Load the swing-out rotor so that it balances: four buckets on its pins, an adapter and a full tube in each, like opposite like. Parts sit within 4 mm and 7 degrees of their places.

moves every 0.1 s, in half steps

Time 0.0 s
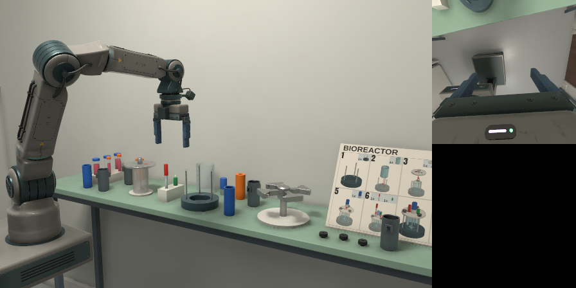C511 R463563574500600500580500440110e399499515

hold
R500496500
R500484500e500484500
R500470500e500468500
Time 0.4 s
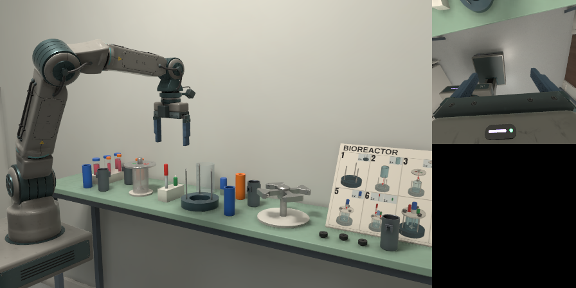C511 R463561574500600500580500440110e399499515

R500456500e500456500
R500446500e499454502
R500446500e499454502
R500454500e500456500
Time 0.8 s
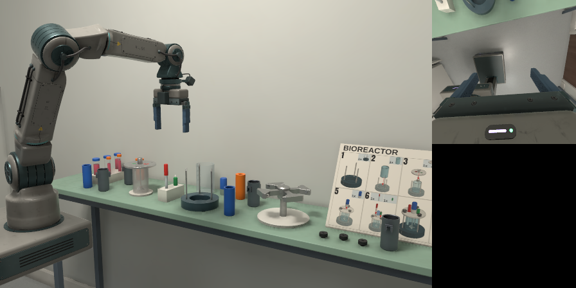C511 R463550574500600500580500440110e399489515

R500456500e500456500
R500458500e500456500
R500456500e500456500
R500456500e500456500
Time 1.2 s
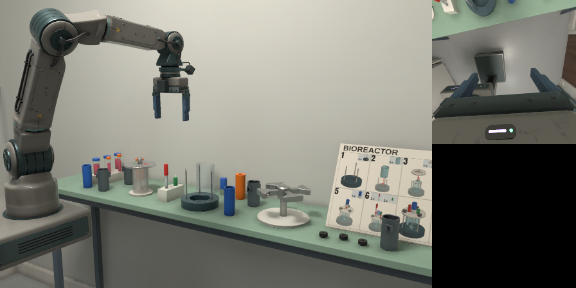C511 R464541574500600500580500440110e399480515

R500456500e500456500
R500460500e500456500
R500468500e503458499
R500482500e503472499
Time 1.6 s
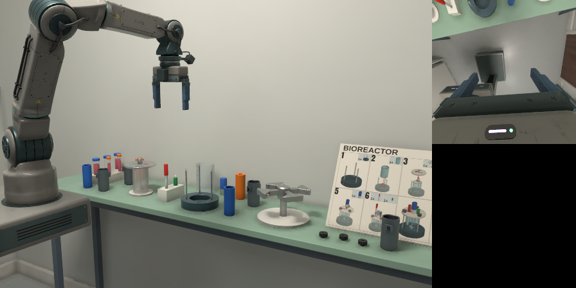C511 R463533574500600500580500440110e399471515

hold
hold
hold
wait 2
B500500497
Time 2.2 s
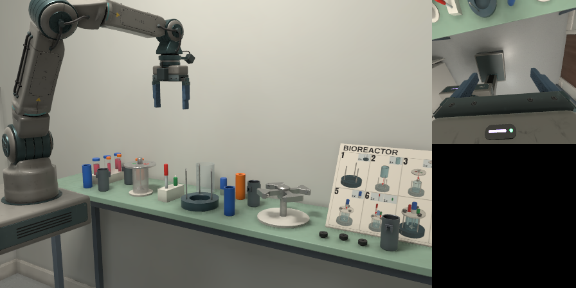C511 R463533574500600500580500440110e399470515

B500500490
B500500478
B500500466
R501500498 B500500456
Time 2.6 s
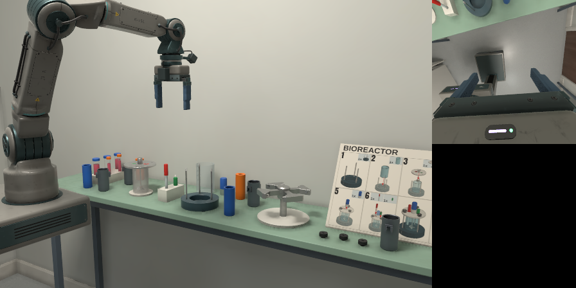C511 R466533569500600500577500436110e398470513

B500500447
B500500439
B500500432
B500500427
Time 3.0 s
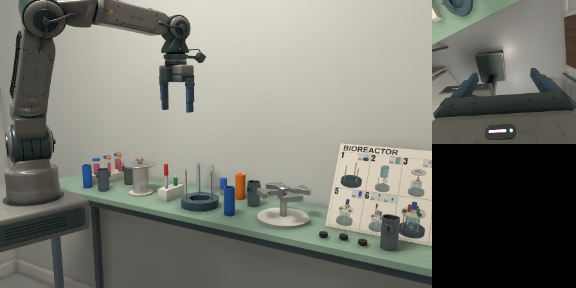C511 R471533550500600500565500424110e395470506

R501500498 B500500422
B500500418
B500500415
B500500414
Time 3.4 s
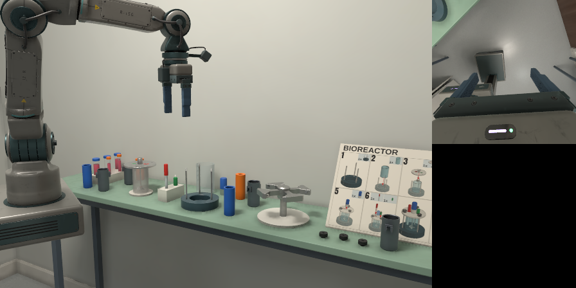C511 R472533522500600500546500411110e389470497

B500500415
B500500418
B500500422
B500500428
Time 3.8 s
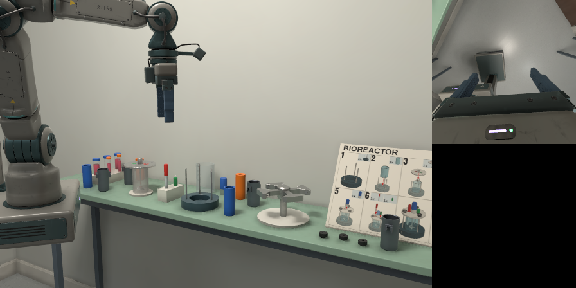C511 R468533495500600500524500403110e380470490

B500500435
B500500443
R499498502 B500500451
B500500460
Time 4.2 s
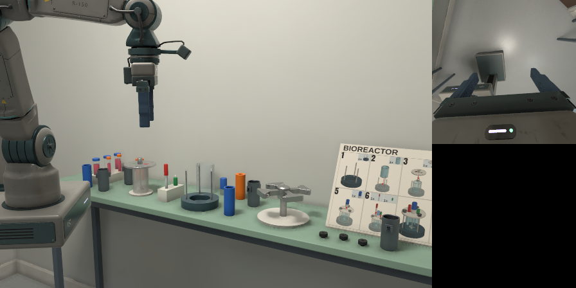C511 R460533476500600500507500400110e373470486

R499500502 B500500471
R501500503 B500500482
hold
B504500504
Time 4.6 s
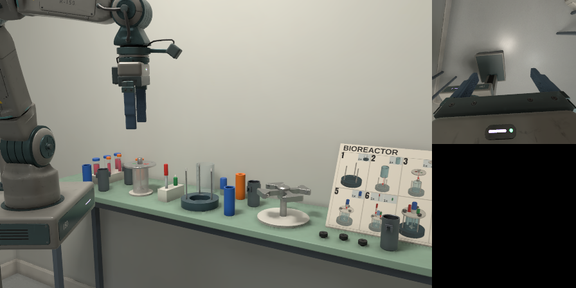C511 R457533470500600500501500400110e370470485

B510500516
B517500528
R505502504 B524501539
B531501548
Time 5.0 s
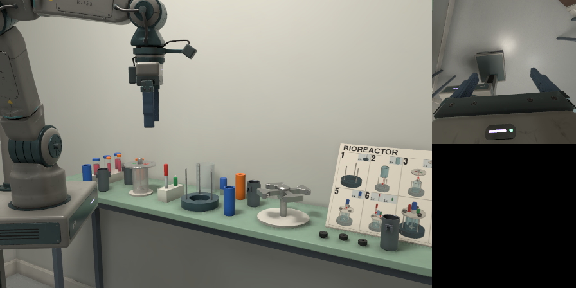C511 R466533477500600500507500400110e379470487

B538502556
B543502563
R502500501 B547503571
B550504576
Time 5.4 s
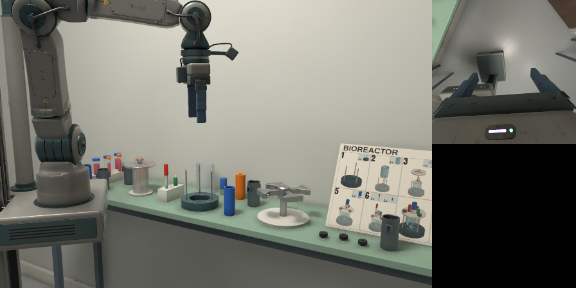C511 R491533499500600500525500403110e404470494

R501500503 B553504581
R501500503 B555504582
B556505583
B556505584
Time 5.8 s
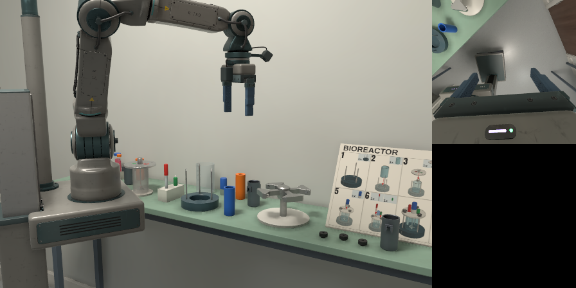C511 R517533535500600500547500412110e433470509

B555505581
B553504576
B549504572
B545504566
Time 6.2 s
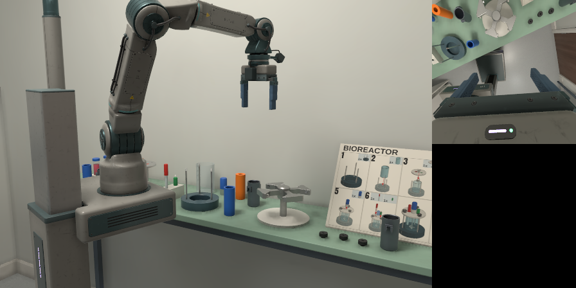C511 R533533575500600500566500425110e458470530

B540503560
B535502550
B529502540
B522502532
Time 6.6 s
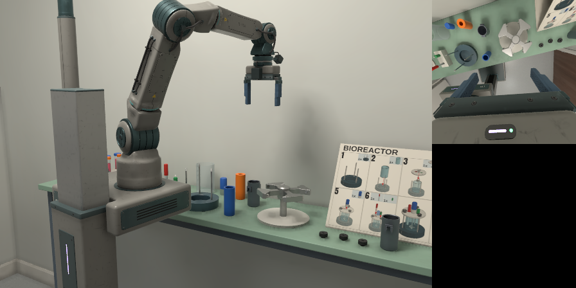C511 R539533604500600500577500436110e471470547

R499500497 B515501522
R499498496 B508501511
R500498494
hold
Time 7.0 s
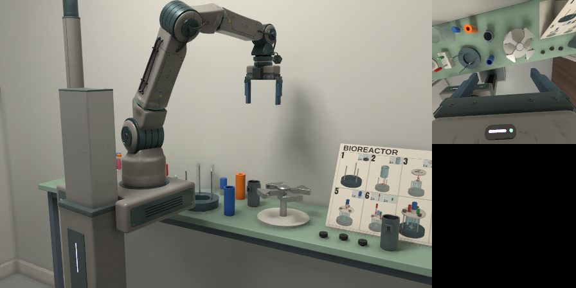C511 R540533611500600500579500439110e475470552

hold
hold
hold
hold
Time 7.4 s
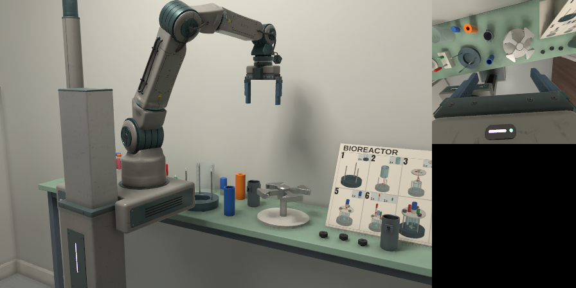C511 R540533611500600500579500439110e474470552

hold
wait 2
B500500500
hold
R498498499
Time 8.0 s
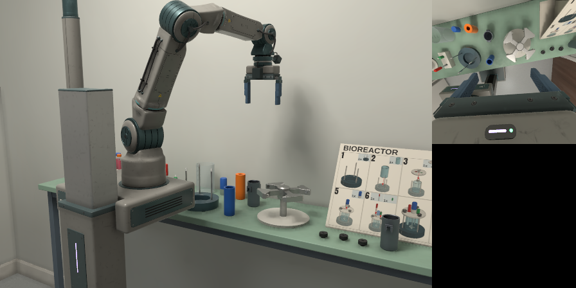C511 R539533611500600500580500439110e474470552

R496496499501500498500
R494494500503500497500
R492492499503500497500
R492490499504500495500
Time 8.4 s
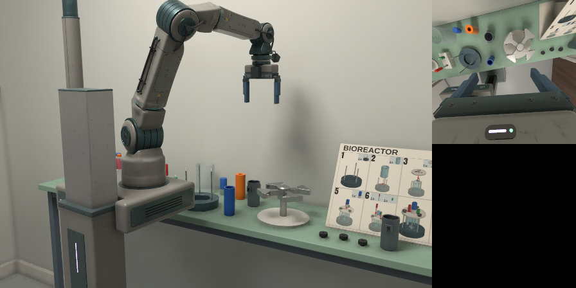C511 R538532611502600502579500439110e472469551

R490490499504500495500e470490501
R485490499504500493500e465488503
R483490501503500492500e461486504
R483490501503500492500e460486506
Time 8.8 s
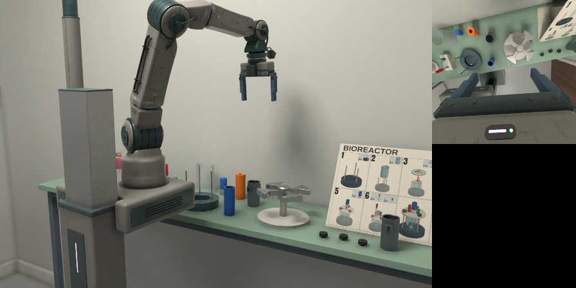C511 R536530611507600504579497439110e465467552

R482492503503500492500e460488508
R482496504503500492500e456488511
R481500506503500492500e456486517
R481504506501500492500e455486521
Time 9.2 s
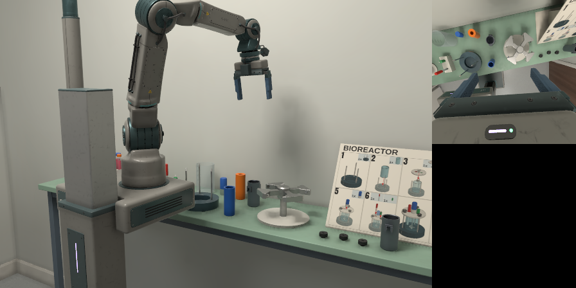C511 R532529611512599506579494439110e456464554

R483510507500500494500e458488526
R482518509499500496500e462488532
R484524510497502495500e465488535
R485530508e469490538
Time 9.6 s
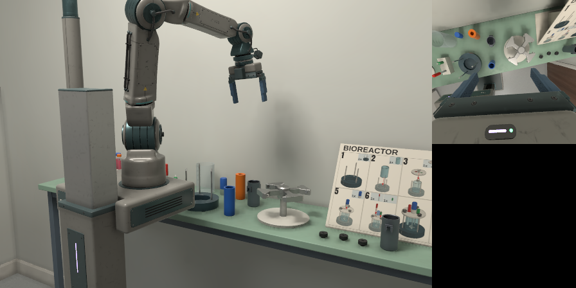C511 R528533613517598505578490439110e448461560

R485536506496502499500e474492540
R489542503e482492542
R491548503496502501500e488494542
R491552501497504503500e494496544
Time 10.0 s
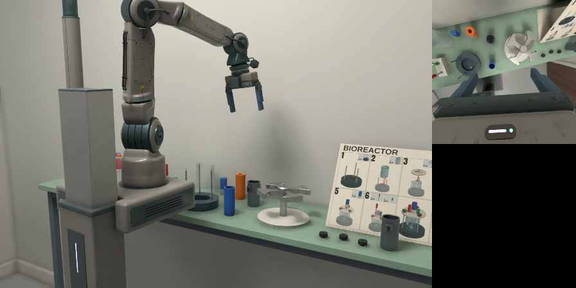C511 R526541614517599502578488438110e444460568

R490556499497504503500e501496542
R491558495498504506500e506498540
R492558493498504506500e511500537
R490558491497504508500e515502532
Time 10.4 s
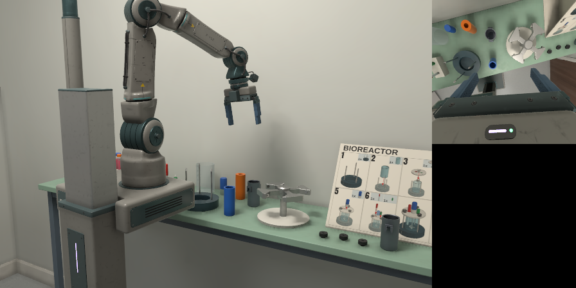C511 R524553613513599500576490436110e444459577

R489558490497506508500e518500529
R487556489499506508500
R489554490502506507500
R489550488502504507500
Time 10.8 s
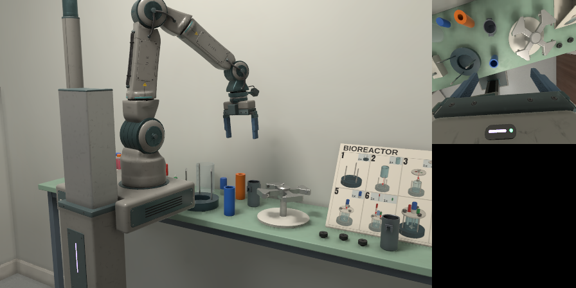C511 R521565611508600499574493433110e448460582

R487544487500504506500
R487540489500504506500
R488536492502504507500e522502505
R490530492502504507500
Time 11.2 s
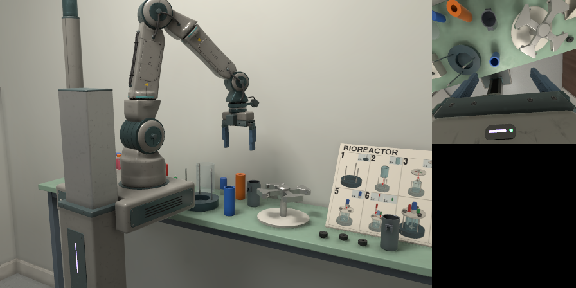C511 R519574609503600499572497431110e452460585

R492526491
R491520495501504503500
R493512496
R497506497
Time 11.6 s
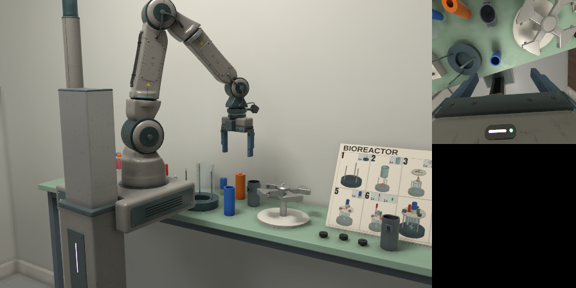C511 R517578608501600500570499429110e455461586

R501504498499500502500
hold
R500500500
hold
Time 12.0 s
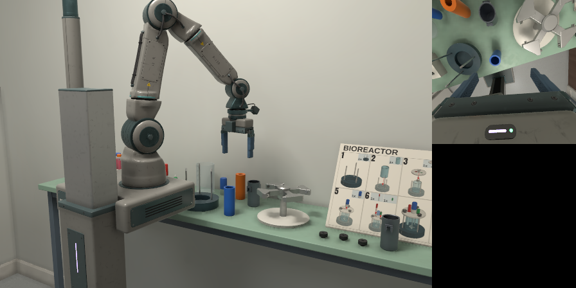C511 R517578607500600500570500429110e456461586

hold
hold
R513502523500500500460
R529504547500500500460
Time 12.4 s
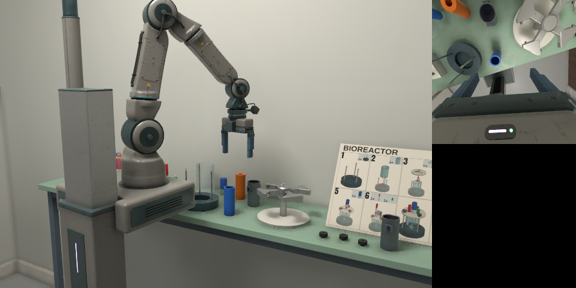C511 R518578609500600500570500429093e456461587

R546514572500500500476e554516535
R554526585
R557540588
R553554587
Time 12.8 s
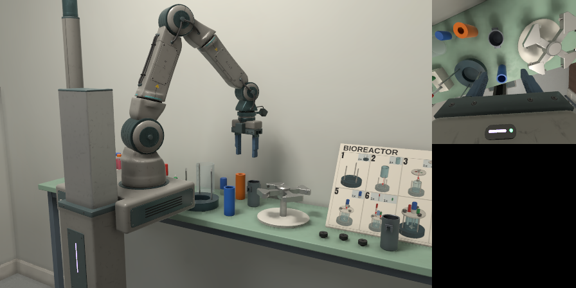C511 R528583625500600499570500429069e470466597

R545572574
R535586560
R524586537
R511574516
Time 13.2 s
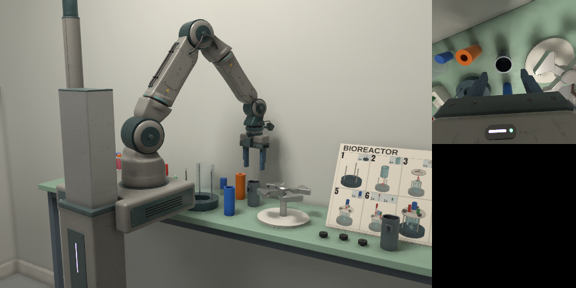C511 R535600638499600500570500429069e484476609

R503542503
R500514500
R500500500
hold
R501502498
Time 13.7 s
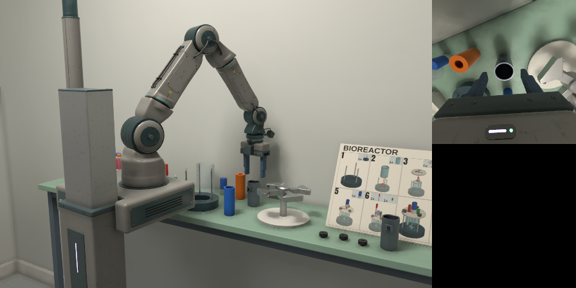C511 R536605638500600500570500429069e487478611

R497514497501496498500
R495530496501494498500
R495540496
R498542499500498500500
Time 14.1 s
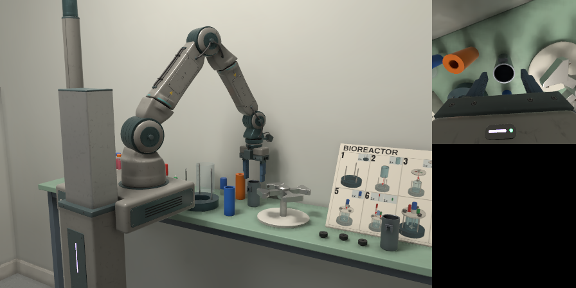C511 R535610638501600500572500431069e490480612

R500534500
R500522500
R500510500
hold
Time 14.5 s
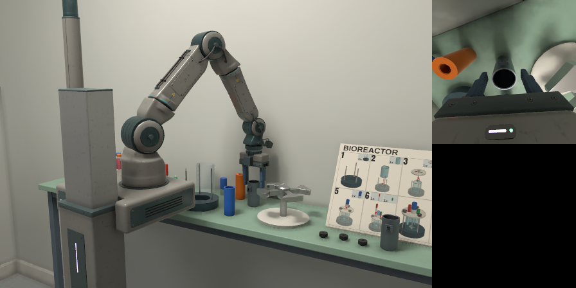C511 R535616638500600500572500431069e493483614

hold
R500500500500500500468
hold
hold
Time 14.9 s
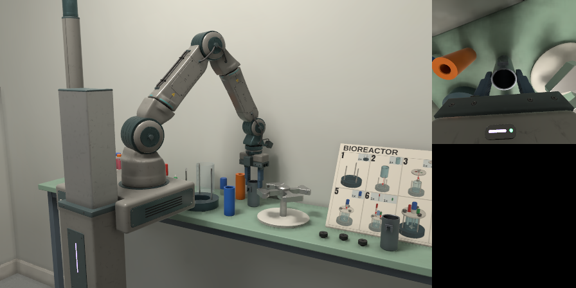C511 R535616638500600500572500431048e493483614

hold
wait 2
R500472500500500500508
R500442500
R500408500
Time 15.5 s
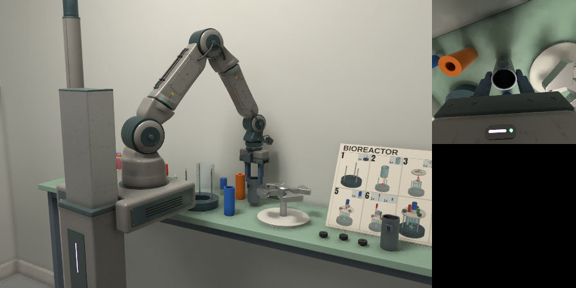C511 R535610638500600500572500431049e490480612

R498390499
R501380498500498500500
R501382492500496500500
R507390473500492500500
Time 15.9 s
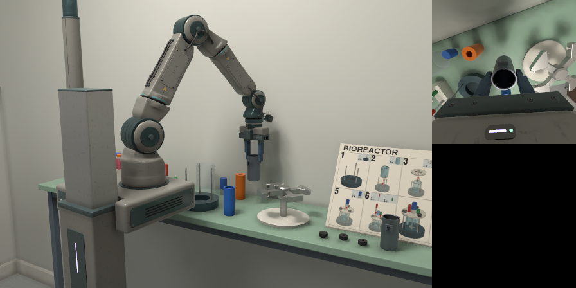C511 R535587637501600500573500432049e477470604

R512400451500486500500
R519428422499482502500
R524462403500480500500
R527508397500482500500
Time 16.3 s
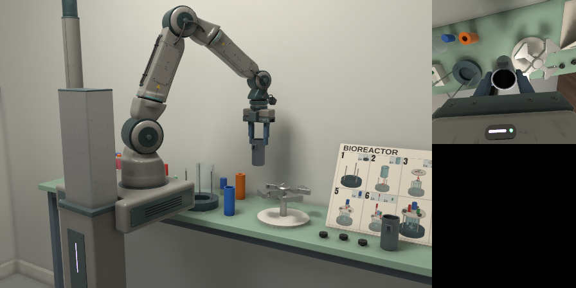C511 R539572623500600501581500441049e470465594

R525542405500482500500
R517564436497486501500
R509566467498492499500
R501544490
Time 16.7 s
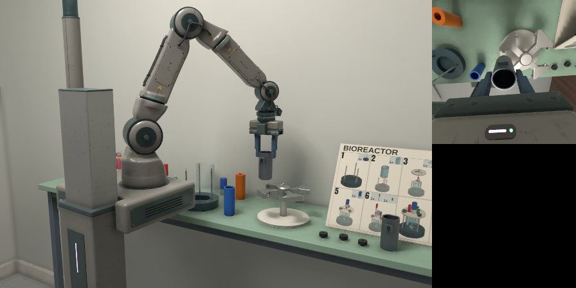C511 R543583609500600500586500449049e477468592

hold
hold
hold
R497510501500500500490
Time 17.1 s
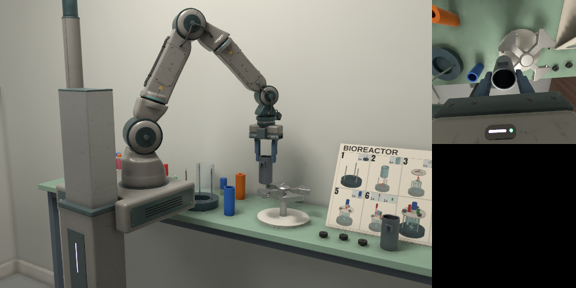C511 R543585609500600500586500449049e478468592

R497518501
R497524501
R500526500
R500534500
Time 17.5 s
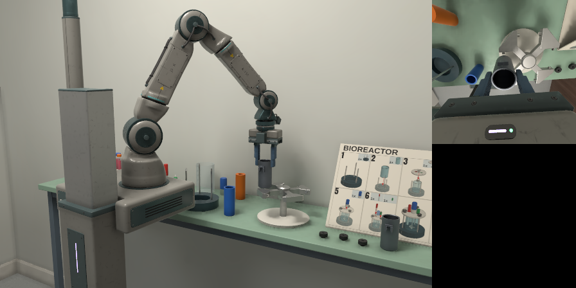C511 R542589609500600500586500450048e481470593

R500544500
R500556500
R500562500
R500556500
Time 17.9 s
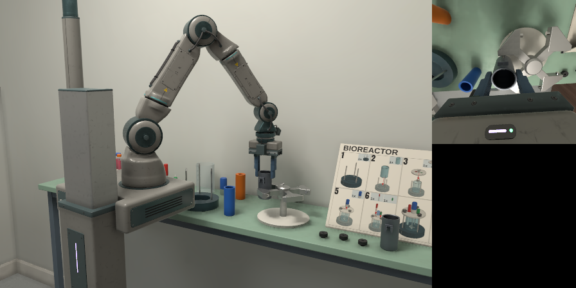C511 R542600609500600500586500450048e488474595

R500542500
R498530499
R500522500
R500514500
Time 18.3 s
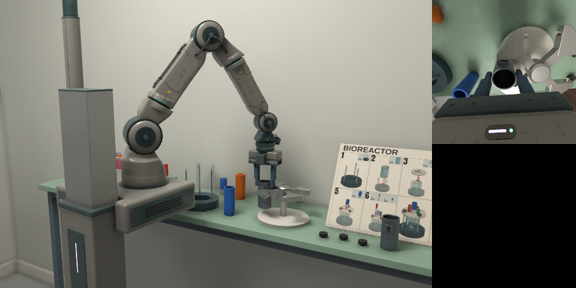C511 R542608609500600500586500450048e493477597

hold
hold
R500502500502502501513
hold
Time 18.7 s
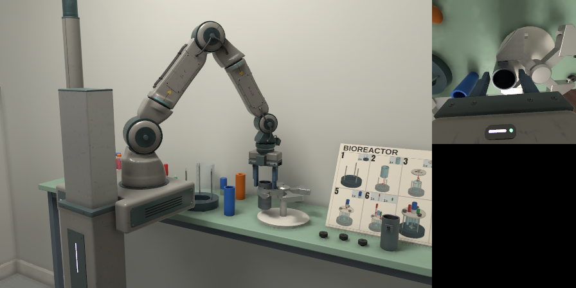C511 R542608609500600501586500449062e493477597

R500502500500500500500
hold
hold
hold
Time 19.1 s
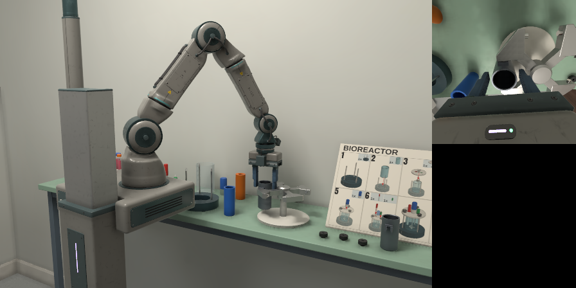C511 R542609609500600501586500449061e493478597

R500472500
R495444503
R475422517501502498500
R452422537500504500507
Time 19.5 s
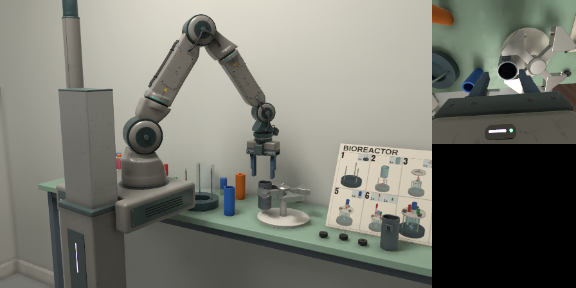C511 R539597611501600501586500448064e486473595

R431442557500506500500
R417468567500508500500
R409490571502512501500
R407498572501514503500
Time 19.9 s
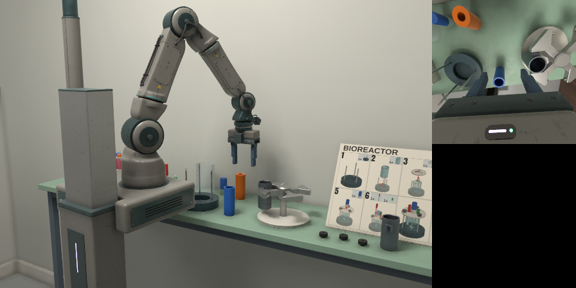C511 R522591624501600501582500442068e471466597

R404500574499514502500
R405500572500514500500
R403500571502514501500
R402500569501514503500
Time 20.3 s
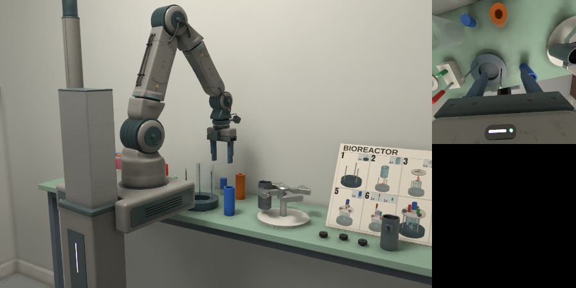C511 R501591639501600501576500435068e461464600

R402500567499512502500
R400500566500512500500
R399500564502514501500
R398500561501514503500
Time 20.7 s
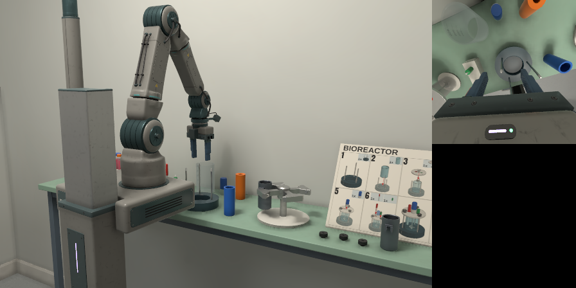C511 R481591651501600501569500428068e454463603

R398500561501514503500
R396500560499514502500
R393500555500514500500
R394500554502514501500
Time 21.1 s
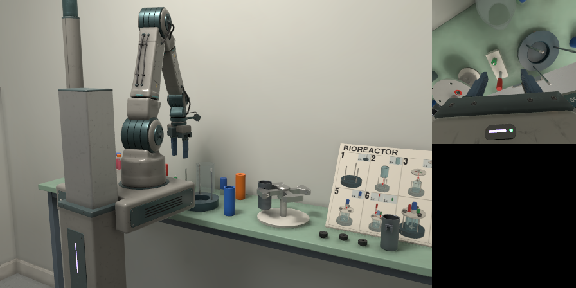C511 R459591663501600500562499421068e448464608

R393500551502514501500
R393500549499514502500
R391500548499514502500
R390500546501514503500
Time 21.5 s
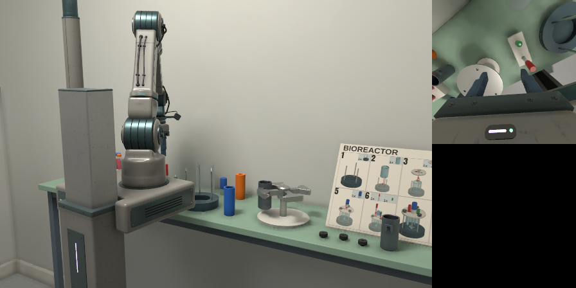C511 R436591673501600500553499415068e442466614

R389500543502514501500
R388500541500514500500
R388500541499512502500
R388500539501512503500
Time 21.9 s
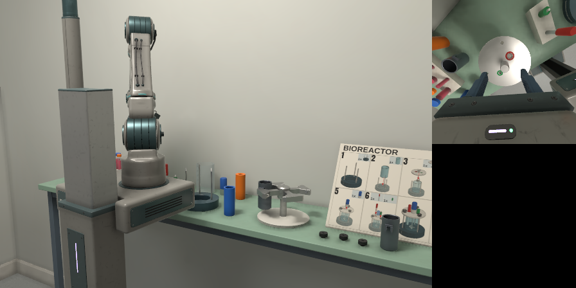C511 R413591681500600500545499411068e433469621

R389498537502514501500
R388498535500514500500
R387502536500512500500
R388508535501512503500
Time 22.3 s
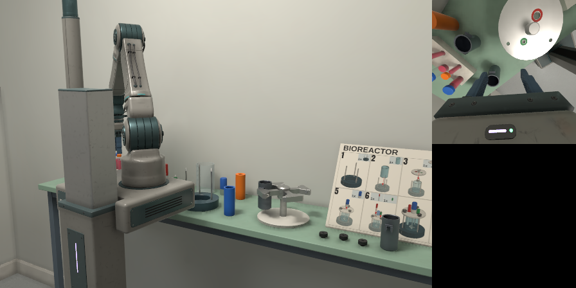C511 R390591688501600500536499407068e422475628

R395528531501510503500
R407550526502508501500
R439566520
R469566511
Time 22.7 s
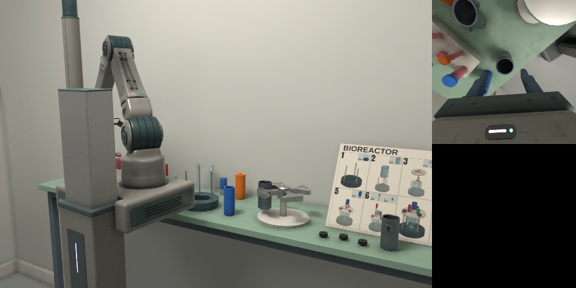C511 R373602693501600500532500405068e410484636

R493542502
R498516499
hold
hold
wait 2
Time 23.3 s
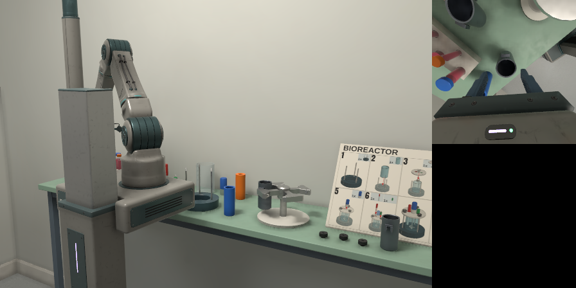C511 R372605693500600501532500405068e408487638

R508512496500502500500
R511528493
R510540495
R505542497
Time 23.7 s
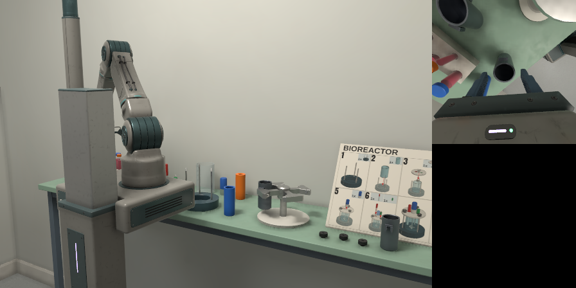C511 R374610692500600500531500405068e407489640

R503534499
R500522500
R500510500
R500504500
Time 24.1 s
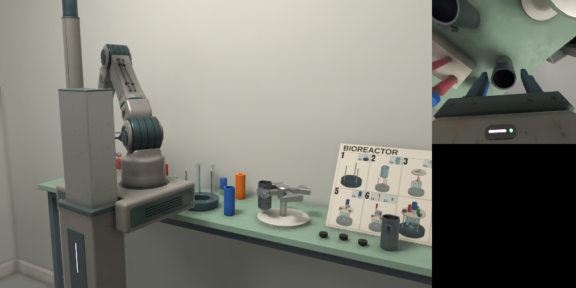C511 R374616692500600500531500405068e406492642

hold
R500500500499500502469
hold
hold
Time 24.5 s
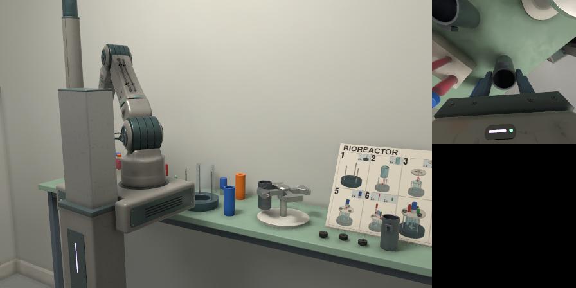C511 R374616692499600500531500405048e406492642

hold
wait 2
R501474498500500500508
R501444498
R500412500
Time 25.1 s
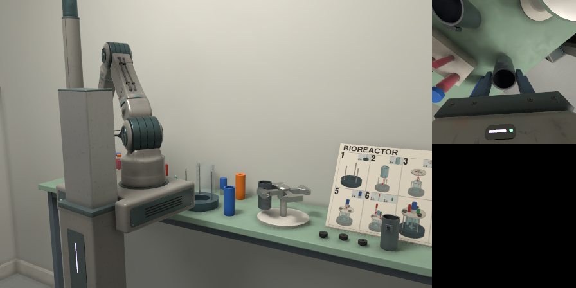C511 R374611692500600500531500405049e408489640

R500394500
R502384501
R508384496
R527392488498502499500
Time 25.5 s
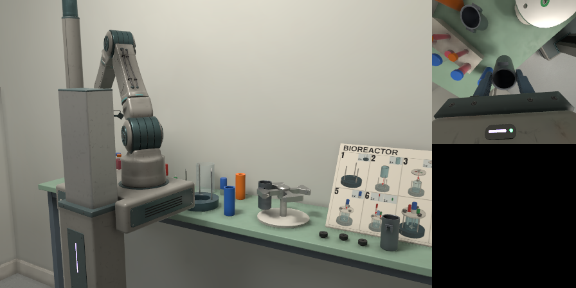C511 R374588692500600500531500405049e413479630

R549404478498506499500
R573426469500508500500
R590448462500510500500
R600470457500512500500
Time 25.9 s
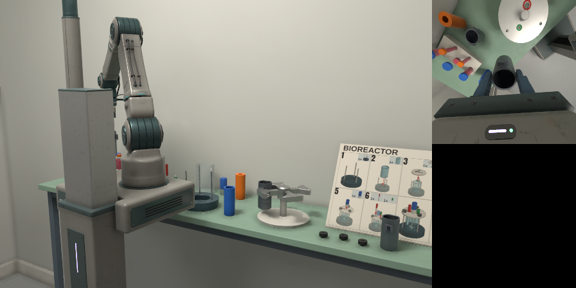C511 R388572686500600500526500404049e423469618

R605486457500514500500
R607496455498514499500
R607498455498516499500
R605498455500516500500
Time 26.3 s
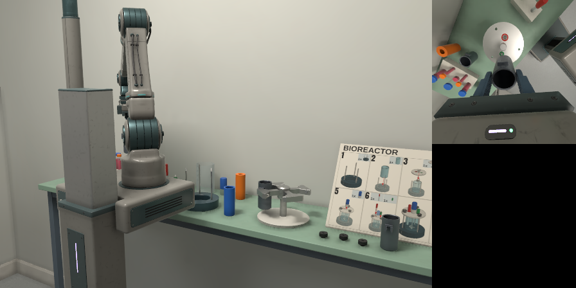C511 R410570678500600500516500401049e432464607

R605498455500514500500
R607500455501514498500
R607500457499514497500
R607498455498514499500
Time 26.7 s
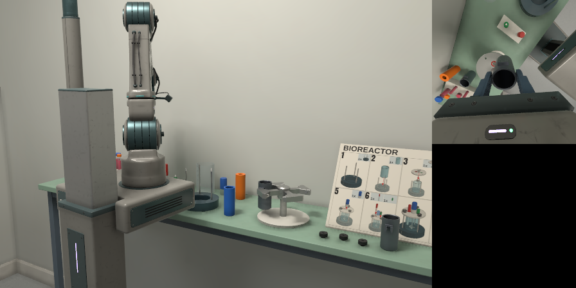C511 R432571669500600500506500400049e438461597

R605498455500514500500
R605500455500514500500
R605500455500514500500
R607498455498514499500
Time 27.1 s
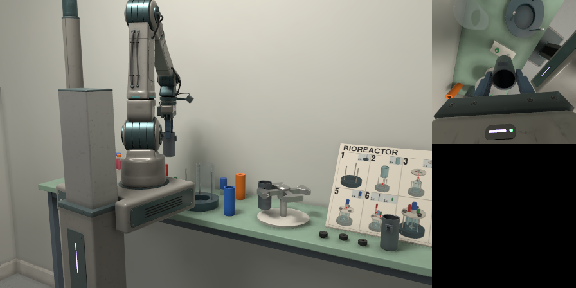C511 R454571660499600500496500400049e441460590

R607498455499514497500
R607500455499514497500
R605500455501514498500
R607498455500516500500
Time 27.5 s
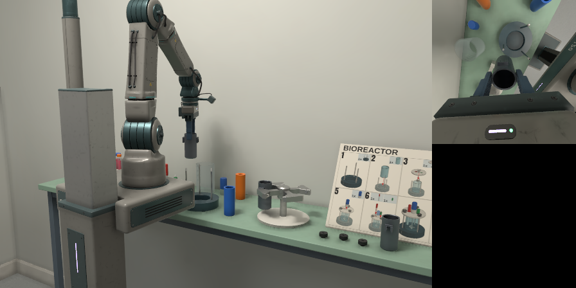C511 R476571651500600500486500401049e444460588

R607498455500516500500
R607500455498514499500
R605500455499514497500
R605498455501514498500
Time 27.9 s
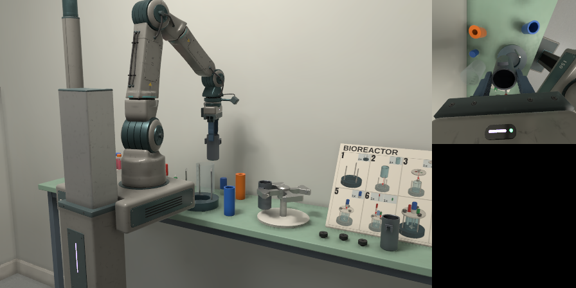C511 R499571642500600500475500403049e448460592

R605498455501514498500
R607498455500514500500
R607500455498514499500
R605498455499514497500
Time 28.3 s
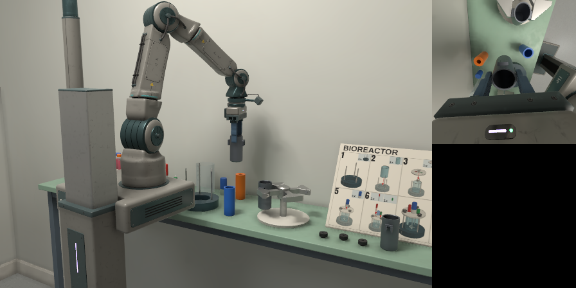C511 R521570633499600500465500406049e456463599

R605498455501514498500
R605498455500514500500
R605500455500514500500
R605502457499514497500
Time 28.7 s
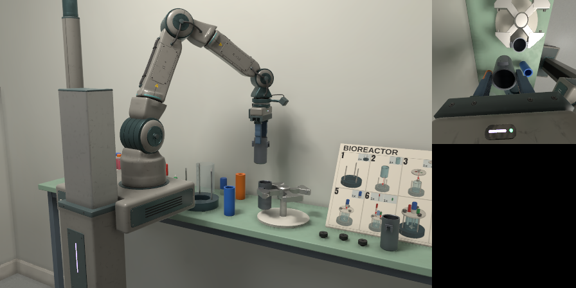C511 R543570624499600500456500410049e469468606

R603506456499512497500
R598526459500510500500
R588548464500508500500
R556564476
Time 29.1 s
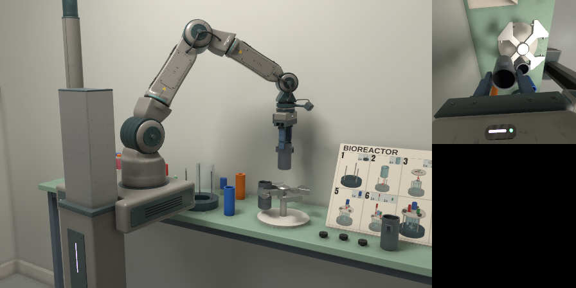C511 R563576616499600500449499414049e485477611

R527564490
R507540498
hold
hold
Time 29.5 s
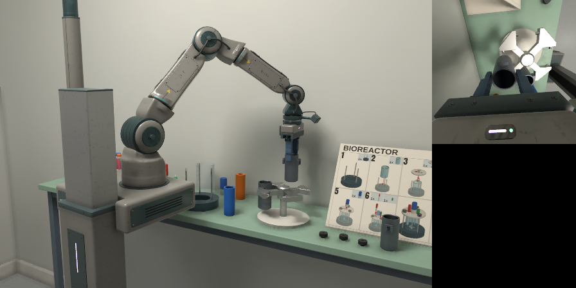C511 R567585614500600500448500414049e491481612

hold
hold
hold
R499510497500500500490
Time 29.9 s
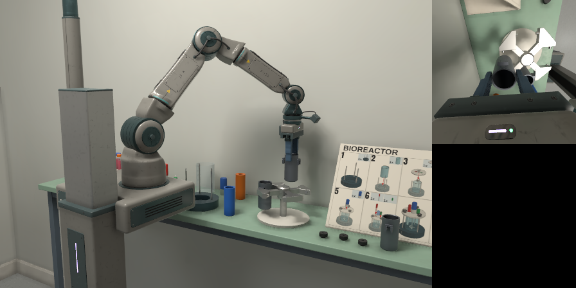C511 R567585614500600500448500414049e491481612

R501520498e506508508
R501526498e510510509
R500526500e508510507
R500532500e511512506
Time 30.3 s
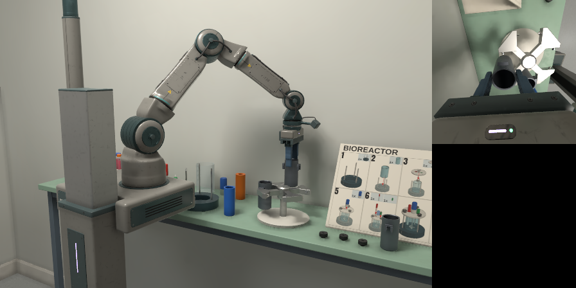C511 R567590614500600500448500414048e493483614

R500542500e516516508
R500554500e523520508
R500562500e525526508
R501560498e525526508
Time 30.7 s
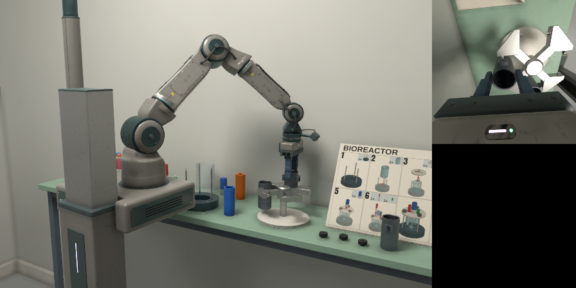C511 R567602614500600500448500414048e497488616

R500548500e519522506
R500534500e514516502
R498526499e509512503
R499514497
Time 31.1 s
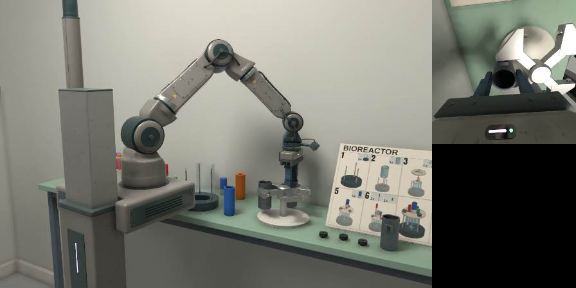C511 R567609614500600500448500414049e501492617

hold
R499504497500498500500
hold
hold
R499506497500500500514
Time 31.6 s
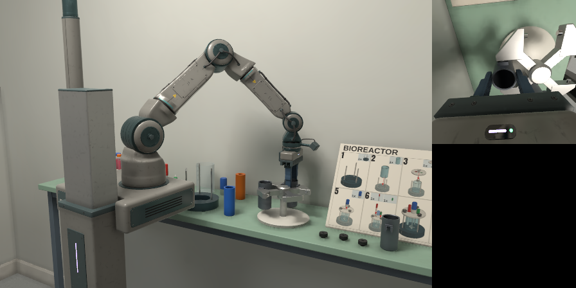C511 R567609614500600501449501414048e501492616

hold
hold
hold
hold
hold
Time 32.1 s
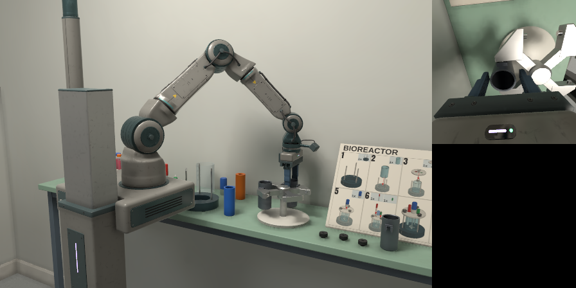C511 R567609614500600501449501414062e501492616

R499472502
R495444503
R476420509
R450418517500498500506
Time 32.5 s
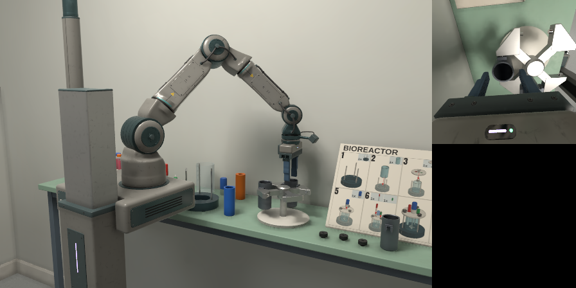C511 R565600614500600501449501414062e496486615

R424438534
R403466540499496502500
R393488545499496502500
R393496545500496500500
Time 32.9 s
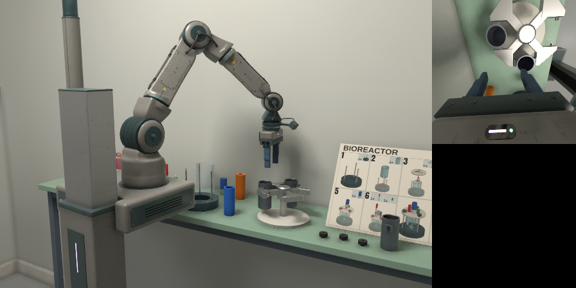C511 R547591622500600501451501413068e479475614

R392500547500494500500
R392500547499494502500
R391500548499494502500
R393500549499494502500
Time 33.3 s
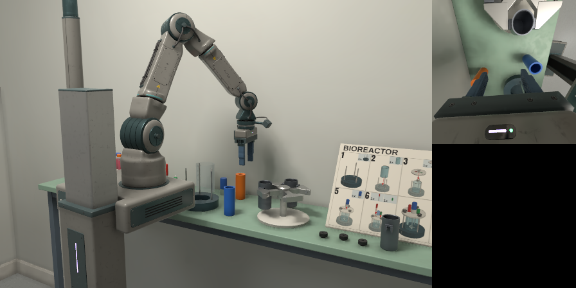C511 R524591631500600500454500411068e465469612

R395500552500494500500
R394500554500496500500
R393500555502496501500
R395500556501494503500
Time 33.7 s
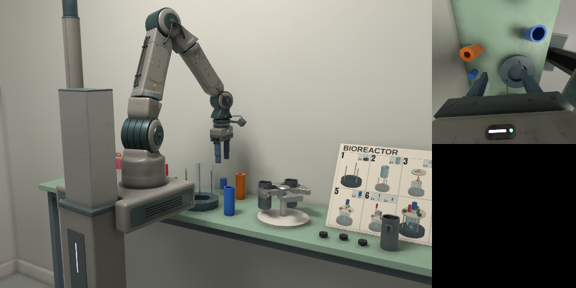C511 R502591642501600500458501409068e454465609

R397500557499494502500
R396502559499494502500
R398500561500494500500
R399500564502494501500
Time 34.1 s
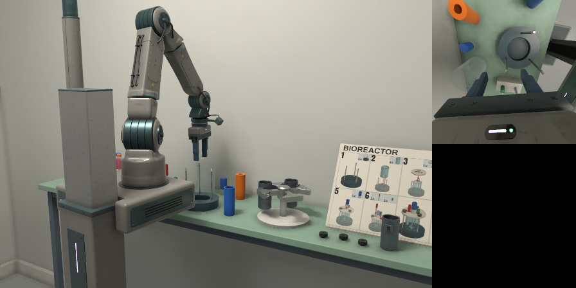C511 R480591653501600500462500408068e446464609

R400500566502494501500
R402500567499494502500
R404500567499494502500
R403500569
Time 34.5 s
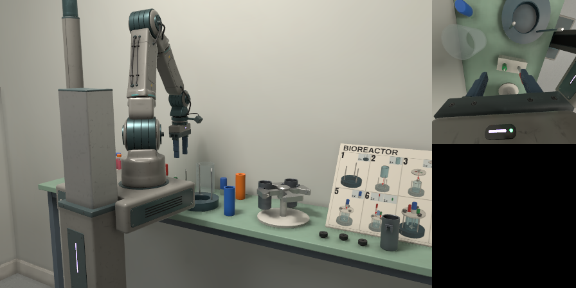C511 R460591667500600500466500406068e439466613

R405500572502494501500
R407500572e454518537
R409500573500494500500
R408500575500494500500
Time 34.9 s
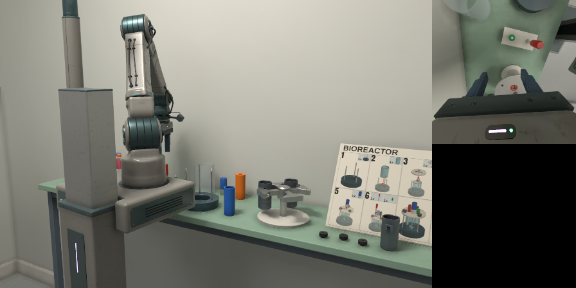C511 R440591681501600500469500405068e429469621

R410500576502494501500
R410500576501494503500
R412500576500494500500
R413500579500494500500
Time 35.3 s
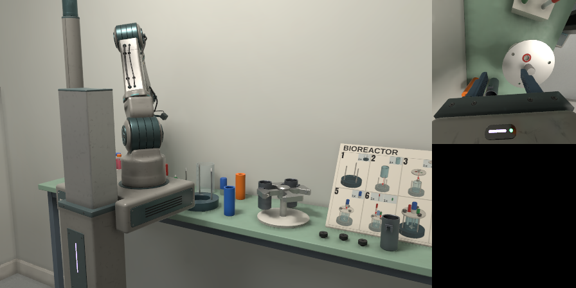C511 R421591697500600499473500404068e421476629

R413502579502494501500
R416508577502496501500
R419528574502496501500
R428550567
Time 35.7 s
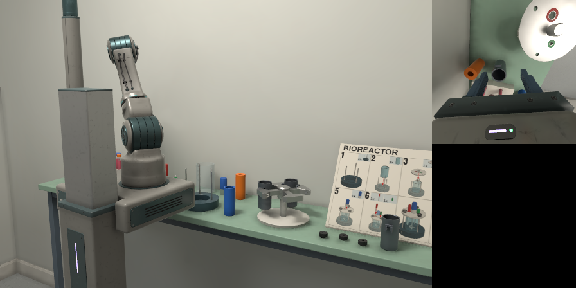C511 R403593713501600500476500403068e412486640

R452566543500498500500
R478566522
R496542507
R499516502
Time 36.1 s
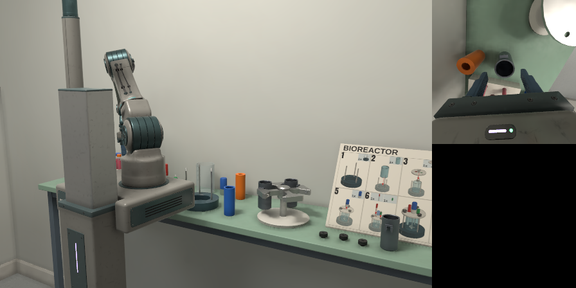C511 R397606719501600499477500403068e407497647

hold
R501500498
hold
hold
hold
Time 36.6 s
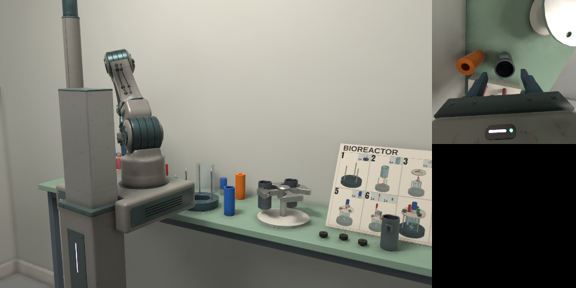C511 R397606719500600500477500403068e407497647

R503498499
hold
hold
R500500500
hold
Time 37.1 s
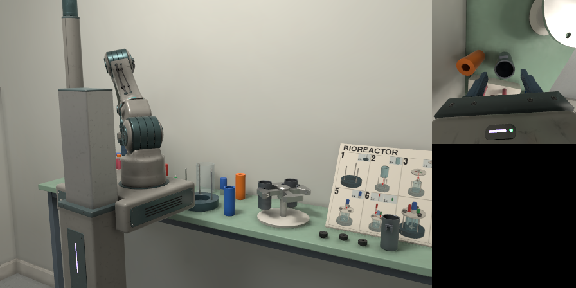C511 R397606719500600500477500403068e407497647

R501514498
R503538497501498503500
R503552497
R503548499500500500500
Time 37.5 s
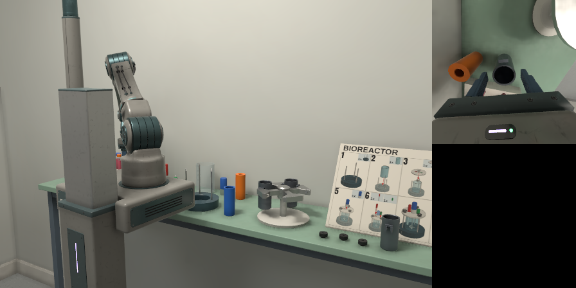C511 R397613718499600500478500402068e407499649

R500530500
hold
hold
R503498499500500500469
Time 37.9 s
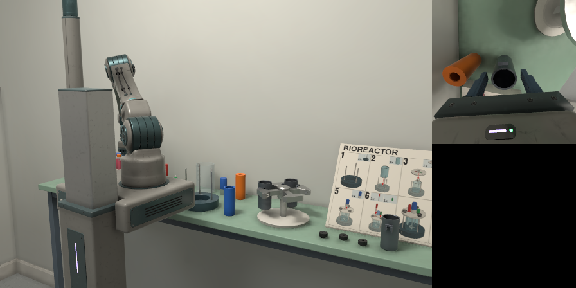C511 R397616718500600500478500403066e406501651

R501500498
hold
hold
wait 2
R500474500500500500508
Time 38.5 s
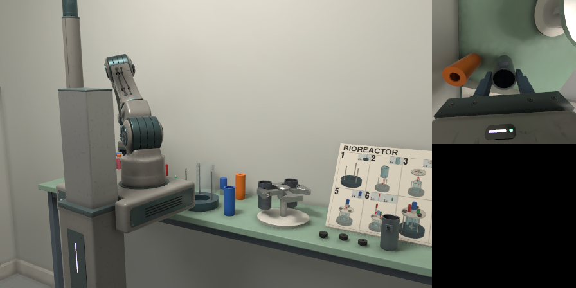C511 R397616718500600500478500403048e406501651

R500444500
R500408500
R501390498
R503380499
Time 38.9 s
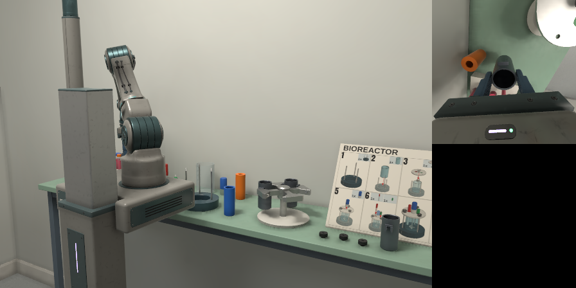C511 R397597718500600500478500403049e408493645

R507382492
R526392477
R545406460500502500500
R566428442499504502500
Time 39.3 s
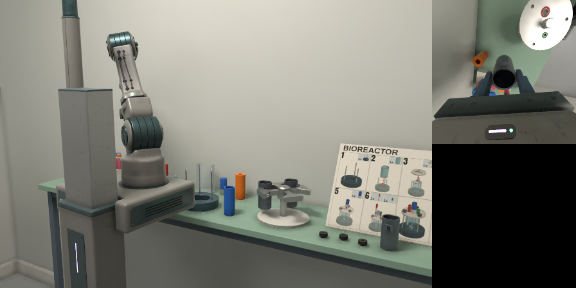C511 R403576713500600501477501403049e413482635

R576450430499504502500
R584474423498506499500
R587490421498506499500
R588498419498506499500
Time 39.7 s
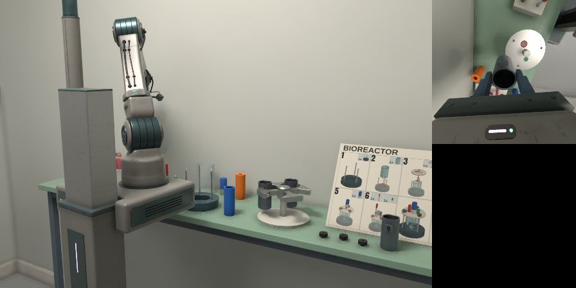C511 R421571697499600500473500404049e423471621

R590498420500506500500
R588498419500506500500
R588500419500506500500
R588500419
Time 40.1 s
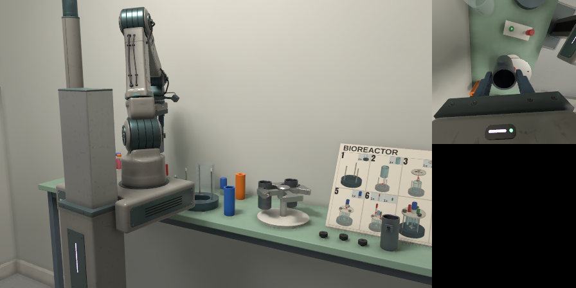C511 R439571681499600501469500405049e432464609

R587500421498504499500
R588498419498506499500
R587500421500506500500
R588500419500506500500
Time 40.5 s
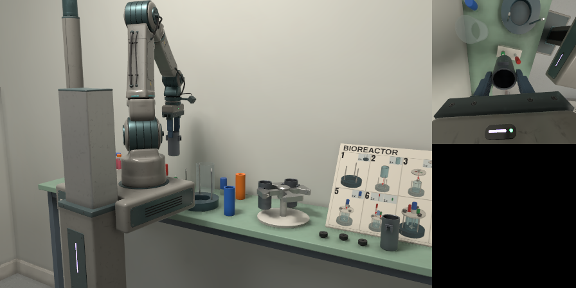C511 R458571664499600501466500406049e439461597

R588500419498506499500
R588498419499506497500
R588498419499506497500
R588498419500506500500
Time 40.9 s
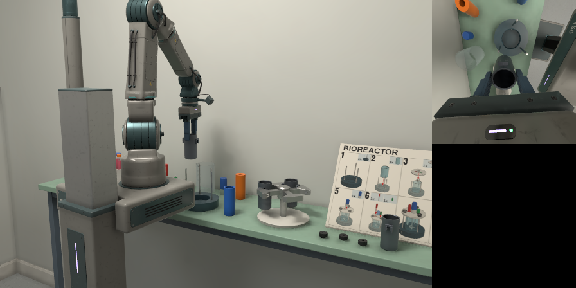C511 R476571648500600500462500407049e444459586

R587500421500506500500
R590500420498506499500
R590498420498506499500
R588498419
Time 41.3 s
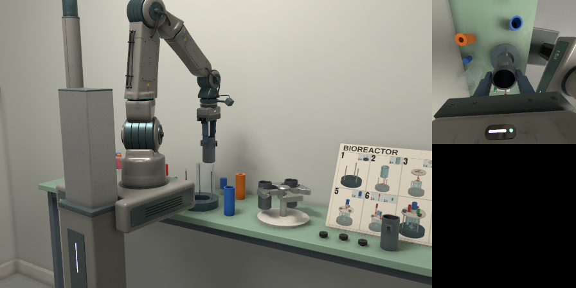C511 R494571632499600500458500409049e446459581

R588500419501504498500
R588500419499506497500
R590498420498506499500
R590498420498506499500
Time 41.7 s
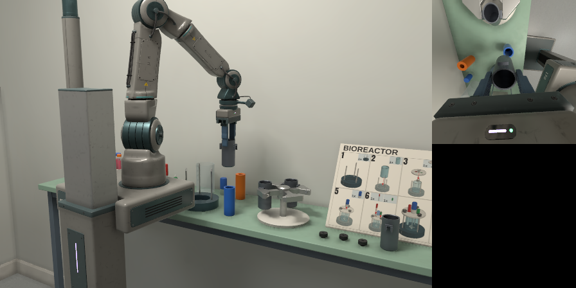C511 R512571615499600500455500411049e448460584

R591498421499506497500e529510566
R590498420499506497500e539516574
R587498421498504499500
R588502419498504499500
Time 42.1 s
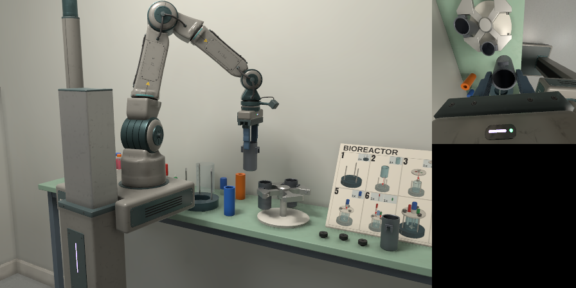C511 R531571599499600500452500413049e456462598

R587508421500504500500
R581528426501504498500
R572550435
R548564457498502499500
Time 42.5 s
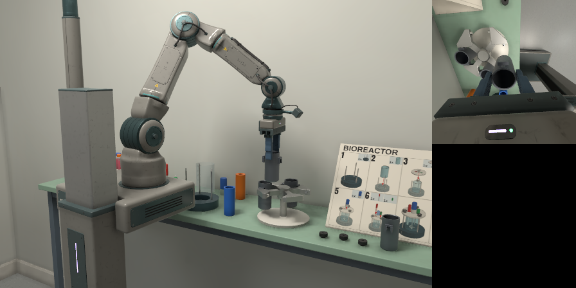C511 R547578585499600501449500414049e475470606

R524566478
R506542494
hold
hold
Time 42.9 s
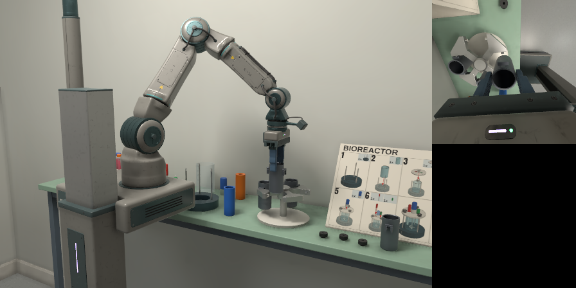C511 R549586583499600500449500414049e483475608

hold
R499500502
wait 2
R497500501
hold
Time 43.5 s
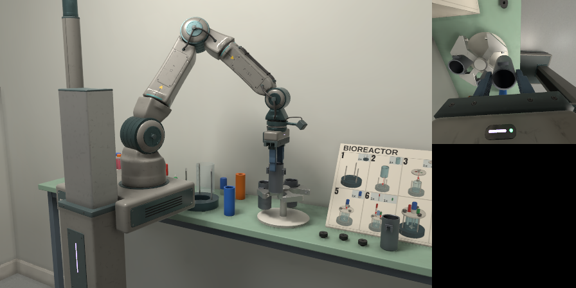C511 R548586583499600500449500414049e483474608

hold
hold
R504508501501500498490
R503518503501498498500
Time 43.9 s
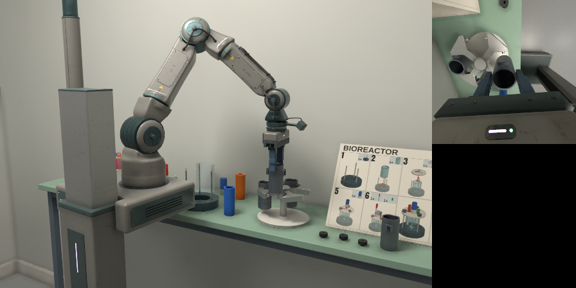C511 R549587584500600500449500414049e483475608

R504528501501498498500
R502536501
R500554500
R500568500
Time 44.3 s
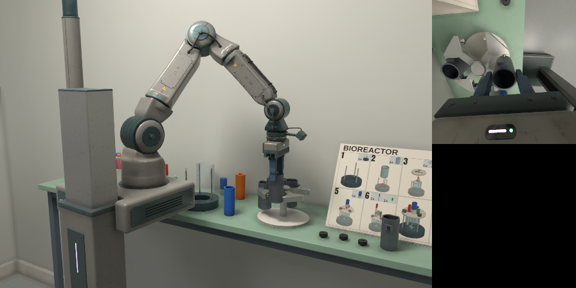C511 R549597584501600500450501414048e487478609

R500568500
R500556500e535530507
R500542500
R500530500
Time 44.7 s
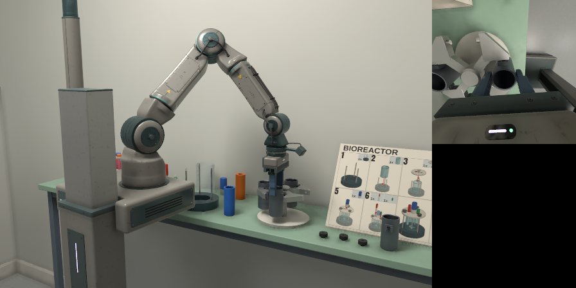C511 R549608584500600500450500414049e495484610

R500516500
hold
hold
R500502500500500500513
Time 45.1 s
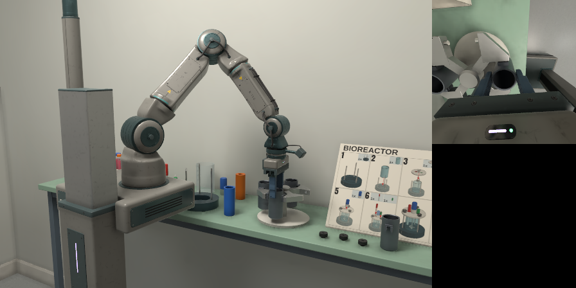C511 R549609584501600501450501414048e496484610

hold
hold
R500500500
hold
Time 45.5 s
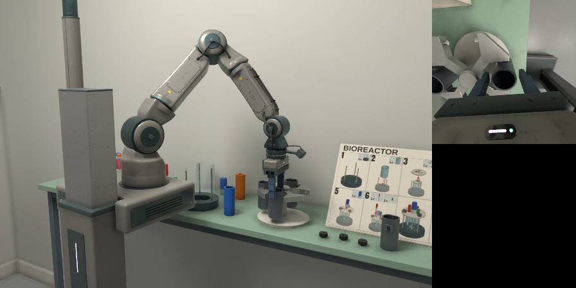C511 R549609584501600501450501414062e496484610

hold
hold
hold
R500498500
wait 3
R500474500
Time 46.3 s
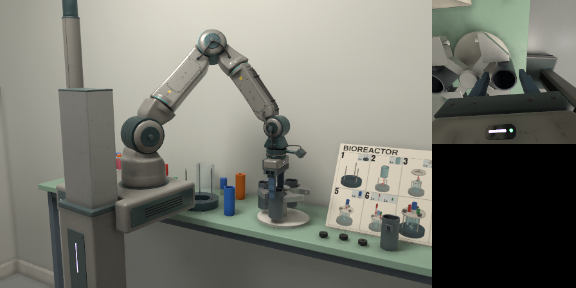C511 R549609584501600501450501414062e496484610

R503446497
R521422488
R542418474499500497507
R569436455496500494500
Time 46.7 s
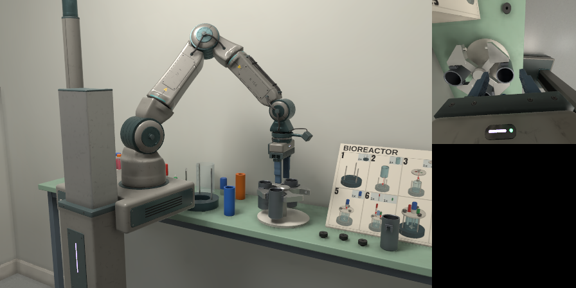C511 R555593580502600500450501414069e491480609

R588462445494500492500
R598484440494500492500
R600496438494500492500e564548483
R601500436494500492500
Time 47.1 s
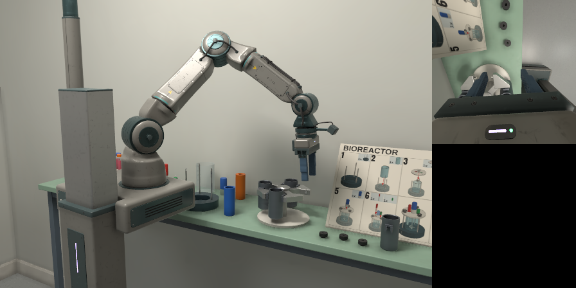C511 R575590568508600496450500414069e501486605

R600500438494500492500
R600500438495500490500
R600500438495500490500
R600498438495498490500
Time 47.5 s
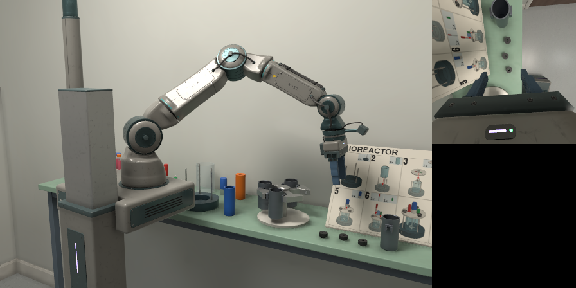C511 R596590555513599493450500414069e514498598

R600500438495498490500
R602500439495500490500
R602504441495500490500
R596522445494500492500
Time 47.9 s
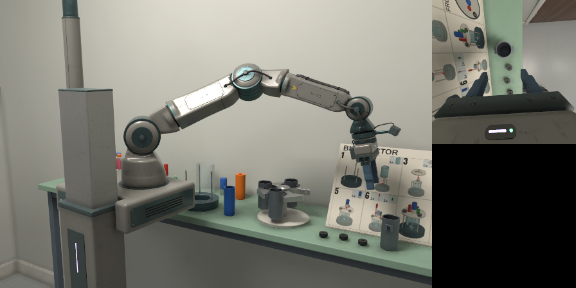C511 R618590543519597489450500413069e526513586

R584544450494500492500
R557562466
R531564483
R512542496
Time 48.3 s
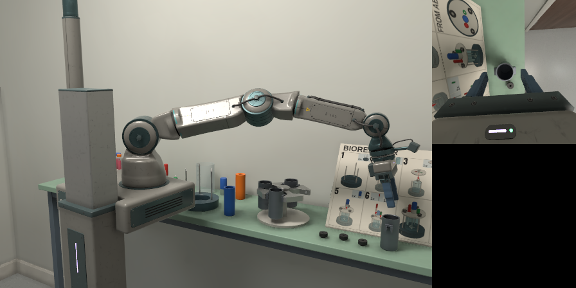C511 R628602536522597487450500414069e533533574

hold
hold
hold
R496516501
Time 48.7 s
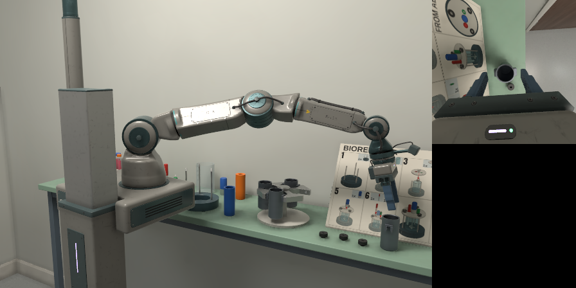C511 R628603536522597487450500414069e533534574

R494532500499502497500
R494542500
R496542501
R497536501e506520506
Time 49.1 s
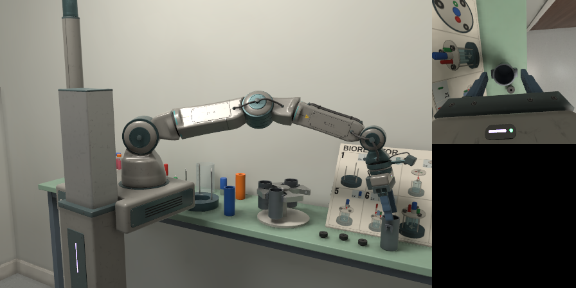C511 R627612536523596487449500414069e533535576

R500524500
R502510501500500500500
R500504500
hold
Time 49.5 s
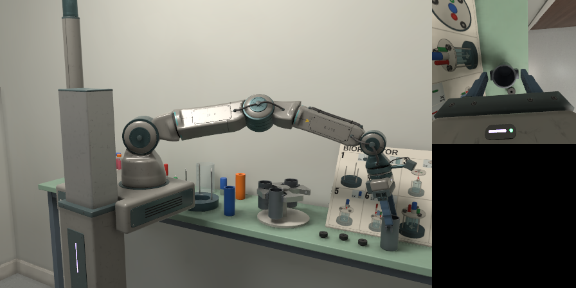C511 R627614536523596487449500414069e534537576

R499500502500500500468
hold
hold
hold
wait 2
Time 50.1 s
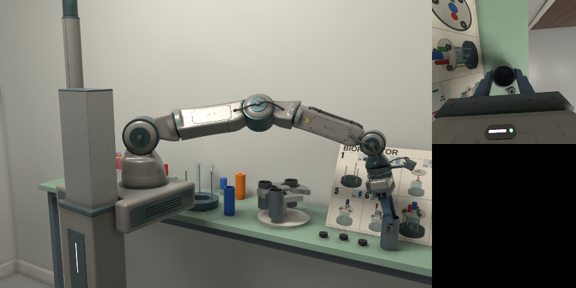C511 R627614537523596487449500414048e534537576

R498474499
R498444499
R498410499
R498394499
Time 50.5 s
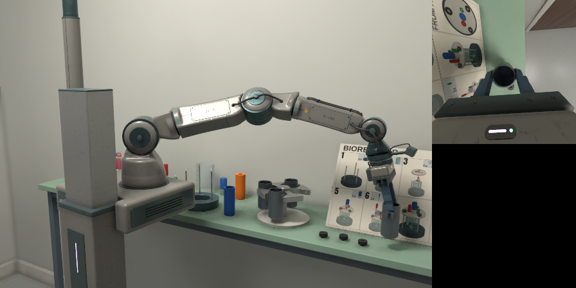C511 R627601537523596487449500414048e532532576

R497384501
R494386504
R481392519
R463404536
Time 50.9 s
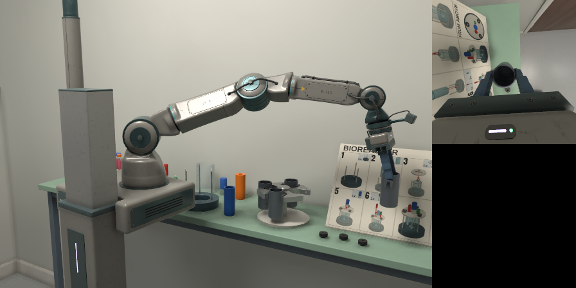C511 R624579539523596487449500414048e529521577

R445422558e458406577
R433444569
R425468574
R421484579
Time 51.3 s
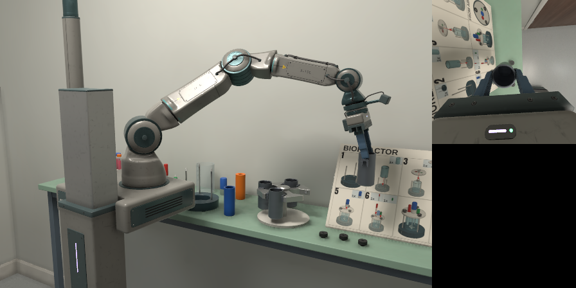C511 R610569553523596487449500414048e518501593

R419494581
R421498581
R421500581
R421500581502502501500e427454556
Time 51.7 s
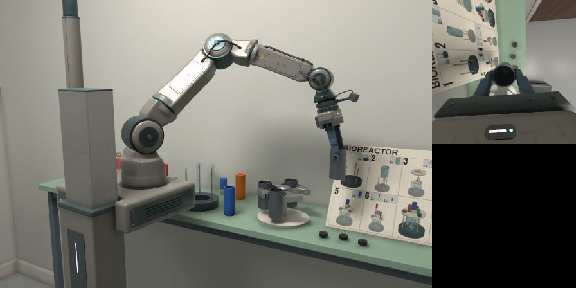C511 R593569570523596486449500414048e502488606

R421504581
R421510581
R427530575
R436552565
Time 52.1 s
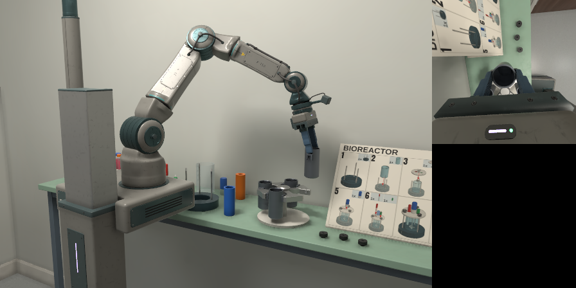C511 R577573586523596487449501414048e487480615

R461566542
R480564521
R494540506
hold
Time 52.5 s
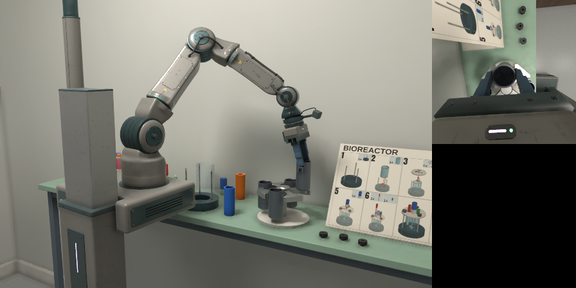C511 R573584590523596487449500414048e486482619

R500500500
hold
hold
R501508498499496497500
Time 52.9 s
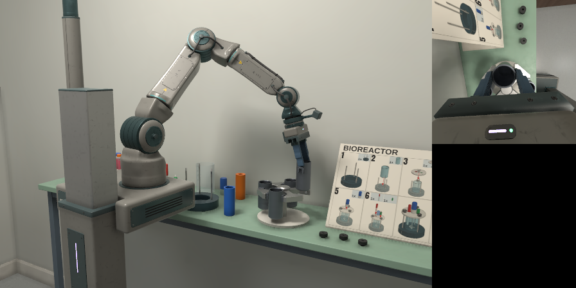C511 R573584590523596487449500414048e487482619

R503518499499494497500
R503528499
R501536498498498499500
R501554498
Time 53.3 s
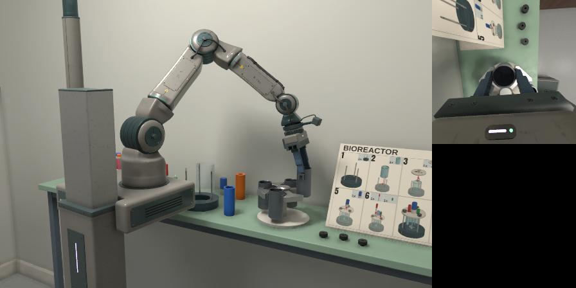C511 R573591590524596486451500413048e489483619

R500566500
R500568500
R500556500
R498542499
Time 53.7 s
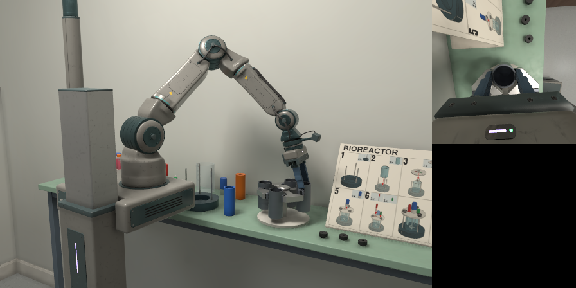C511 R574604589524596486451500413048e496489619

R498530499e516516503
R500516500
hold
hold
hold
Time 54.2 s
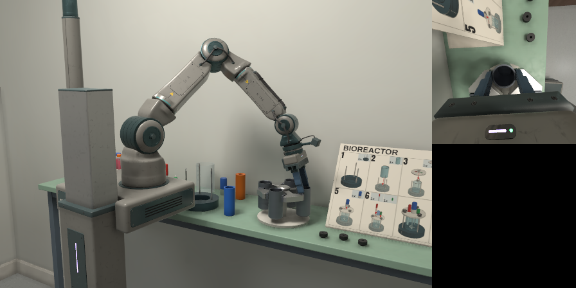C511 R573606590525596486451500413048e498491620

R500502500500500500514
hold
hold
hold
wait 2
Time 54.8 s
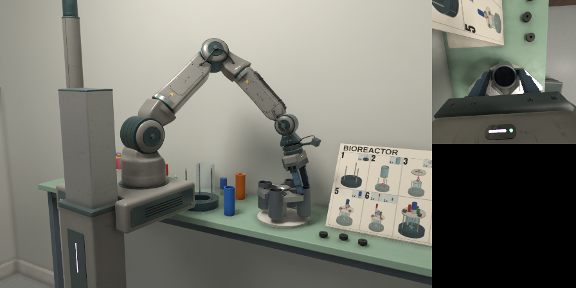C511 R573607590524596486451500413062e498491620

R500478500
R497452503502498501500
R484430522501494503500
R470428545503488505500
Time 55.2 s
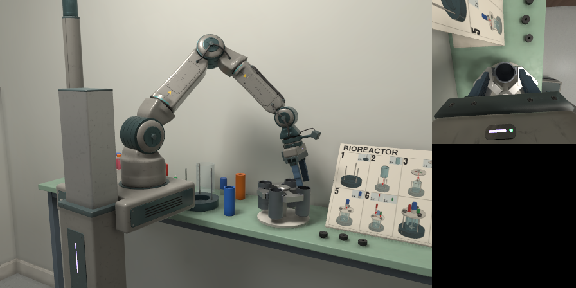C511 R572598591524596487453500412062e493487620

R456444570504480508500
R445468583504474508500
R439488589503472509500
R438498593503472511500
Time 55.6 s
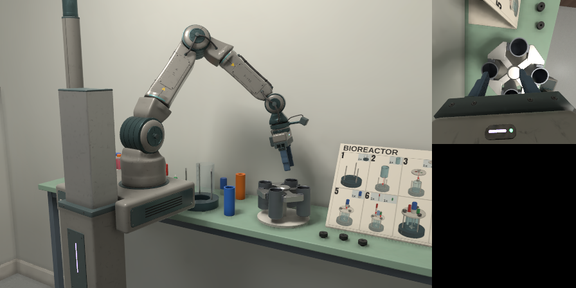C511 R561590607520598493468500405062e480479621

R438502593503472511500
R438502591503472511500
R438500591503474511500e463492517
R438500591501474511500e464496520
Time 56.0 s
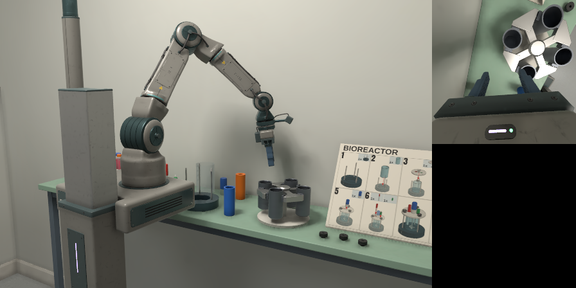C511 R548590626514599498488500401062e472476623

R438502593501472511500e467496517
R436502591501472511500e470498513
R436502591501472511500e473502517
R439508589501472511500e478506522
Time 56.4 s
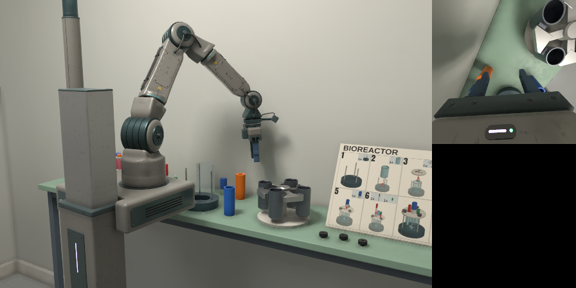C511 R535591644506600500508499400062e465476626

R443528582499474510500
R452550570499478508500
R467562548500486506500
R484560524
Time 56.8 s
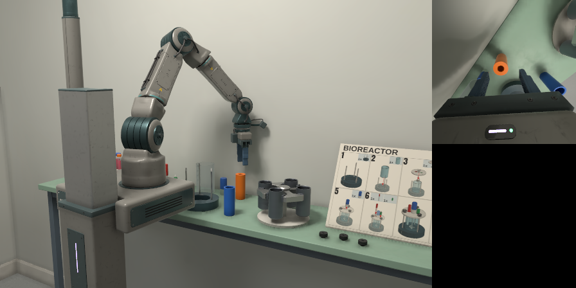C511 R525599659500600500523500403062e465481634

R496538505500498500500
hold
hold
hold
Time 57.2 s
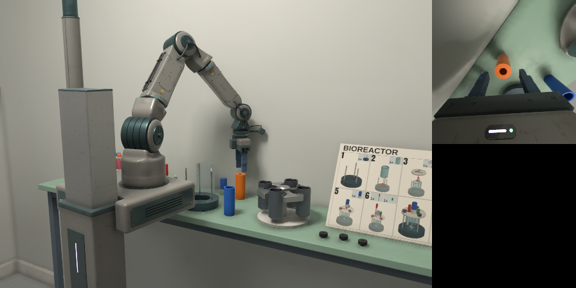C511 R524604660500600500524500403062e466483636

R497520501
R495540503
R497542501501500503500
R500530500
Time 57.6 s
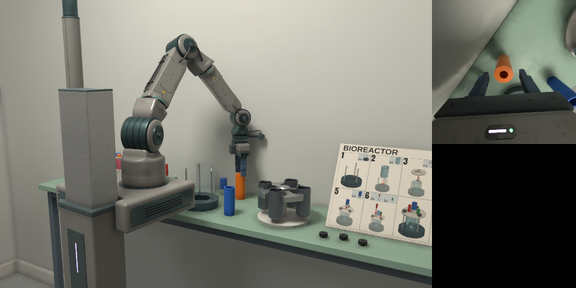C511 R523610660500600500524500403062e469486638

R501516498500500500500
hold
R499500502
R500498500500500500467
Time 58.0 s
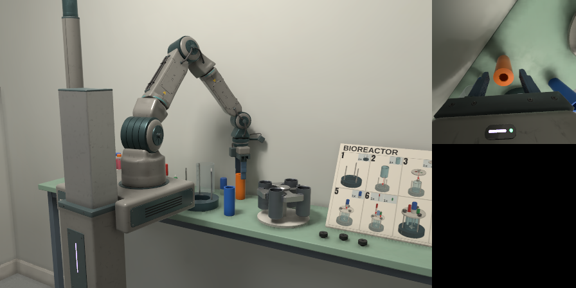C511 R523612660500600500524500403062e470487639

hold
R500500500
hold
hold
hold
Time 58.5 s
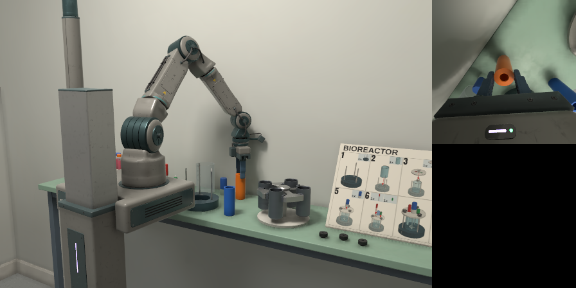C511 R523612660500600500524500403040e470487639

R500476500500500500508
R500448500
R500416500
R500398500
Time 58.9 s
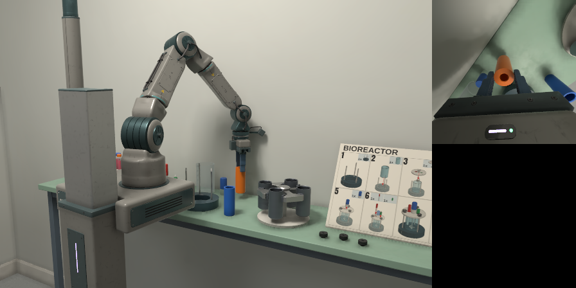C511 R523603660500600500524500403041e466482635

R500388500
R503390497
R516396482500502500500
R531406464500504500500e488474458
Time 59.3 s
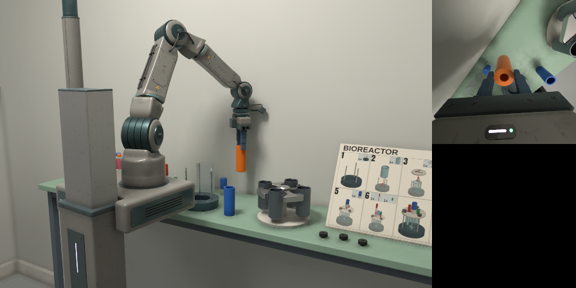C511 R525580659500600500524500403041e459473625

R549424447500504500500
R562444434500504500500
R571466424500506500500
R575482419
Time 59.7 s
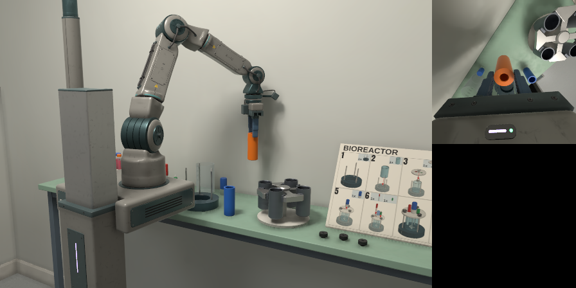C511 R537568646500600500520500402041e462471618

R576494418500504500500
R576500418500504500500
R576500418500504500500
R575502419498504499500
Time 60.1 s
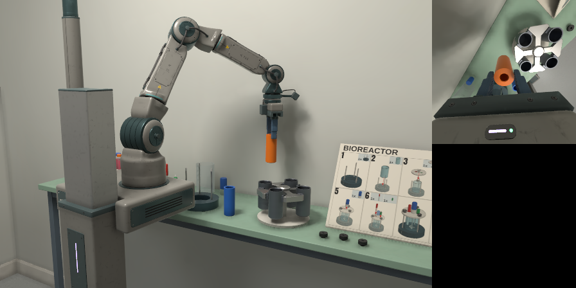C511 R553567629499600501518501402041e473474616

R572514421498504499500e559528500
R568530428500504500500e561532501
R546546450
R525552475501502498500
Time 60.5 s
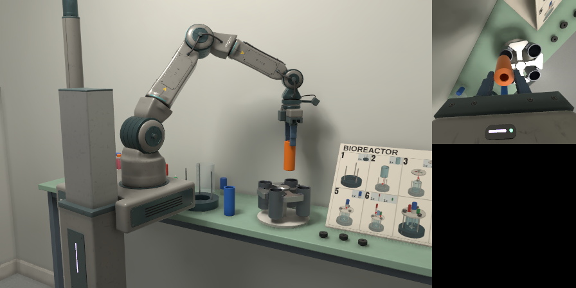C511 R567573615499600500515501401041e486480616

R507536492
R501514498
hold
hold
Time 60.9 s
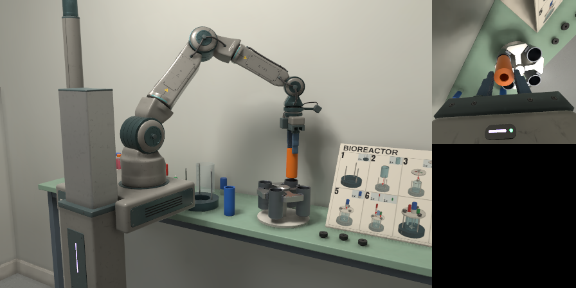C511 R567578614500600501514501401041e488481617

R497508503498500499500
R494518504496500499500
R497524503496500499500
R499528502
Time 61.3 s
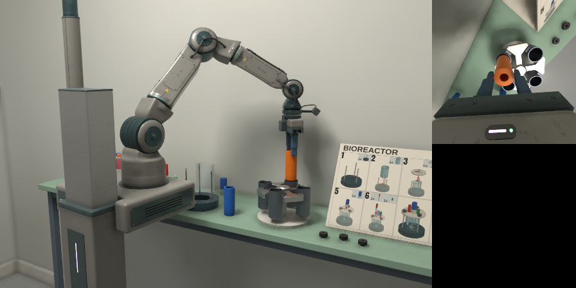C511 R567581615501600499514498401041e488482618

R500542500
R500556500
R500566500
R501566498
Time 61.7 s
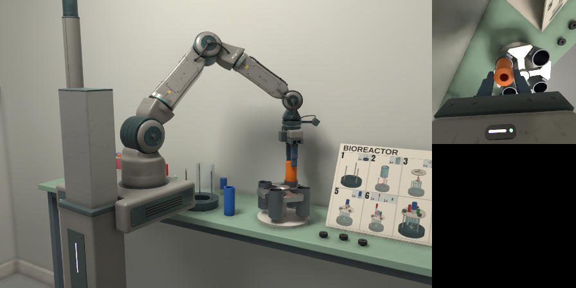C511 R567591615500600498514498401041e492486620

R501558498
R500546500
R500534500
R498526499
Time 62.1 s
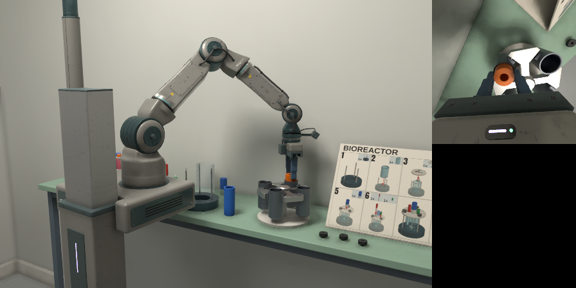C511 R567602614500600498514498401041e496490622

R500514500
hold
hold
R500502500500500500513
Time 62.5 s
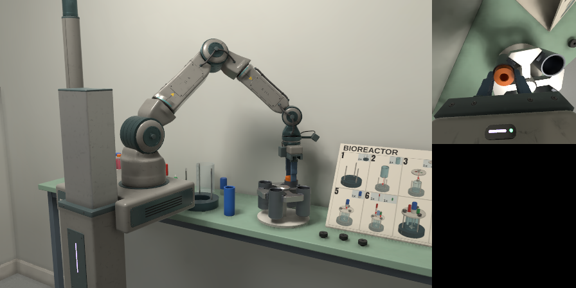C511 R567603614501600499514499401041e497491622

hold
hold
hold
hold
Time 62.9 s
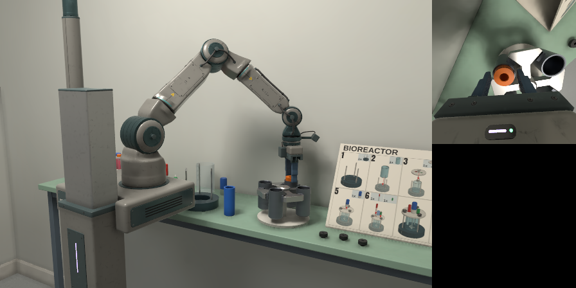C511 R567604614501600499514499401054e497491622

hold
hold
hold
R498496499
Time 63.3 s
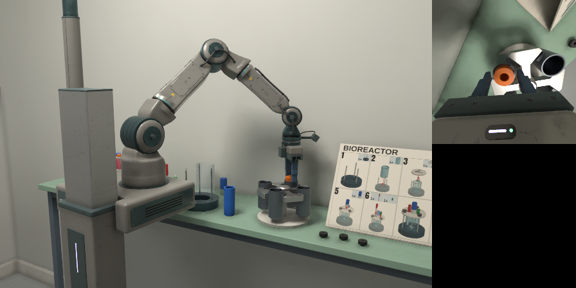C511 R567604614501600499514499401054e497491622

R497474501
R492448506e472478503
R470436526
R443440546500498500507
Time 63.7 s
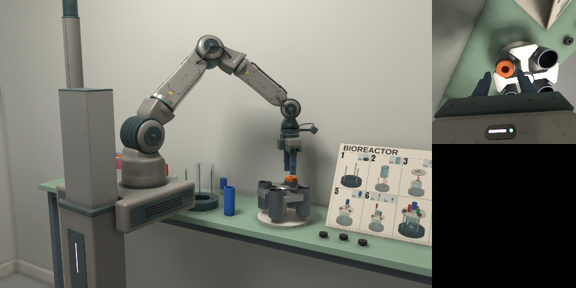C511 R564595616501600499514499401054e491487622

R422462563501494498500
R412486568501492498500
R409500571501490498500
R409500573501488498500
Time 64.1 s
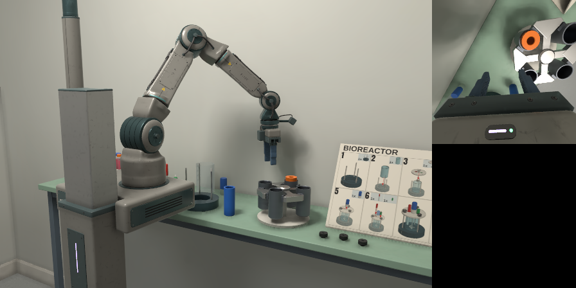C511 R547590630502600499520499402061e476478623

R407500572501488498500
R407500572501490498500
R409502573501490498500
R409500573501488498500e437486507
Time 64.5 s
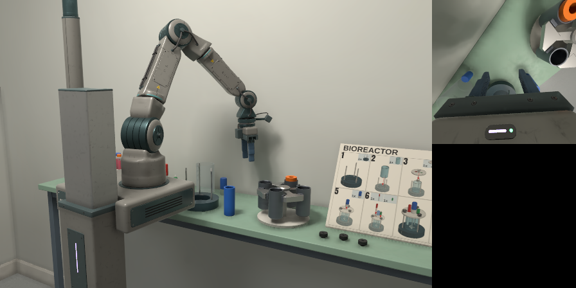C511 R528590645505600500527498404061e462473624

R409500573501488498500e439490507
R409500573503490497500e442492504
R409500573503490499500
R409500573501488498500
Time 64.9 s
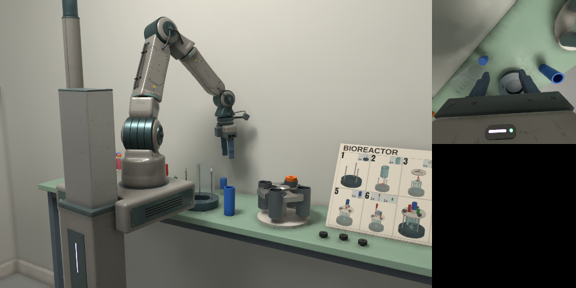C511 R508591659507600501535499406061e450472625

R409500573501488498500
R407500572503488499500
R409500573503488499500
R409500573503490497500
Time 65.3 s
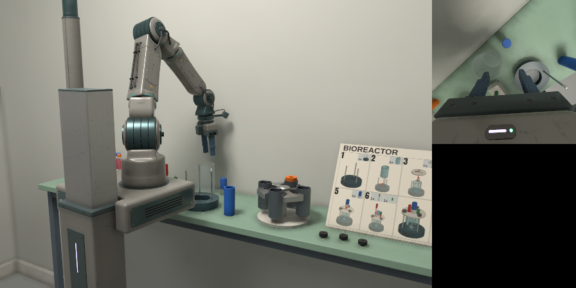C511 R489590674508600502543499410061e440472626

R407502572503490497500
R407500572503488499500
R409500571501488498500
R409500573501488498500e448520523
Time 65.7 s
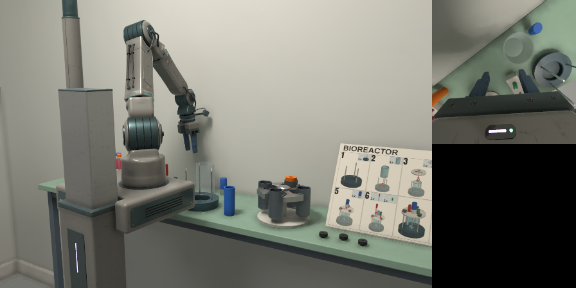C511 R470591689510599504550499413061e430474629

R407500572503490499500e446522522
R407500572503490499500
R409500573503488499500
R409500573503488497500
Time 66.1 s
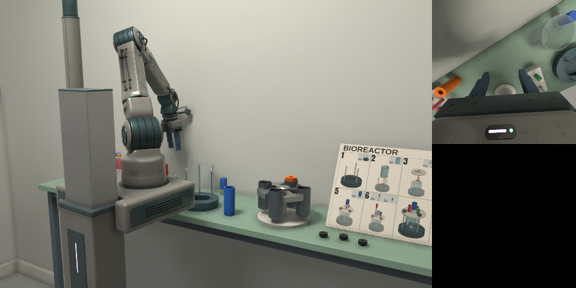C511 R450591703511599506556499417061e420479634

R409500573503488497500
R407500571503488499500
R409500571503488499500
R407500572503488499500
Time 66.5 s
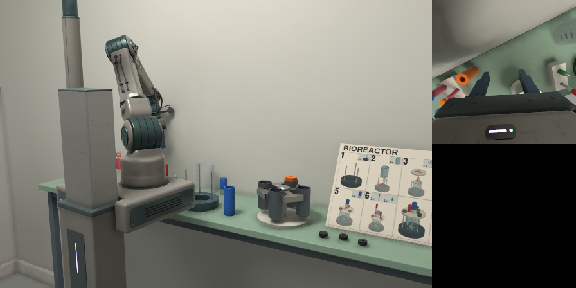C511 R431591718512599509563499422061e411486639

R407500572503490499500
R409504571503490499500
R413522566503492499500e460564537
R421542560503494499500e463572541
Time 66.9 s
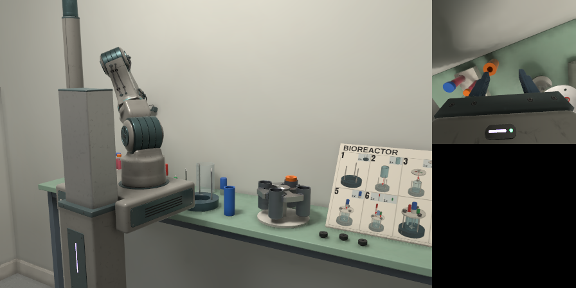C511 R412592733513599511568499427061e403498646

R446560541e474564534
R474562523502498501500e486548525
R494540506
hold
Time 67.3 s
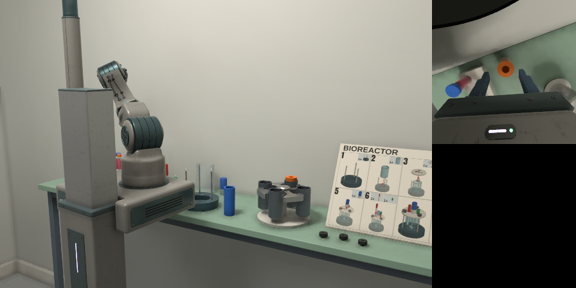C511 R404604739513599511569499428061e399509652

R501500498
hold
R502504501
R508520503500502500500
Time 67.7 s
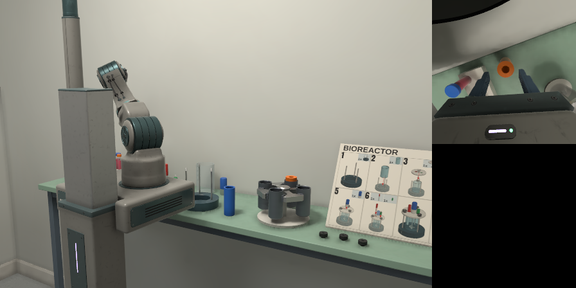C511 R405604738513599512569500428061e399508652

R514538502
R513542500500502500500
R506532500
R503516499
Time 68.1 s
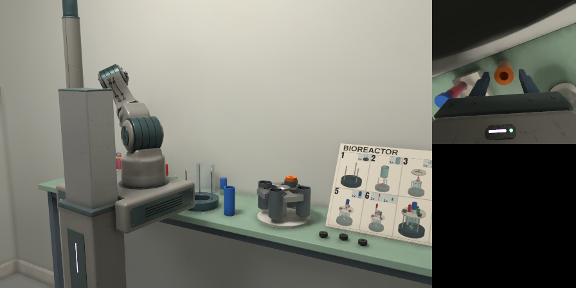C511 R407611739513599512568500427061e399512654

hold
R500500500
R500498500502500501468
R500500500
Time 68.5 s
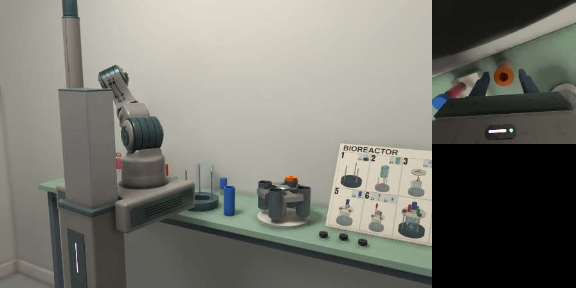C511 R407612739513598512568500427059e399512654

hold
hold
hold
hold
R500474500500500500508
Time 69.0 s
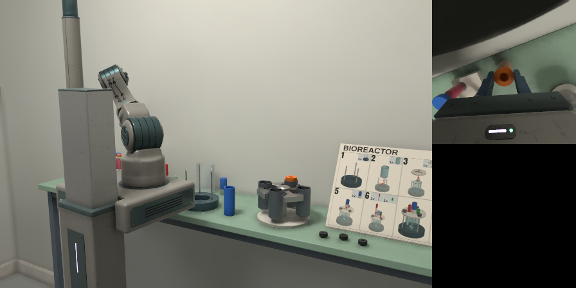C511 R407612739513598512568500427040e399512654

R501444498
R501410498
R501392498
R501382498
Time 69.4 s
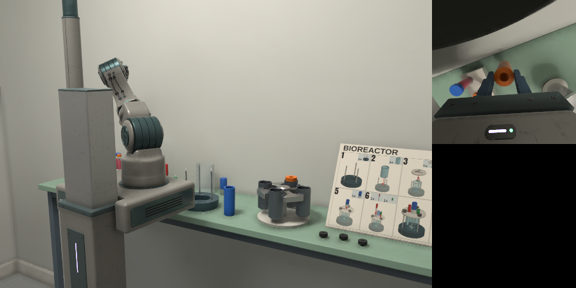C511 R406596739513598512568500427041e401504650

R506382496
R525390483
R547402471
R571424458499502502500e528442459
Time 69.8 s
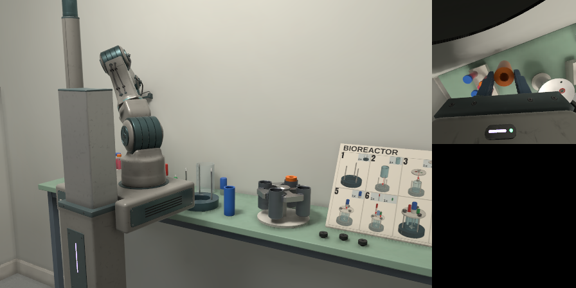C511 R411574736513598512568500427041e406493643

R588448451e533444458
R597474443498502499500
R602490441
R600498438
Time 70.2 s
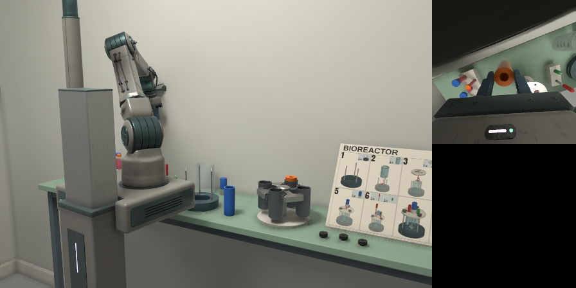C511 R430567725512599512568500426041e413482634

R598500438500502500500
R598500433
R598500431
R595498428
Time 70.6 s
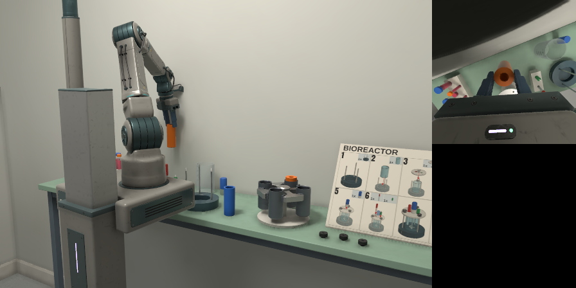C511 R451567712512598512567501426041e423474626

R591498427498502499500
R590498426e531476462
R588500424
R586500419500502500500
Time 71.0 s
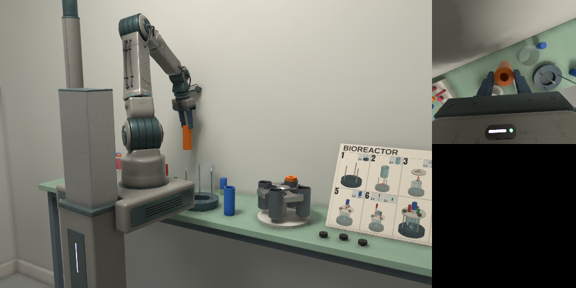C511 R470567697513599511567500425041e430468618

R584500416
R581500413
R579500412
R576498411498502499500
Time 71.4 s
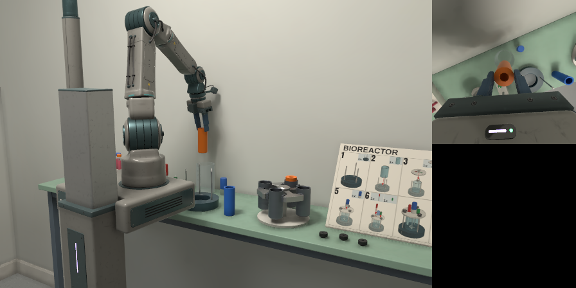C511 R487567679512599512566501425041e438464609

R574498409
R572500408500502500500
R571500406500502500500
R569500405
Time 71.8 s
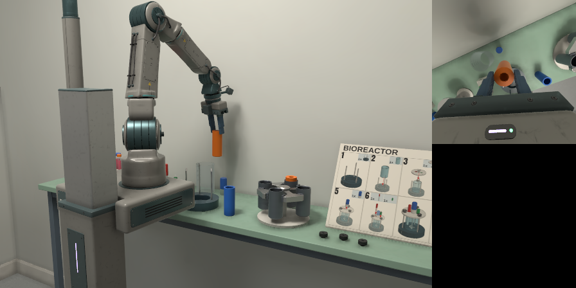C511 R502567660513599512565501424041e444462599

R566500402
R564500401498502499500
R562500400
R562498400500502500500
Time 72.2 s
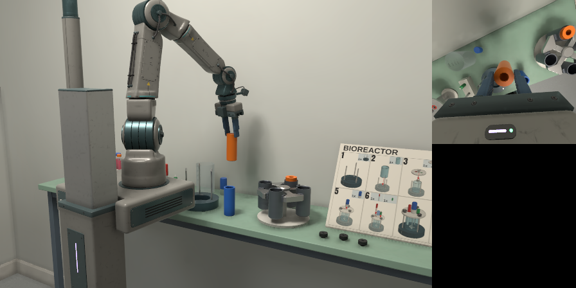C511 R516567640513599511565500424041e448460592

R560498400
R561500398
R558500399498502499500e515504511
R559500397e521504520
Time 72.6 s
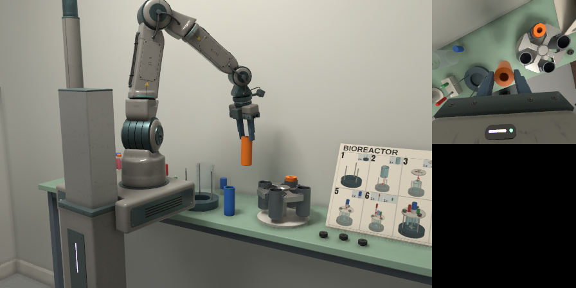C511 R529567619512599511564501423041e451461591

R557498399e529506522
R557500397
R557502397499502497500
R556512400
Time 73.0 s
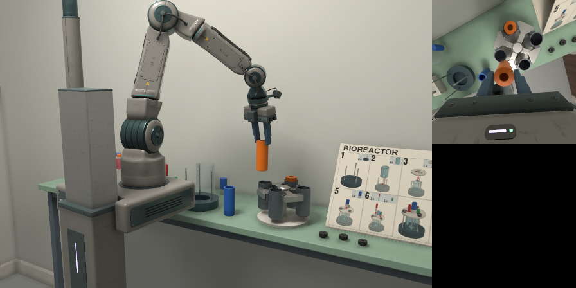C511 R541567599513599511563501422041e459463596

R550526407
R537544432
R521554463
R506538487
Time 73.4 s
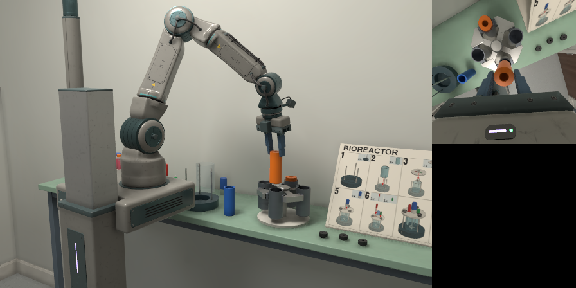C511 R549575584513598511563500422041e472467600

R501514498
R500500500
hold
hold
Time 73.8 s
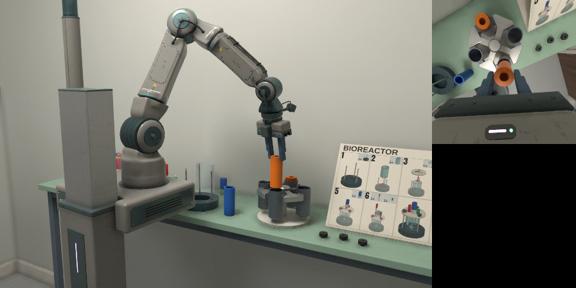C511 R549577584514598511563500422041e473468600

R499508502
R499518504503500499500
R501526504
R500528500e520512511
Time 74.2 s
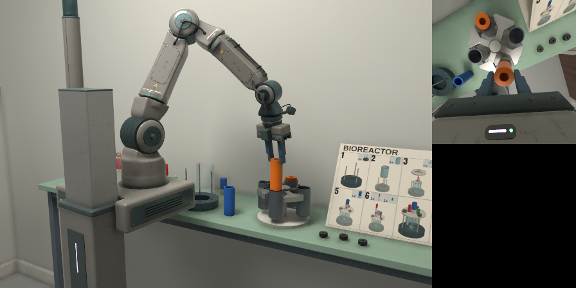C511 R549581584514598512563501422041e475469601

R500540500500498500500
R499556502500496500500
R500566500
R500568500
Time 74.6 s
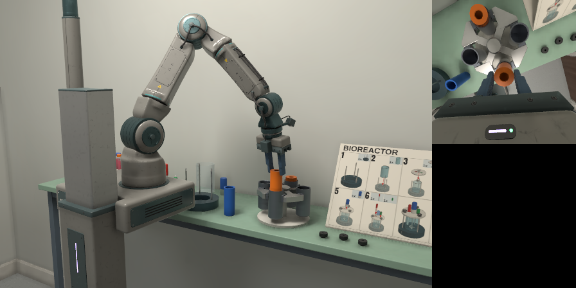C511 R549591585514598513564501423041e483473603

R500560500
R500548500
R498534499
R498528499
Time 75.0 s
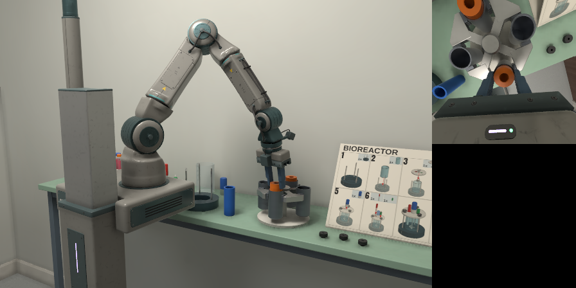C511 R549602585514598513564501423041e490477603

R500516500
hold
hold
R499504502497500501513
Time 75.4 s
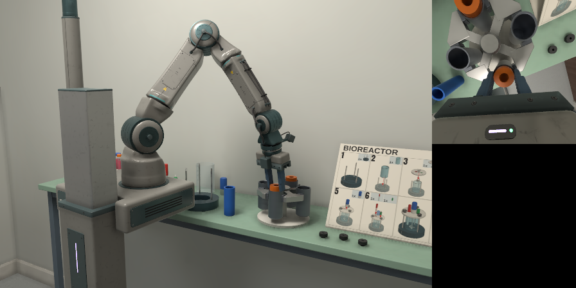C511 R549603584514598513564501423041e491477602

R499500502
hold
hold
hold
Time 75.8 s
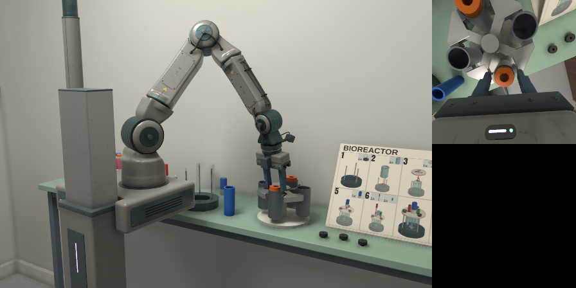C511 R549603585514598512564500423054e490478603

hold
hold
hold
hold
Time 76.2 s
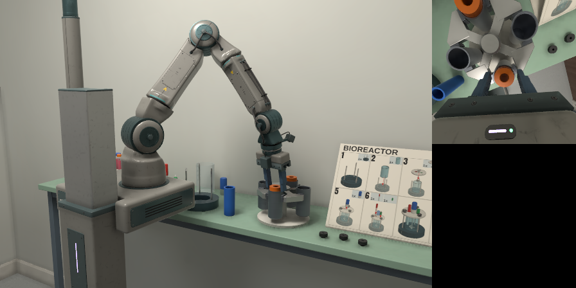C511 R549603585514598512564500423054e490477603

hold
hold
R497474501
R492448506500498500507
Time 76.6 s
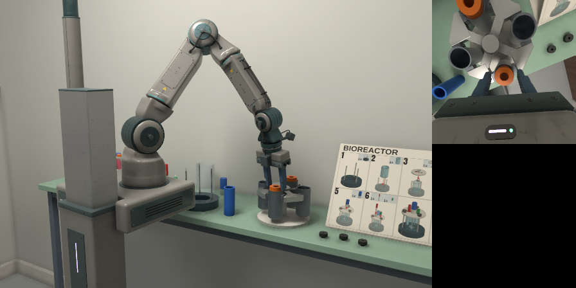C511 R549600585514598512564500423055e489477603

R467436525499498504500e432466514
R439444545496496507500
R421466562493496508500
R410488567491496510500
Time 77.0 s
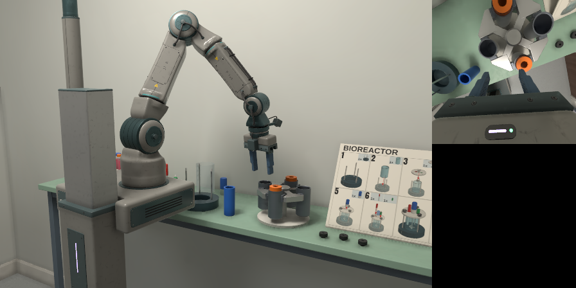C511 R536590594509599508566500425061e473469605

R407502571492496512500
R409508571492494510500
R413524566492494510500e457496528
R422544557492496510500
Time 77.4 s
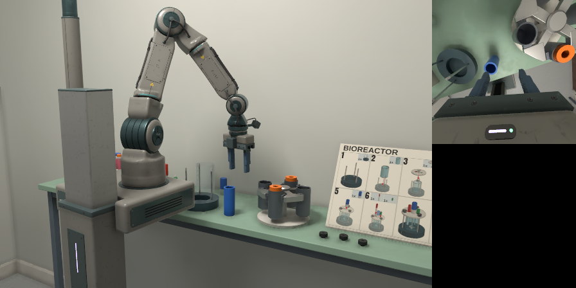C511 R517593608502600502569500427061e461466608

R449562540494498506500
R474564521497498503500
R491542503
R498516499
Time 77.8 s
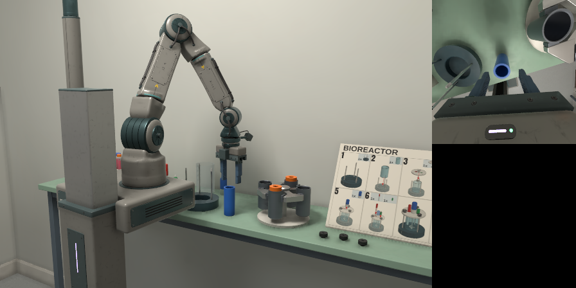C511 R512604611500600500569500428061e464470616

hold
hold
R496520505
R492538506
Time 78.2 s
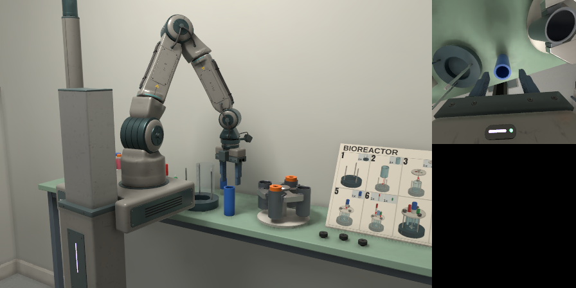C511 R511606612500600500569500428061e466471617

R492542504
R497530501
R500516500
R500506500
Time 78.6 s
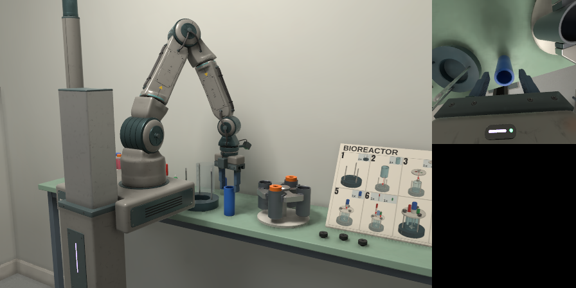C511 R510612612500600500569500428061e472474619

hold
R500500500500500500468
hold
R500500500
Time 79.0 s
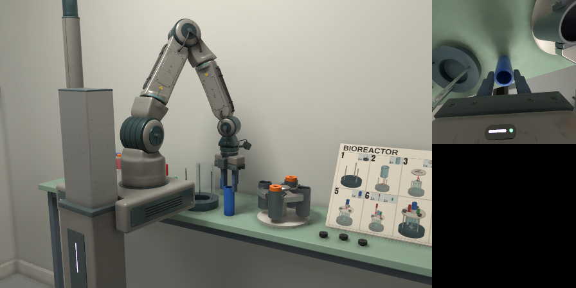C511 R510612612500600500569500428040e472474619

hold
hold
hold
R500472500500500500508
R500442500
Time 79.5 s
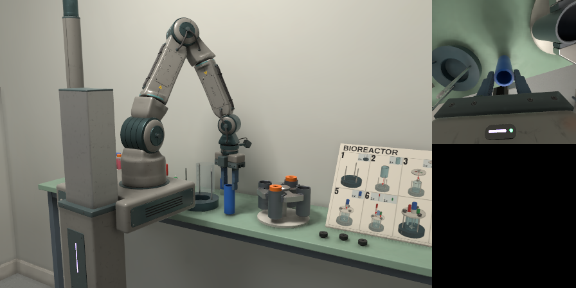C511 R510608612500600500569500428040e470473618

R499410502
R499390502e407456444
R502380501
R505382497
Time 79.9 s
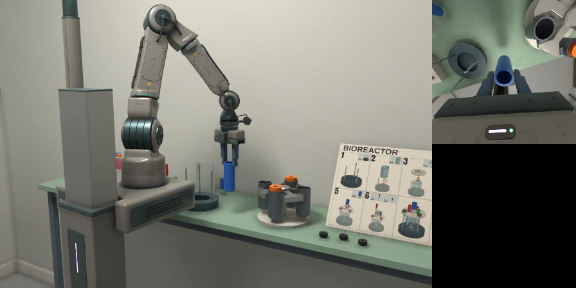C511 R510586613500600500569500428041e453464606

R527390494499504502500
R553402492499508502500
R583428491500508500500
R600456491498508499500
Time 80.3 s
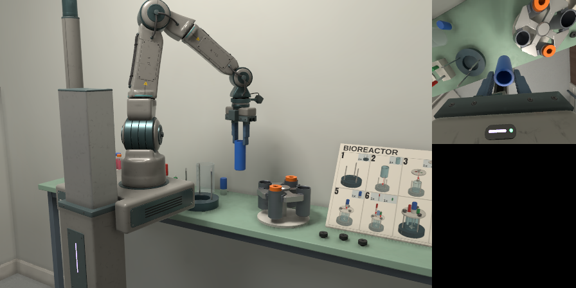C511 R523568611499600500566501425041e449461595

R611490490498508499500
R608518491501506498500
R579546490501504498500e577546572
R542558493
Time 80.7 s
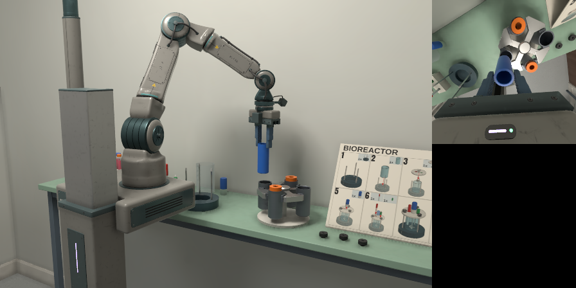C511 R542574609499600500563501422041e464470615

R515542499
hold
hold
R499498502500502500500
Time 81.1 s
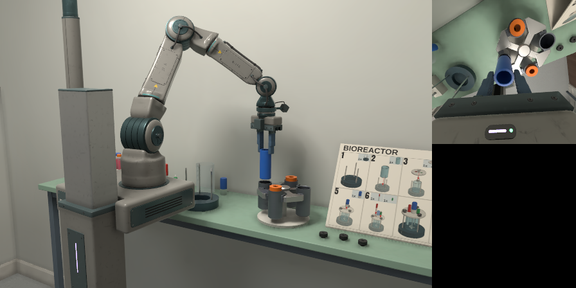C511 R543577609500600500563500422041e468472618

R499500502
hold
hold
R499510497
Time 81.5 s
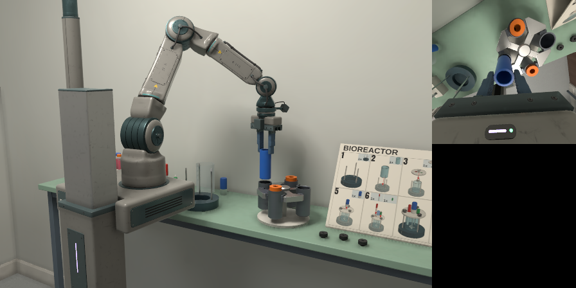C511 R543577609500600500562500422041e468472618

R499520496503500499500
R499526496503502499500
R499528497501506498500
R500540500500512500500
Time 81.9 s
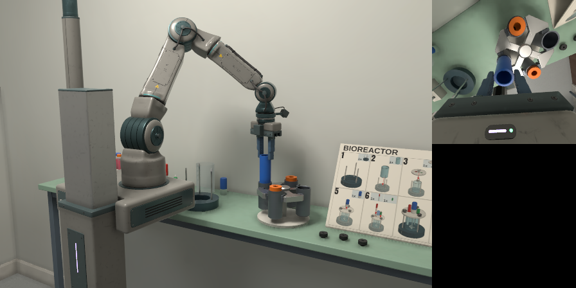C511 R542583609501600501560500420041e470474619

R500552500500518500500
R503564499500516500500
R500570500500512500500e535532528
R500566500
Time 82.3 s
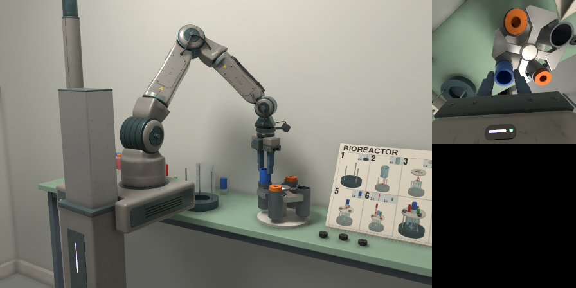C511 R543596609500600501551500414041e477479624

R500554500
R498546499500500500500
R498540499
R499526502
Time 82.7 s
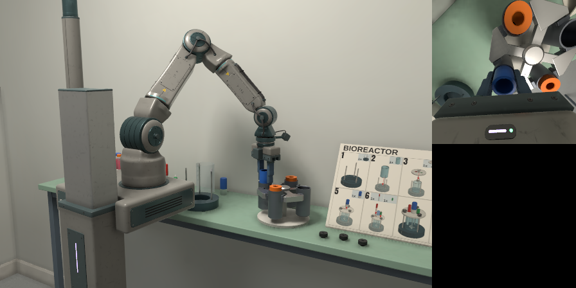C511 R543603608501600501551500414041e481483626

hold
hold
R500504500500500500513
R500502500
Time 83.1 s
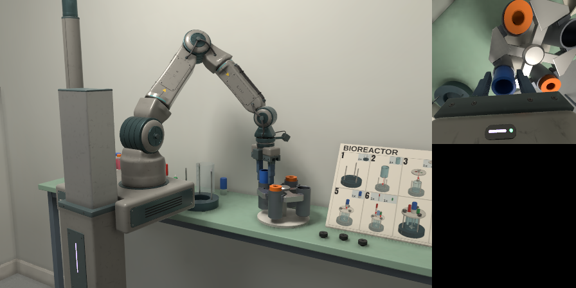C511 R542604608501600500551500414054e482483626

R499500502
hold
R500496500
hold
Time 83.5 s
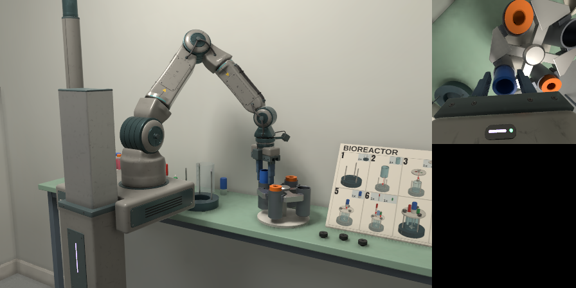C511 R542604609501600501551500414054e482483626

hold
hold
R500484500
R500468500
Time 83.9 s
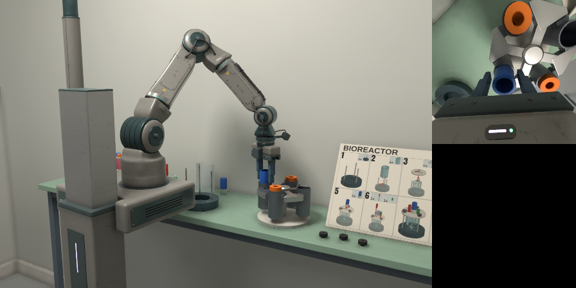C511 R543601609501600501551500414054e481482626

R499460502
R499466502
R500480500
hold
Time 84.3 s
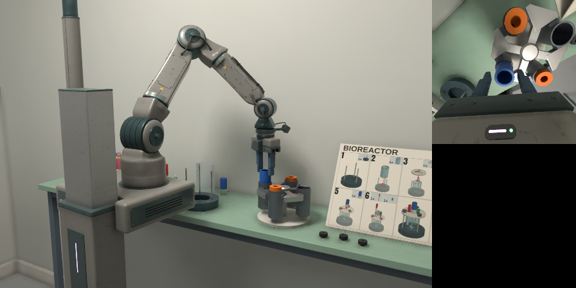C511 R543596609501600501551500414054e477479624

hold
R499500502500500500475
hold
R500500500
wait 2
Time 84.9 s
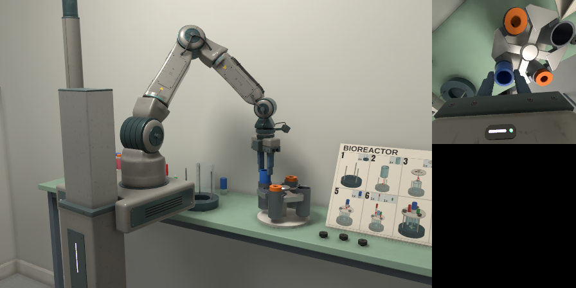C511 R542596609501600501551500414040e477479624

hold
R500502500500490500500
R500502500500480500500
R500502500500476500500
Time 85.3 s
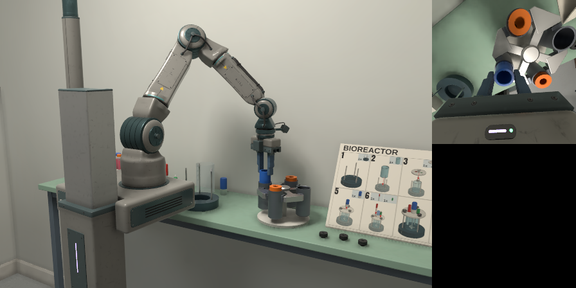C511 R543596609501600501558500419040e477479623

R501500498500478500500e503500499
R500500500500486500500
hold
hold
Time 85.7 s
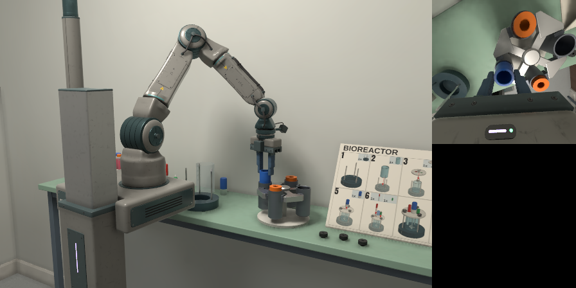C511 R543596609500600501565500424040e478479623

hold
R500500500500488500500
R500504500500476500500
R500512500500480500500
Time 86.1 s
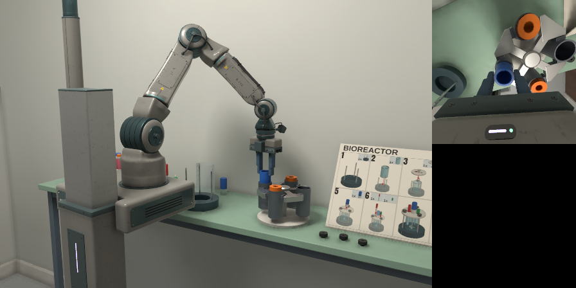C511 R543597609500600501572500431040e478479622

R500520500
R500528500
R499538502
R500544500
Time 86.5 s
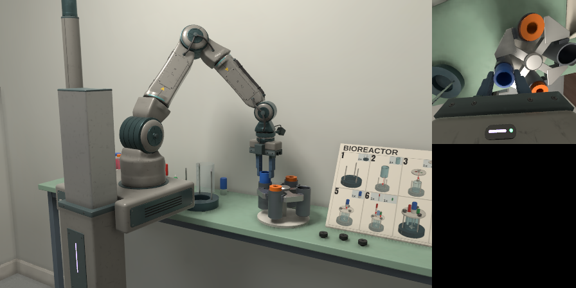C511 R543600609500600501574500432041e480479622

R500538500
hold
hold
R500502500
hold
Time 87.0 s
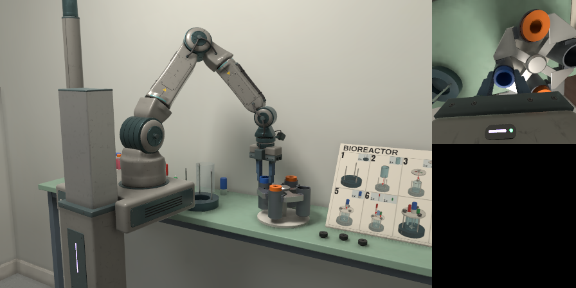C511 R543603609500600501573500432040e482481623

R500502500500500500514
hold
R500500500
hold
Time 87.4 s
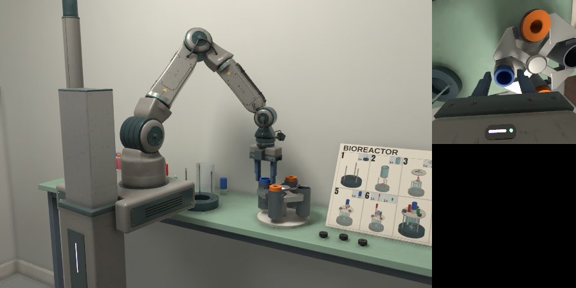C511 R543604609500600501573500432054e483482623

hold
hold
hold
hold
R497474501
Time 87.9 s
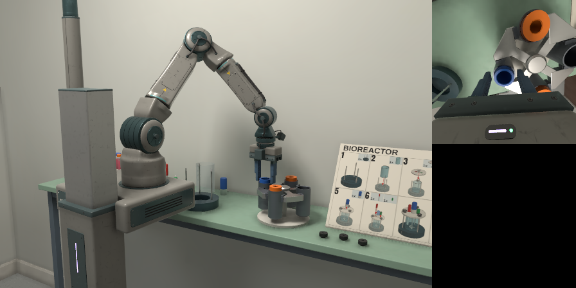C511 R543603609500600501573500432054e482481623

R490448505500500500507
R462436519
R432444534
R410466548e411462488
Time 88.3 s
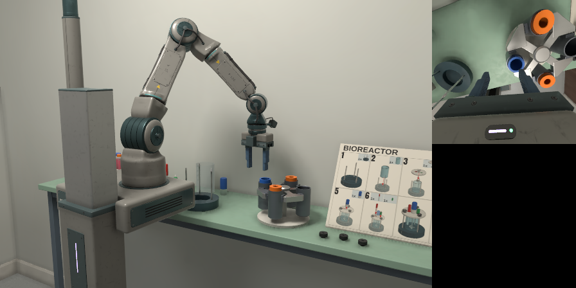C511 R533591614501600501573500432061e470474619

R401488552499502502500e417470490
R398500555e425474486
R398502555e429476479
R396500554e432478476
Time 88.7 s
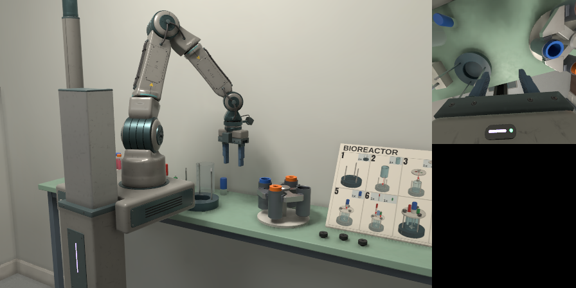C511 R512591624500600500573500432061e454468616

R398500555502502501500e437480473
R398500555
R396500554
R396500554499500502500
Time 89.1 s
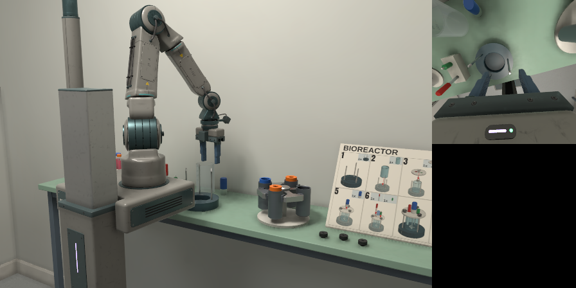C511 R490591635501600501572500431061e442464609

R396500554
R398500555
R396500554
R396500554501502503500e456502494
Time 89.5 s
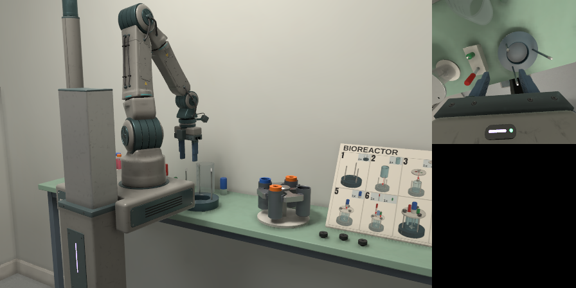C511 R469591646501600500572500431061e433463605

R396500554
R396498554
R396498554
R396498554
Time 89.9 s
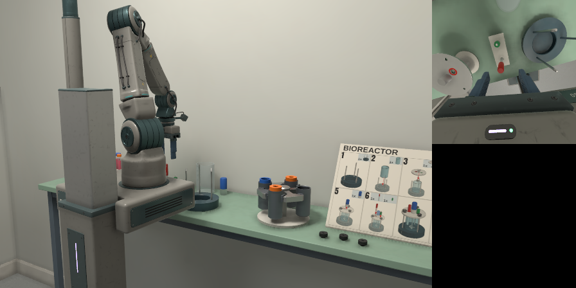C511 R447591657500600500572500430061e423464605

R396500554500502500500e441516512
R396500554e436520515
R396500554e439522514
R398500555501500503500e443524513
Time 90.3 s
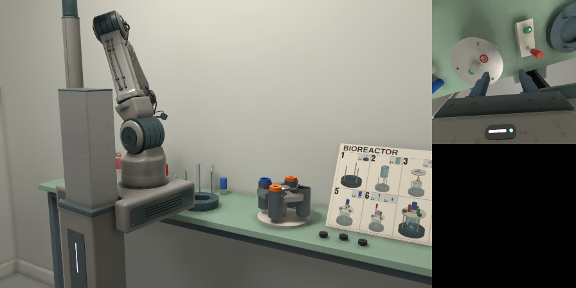C511 R426591667501600500571499430061e411468607

R398498553
R396498552
R396500552
R396500552
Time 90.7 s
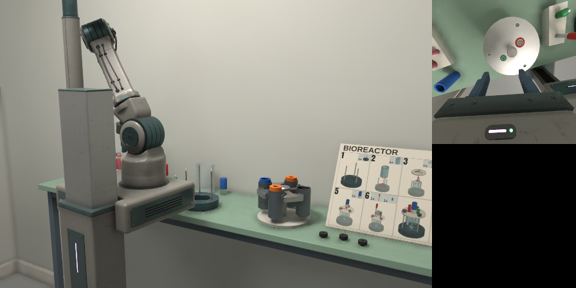C511 R404591678500600500571500429061e399474610

R398500555500502500500e442540517
R396498552e441544519
R396500552e447546520
R398500553501500503500e453546522
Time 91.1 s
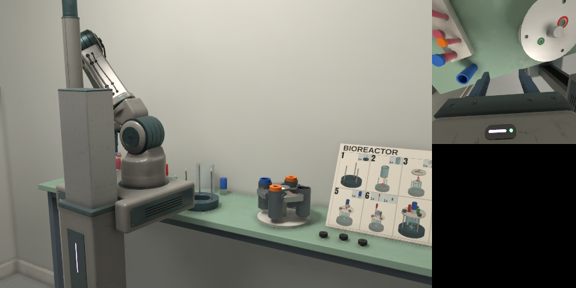C511 R382591689501600500570499429061e387483614

R398500553
R398500553
R398504553
R403522550
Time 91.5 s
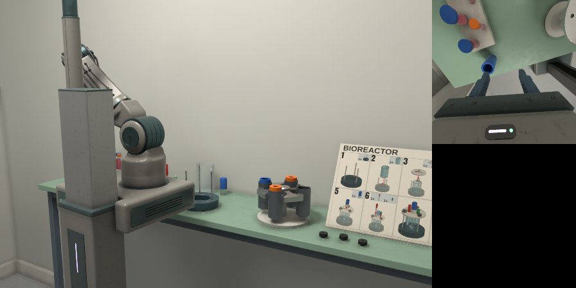C511 R361591700500600500570500429061e378494620

R414542543
R442560529e467568531
R472562516
R490540505
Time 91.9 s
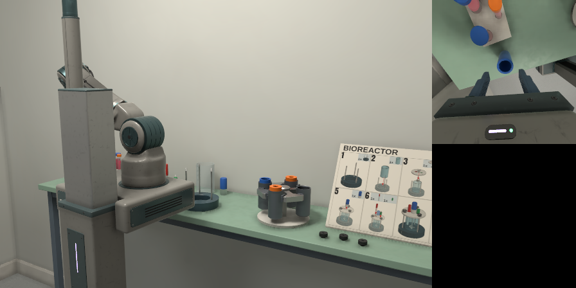C511 R351603705500600500570500429061e372508627

R497514501502502501500
hold
R503500499
hold
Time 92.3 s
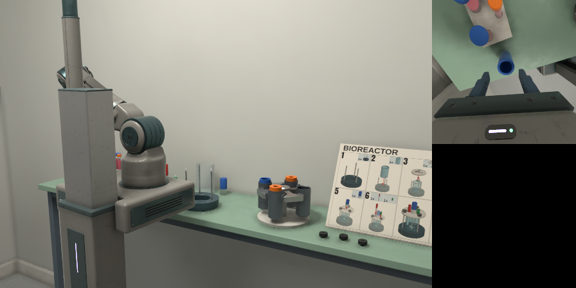C511 R350604705500600500569500428061e371509627

hold
Re510494508
Re522484516
Re533478521
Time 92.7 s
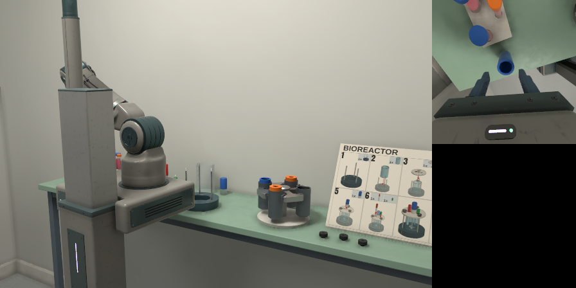C511 R350604705500600500569500428061e373507628

Re536478525
R502500501e538480525
Re538482525
Re534486524
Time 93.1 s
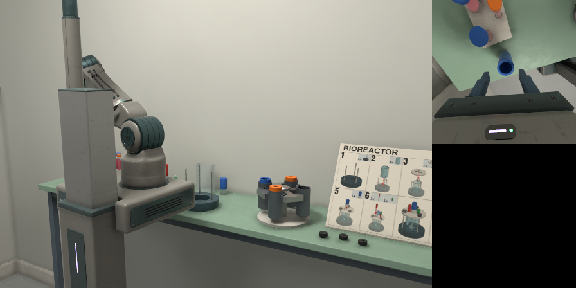C511 R351604705500600501569500428061e381503633

hold
hold
hold
R509522499498500499500
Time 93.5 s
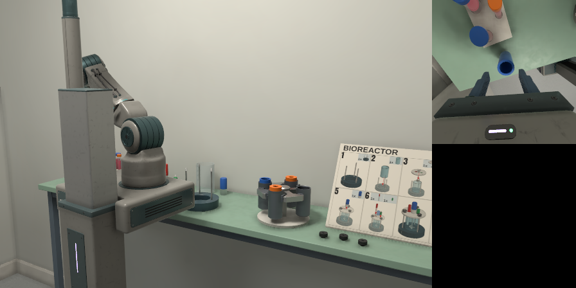C511 R350604705500600501570500428061e383502635

R515542501
R511548499
R502534501
R501518498
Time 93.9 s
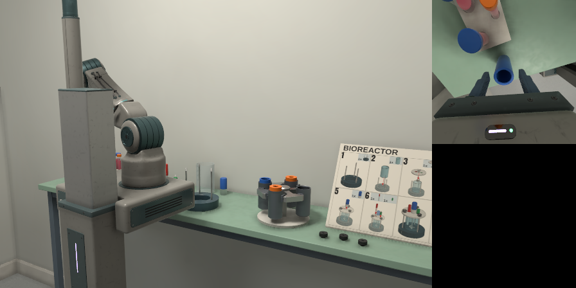C511 R352612705500600500570499428061e382506637

hold
hold
R500498500499500502468
R500500500
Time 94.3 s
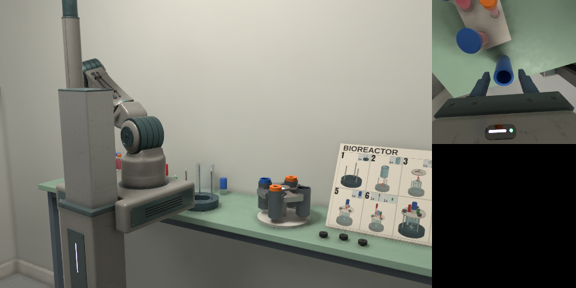C511 R352612705500600499570500428043e383506638

hold
hold
hold
hold
R500474500500500500508
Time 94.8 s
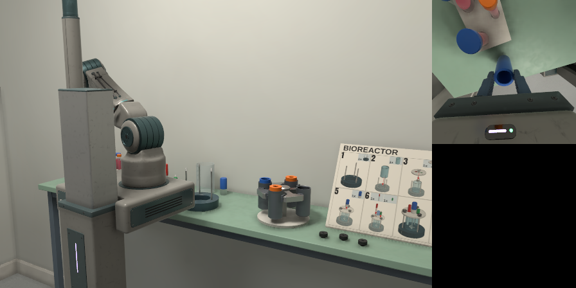C511 R352612705500600499570500428040e383506638

R500444500
R500410500
R503392499
R503382499
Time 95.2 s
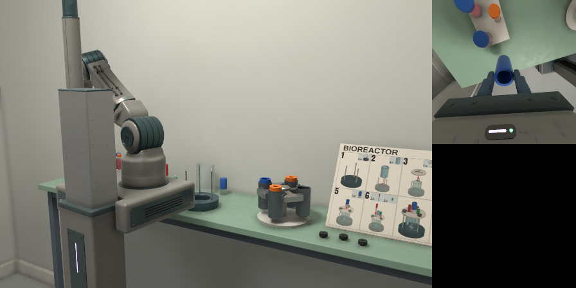C511 R352593705500600500570500428040e386498634

R509382497
R530392491
R554404482
R580428474
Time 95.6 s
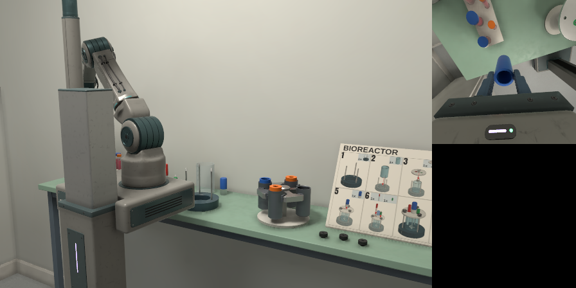C511 R360572703500600500570500428040e393487628

R599450469
R607474468
R611488465
R611496463e550458462
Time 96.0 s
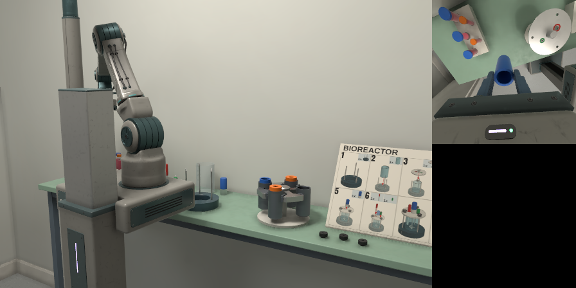C511 R382567696499600500570500428040e406476620

R612498461e548464463
R612500461
R612500461
R612500461
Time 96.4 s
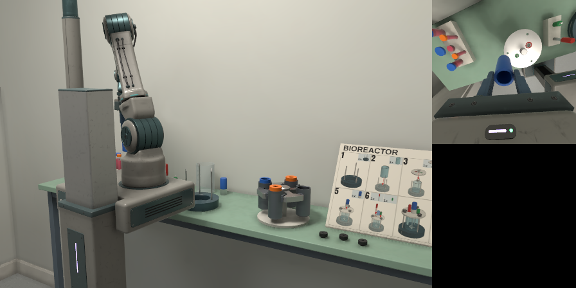C511 R405567688499600500570500428040e417468612

R611500458
R611500458500498500500
R609498456
R610498454
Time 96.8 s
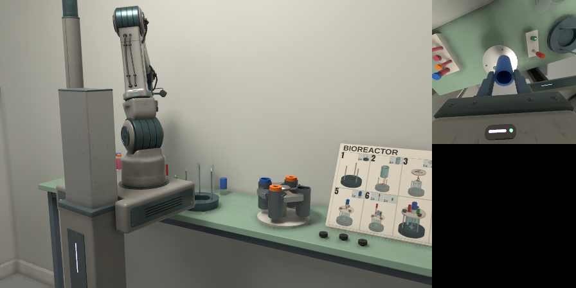C511 R428567680499600500571501429040e428464605

R608498453499500497500
R606500453
R607500451
R607500449500498500500
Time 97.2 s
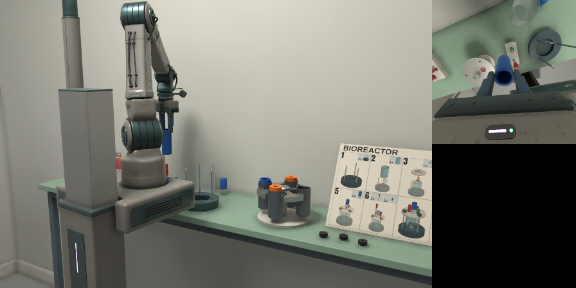C511 R450567670500600500571500429040e436461598

R606498446
R604500446
R602500445
R603500443
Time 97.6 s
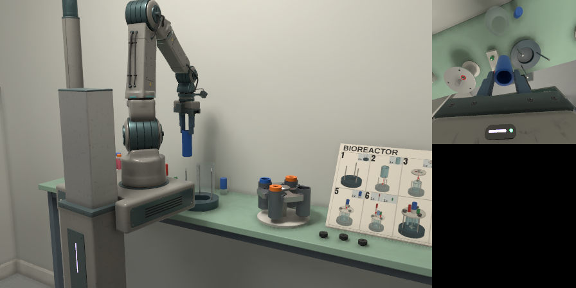C511 R472567659499600500571501430040e442460593

R604498441
R602498439499498497500
R602500439
R600500438
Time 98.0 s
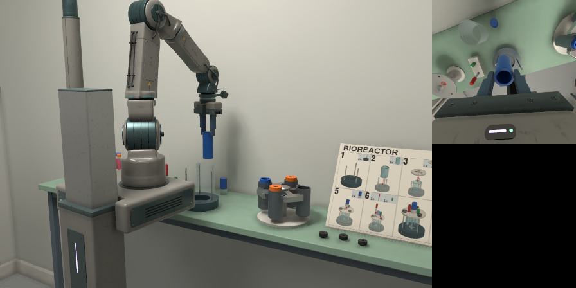C511 R493567647500600500572500430040e445460591

R599500436e508504526
R597498435e510506533
R597498435
R598500433498498499500
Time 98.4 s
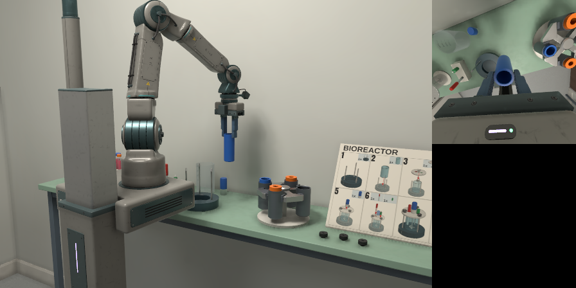C511 R514567634500600500572500430040e447461597

R597500431
R595500430
R595498430
R595498430
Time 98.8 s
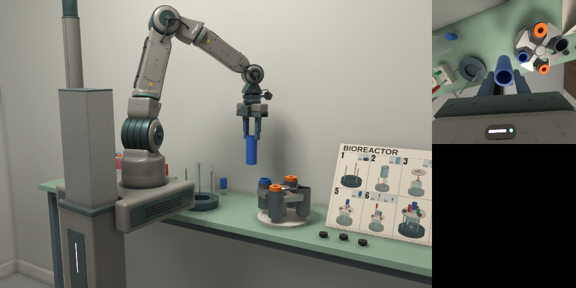C511 R534567620499600500572500431040e457465606

R587500434
R554500457
R520500483
hold
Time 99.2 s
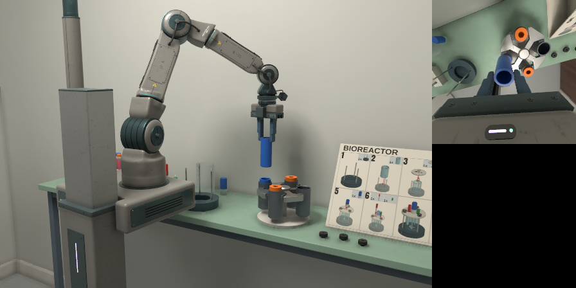C511 R543567613499600500572500431040e465468610

hold
hold
R500498500
R520498485
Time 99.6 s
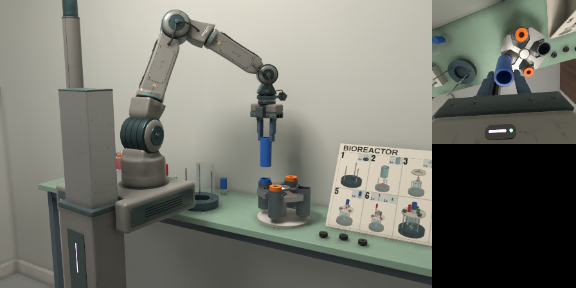C511 R544567613500600500572500431040e465468610

R556498457500498500500e546520515
R585500433e570532517
R594500426
R590506426499500497500
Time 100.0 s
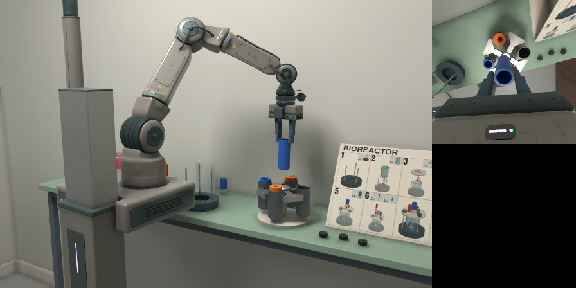C511 R561567600499600500573501432040e478474613

R586518429
R571536443
R545554464
R520550483
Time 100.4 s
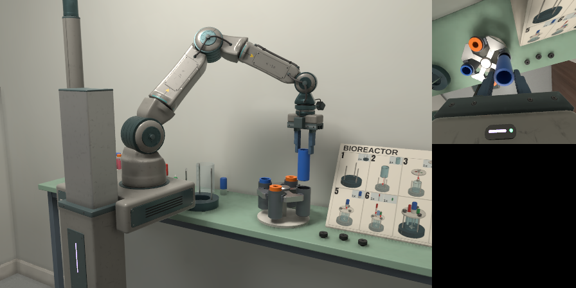C511 R573575590500600500573500431040e493482611

R506526496
hold
hold
hold
hold
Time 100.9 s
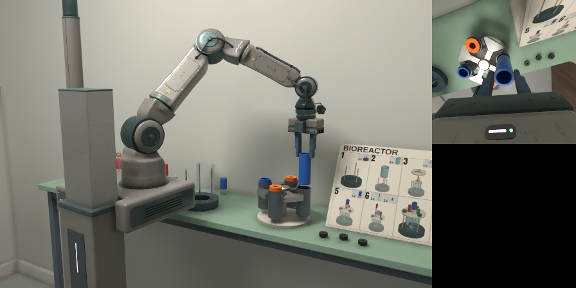C511 R574577590500600500573500431040e495484611

R497510501
R496520501e506508508
R496526501502500501500e508510507
R500530500
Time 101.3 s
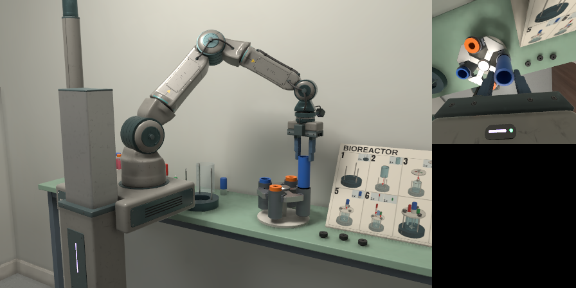C511 R573581590500600500573500431040e496485612

R500540500
R500552500
R500564500
R500570500
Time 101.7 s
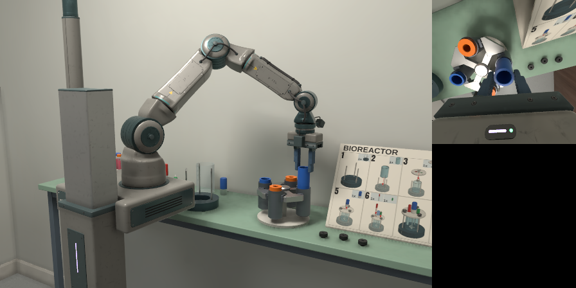C511 R573591590500600500573500431040e500489613

R500564500
R499552502
R500538500
R500528500
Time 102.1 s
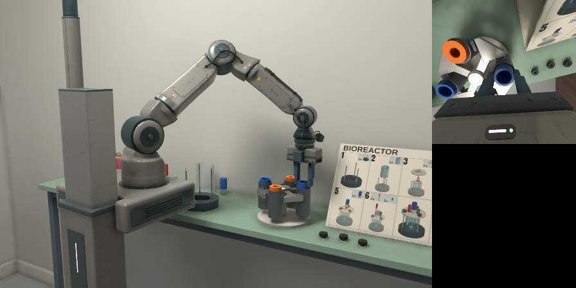C511 R573602590500600500573500431040e504493613

R499516497
R498506499e501506509
Re501506509
hold
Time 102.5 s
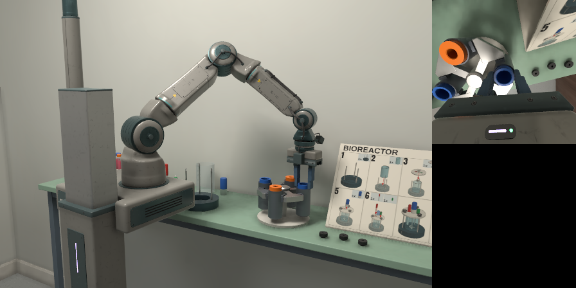C511 R573604590500600500573500431040e505494614

R498508499500500500514
hold
hold
hold
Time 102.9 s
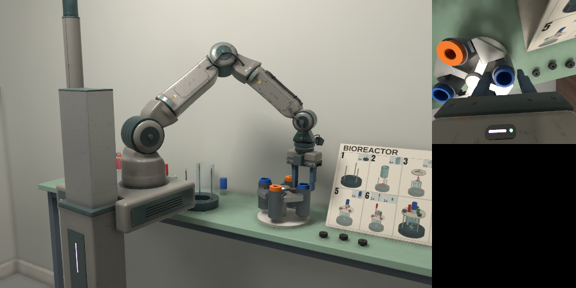C511 R573605590500600500573500431054e505495614

hold
hold
hold
R500472500
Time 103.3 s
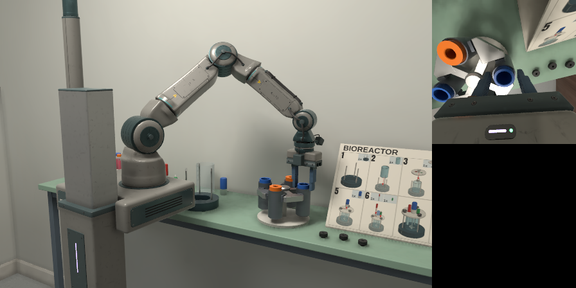C511 R573604590500600500573500431054e505495614

R492444504
R465430516
R434438529500500500488
R408460541
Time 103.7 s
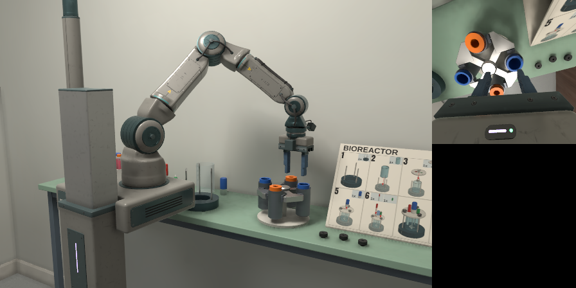C511 R564591594501600501573500431054e495485614

R396484546499498502500
R393500551499496502500e418456511
R393502551e418460507
R393500551500496500500e418462498
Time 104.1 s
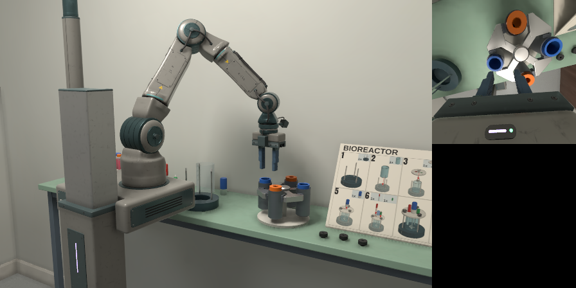C511 R542591604501600500574500433042e478475615

R393500551
R394500554501498503500
R394500554501496503500
R394500554
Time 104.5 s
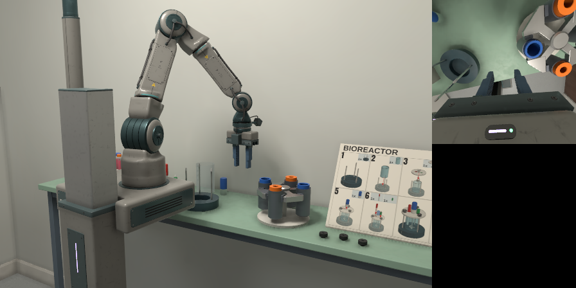C511 R519591614500600500576500435042e461468611

R395500556
R396500559499498502500
R396500559499496502500e444484471
R396500559e451486471
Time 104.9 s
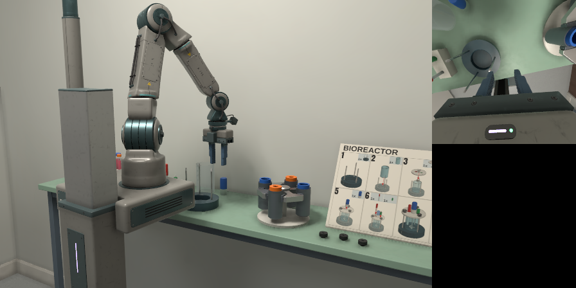C511 R498591626500600500577500436042e449463605

R398500561502496501500e459490472
R399500564502496501500e466492476
R398500566499496502500e471496484
R398498567499496502500e472498495
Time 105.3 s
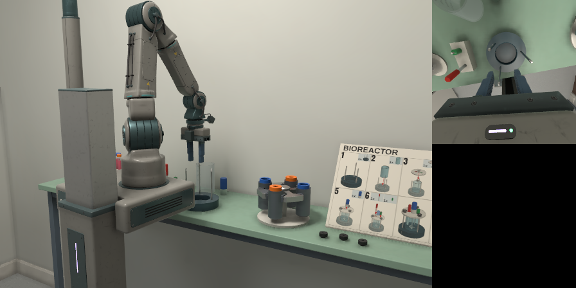C511 R476591638500600499579499439042e441462600

R400498568
R402498569502498501500
R403500569502496501500
R405500572
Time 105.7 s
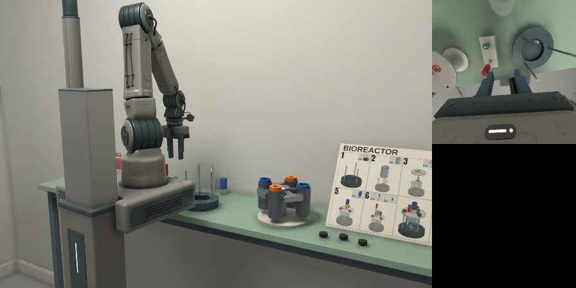C511 R456590652501600500580499441042e434462602

R404500574501496503500
R404498574e446518535
R406498574499496502500
R407500577
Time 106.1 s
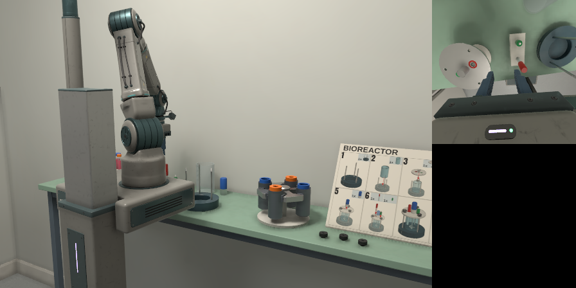C511 R436590667500600499582499443042e423466609

R409500577502496501500
R411500578502496501500
R411498578
R412500581499496502500
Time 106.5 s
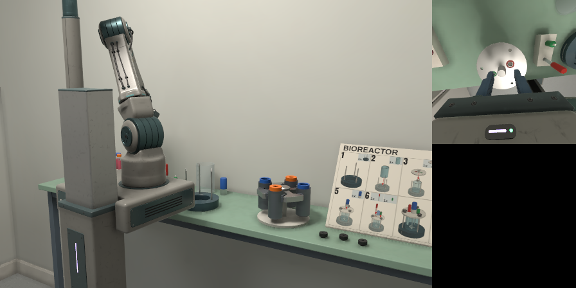C511 R418590683500600500583499444042e412472617

R412500581e447540539
R415500579502496501500e447544539
R413498579502496501500e451546539
R414498581
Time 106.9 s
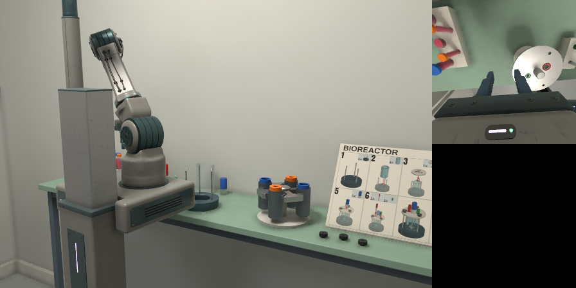C511 R399590699500600500584500446042e401481625

R416500582502496501500
R416500582
R416500582500498500500
R416506582499498502500
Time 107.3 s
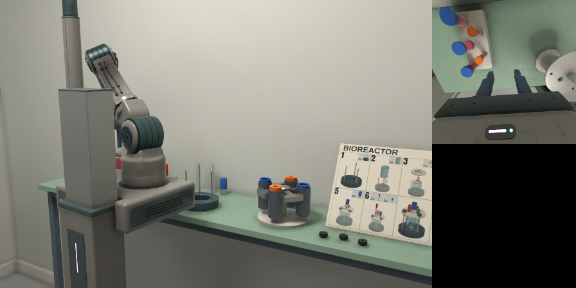C511 R381590716500600499585499448042e393493636

R422516577
R443534557502498501500
R466548533e480560529
R487536515
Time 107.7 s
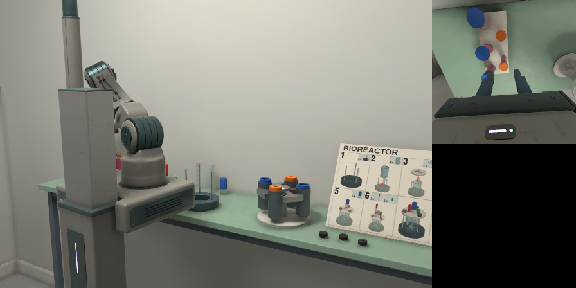C511 R371598727500600499586499449042e389509645

R496514505
hold
hold
hold
R504514501
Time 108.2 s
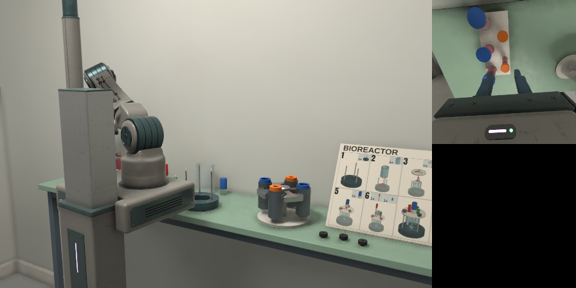C511 R371599727500600500586500449042e388510646

R508530501
R508542501
R504542501
R502536501
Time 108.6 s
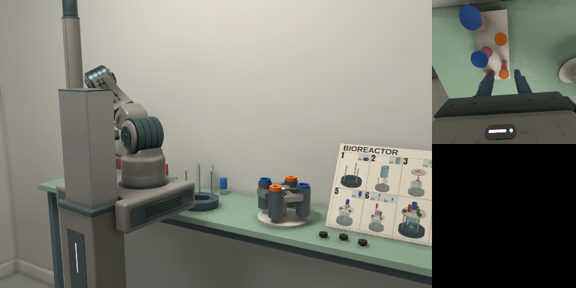C511 R372606727500600500586500449042e388513648

R500524500
hold
hold
R500500500
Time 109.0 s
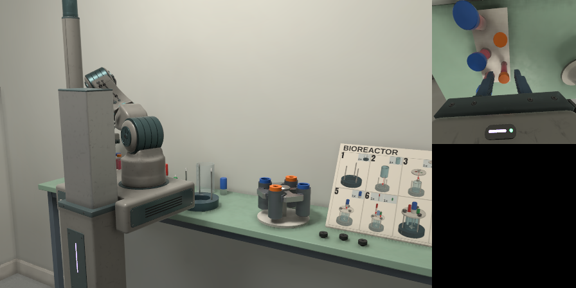C511 R372609727500600500586500448042e388515648

R500500500500500500476
hold
hold
hold
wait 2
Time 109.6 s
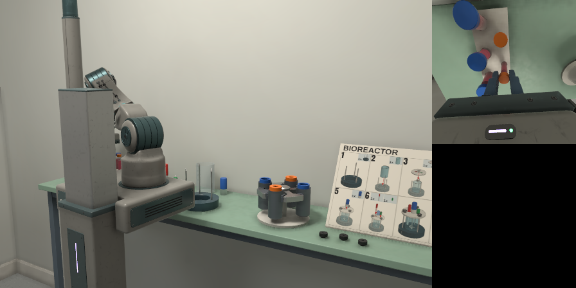C511 R372609727500600500586500448021e388515648

R501474498
R501446498
R501414498
R500396500
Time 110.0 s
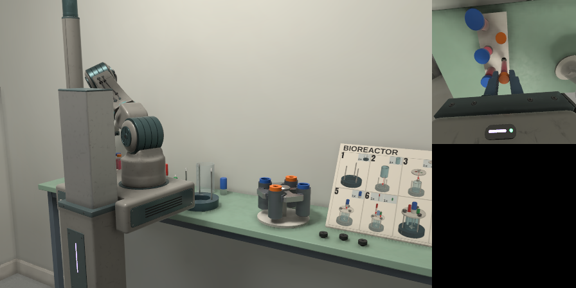C511 R372597727500600500586500449021e389510646

R502386501
R509386497
R528394490e518454477
R552406483e522446471
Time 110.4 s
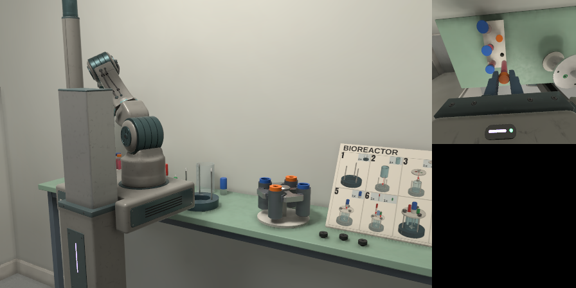C511 R376574726500600500586500449021e393501642

R576428474e532440466
R594448470
R604472467
R607488464
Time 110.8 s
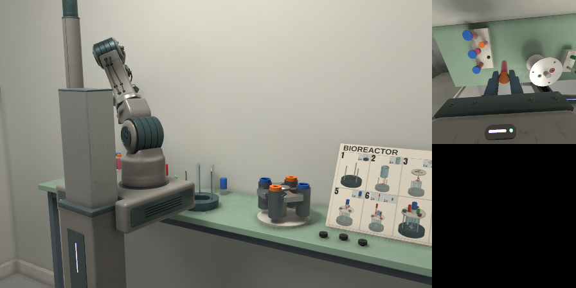C511 R395565720500600500586500449021e401488635

R607498462
R608500460
R607500457e537464472
R607500455
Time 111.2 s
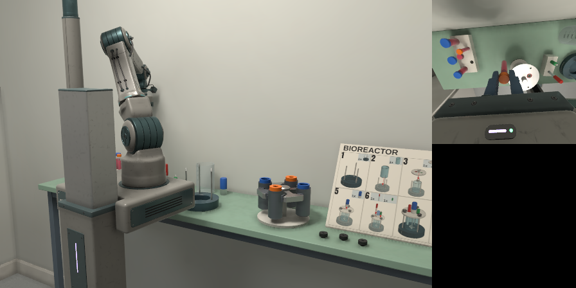C511 R417565712500600500586501449021e410479629

R604500452
R605500450500502500500
R602500447
R600500445
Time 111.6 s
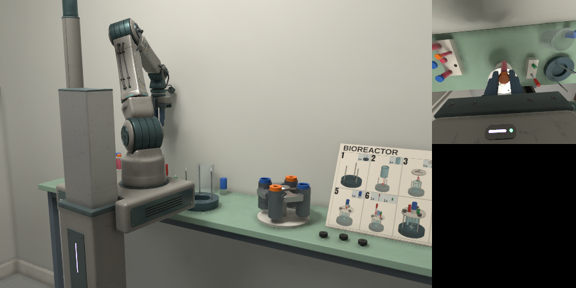C511 R438565702499600500586501448021e419472623

R597500441
R597498437e533480469
R595498435
R592500431
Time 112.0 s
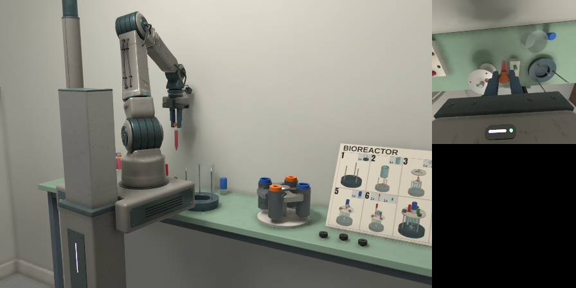C511 R458565689499600500586501448021e427468616

R593500429
R589500428
R586500425499500497500
R584500423
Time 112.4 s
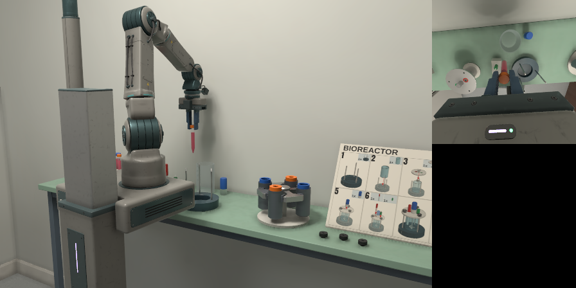C511 R477565674500600500586500448021e436464609

R583500420
R581500419
R578500416
R576498416
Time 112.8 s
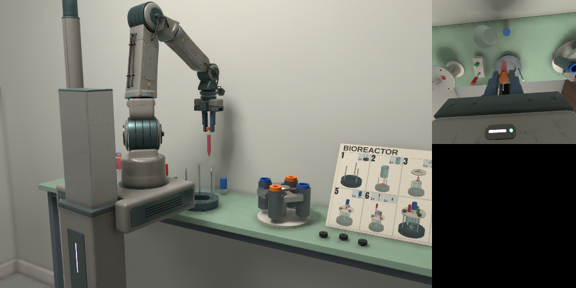C511 R493565657500600500586500449021e442462601

R575500413e516496478
R573500412
R571500412
R572500410
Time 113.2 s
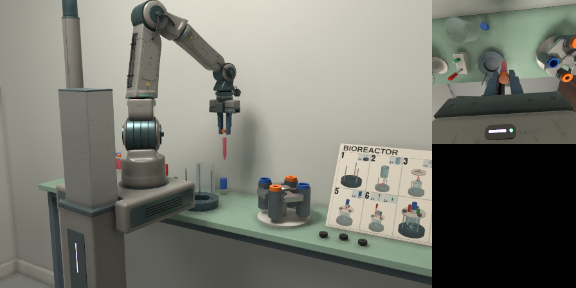C511 R509565639500600501586501449021e446461597

R570500407
R568500409
R567500406
R567500406498500499500
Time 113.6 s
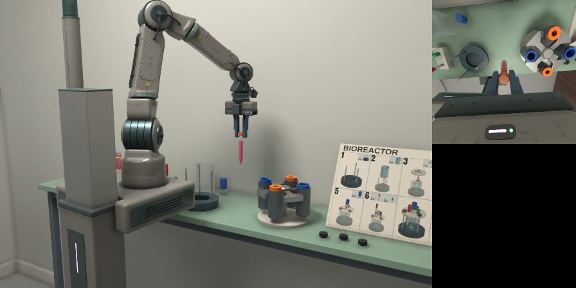C511 R523565620500600501586501449021e450462597

R567500406e531510527
R564500407e538512531
R565500406
R565500406
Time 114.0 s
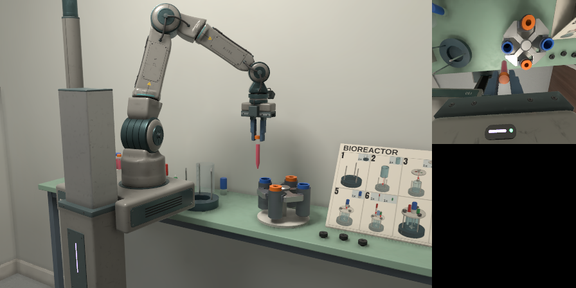C511 R537565601500600501586501448021e458464602

R563504405
R558512412
R543530434498500499500
R526544460
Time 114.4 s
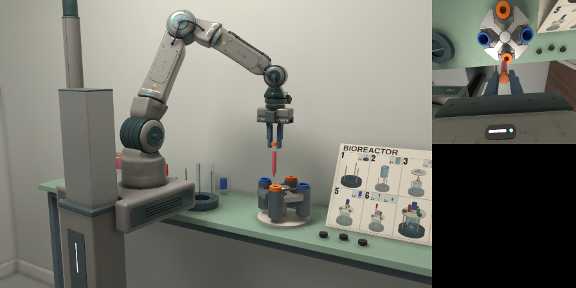C511 R548569585499600500586501448021e472468605

R511534485
hold
hold
hold
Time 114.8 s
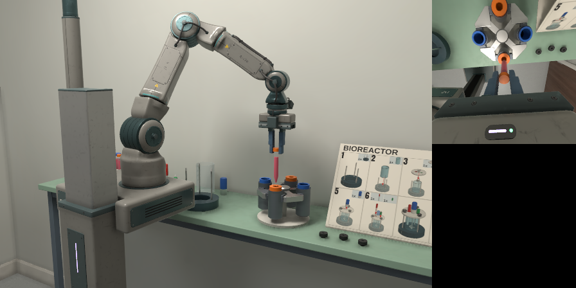C511 R548572584500600500586500448021e475470606

R500510500501500498500
R500520500503500499500e508506507
R499526502
R499528502
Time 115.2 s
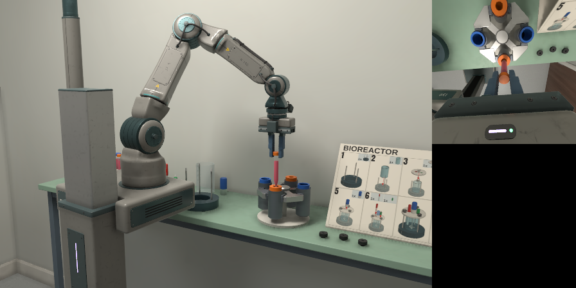C511 R548577585500600501586501448021e477471607

R500540500
R501552498
R500564500
R499568502
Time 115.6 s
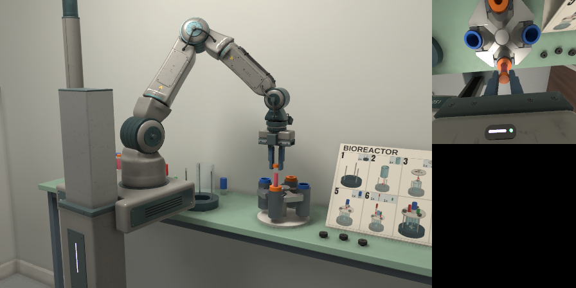C511 R548588584500600501586501448021e482475609

R500560500
R500550500
R500538500e522518509
R500526500
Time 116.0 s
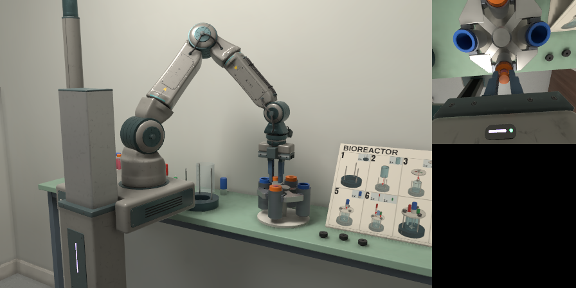C511 R548598584500600501586501448021e489479610

R500514500
hold
hold
hold
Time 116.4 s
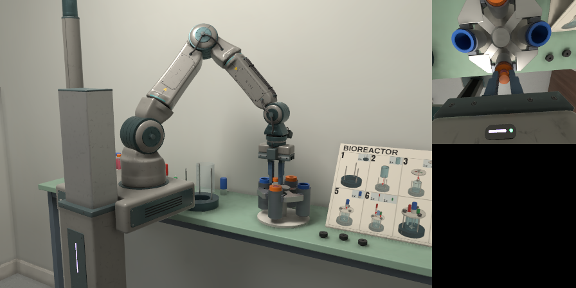C511 R548598584500600501586500448021e489480611

R499506502500500500514
hold
hold
hold
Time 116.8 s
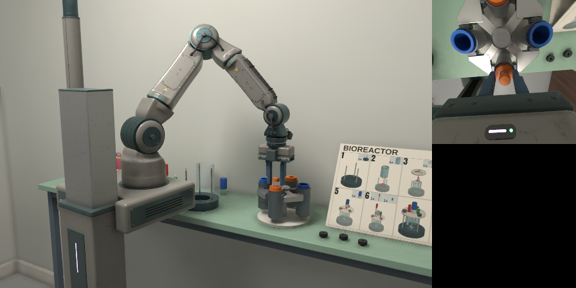C511 R548599584500600501586500448035e490480611

hold
hold
hold
R500500500
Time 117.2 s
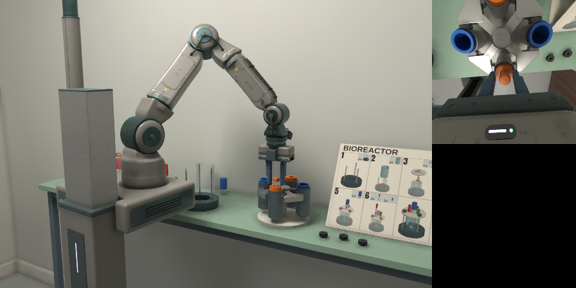C511 R548599584500600501586500448035e490480611

R500486500
R500462500
R483448513
R454454537
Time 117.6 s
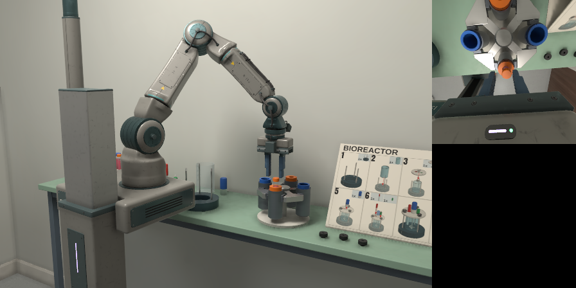C511 R546591586501600501586500448035e485477610

R429472561499500502520
R416488571e420466507
R412498574e420470505
R412502576e423474498
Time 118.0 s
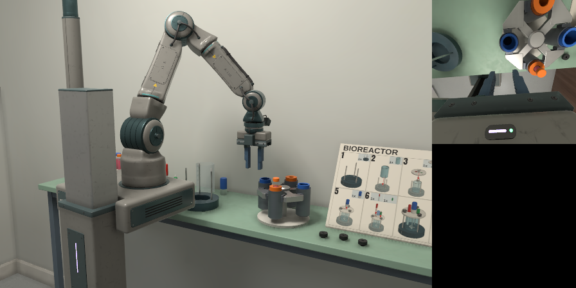C511 R529589600500600501586500448037e468469611

R412502574e428476489
R410500574e432478484
R410500574e435480479
R410500576502500501500e442484477
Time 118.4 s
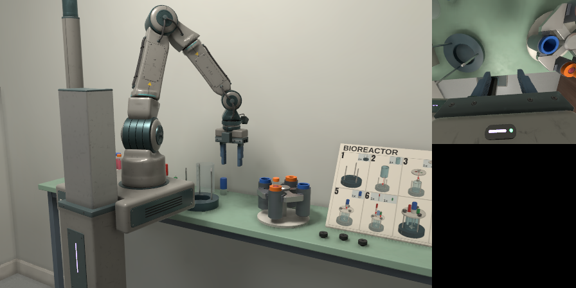C511 R510589615500600500586500448055e454465607

R412500574
R410500574
R410500574
R408500575
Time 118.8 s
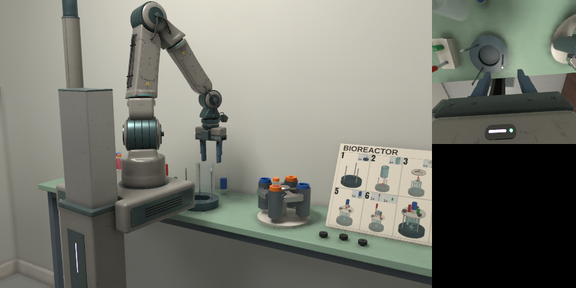C511 R491589630501600501586500448055e444462602

R410500576
R409500573
R409500571e463504511
R409500571
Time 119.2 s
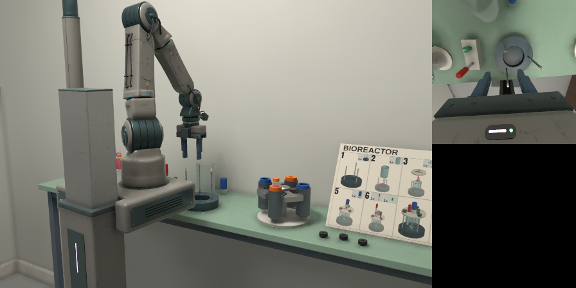C511 R473589645501600500586499448055e437462602

R409500573
R409498573
R407500571
R407500571
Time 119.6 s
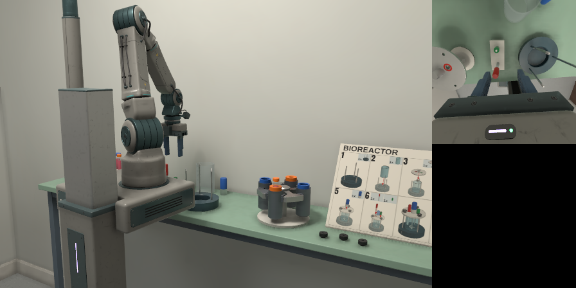C511 R453589659501600500586499448055e428464606

R407500571e446518529
R408498569e444520528
R408498569e444524528
R406500568e446526529
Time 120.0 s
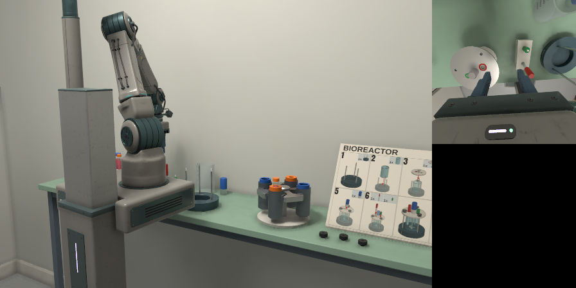C511 R434589673501600500586499448055e416468612

R406500568e448528529
R407500566e448530529
R409500567e448534529
R407500566e450538530
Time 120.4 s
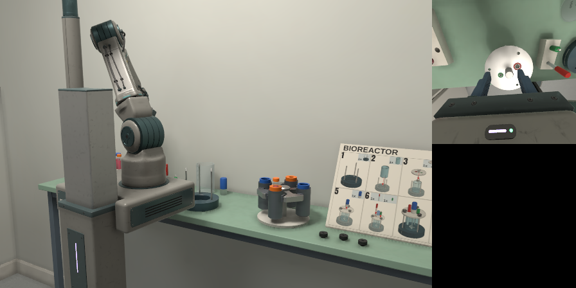C511 R414589687501600500585499448055e405475618

R407500566e452540531
R405500565e452544531
R407500566e454546531
R405500565e457550534
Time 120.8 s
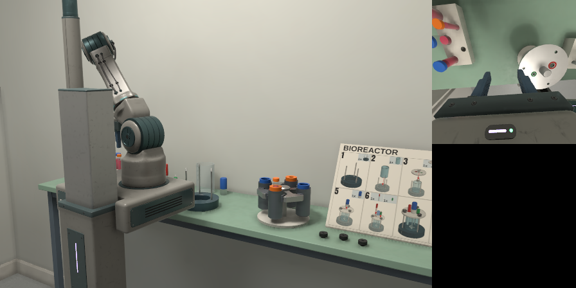C511 R395589701501600500585499448055e395484624

R405500565e461554536
R407500564e462558538
R407500564e466562539
R405500564499498502500e470568545
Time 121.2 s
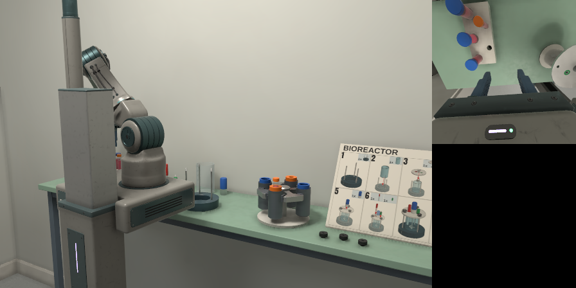C511 R375589714501600500585499448055e386496632

R408510562e476578549
R412526562
R429546548
R456558530
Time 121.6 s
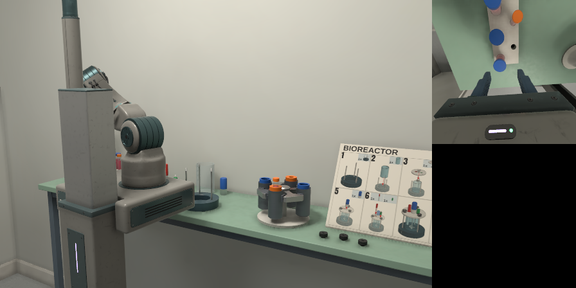C511 R358596725501600499586499448055e382513642

R483550513
R494526504
hold
hold
hold
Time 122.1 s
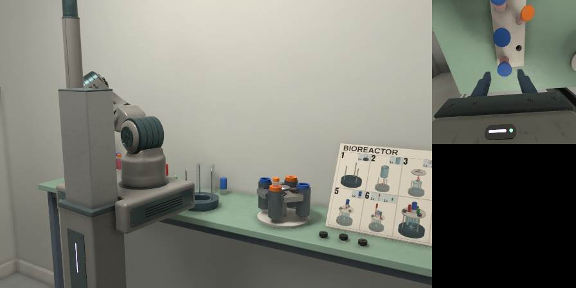C511 R357601726500600500586500448055e381519645

R504522499
R506544500502500501500
R504550501
R502536501
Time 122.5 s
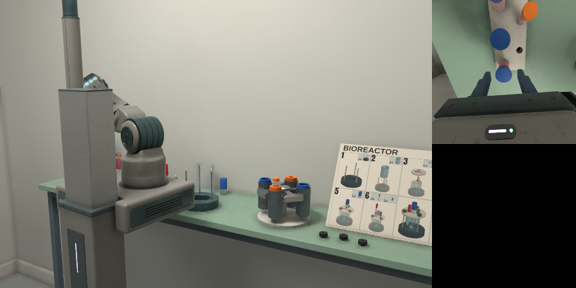C511 R358608726500600500586500448055e380521645

R500518500
hold
hold
R501500498500500500476
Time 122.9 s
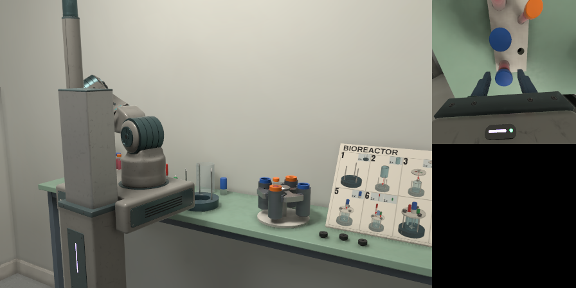C511 R358610726500600500586500448055e380522646

hold
hold
hold
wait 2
R502472501
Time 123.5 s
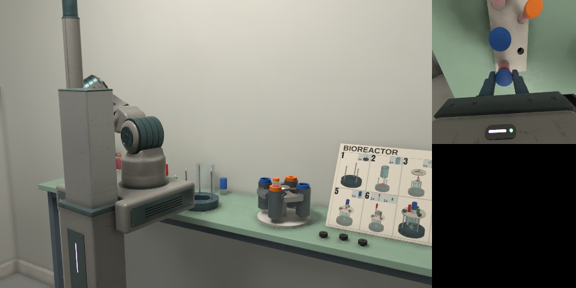C511 R358610726500600500586500448034e380522646

R502442501
R500408500e507462485
R501392496e508458484
R503380497
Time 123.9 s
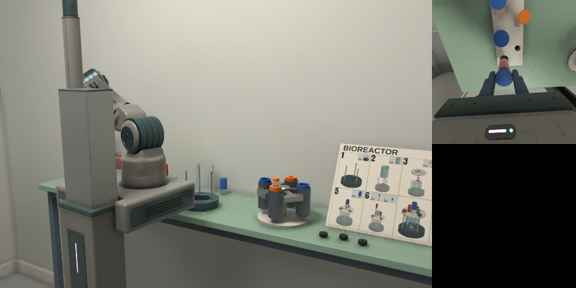C511 R358594726500600500586500448034e382515643

R512382496
R534392486
R559408475
R581430464
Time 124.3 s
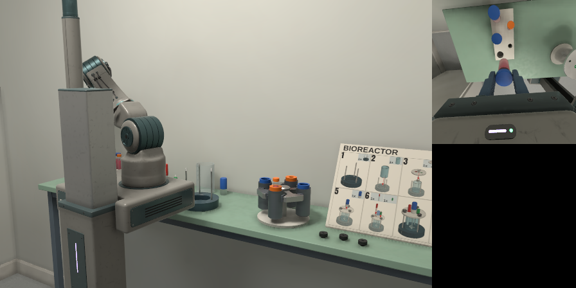C511 R364572724500600501586501449034e387502638

R598454459e530426453
R607478457e530432453
R608492453e535440457
R611498452e540444461
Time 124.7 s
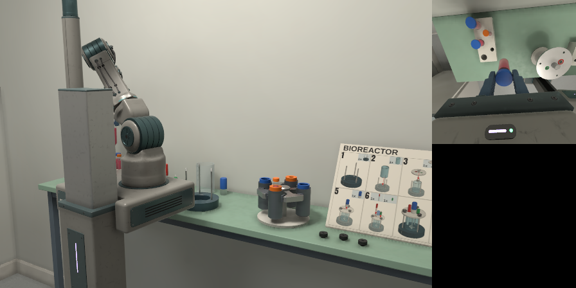C511 R385566715500600501586501449034e394487629

R611500450498502499500
R609498450
R607500449
R606500446
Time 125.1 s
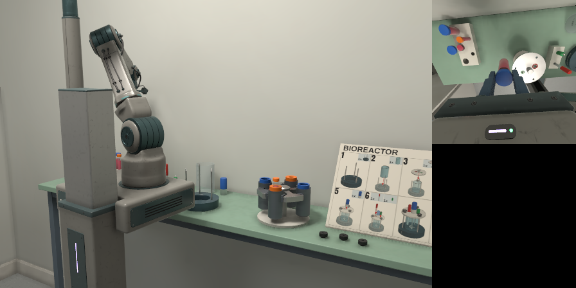C511 R408566705500600500585500448034e404477622

R606500446e545464466
R605498444e545468466
R605500444e547470467
R604500441e549472466
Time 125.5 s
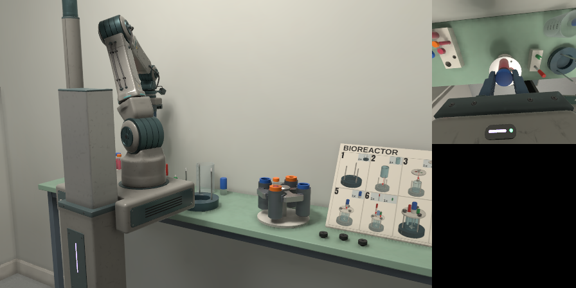C511 R429566693500600500586501448034e414470615

R604500440e549474468
R603500437e549476466
R601500436e547478465
R599500436e547482465
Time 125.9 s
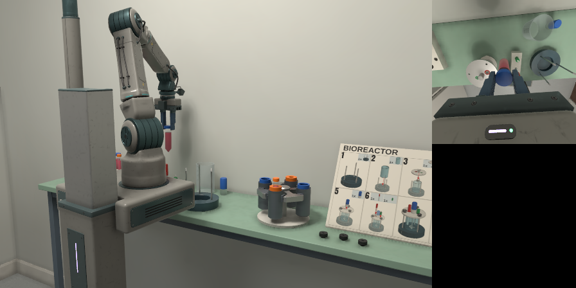C511 R451566681499600500586501448034e425465608

R598498433e545484466
R598500431e542486468
R598500431e540488469
R597500429e537490472
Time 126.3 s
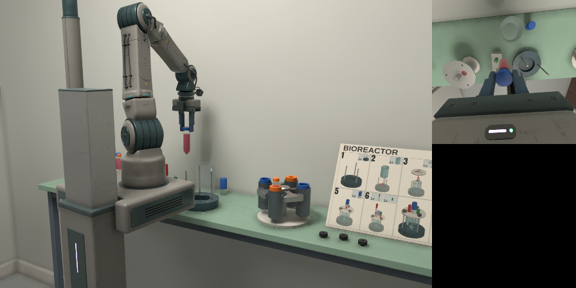C511 R471566667499600500586501448034e434462601

R595500428e532492475
R594500426e528494480
R594500426e523498487
R592500425e520500496
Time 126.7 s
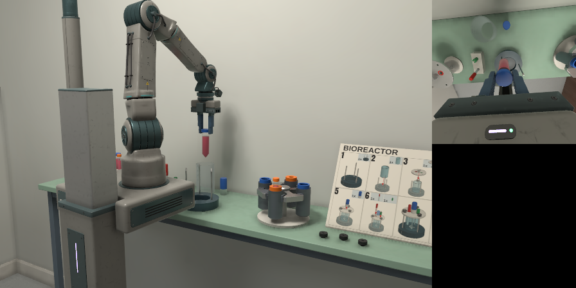C511 R491566652499600501586501448034e440461597

R590500424e517502506
R591500423e516502516
R591500423499500497500e519506525
R591500423e525508533
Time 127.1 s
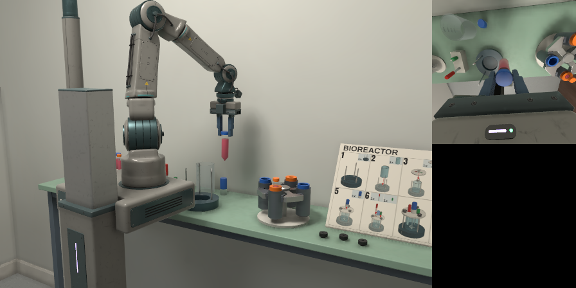C511 R510566637499600501586501448034e444462600

R591498423e532512538
R589498422e542516539
R587500421e551518538
R587504421e561522537
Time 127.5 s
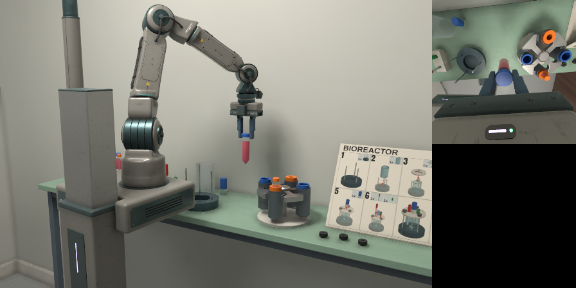C511 R528566621500600501586501448034e453465608

R584510424e567526533
R563530443
R537546466
R515536486
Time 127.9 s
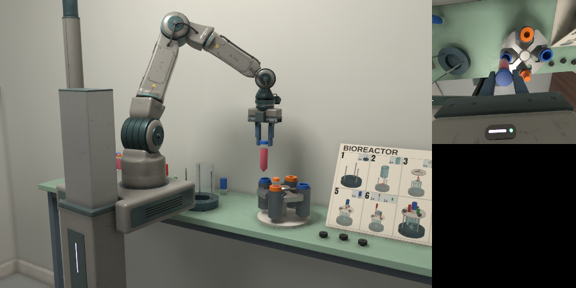C511 R542572609499600501586501448034e465470614

hold
hold
hold
hold
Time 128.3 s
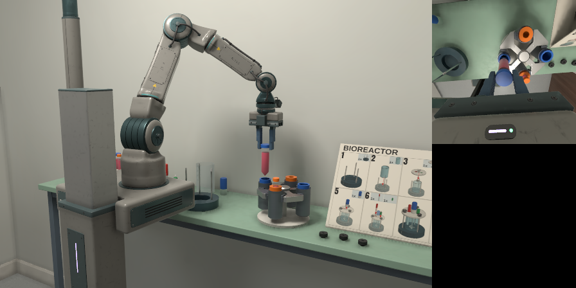C511 R542574609500600501586501448034e466471615

R500510500
R500520500501500498500
R500526500
R500528500
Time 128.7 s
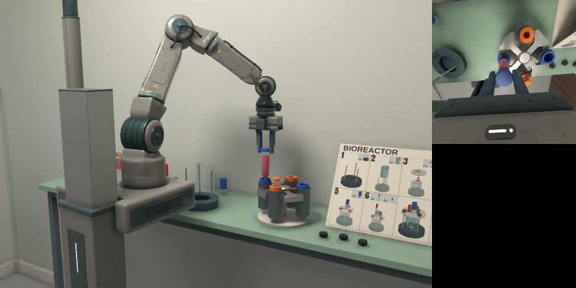C511 R543578609501600501586500448034e468471616

R500540500
R500552500
R500564500
R501568498e536526525
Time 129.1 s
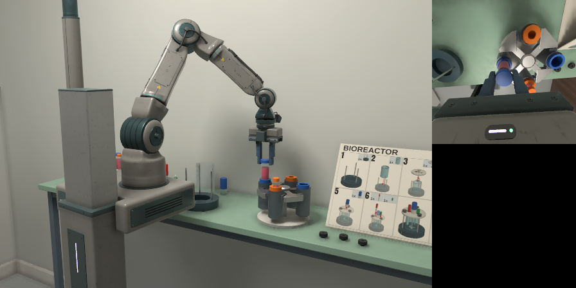C511 R542589609500600501586500448034e473475619

R500560500e532526523
R500548500
R498534499
R500526500
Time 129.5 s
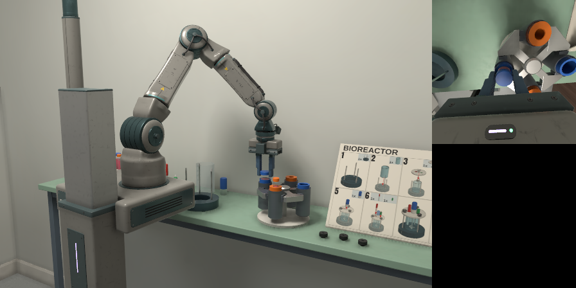C511 R542599609500600501586500448034e479479623

hold
R500506500
hold
hold
R500506500500500500514
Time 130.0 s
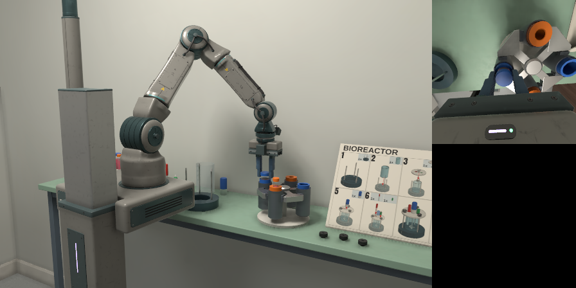C511 R542599609501600501586500448034e480480623

hold
hold
hold
hold
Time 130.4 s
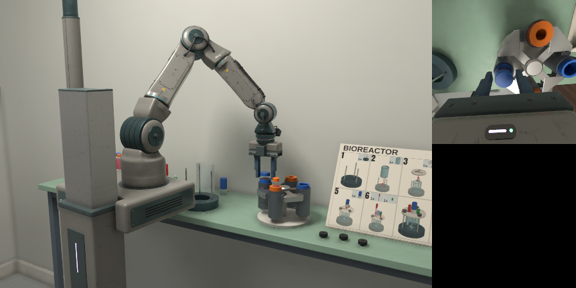C511 R542600609501600501585500448048e480480623

hold
R500472500
R494448506
R465450530
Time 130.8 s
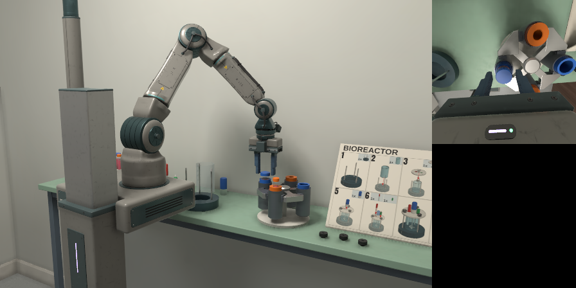C511 R542595609501600501586500448048e477478621

R435470557500500500494
R417488574e422476508
R412496576
R410502576
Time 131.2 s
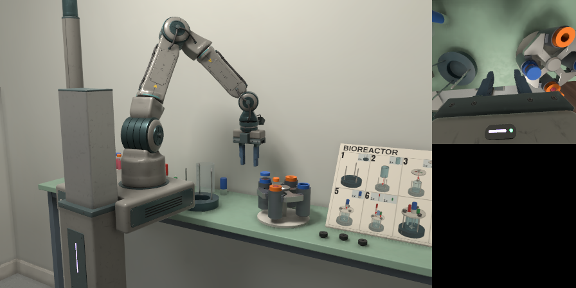C511 R527591622501600501586499448042e461472621

R409500577
R411500578
R411500578e437494505
R411502578
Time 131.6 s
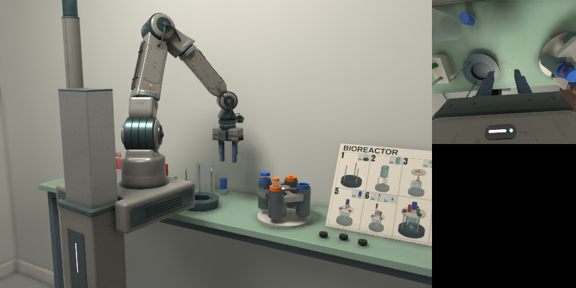C511 R508591638501600501586499448042e447469621

R409500577
R409500577
R409500577501500503500
R409500577e444508509
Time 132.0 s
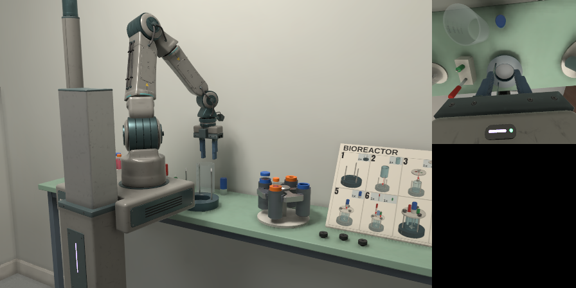C511 R489591653501600500586499448042e436469621

R409500577
R411500578
R411500578
R412500576
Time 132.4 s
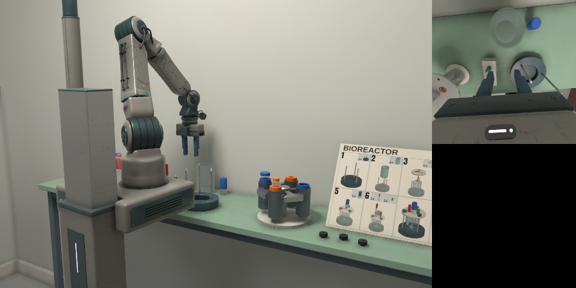C511 R470591669501600500585499448042e424472623

R410500576e445524520
R410500576
R409500577
R409500577
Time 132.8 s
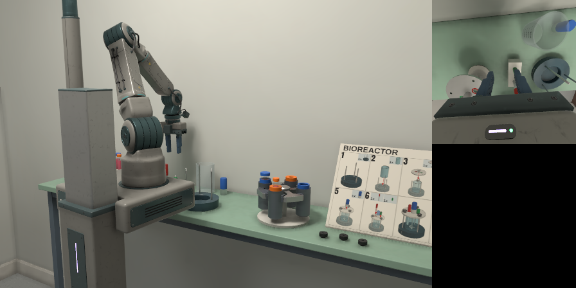C511 R451591685501600500585499448042e413477627

R410500576e452534524
R410500576499500502500e451538526
R410500576e455542527
R412500576e460542527
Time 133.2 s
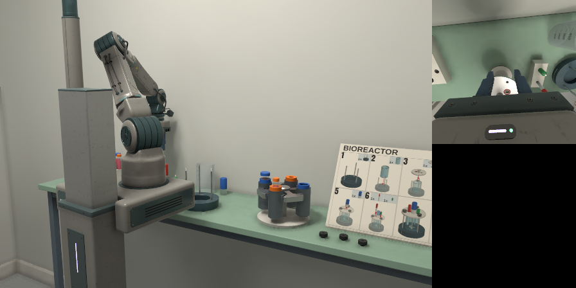C511 R432591700501600500585499448042e403484632

R412500576e463544528
R410500576e465548530
R410502576e468552532
R410500576e474556536
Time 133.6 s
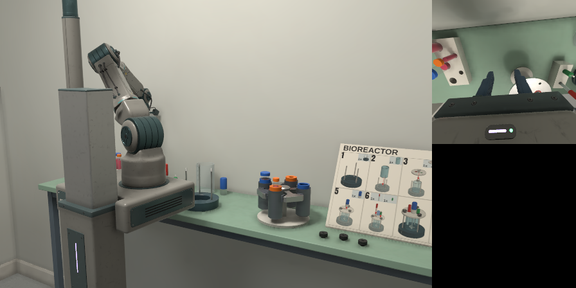C511 R414591716501600499585499448042e395495638

R410500576e479560537
R410500576e484564541
R412502574e489572545
R412508574e498582552
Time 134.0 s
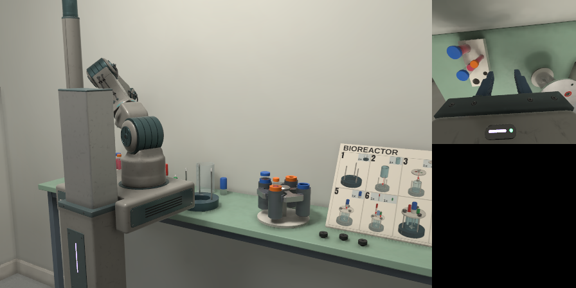C511 R395591731501600499585499448042e392508647

R416516571502498501500e504592558
R439536551
R465552529
R488538511501500503500
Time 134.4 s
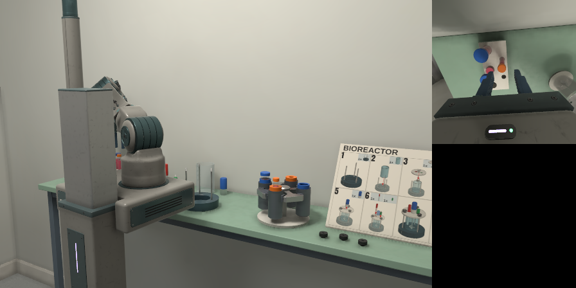C511 R382598742501600500585499448042e392525656

R496514505
hold
R502498501500500500500
hold
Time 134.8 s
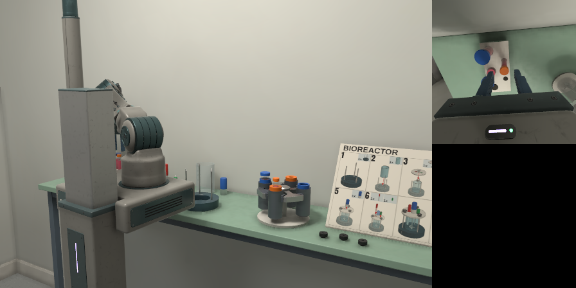C511 R381600743500600500585500448042e392526657

hold
hold
Re509492503
R503500499e519484506
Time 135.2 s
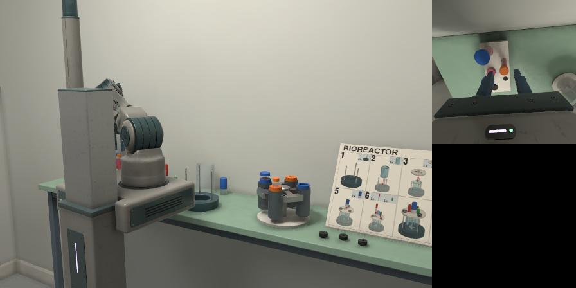C511 R381600743500600500585500448042e393526657

Re527480509
Re528482509
Re528484509
R502500501e530488510
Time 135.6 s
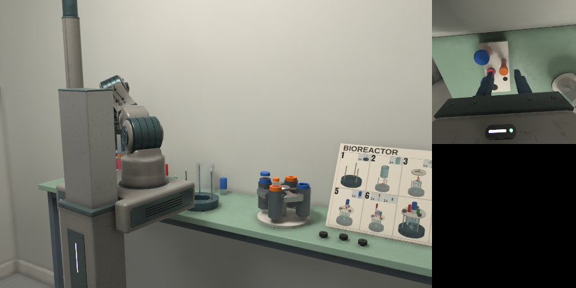C511 R381600743500600500586500448042e399522659

Re532490511
Re532492513
Re530492510
Re527496509
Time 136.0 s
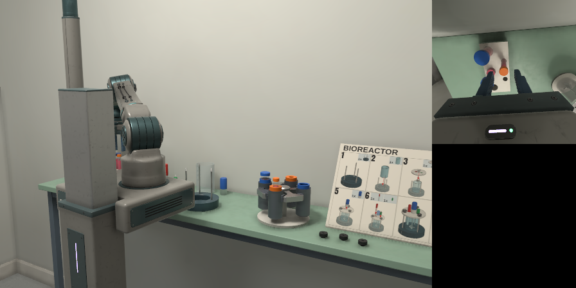C511 R381600743500600500586500448042e405520661

hold
hold
hold
hold
hold
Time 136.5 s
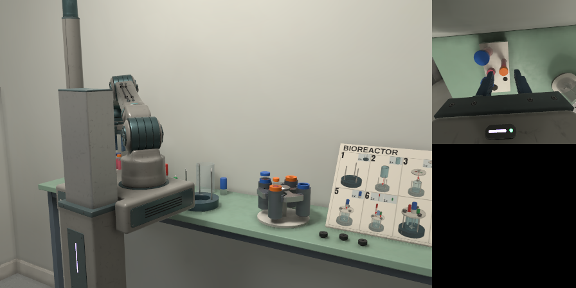C511 R381600743500600500586500449042e407520661

R499524497
R499544497500502500500
R499548497
R500534500
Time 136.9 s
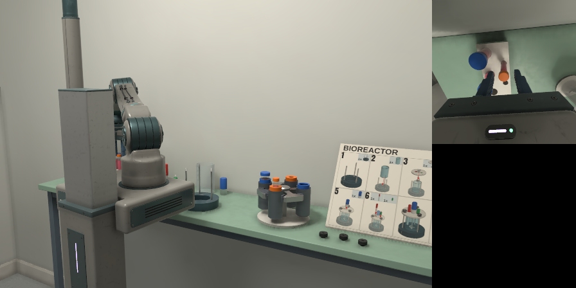C511 R381608742500600499585500448042e406523662

R500518500
hold
hold
R501500498500500500476
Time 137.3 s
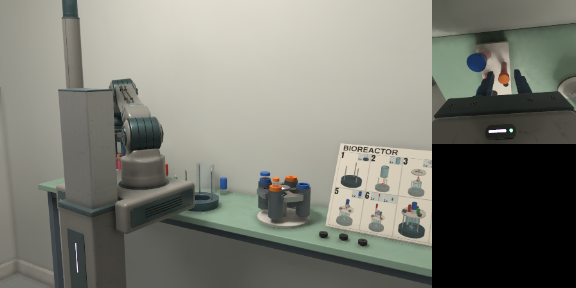C511 R381609742500600500585500448042e406524663

hold
hold
hold
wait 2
R500474500
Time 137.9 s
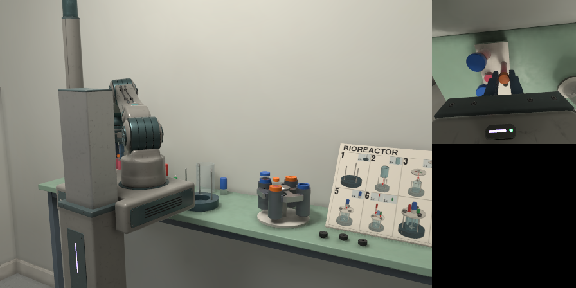C511 R381609742500600500585500448021e406524662

R500444500
R500410500
R503394499
R503386499
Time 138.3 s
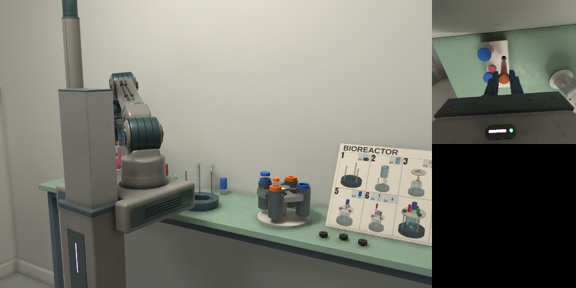C511 R381590742500600500585500448021e407517660

R508386494
R528396480
R549408466
R571428450
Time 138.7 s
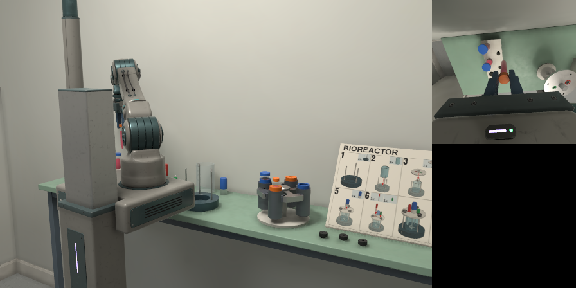C511 R388570738500600500585500448021e411505655

R583450441
R591474435
R593490434
R595498435
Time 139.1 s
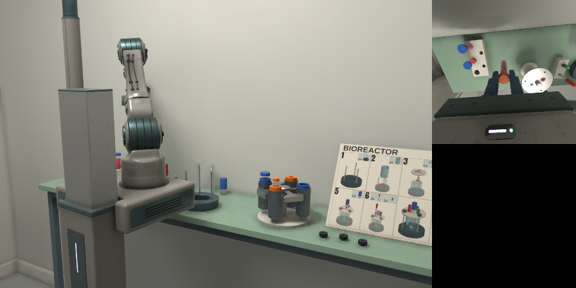C511 R407565725500600500585500448021e421486642

R595498435
R596498433
R596500433
R594500432
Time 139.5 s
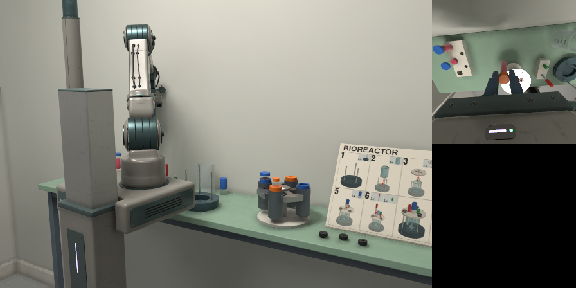C511 R427565711500600500586500448021e430475630

R593500434
R594498432
R596498433
R596500433
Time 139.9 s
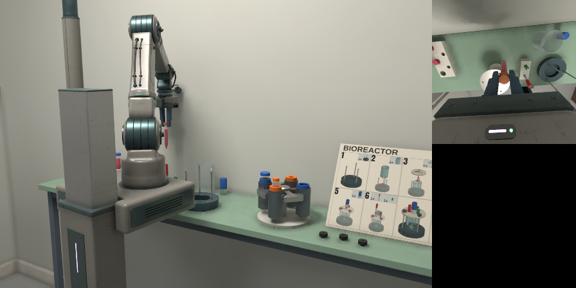C511 R446565697500600500586500448021e438469619

R593500434
R594500432
R594498432
R596500433
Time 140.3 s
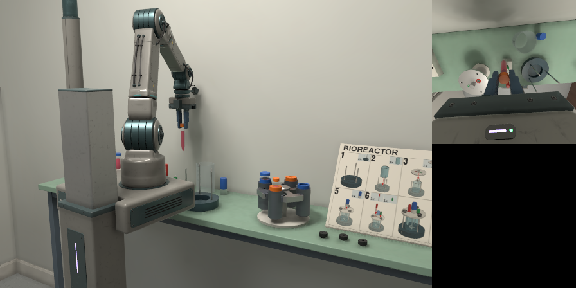C511 R466565684500600500586500448021e443465610

R596500433
R594500432
R593498434
R593500434
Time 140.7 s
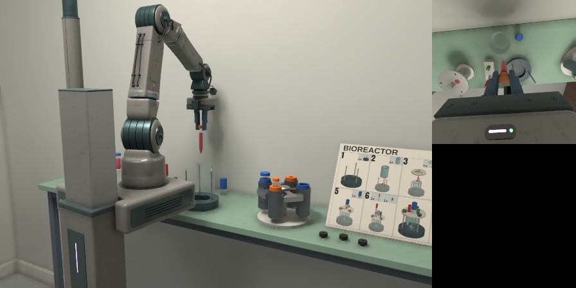C511 R486565670500600500586500448021e447463604

R596500433
R594500432
R594498432
R594500432
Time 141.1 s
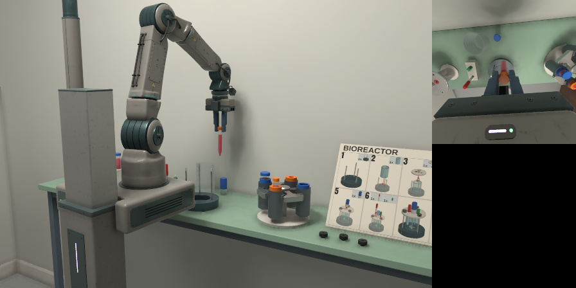C511 R505565656500600500586500448021e452463601

R596500433
R596500433e527506513
R594498432
R591500433
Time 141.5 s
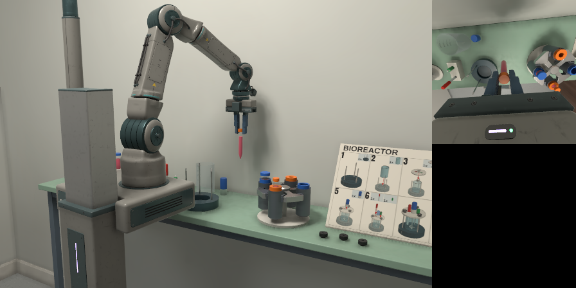C511 R525565643500600500586500448021e458464603

R594500432
R596500433
R594500432
R594500432498500499500
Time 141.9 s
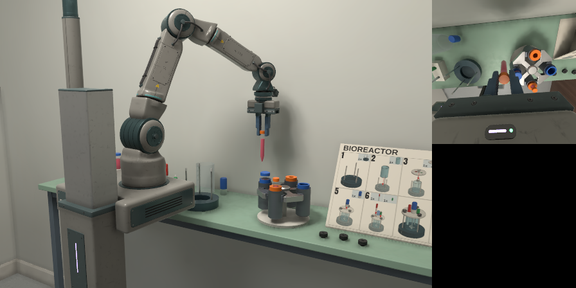C511 R545565629499600500586501448021e468467605

R594500432
R593504434
R588512438
R564532454
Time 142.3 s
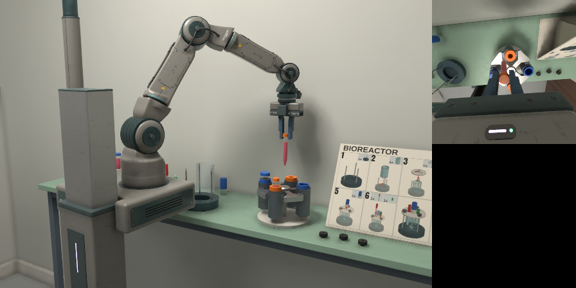C511 R564567616499600500585501448021e482473606

R536548474
R514536490
hold
hold
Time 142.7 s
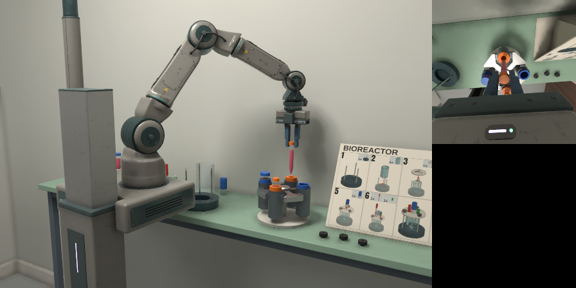C511 R567572614500600500585500448021e487477607

hold
R501510504499500496500
R500520506
R498524506501500496500
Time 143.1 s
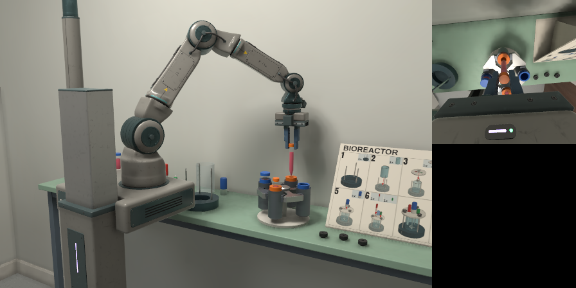C511 R567575615502600500585499448021e487477608

R501528503
R503540499
R500554500
R500564500e523524518
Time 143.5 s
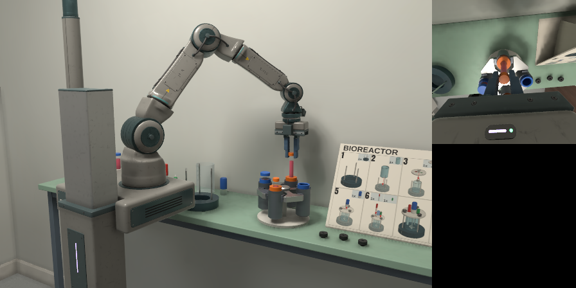C511 R567584615502600501585498448021e490479609

R500566500
R500560500
R500548500
R500534500
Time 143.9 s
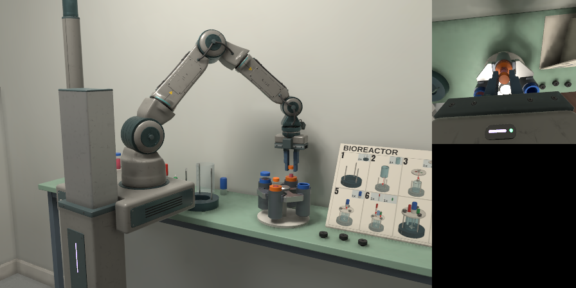C511 R567596615502600501585498448021e495484612

R500526500
R500514500
hold
R500502500
hold
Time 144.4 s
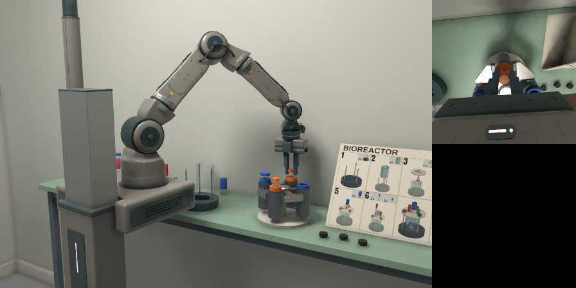C511 R567598615503600501585498448021e496485612

R500502500499500502514
hold
hold
hold
hold
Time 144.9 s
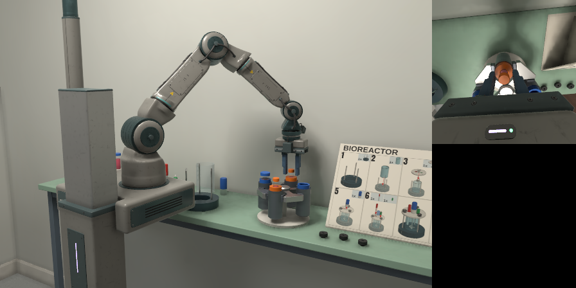C511 R567598615502600500585499448035e496486612

hold
R500474500500500500520
R492452504
R460454520
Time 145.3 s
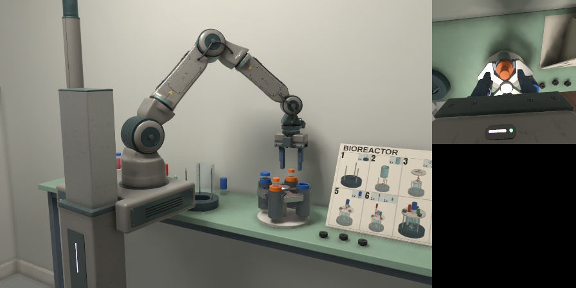C511 R566592615502600500585499448055e494483611

R422476538
R403492550501498498500
R399498551503498499500
R398500553503498499500
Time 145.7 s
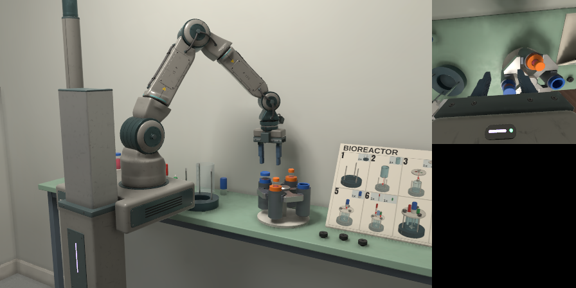C511 R546590625503600501586498449055e481475612

R398500553504496499500
R398500555
R398500555504496499500
R399502557504496499500
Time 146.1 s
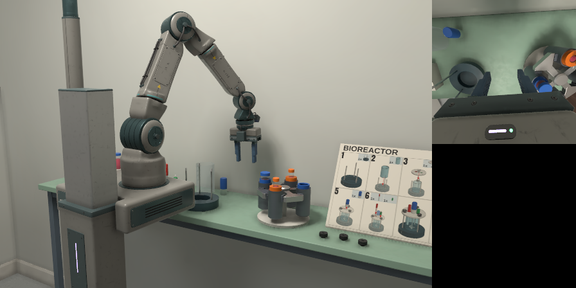C511 R525591636504600504587498451055e468469610

R401502558504496499500
R401500558503496499500
R402500560503496499500
R402500560504494499500e453490503
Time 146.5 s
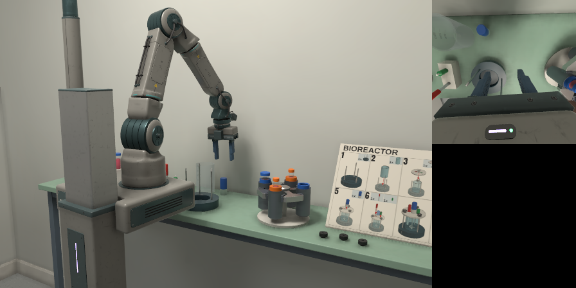C511 R504591648505600506589498454055e457466608

R402500562e454494504
R402500562504496499500e458496505
R403500565504496499500e462498506
R405500565504496499500
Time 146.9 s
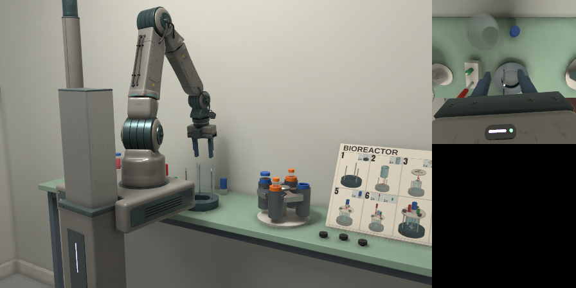C511 R484591660506599509590499456055e448464609

R406500568504496499500
R408500569504496499500
R408500569504494499500
R407500571
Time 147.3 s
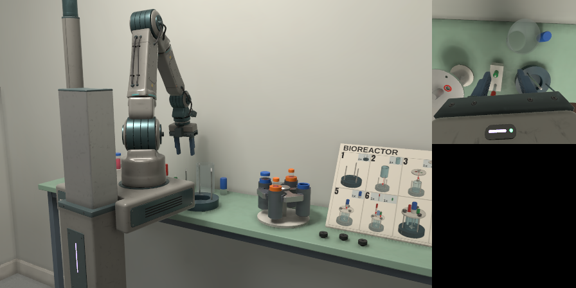C511 R464591674507599512591499459055e440466613

R409500573503496499500
R410500574504496499500
R412500574504494499500
R412500574504494499500
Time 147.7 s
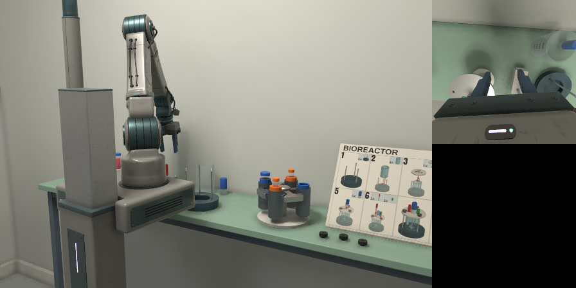C511 R446591689507599514593499462055e432469620

R414500577504496499500
R414500577504496499500
R416500577504496499500
R416500577504496499500
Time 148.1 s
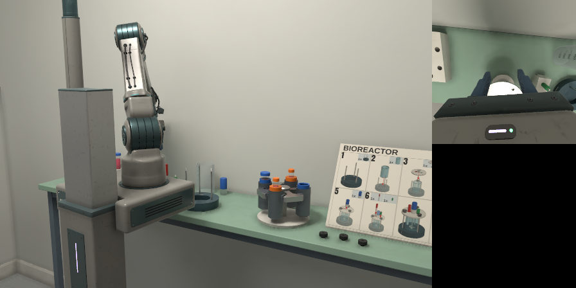C511 R428591705508598517594499465055e423474628

R415498579504496499500e450538538
R417498580504496499500
R419500581504494499500
R421500581504494499500
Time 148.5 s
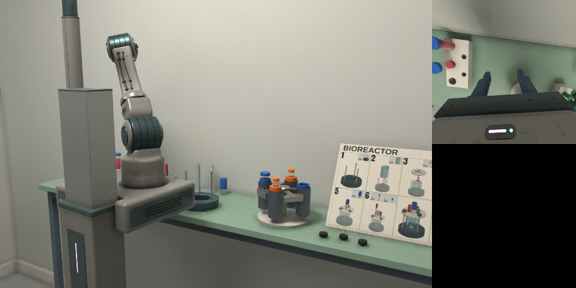C511 R410591721508598519595499468055e413483636

R421500581504496499500
R418500583506496500500
R418500583506496500500
R420498583504496499500
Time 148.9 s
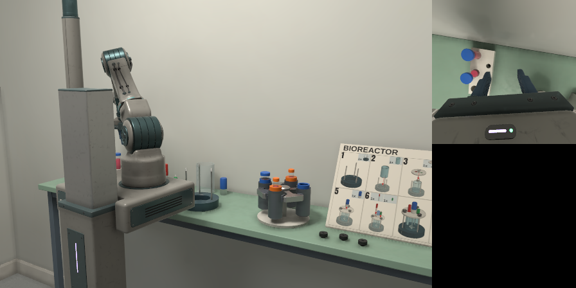C511 R393591738508597523595499470055e405496645

R423502582504496499500
R423512582504496499500
R427526575
R449544553502498501500
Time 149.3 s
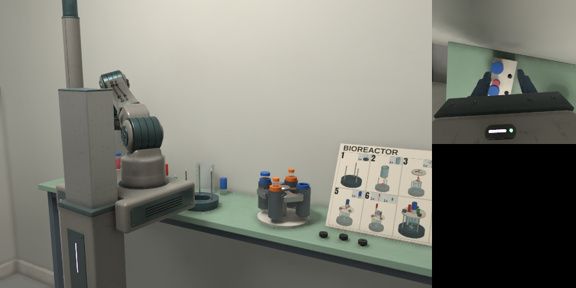C511 R378595754508597524596499472055e399517656

R472554529
R490536511
hold
hold
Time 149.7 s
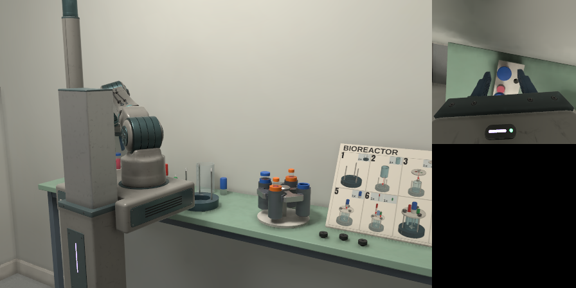C511 R376601756508597524596500472055e398527660

hold
hold
R500522500
R501544498
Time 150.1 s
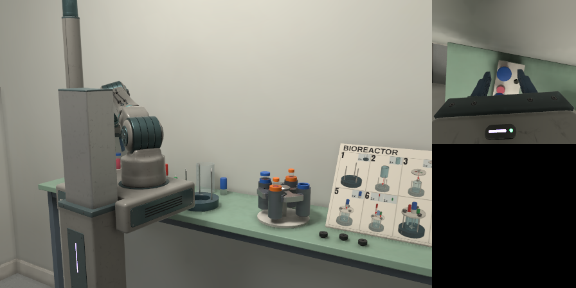C511 R376604756507597525596500472055e398527660

R501548498
R500532500502500501500
R500518500
hold
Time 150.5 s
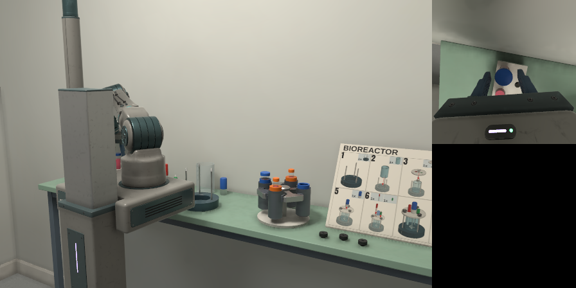C511 R376610756507596525596500472055e398530661

hold
R500498500500498500476
hold
R502498501500500500500
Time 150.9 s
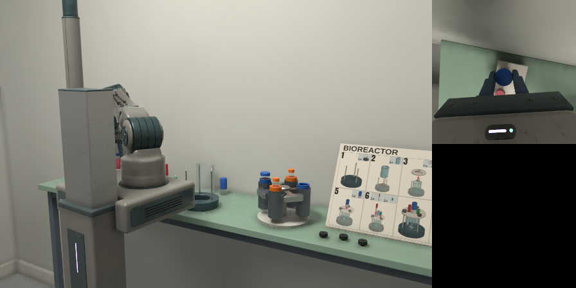C511 R376610756507597525596500473034e398530661

hold
hold
hold
R501472498
R501442498
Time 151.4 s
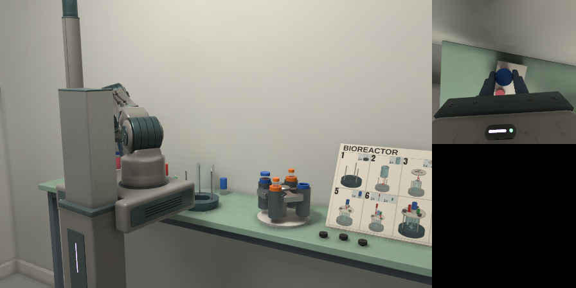C511 R376607757507596525596500472034e398529661

R501408498
R501392498
R503382497
R509384490
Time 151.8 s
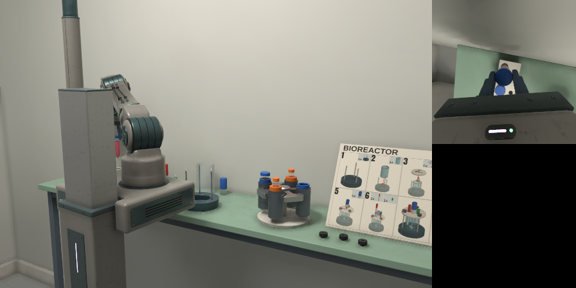C511 R376585756507596525596500473034e400521658

R529392476
R550408457e514400450
R570430441e519386435
R580454430e529388430
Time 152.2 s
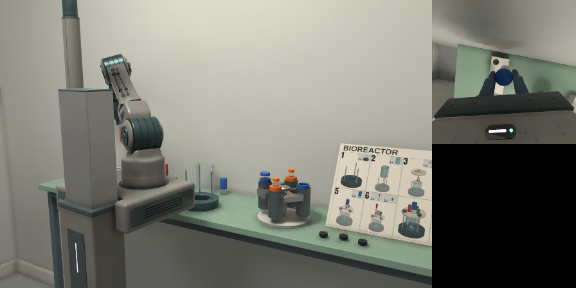C511 R387568747507596526596500473034e403502649

R588476426
R593492423
R593498421498502499500
R591500421
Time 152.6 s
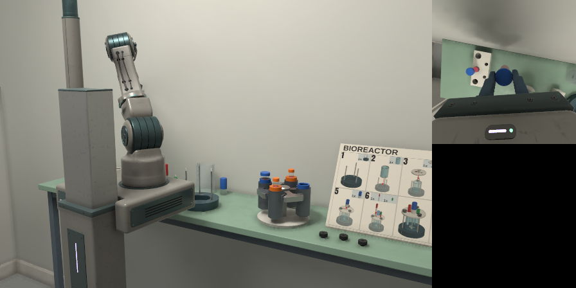C511 R406566731507596526596500472034e412483635

R591500423
R591500423
R591500421
R591500421
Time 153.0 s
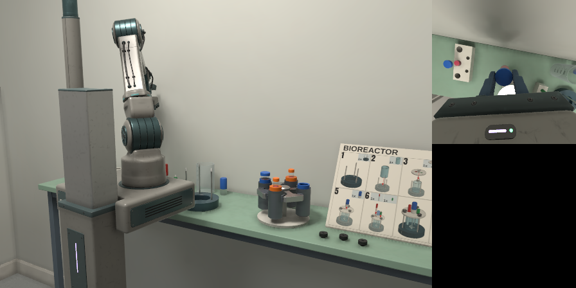C511 R425566715507596525596500472034e422472622

R591500423
R591500423
R591500423
R591500423
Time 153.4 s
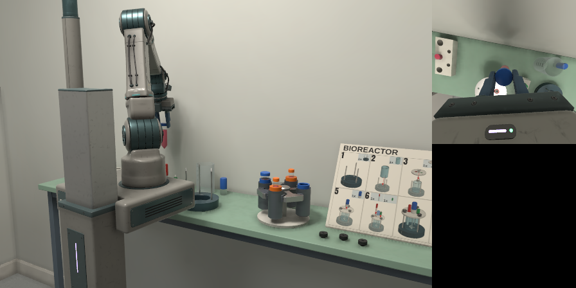C511 R444566699507596525596500473034e432465610

R591500423
R591500423
R589500422
R589500422
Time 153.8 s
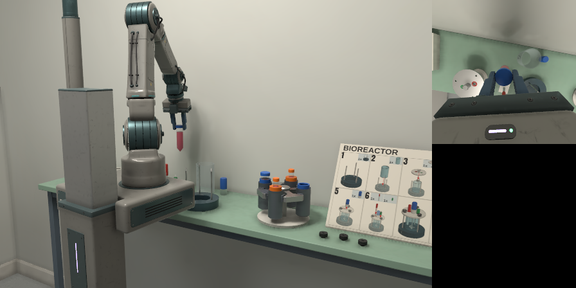C511 R462566683507596526596500473034e439461599

R591500421
R591500421
R591500423
R591498423
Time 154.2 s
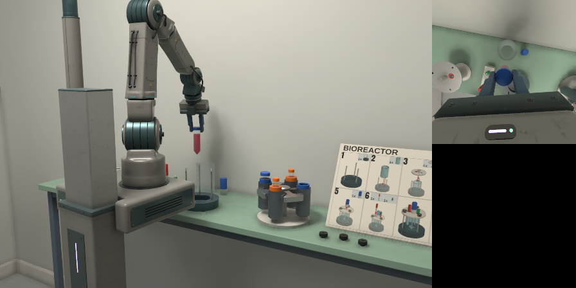C511 R481566668507596526596500473034e444460589

R591498423
R591500421
R591500423
R591500423
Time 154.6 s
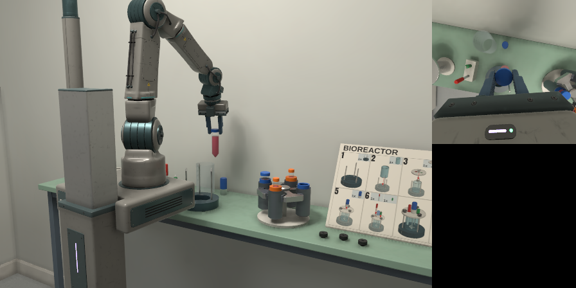C511 R500566652507596526596500473034e446459584

R591500423
R591500421
R589500422
R589500422e522506543
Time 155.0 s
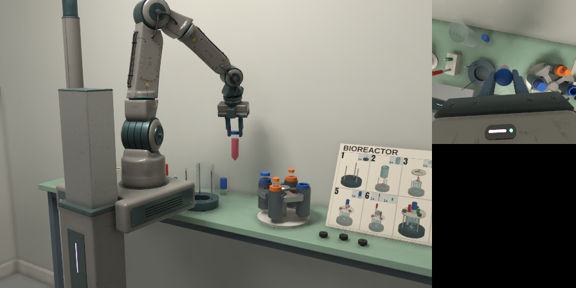C511 R519566636507596526596501472034e449460587

R591500423
R591500423499500497500
R591500421
R583500426
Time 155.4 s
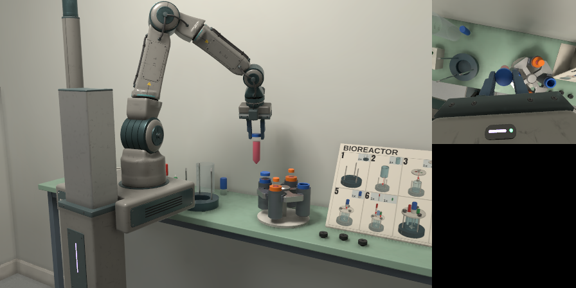C511 R538566620507596526596500472034e457463598

R554500452
hold
hold
hold
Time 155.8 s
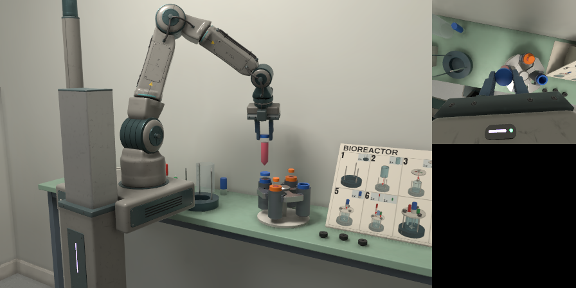C511 R542566616507596526596500472034e462465601

R502500501
hold
R518500483
R553500454
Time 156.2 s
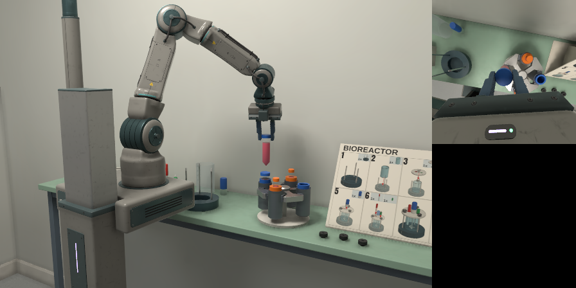C511 R545566614507596526596500472034e463465602

R582500430e573532526
R591500421e585540522
R589500422498500499500
R589502422
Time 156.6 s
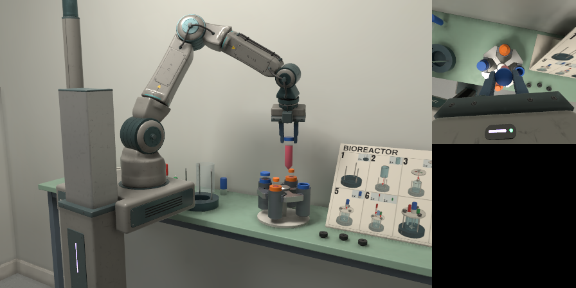C511 R564566598507597525596500472034e480472606

R576518435
R550542456
R523544480
R508524494
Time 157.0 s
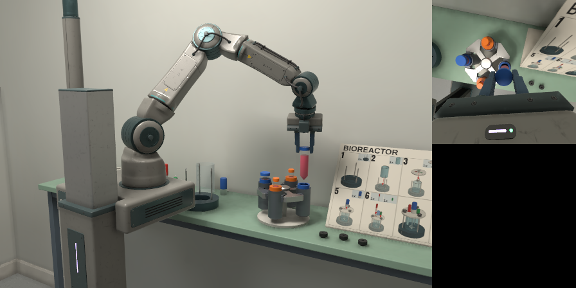C511 R573573590507597525596500472034e494480604

hold
hold
hold
R497510501502498501500
R496520501
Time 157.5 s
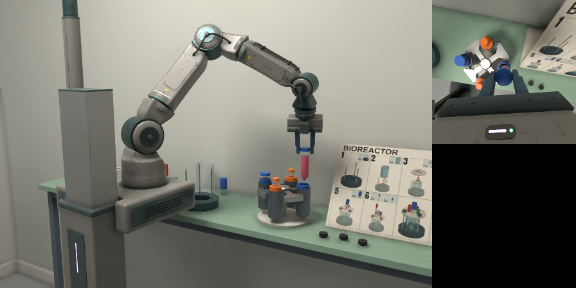C511 R573574590507596526596500472034e494481604

R496526501502500501500
R497528501e512512508
R500540500
R502552501
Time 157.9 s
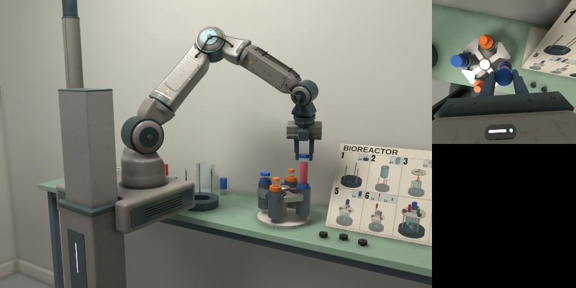C511 R573580590507596526596501472034e497483605

R500564500
R500566500
R499560502
R500548500
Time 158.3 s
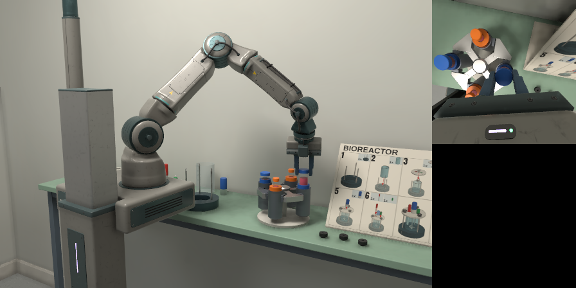C511 R573594591507596526596501472034e502488605

R500536500
R498526499e513514504
R500516500e508510507
hold
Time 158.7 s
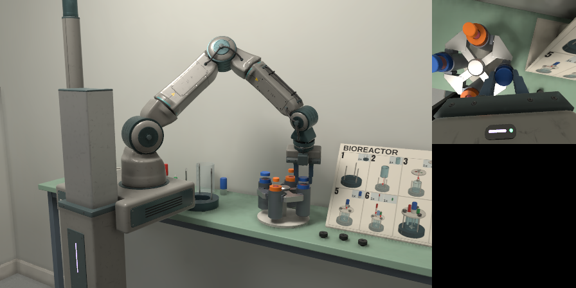C511 R573599590507596527596501472034e505490606

hold
R500504500500500500514
hold
hold
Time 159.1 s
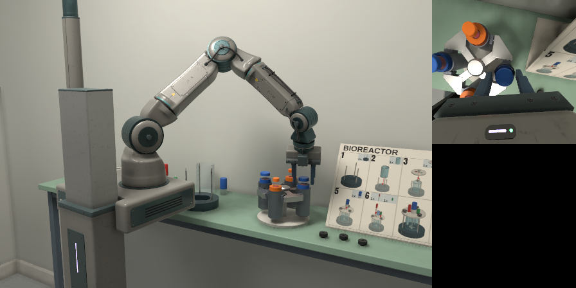C511 R573600590507596527596500472048e505491606

hold
hold
hold
hold
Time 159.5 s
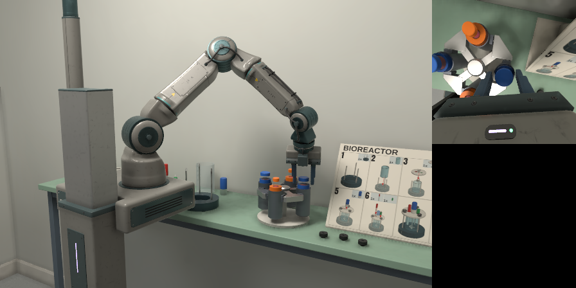C511 R573600590507596527596500472048e505491606

hold
hold
R500478500
R500452500500500500540
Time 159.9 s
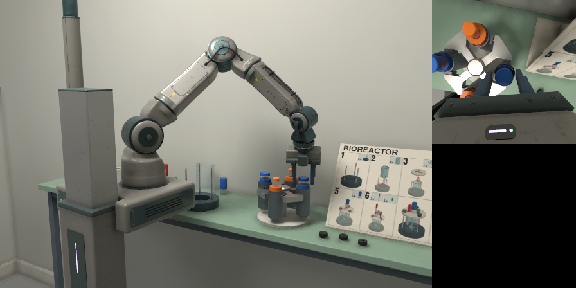C511 R573598591507596527596501472048e504490606

R496426501500500500540
R487414500500500500540
R475408498500500500522e446454497
R457416496
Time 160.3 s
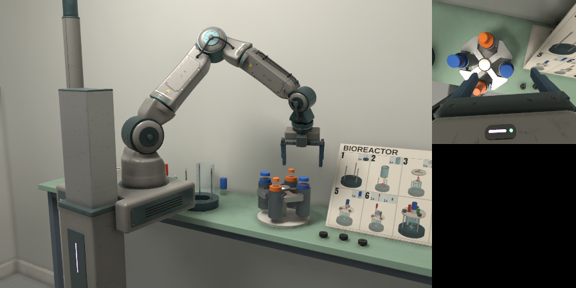C511 R571582590508596526596500472110e495482605

R436442496
R422470495
R428490495
R446498497
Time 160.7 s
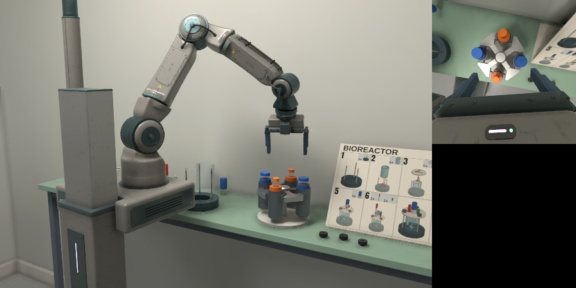C511 R556573589508596527596500472110e482472601

R473500498
R492500499
hold
hold
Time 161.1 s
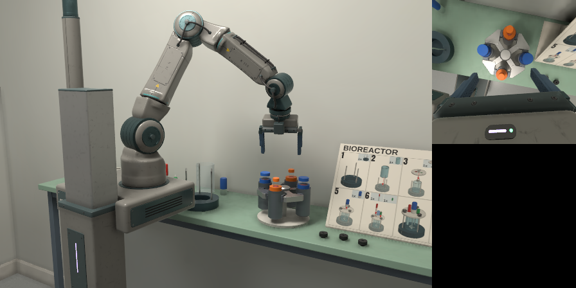C511 R553573589507596526596500473110e479470600

hold
hold
hold
hold
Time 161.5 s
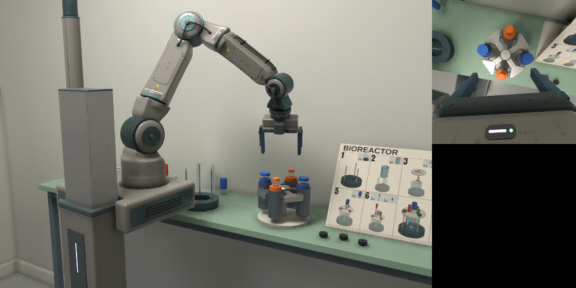C511 R553573589507596526596500473110e479470600

hold
hold
hold
hold
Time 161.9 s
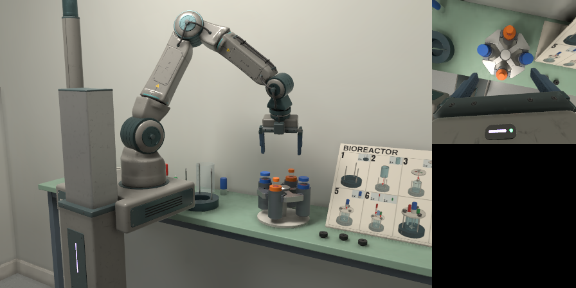C511 R553573589507596526596500473110e479470600

done
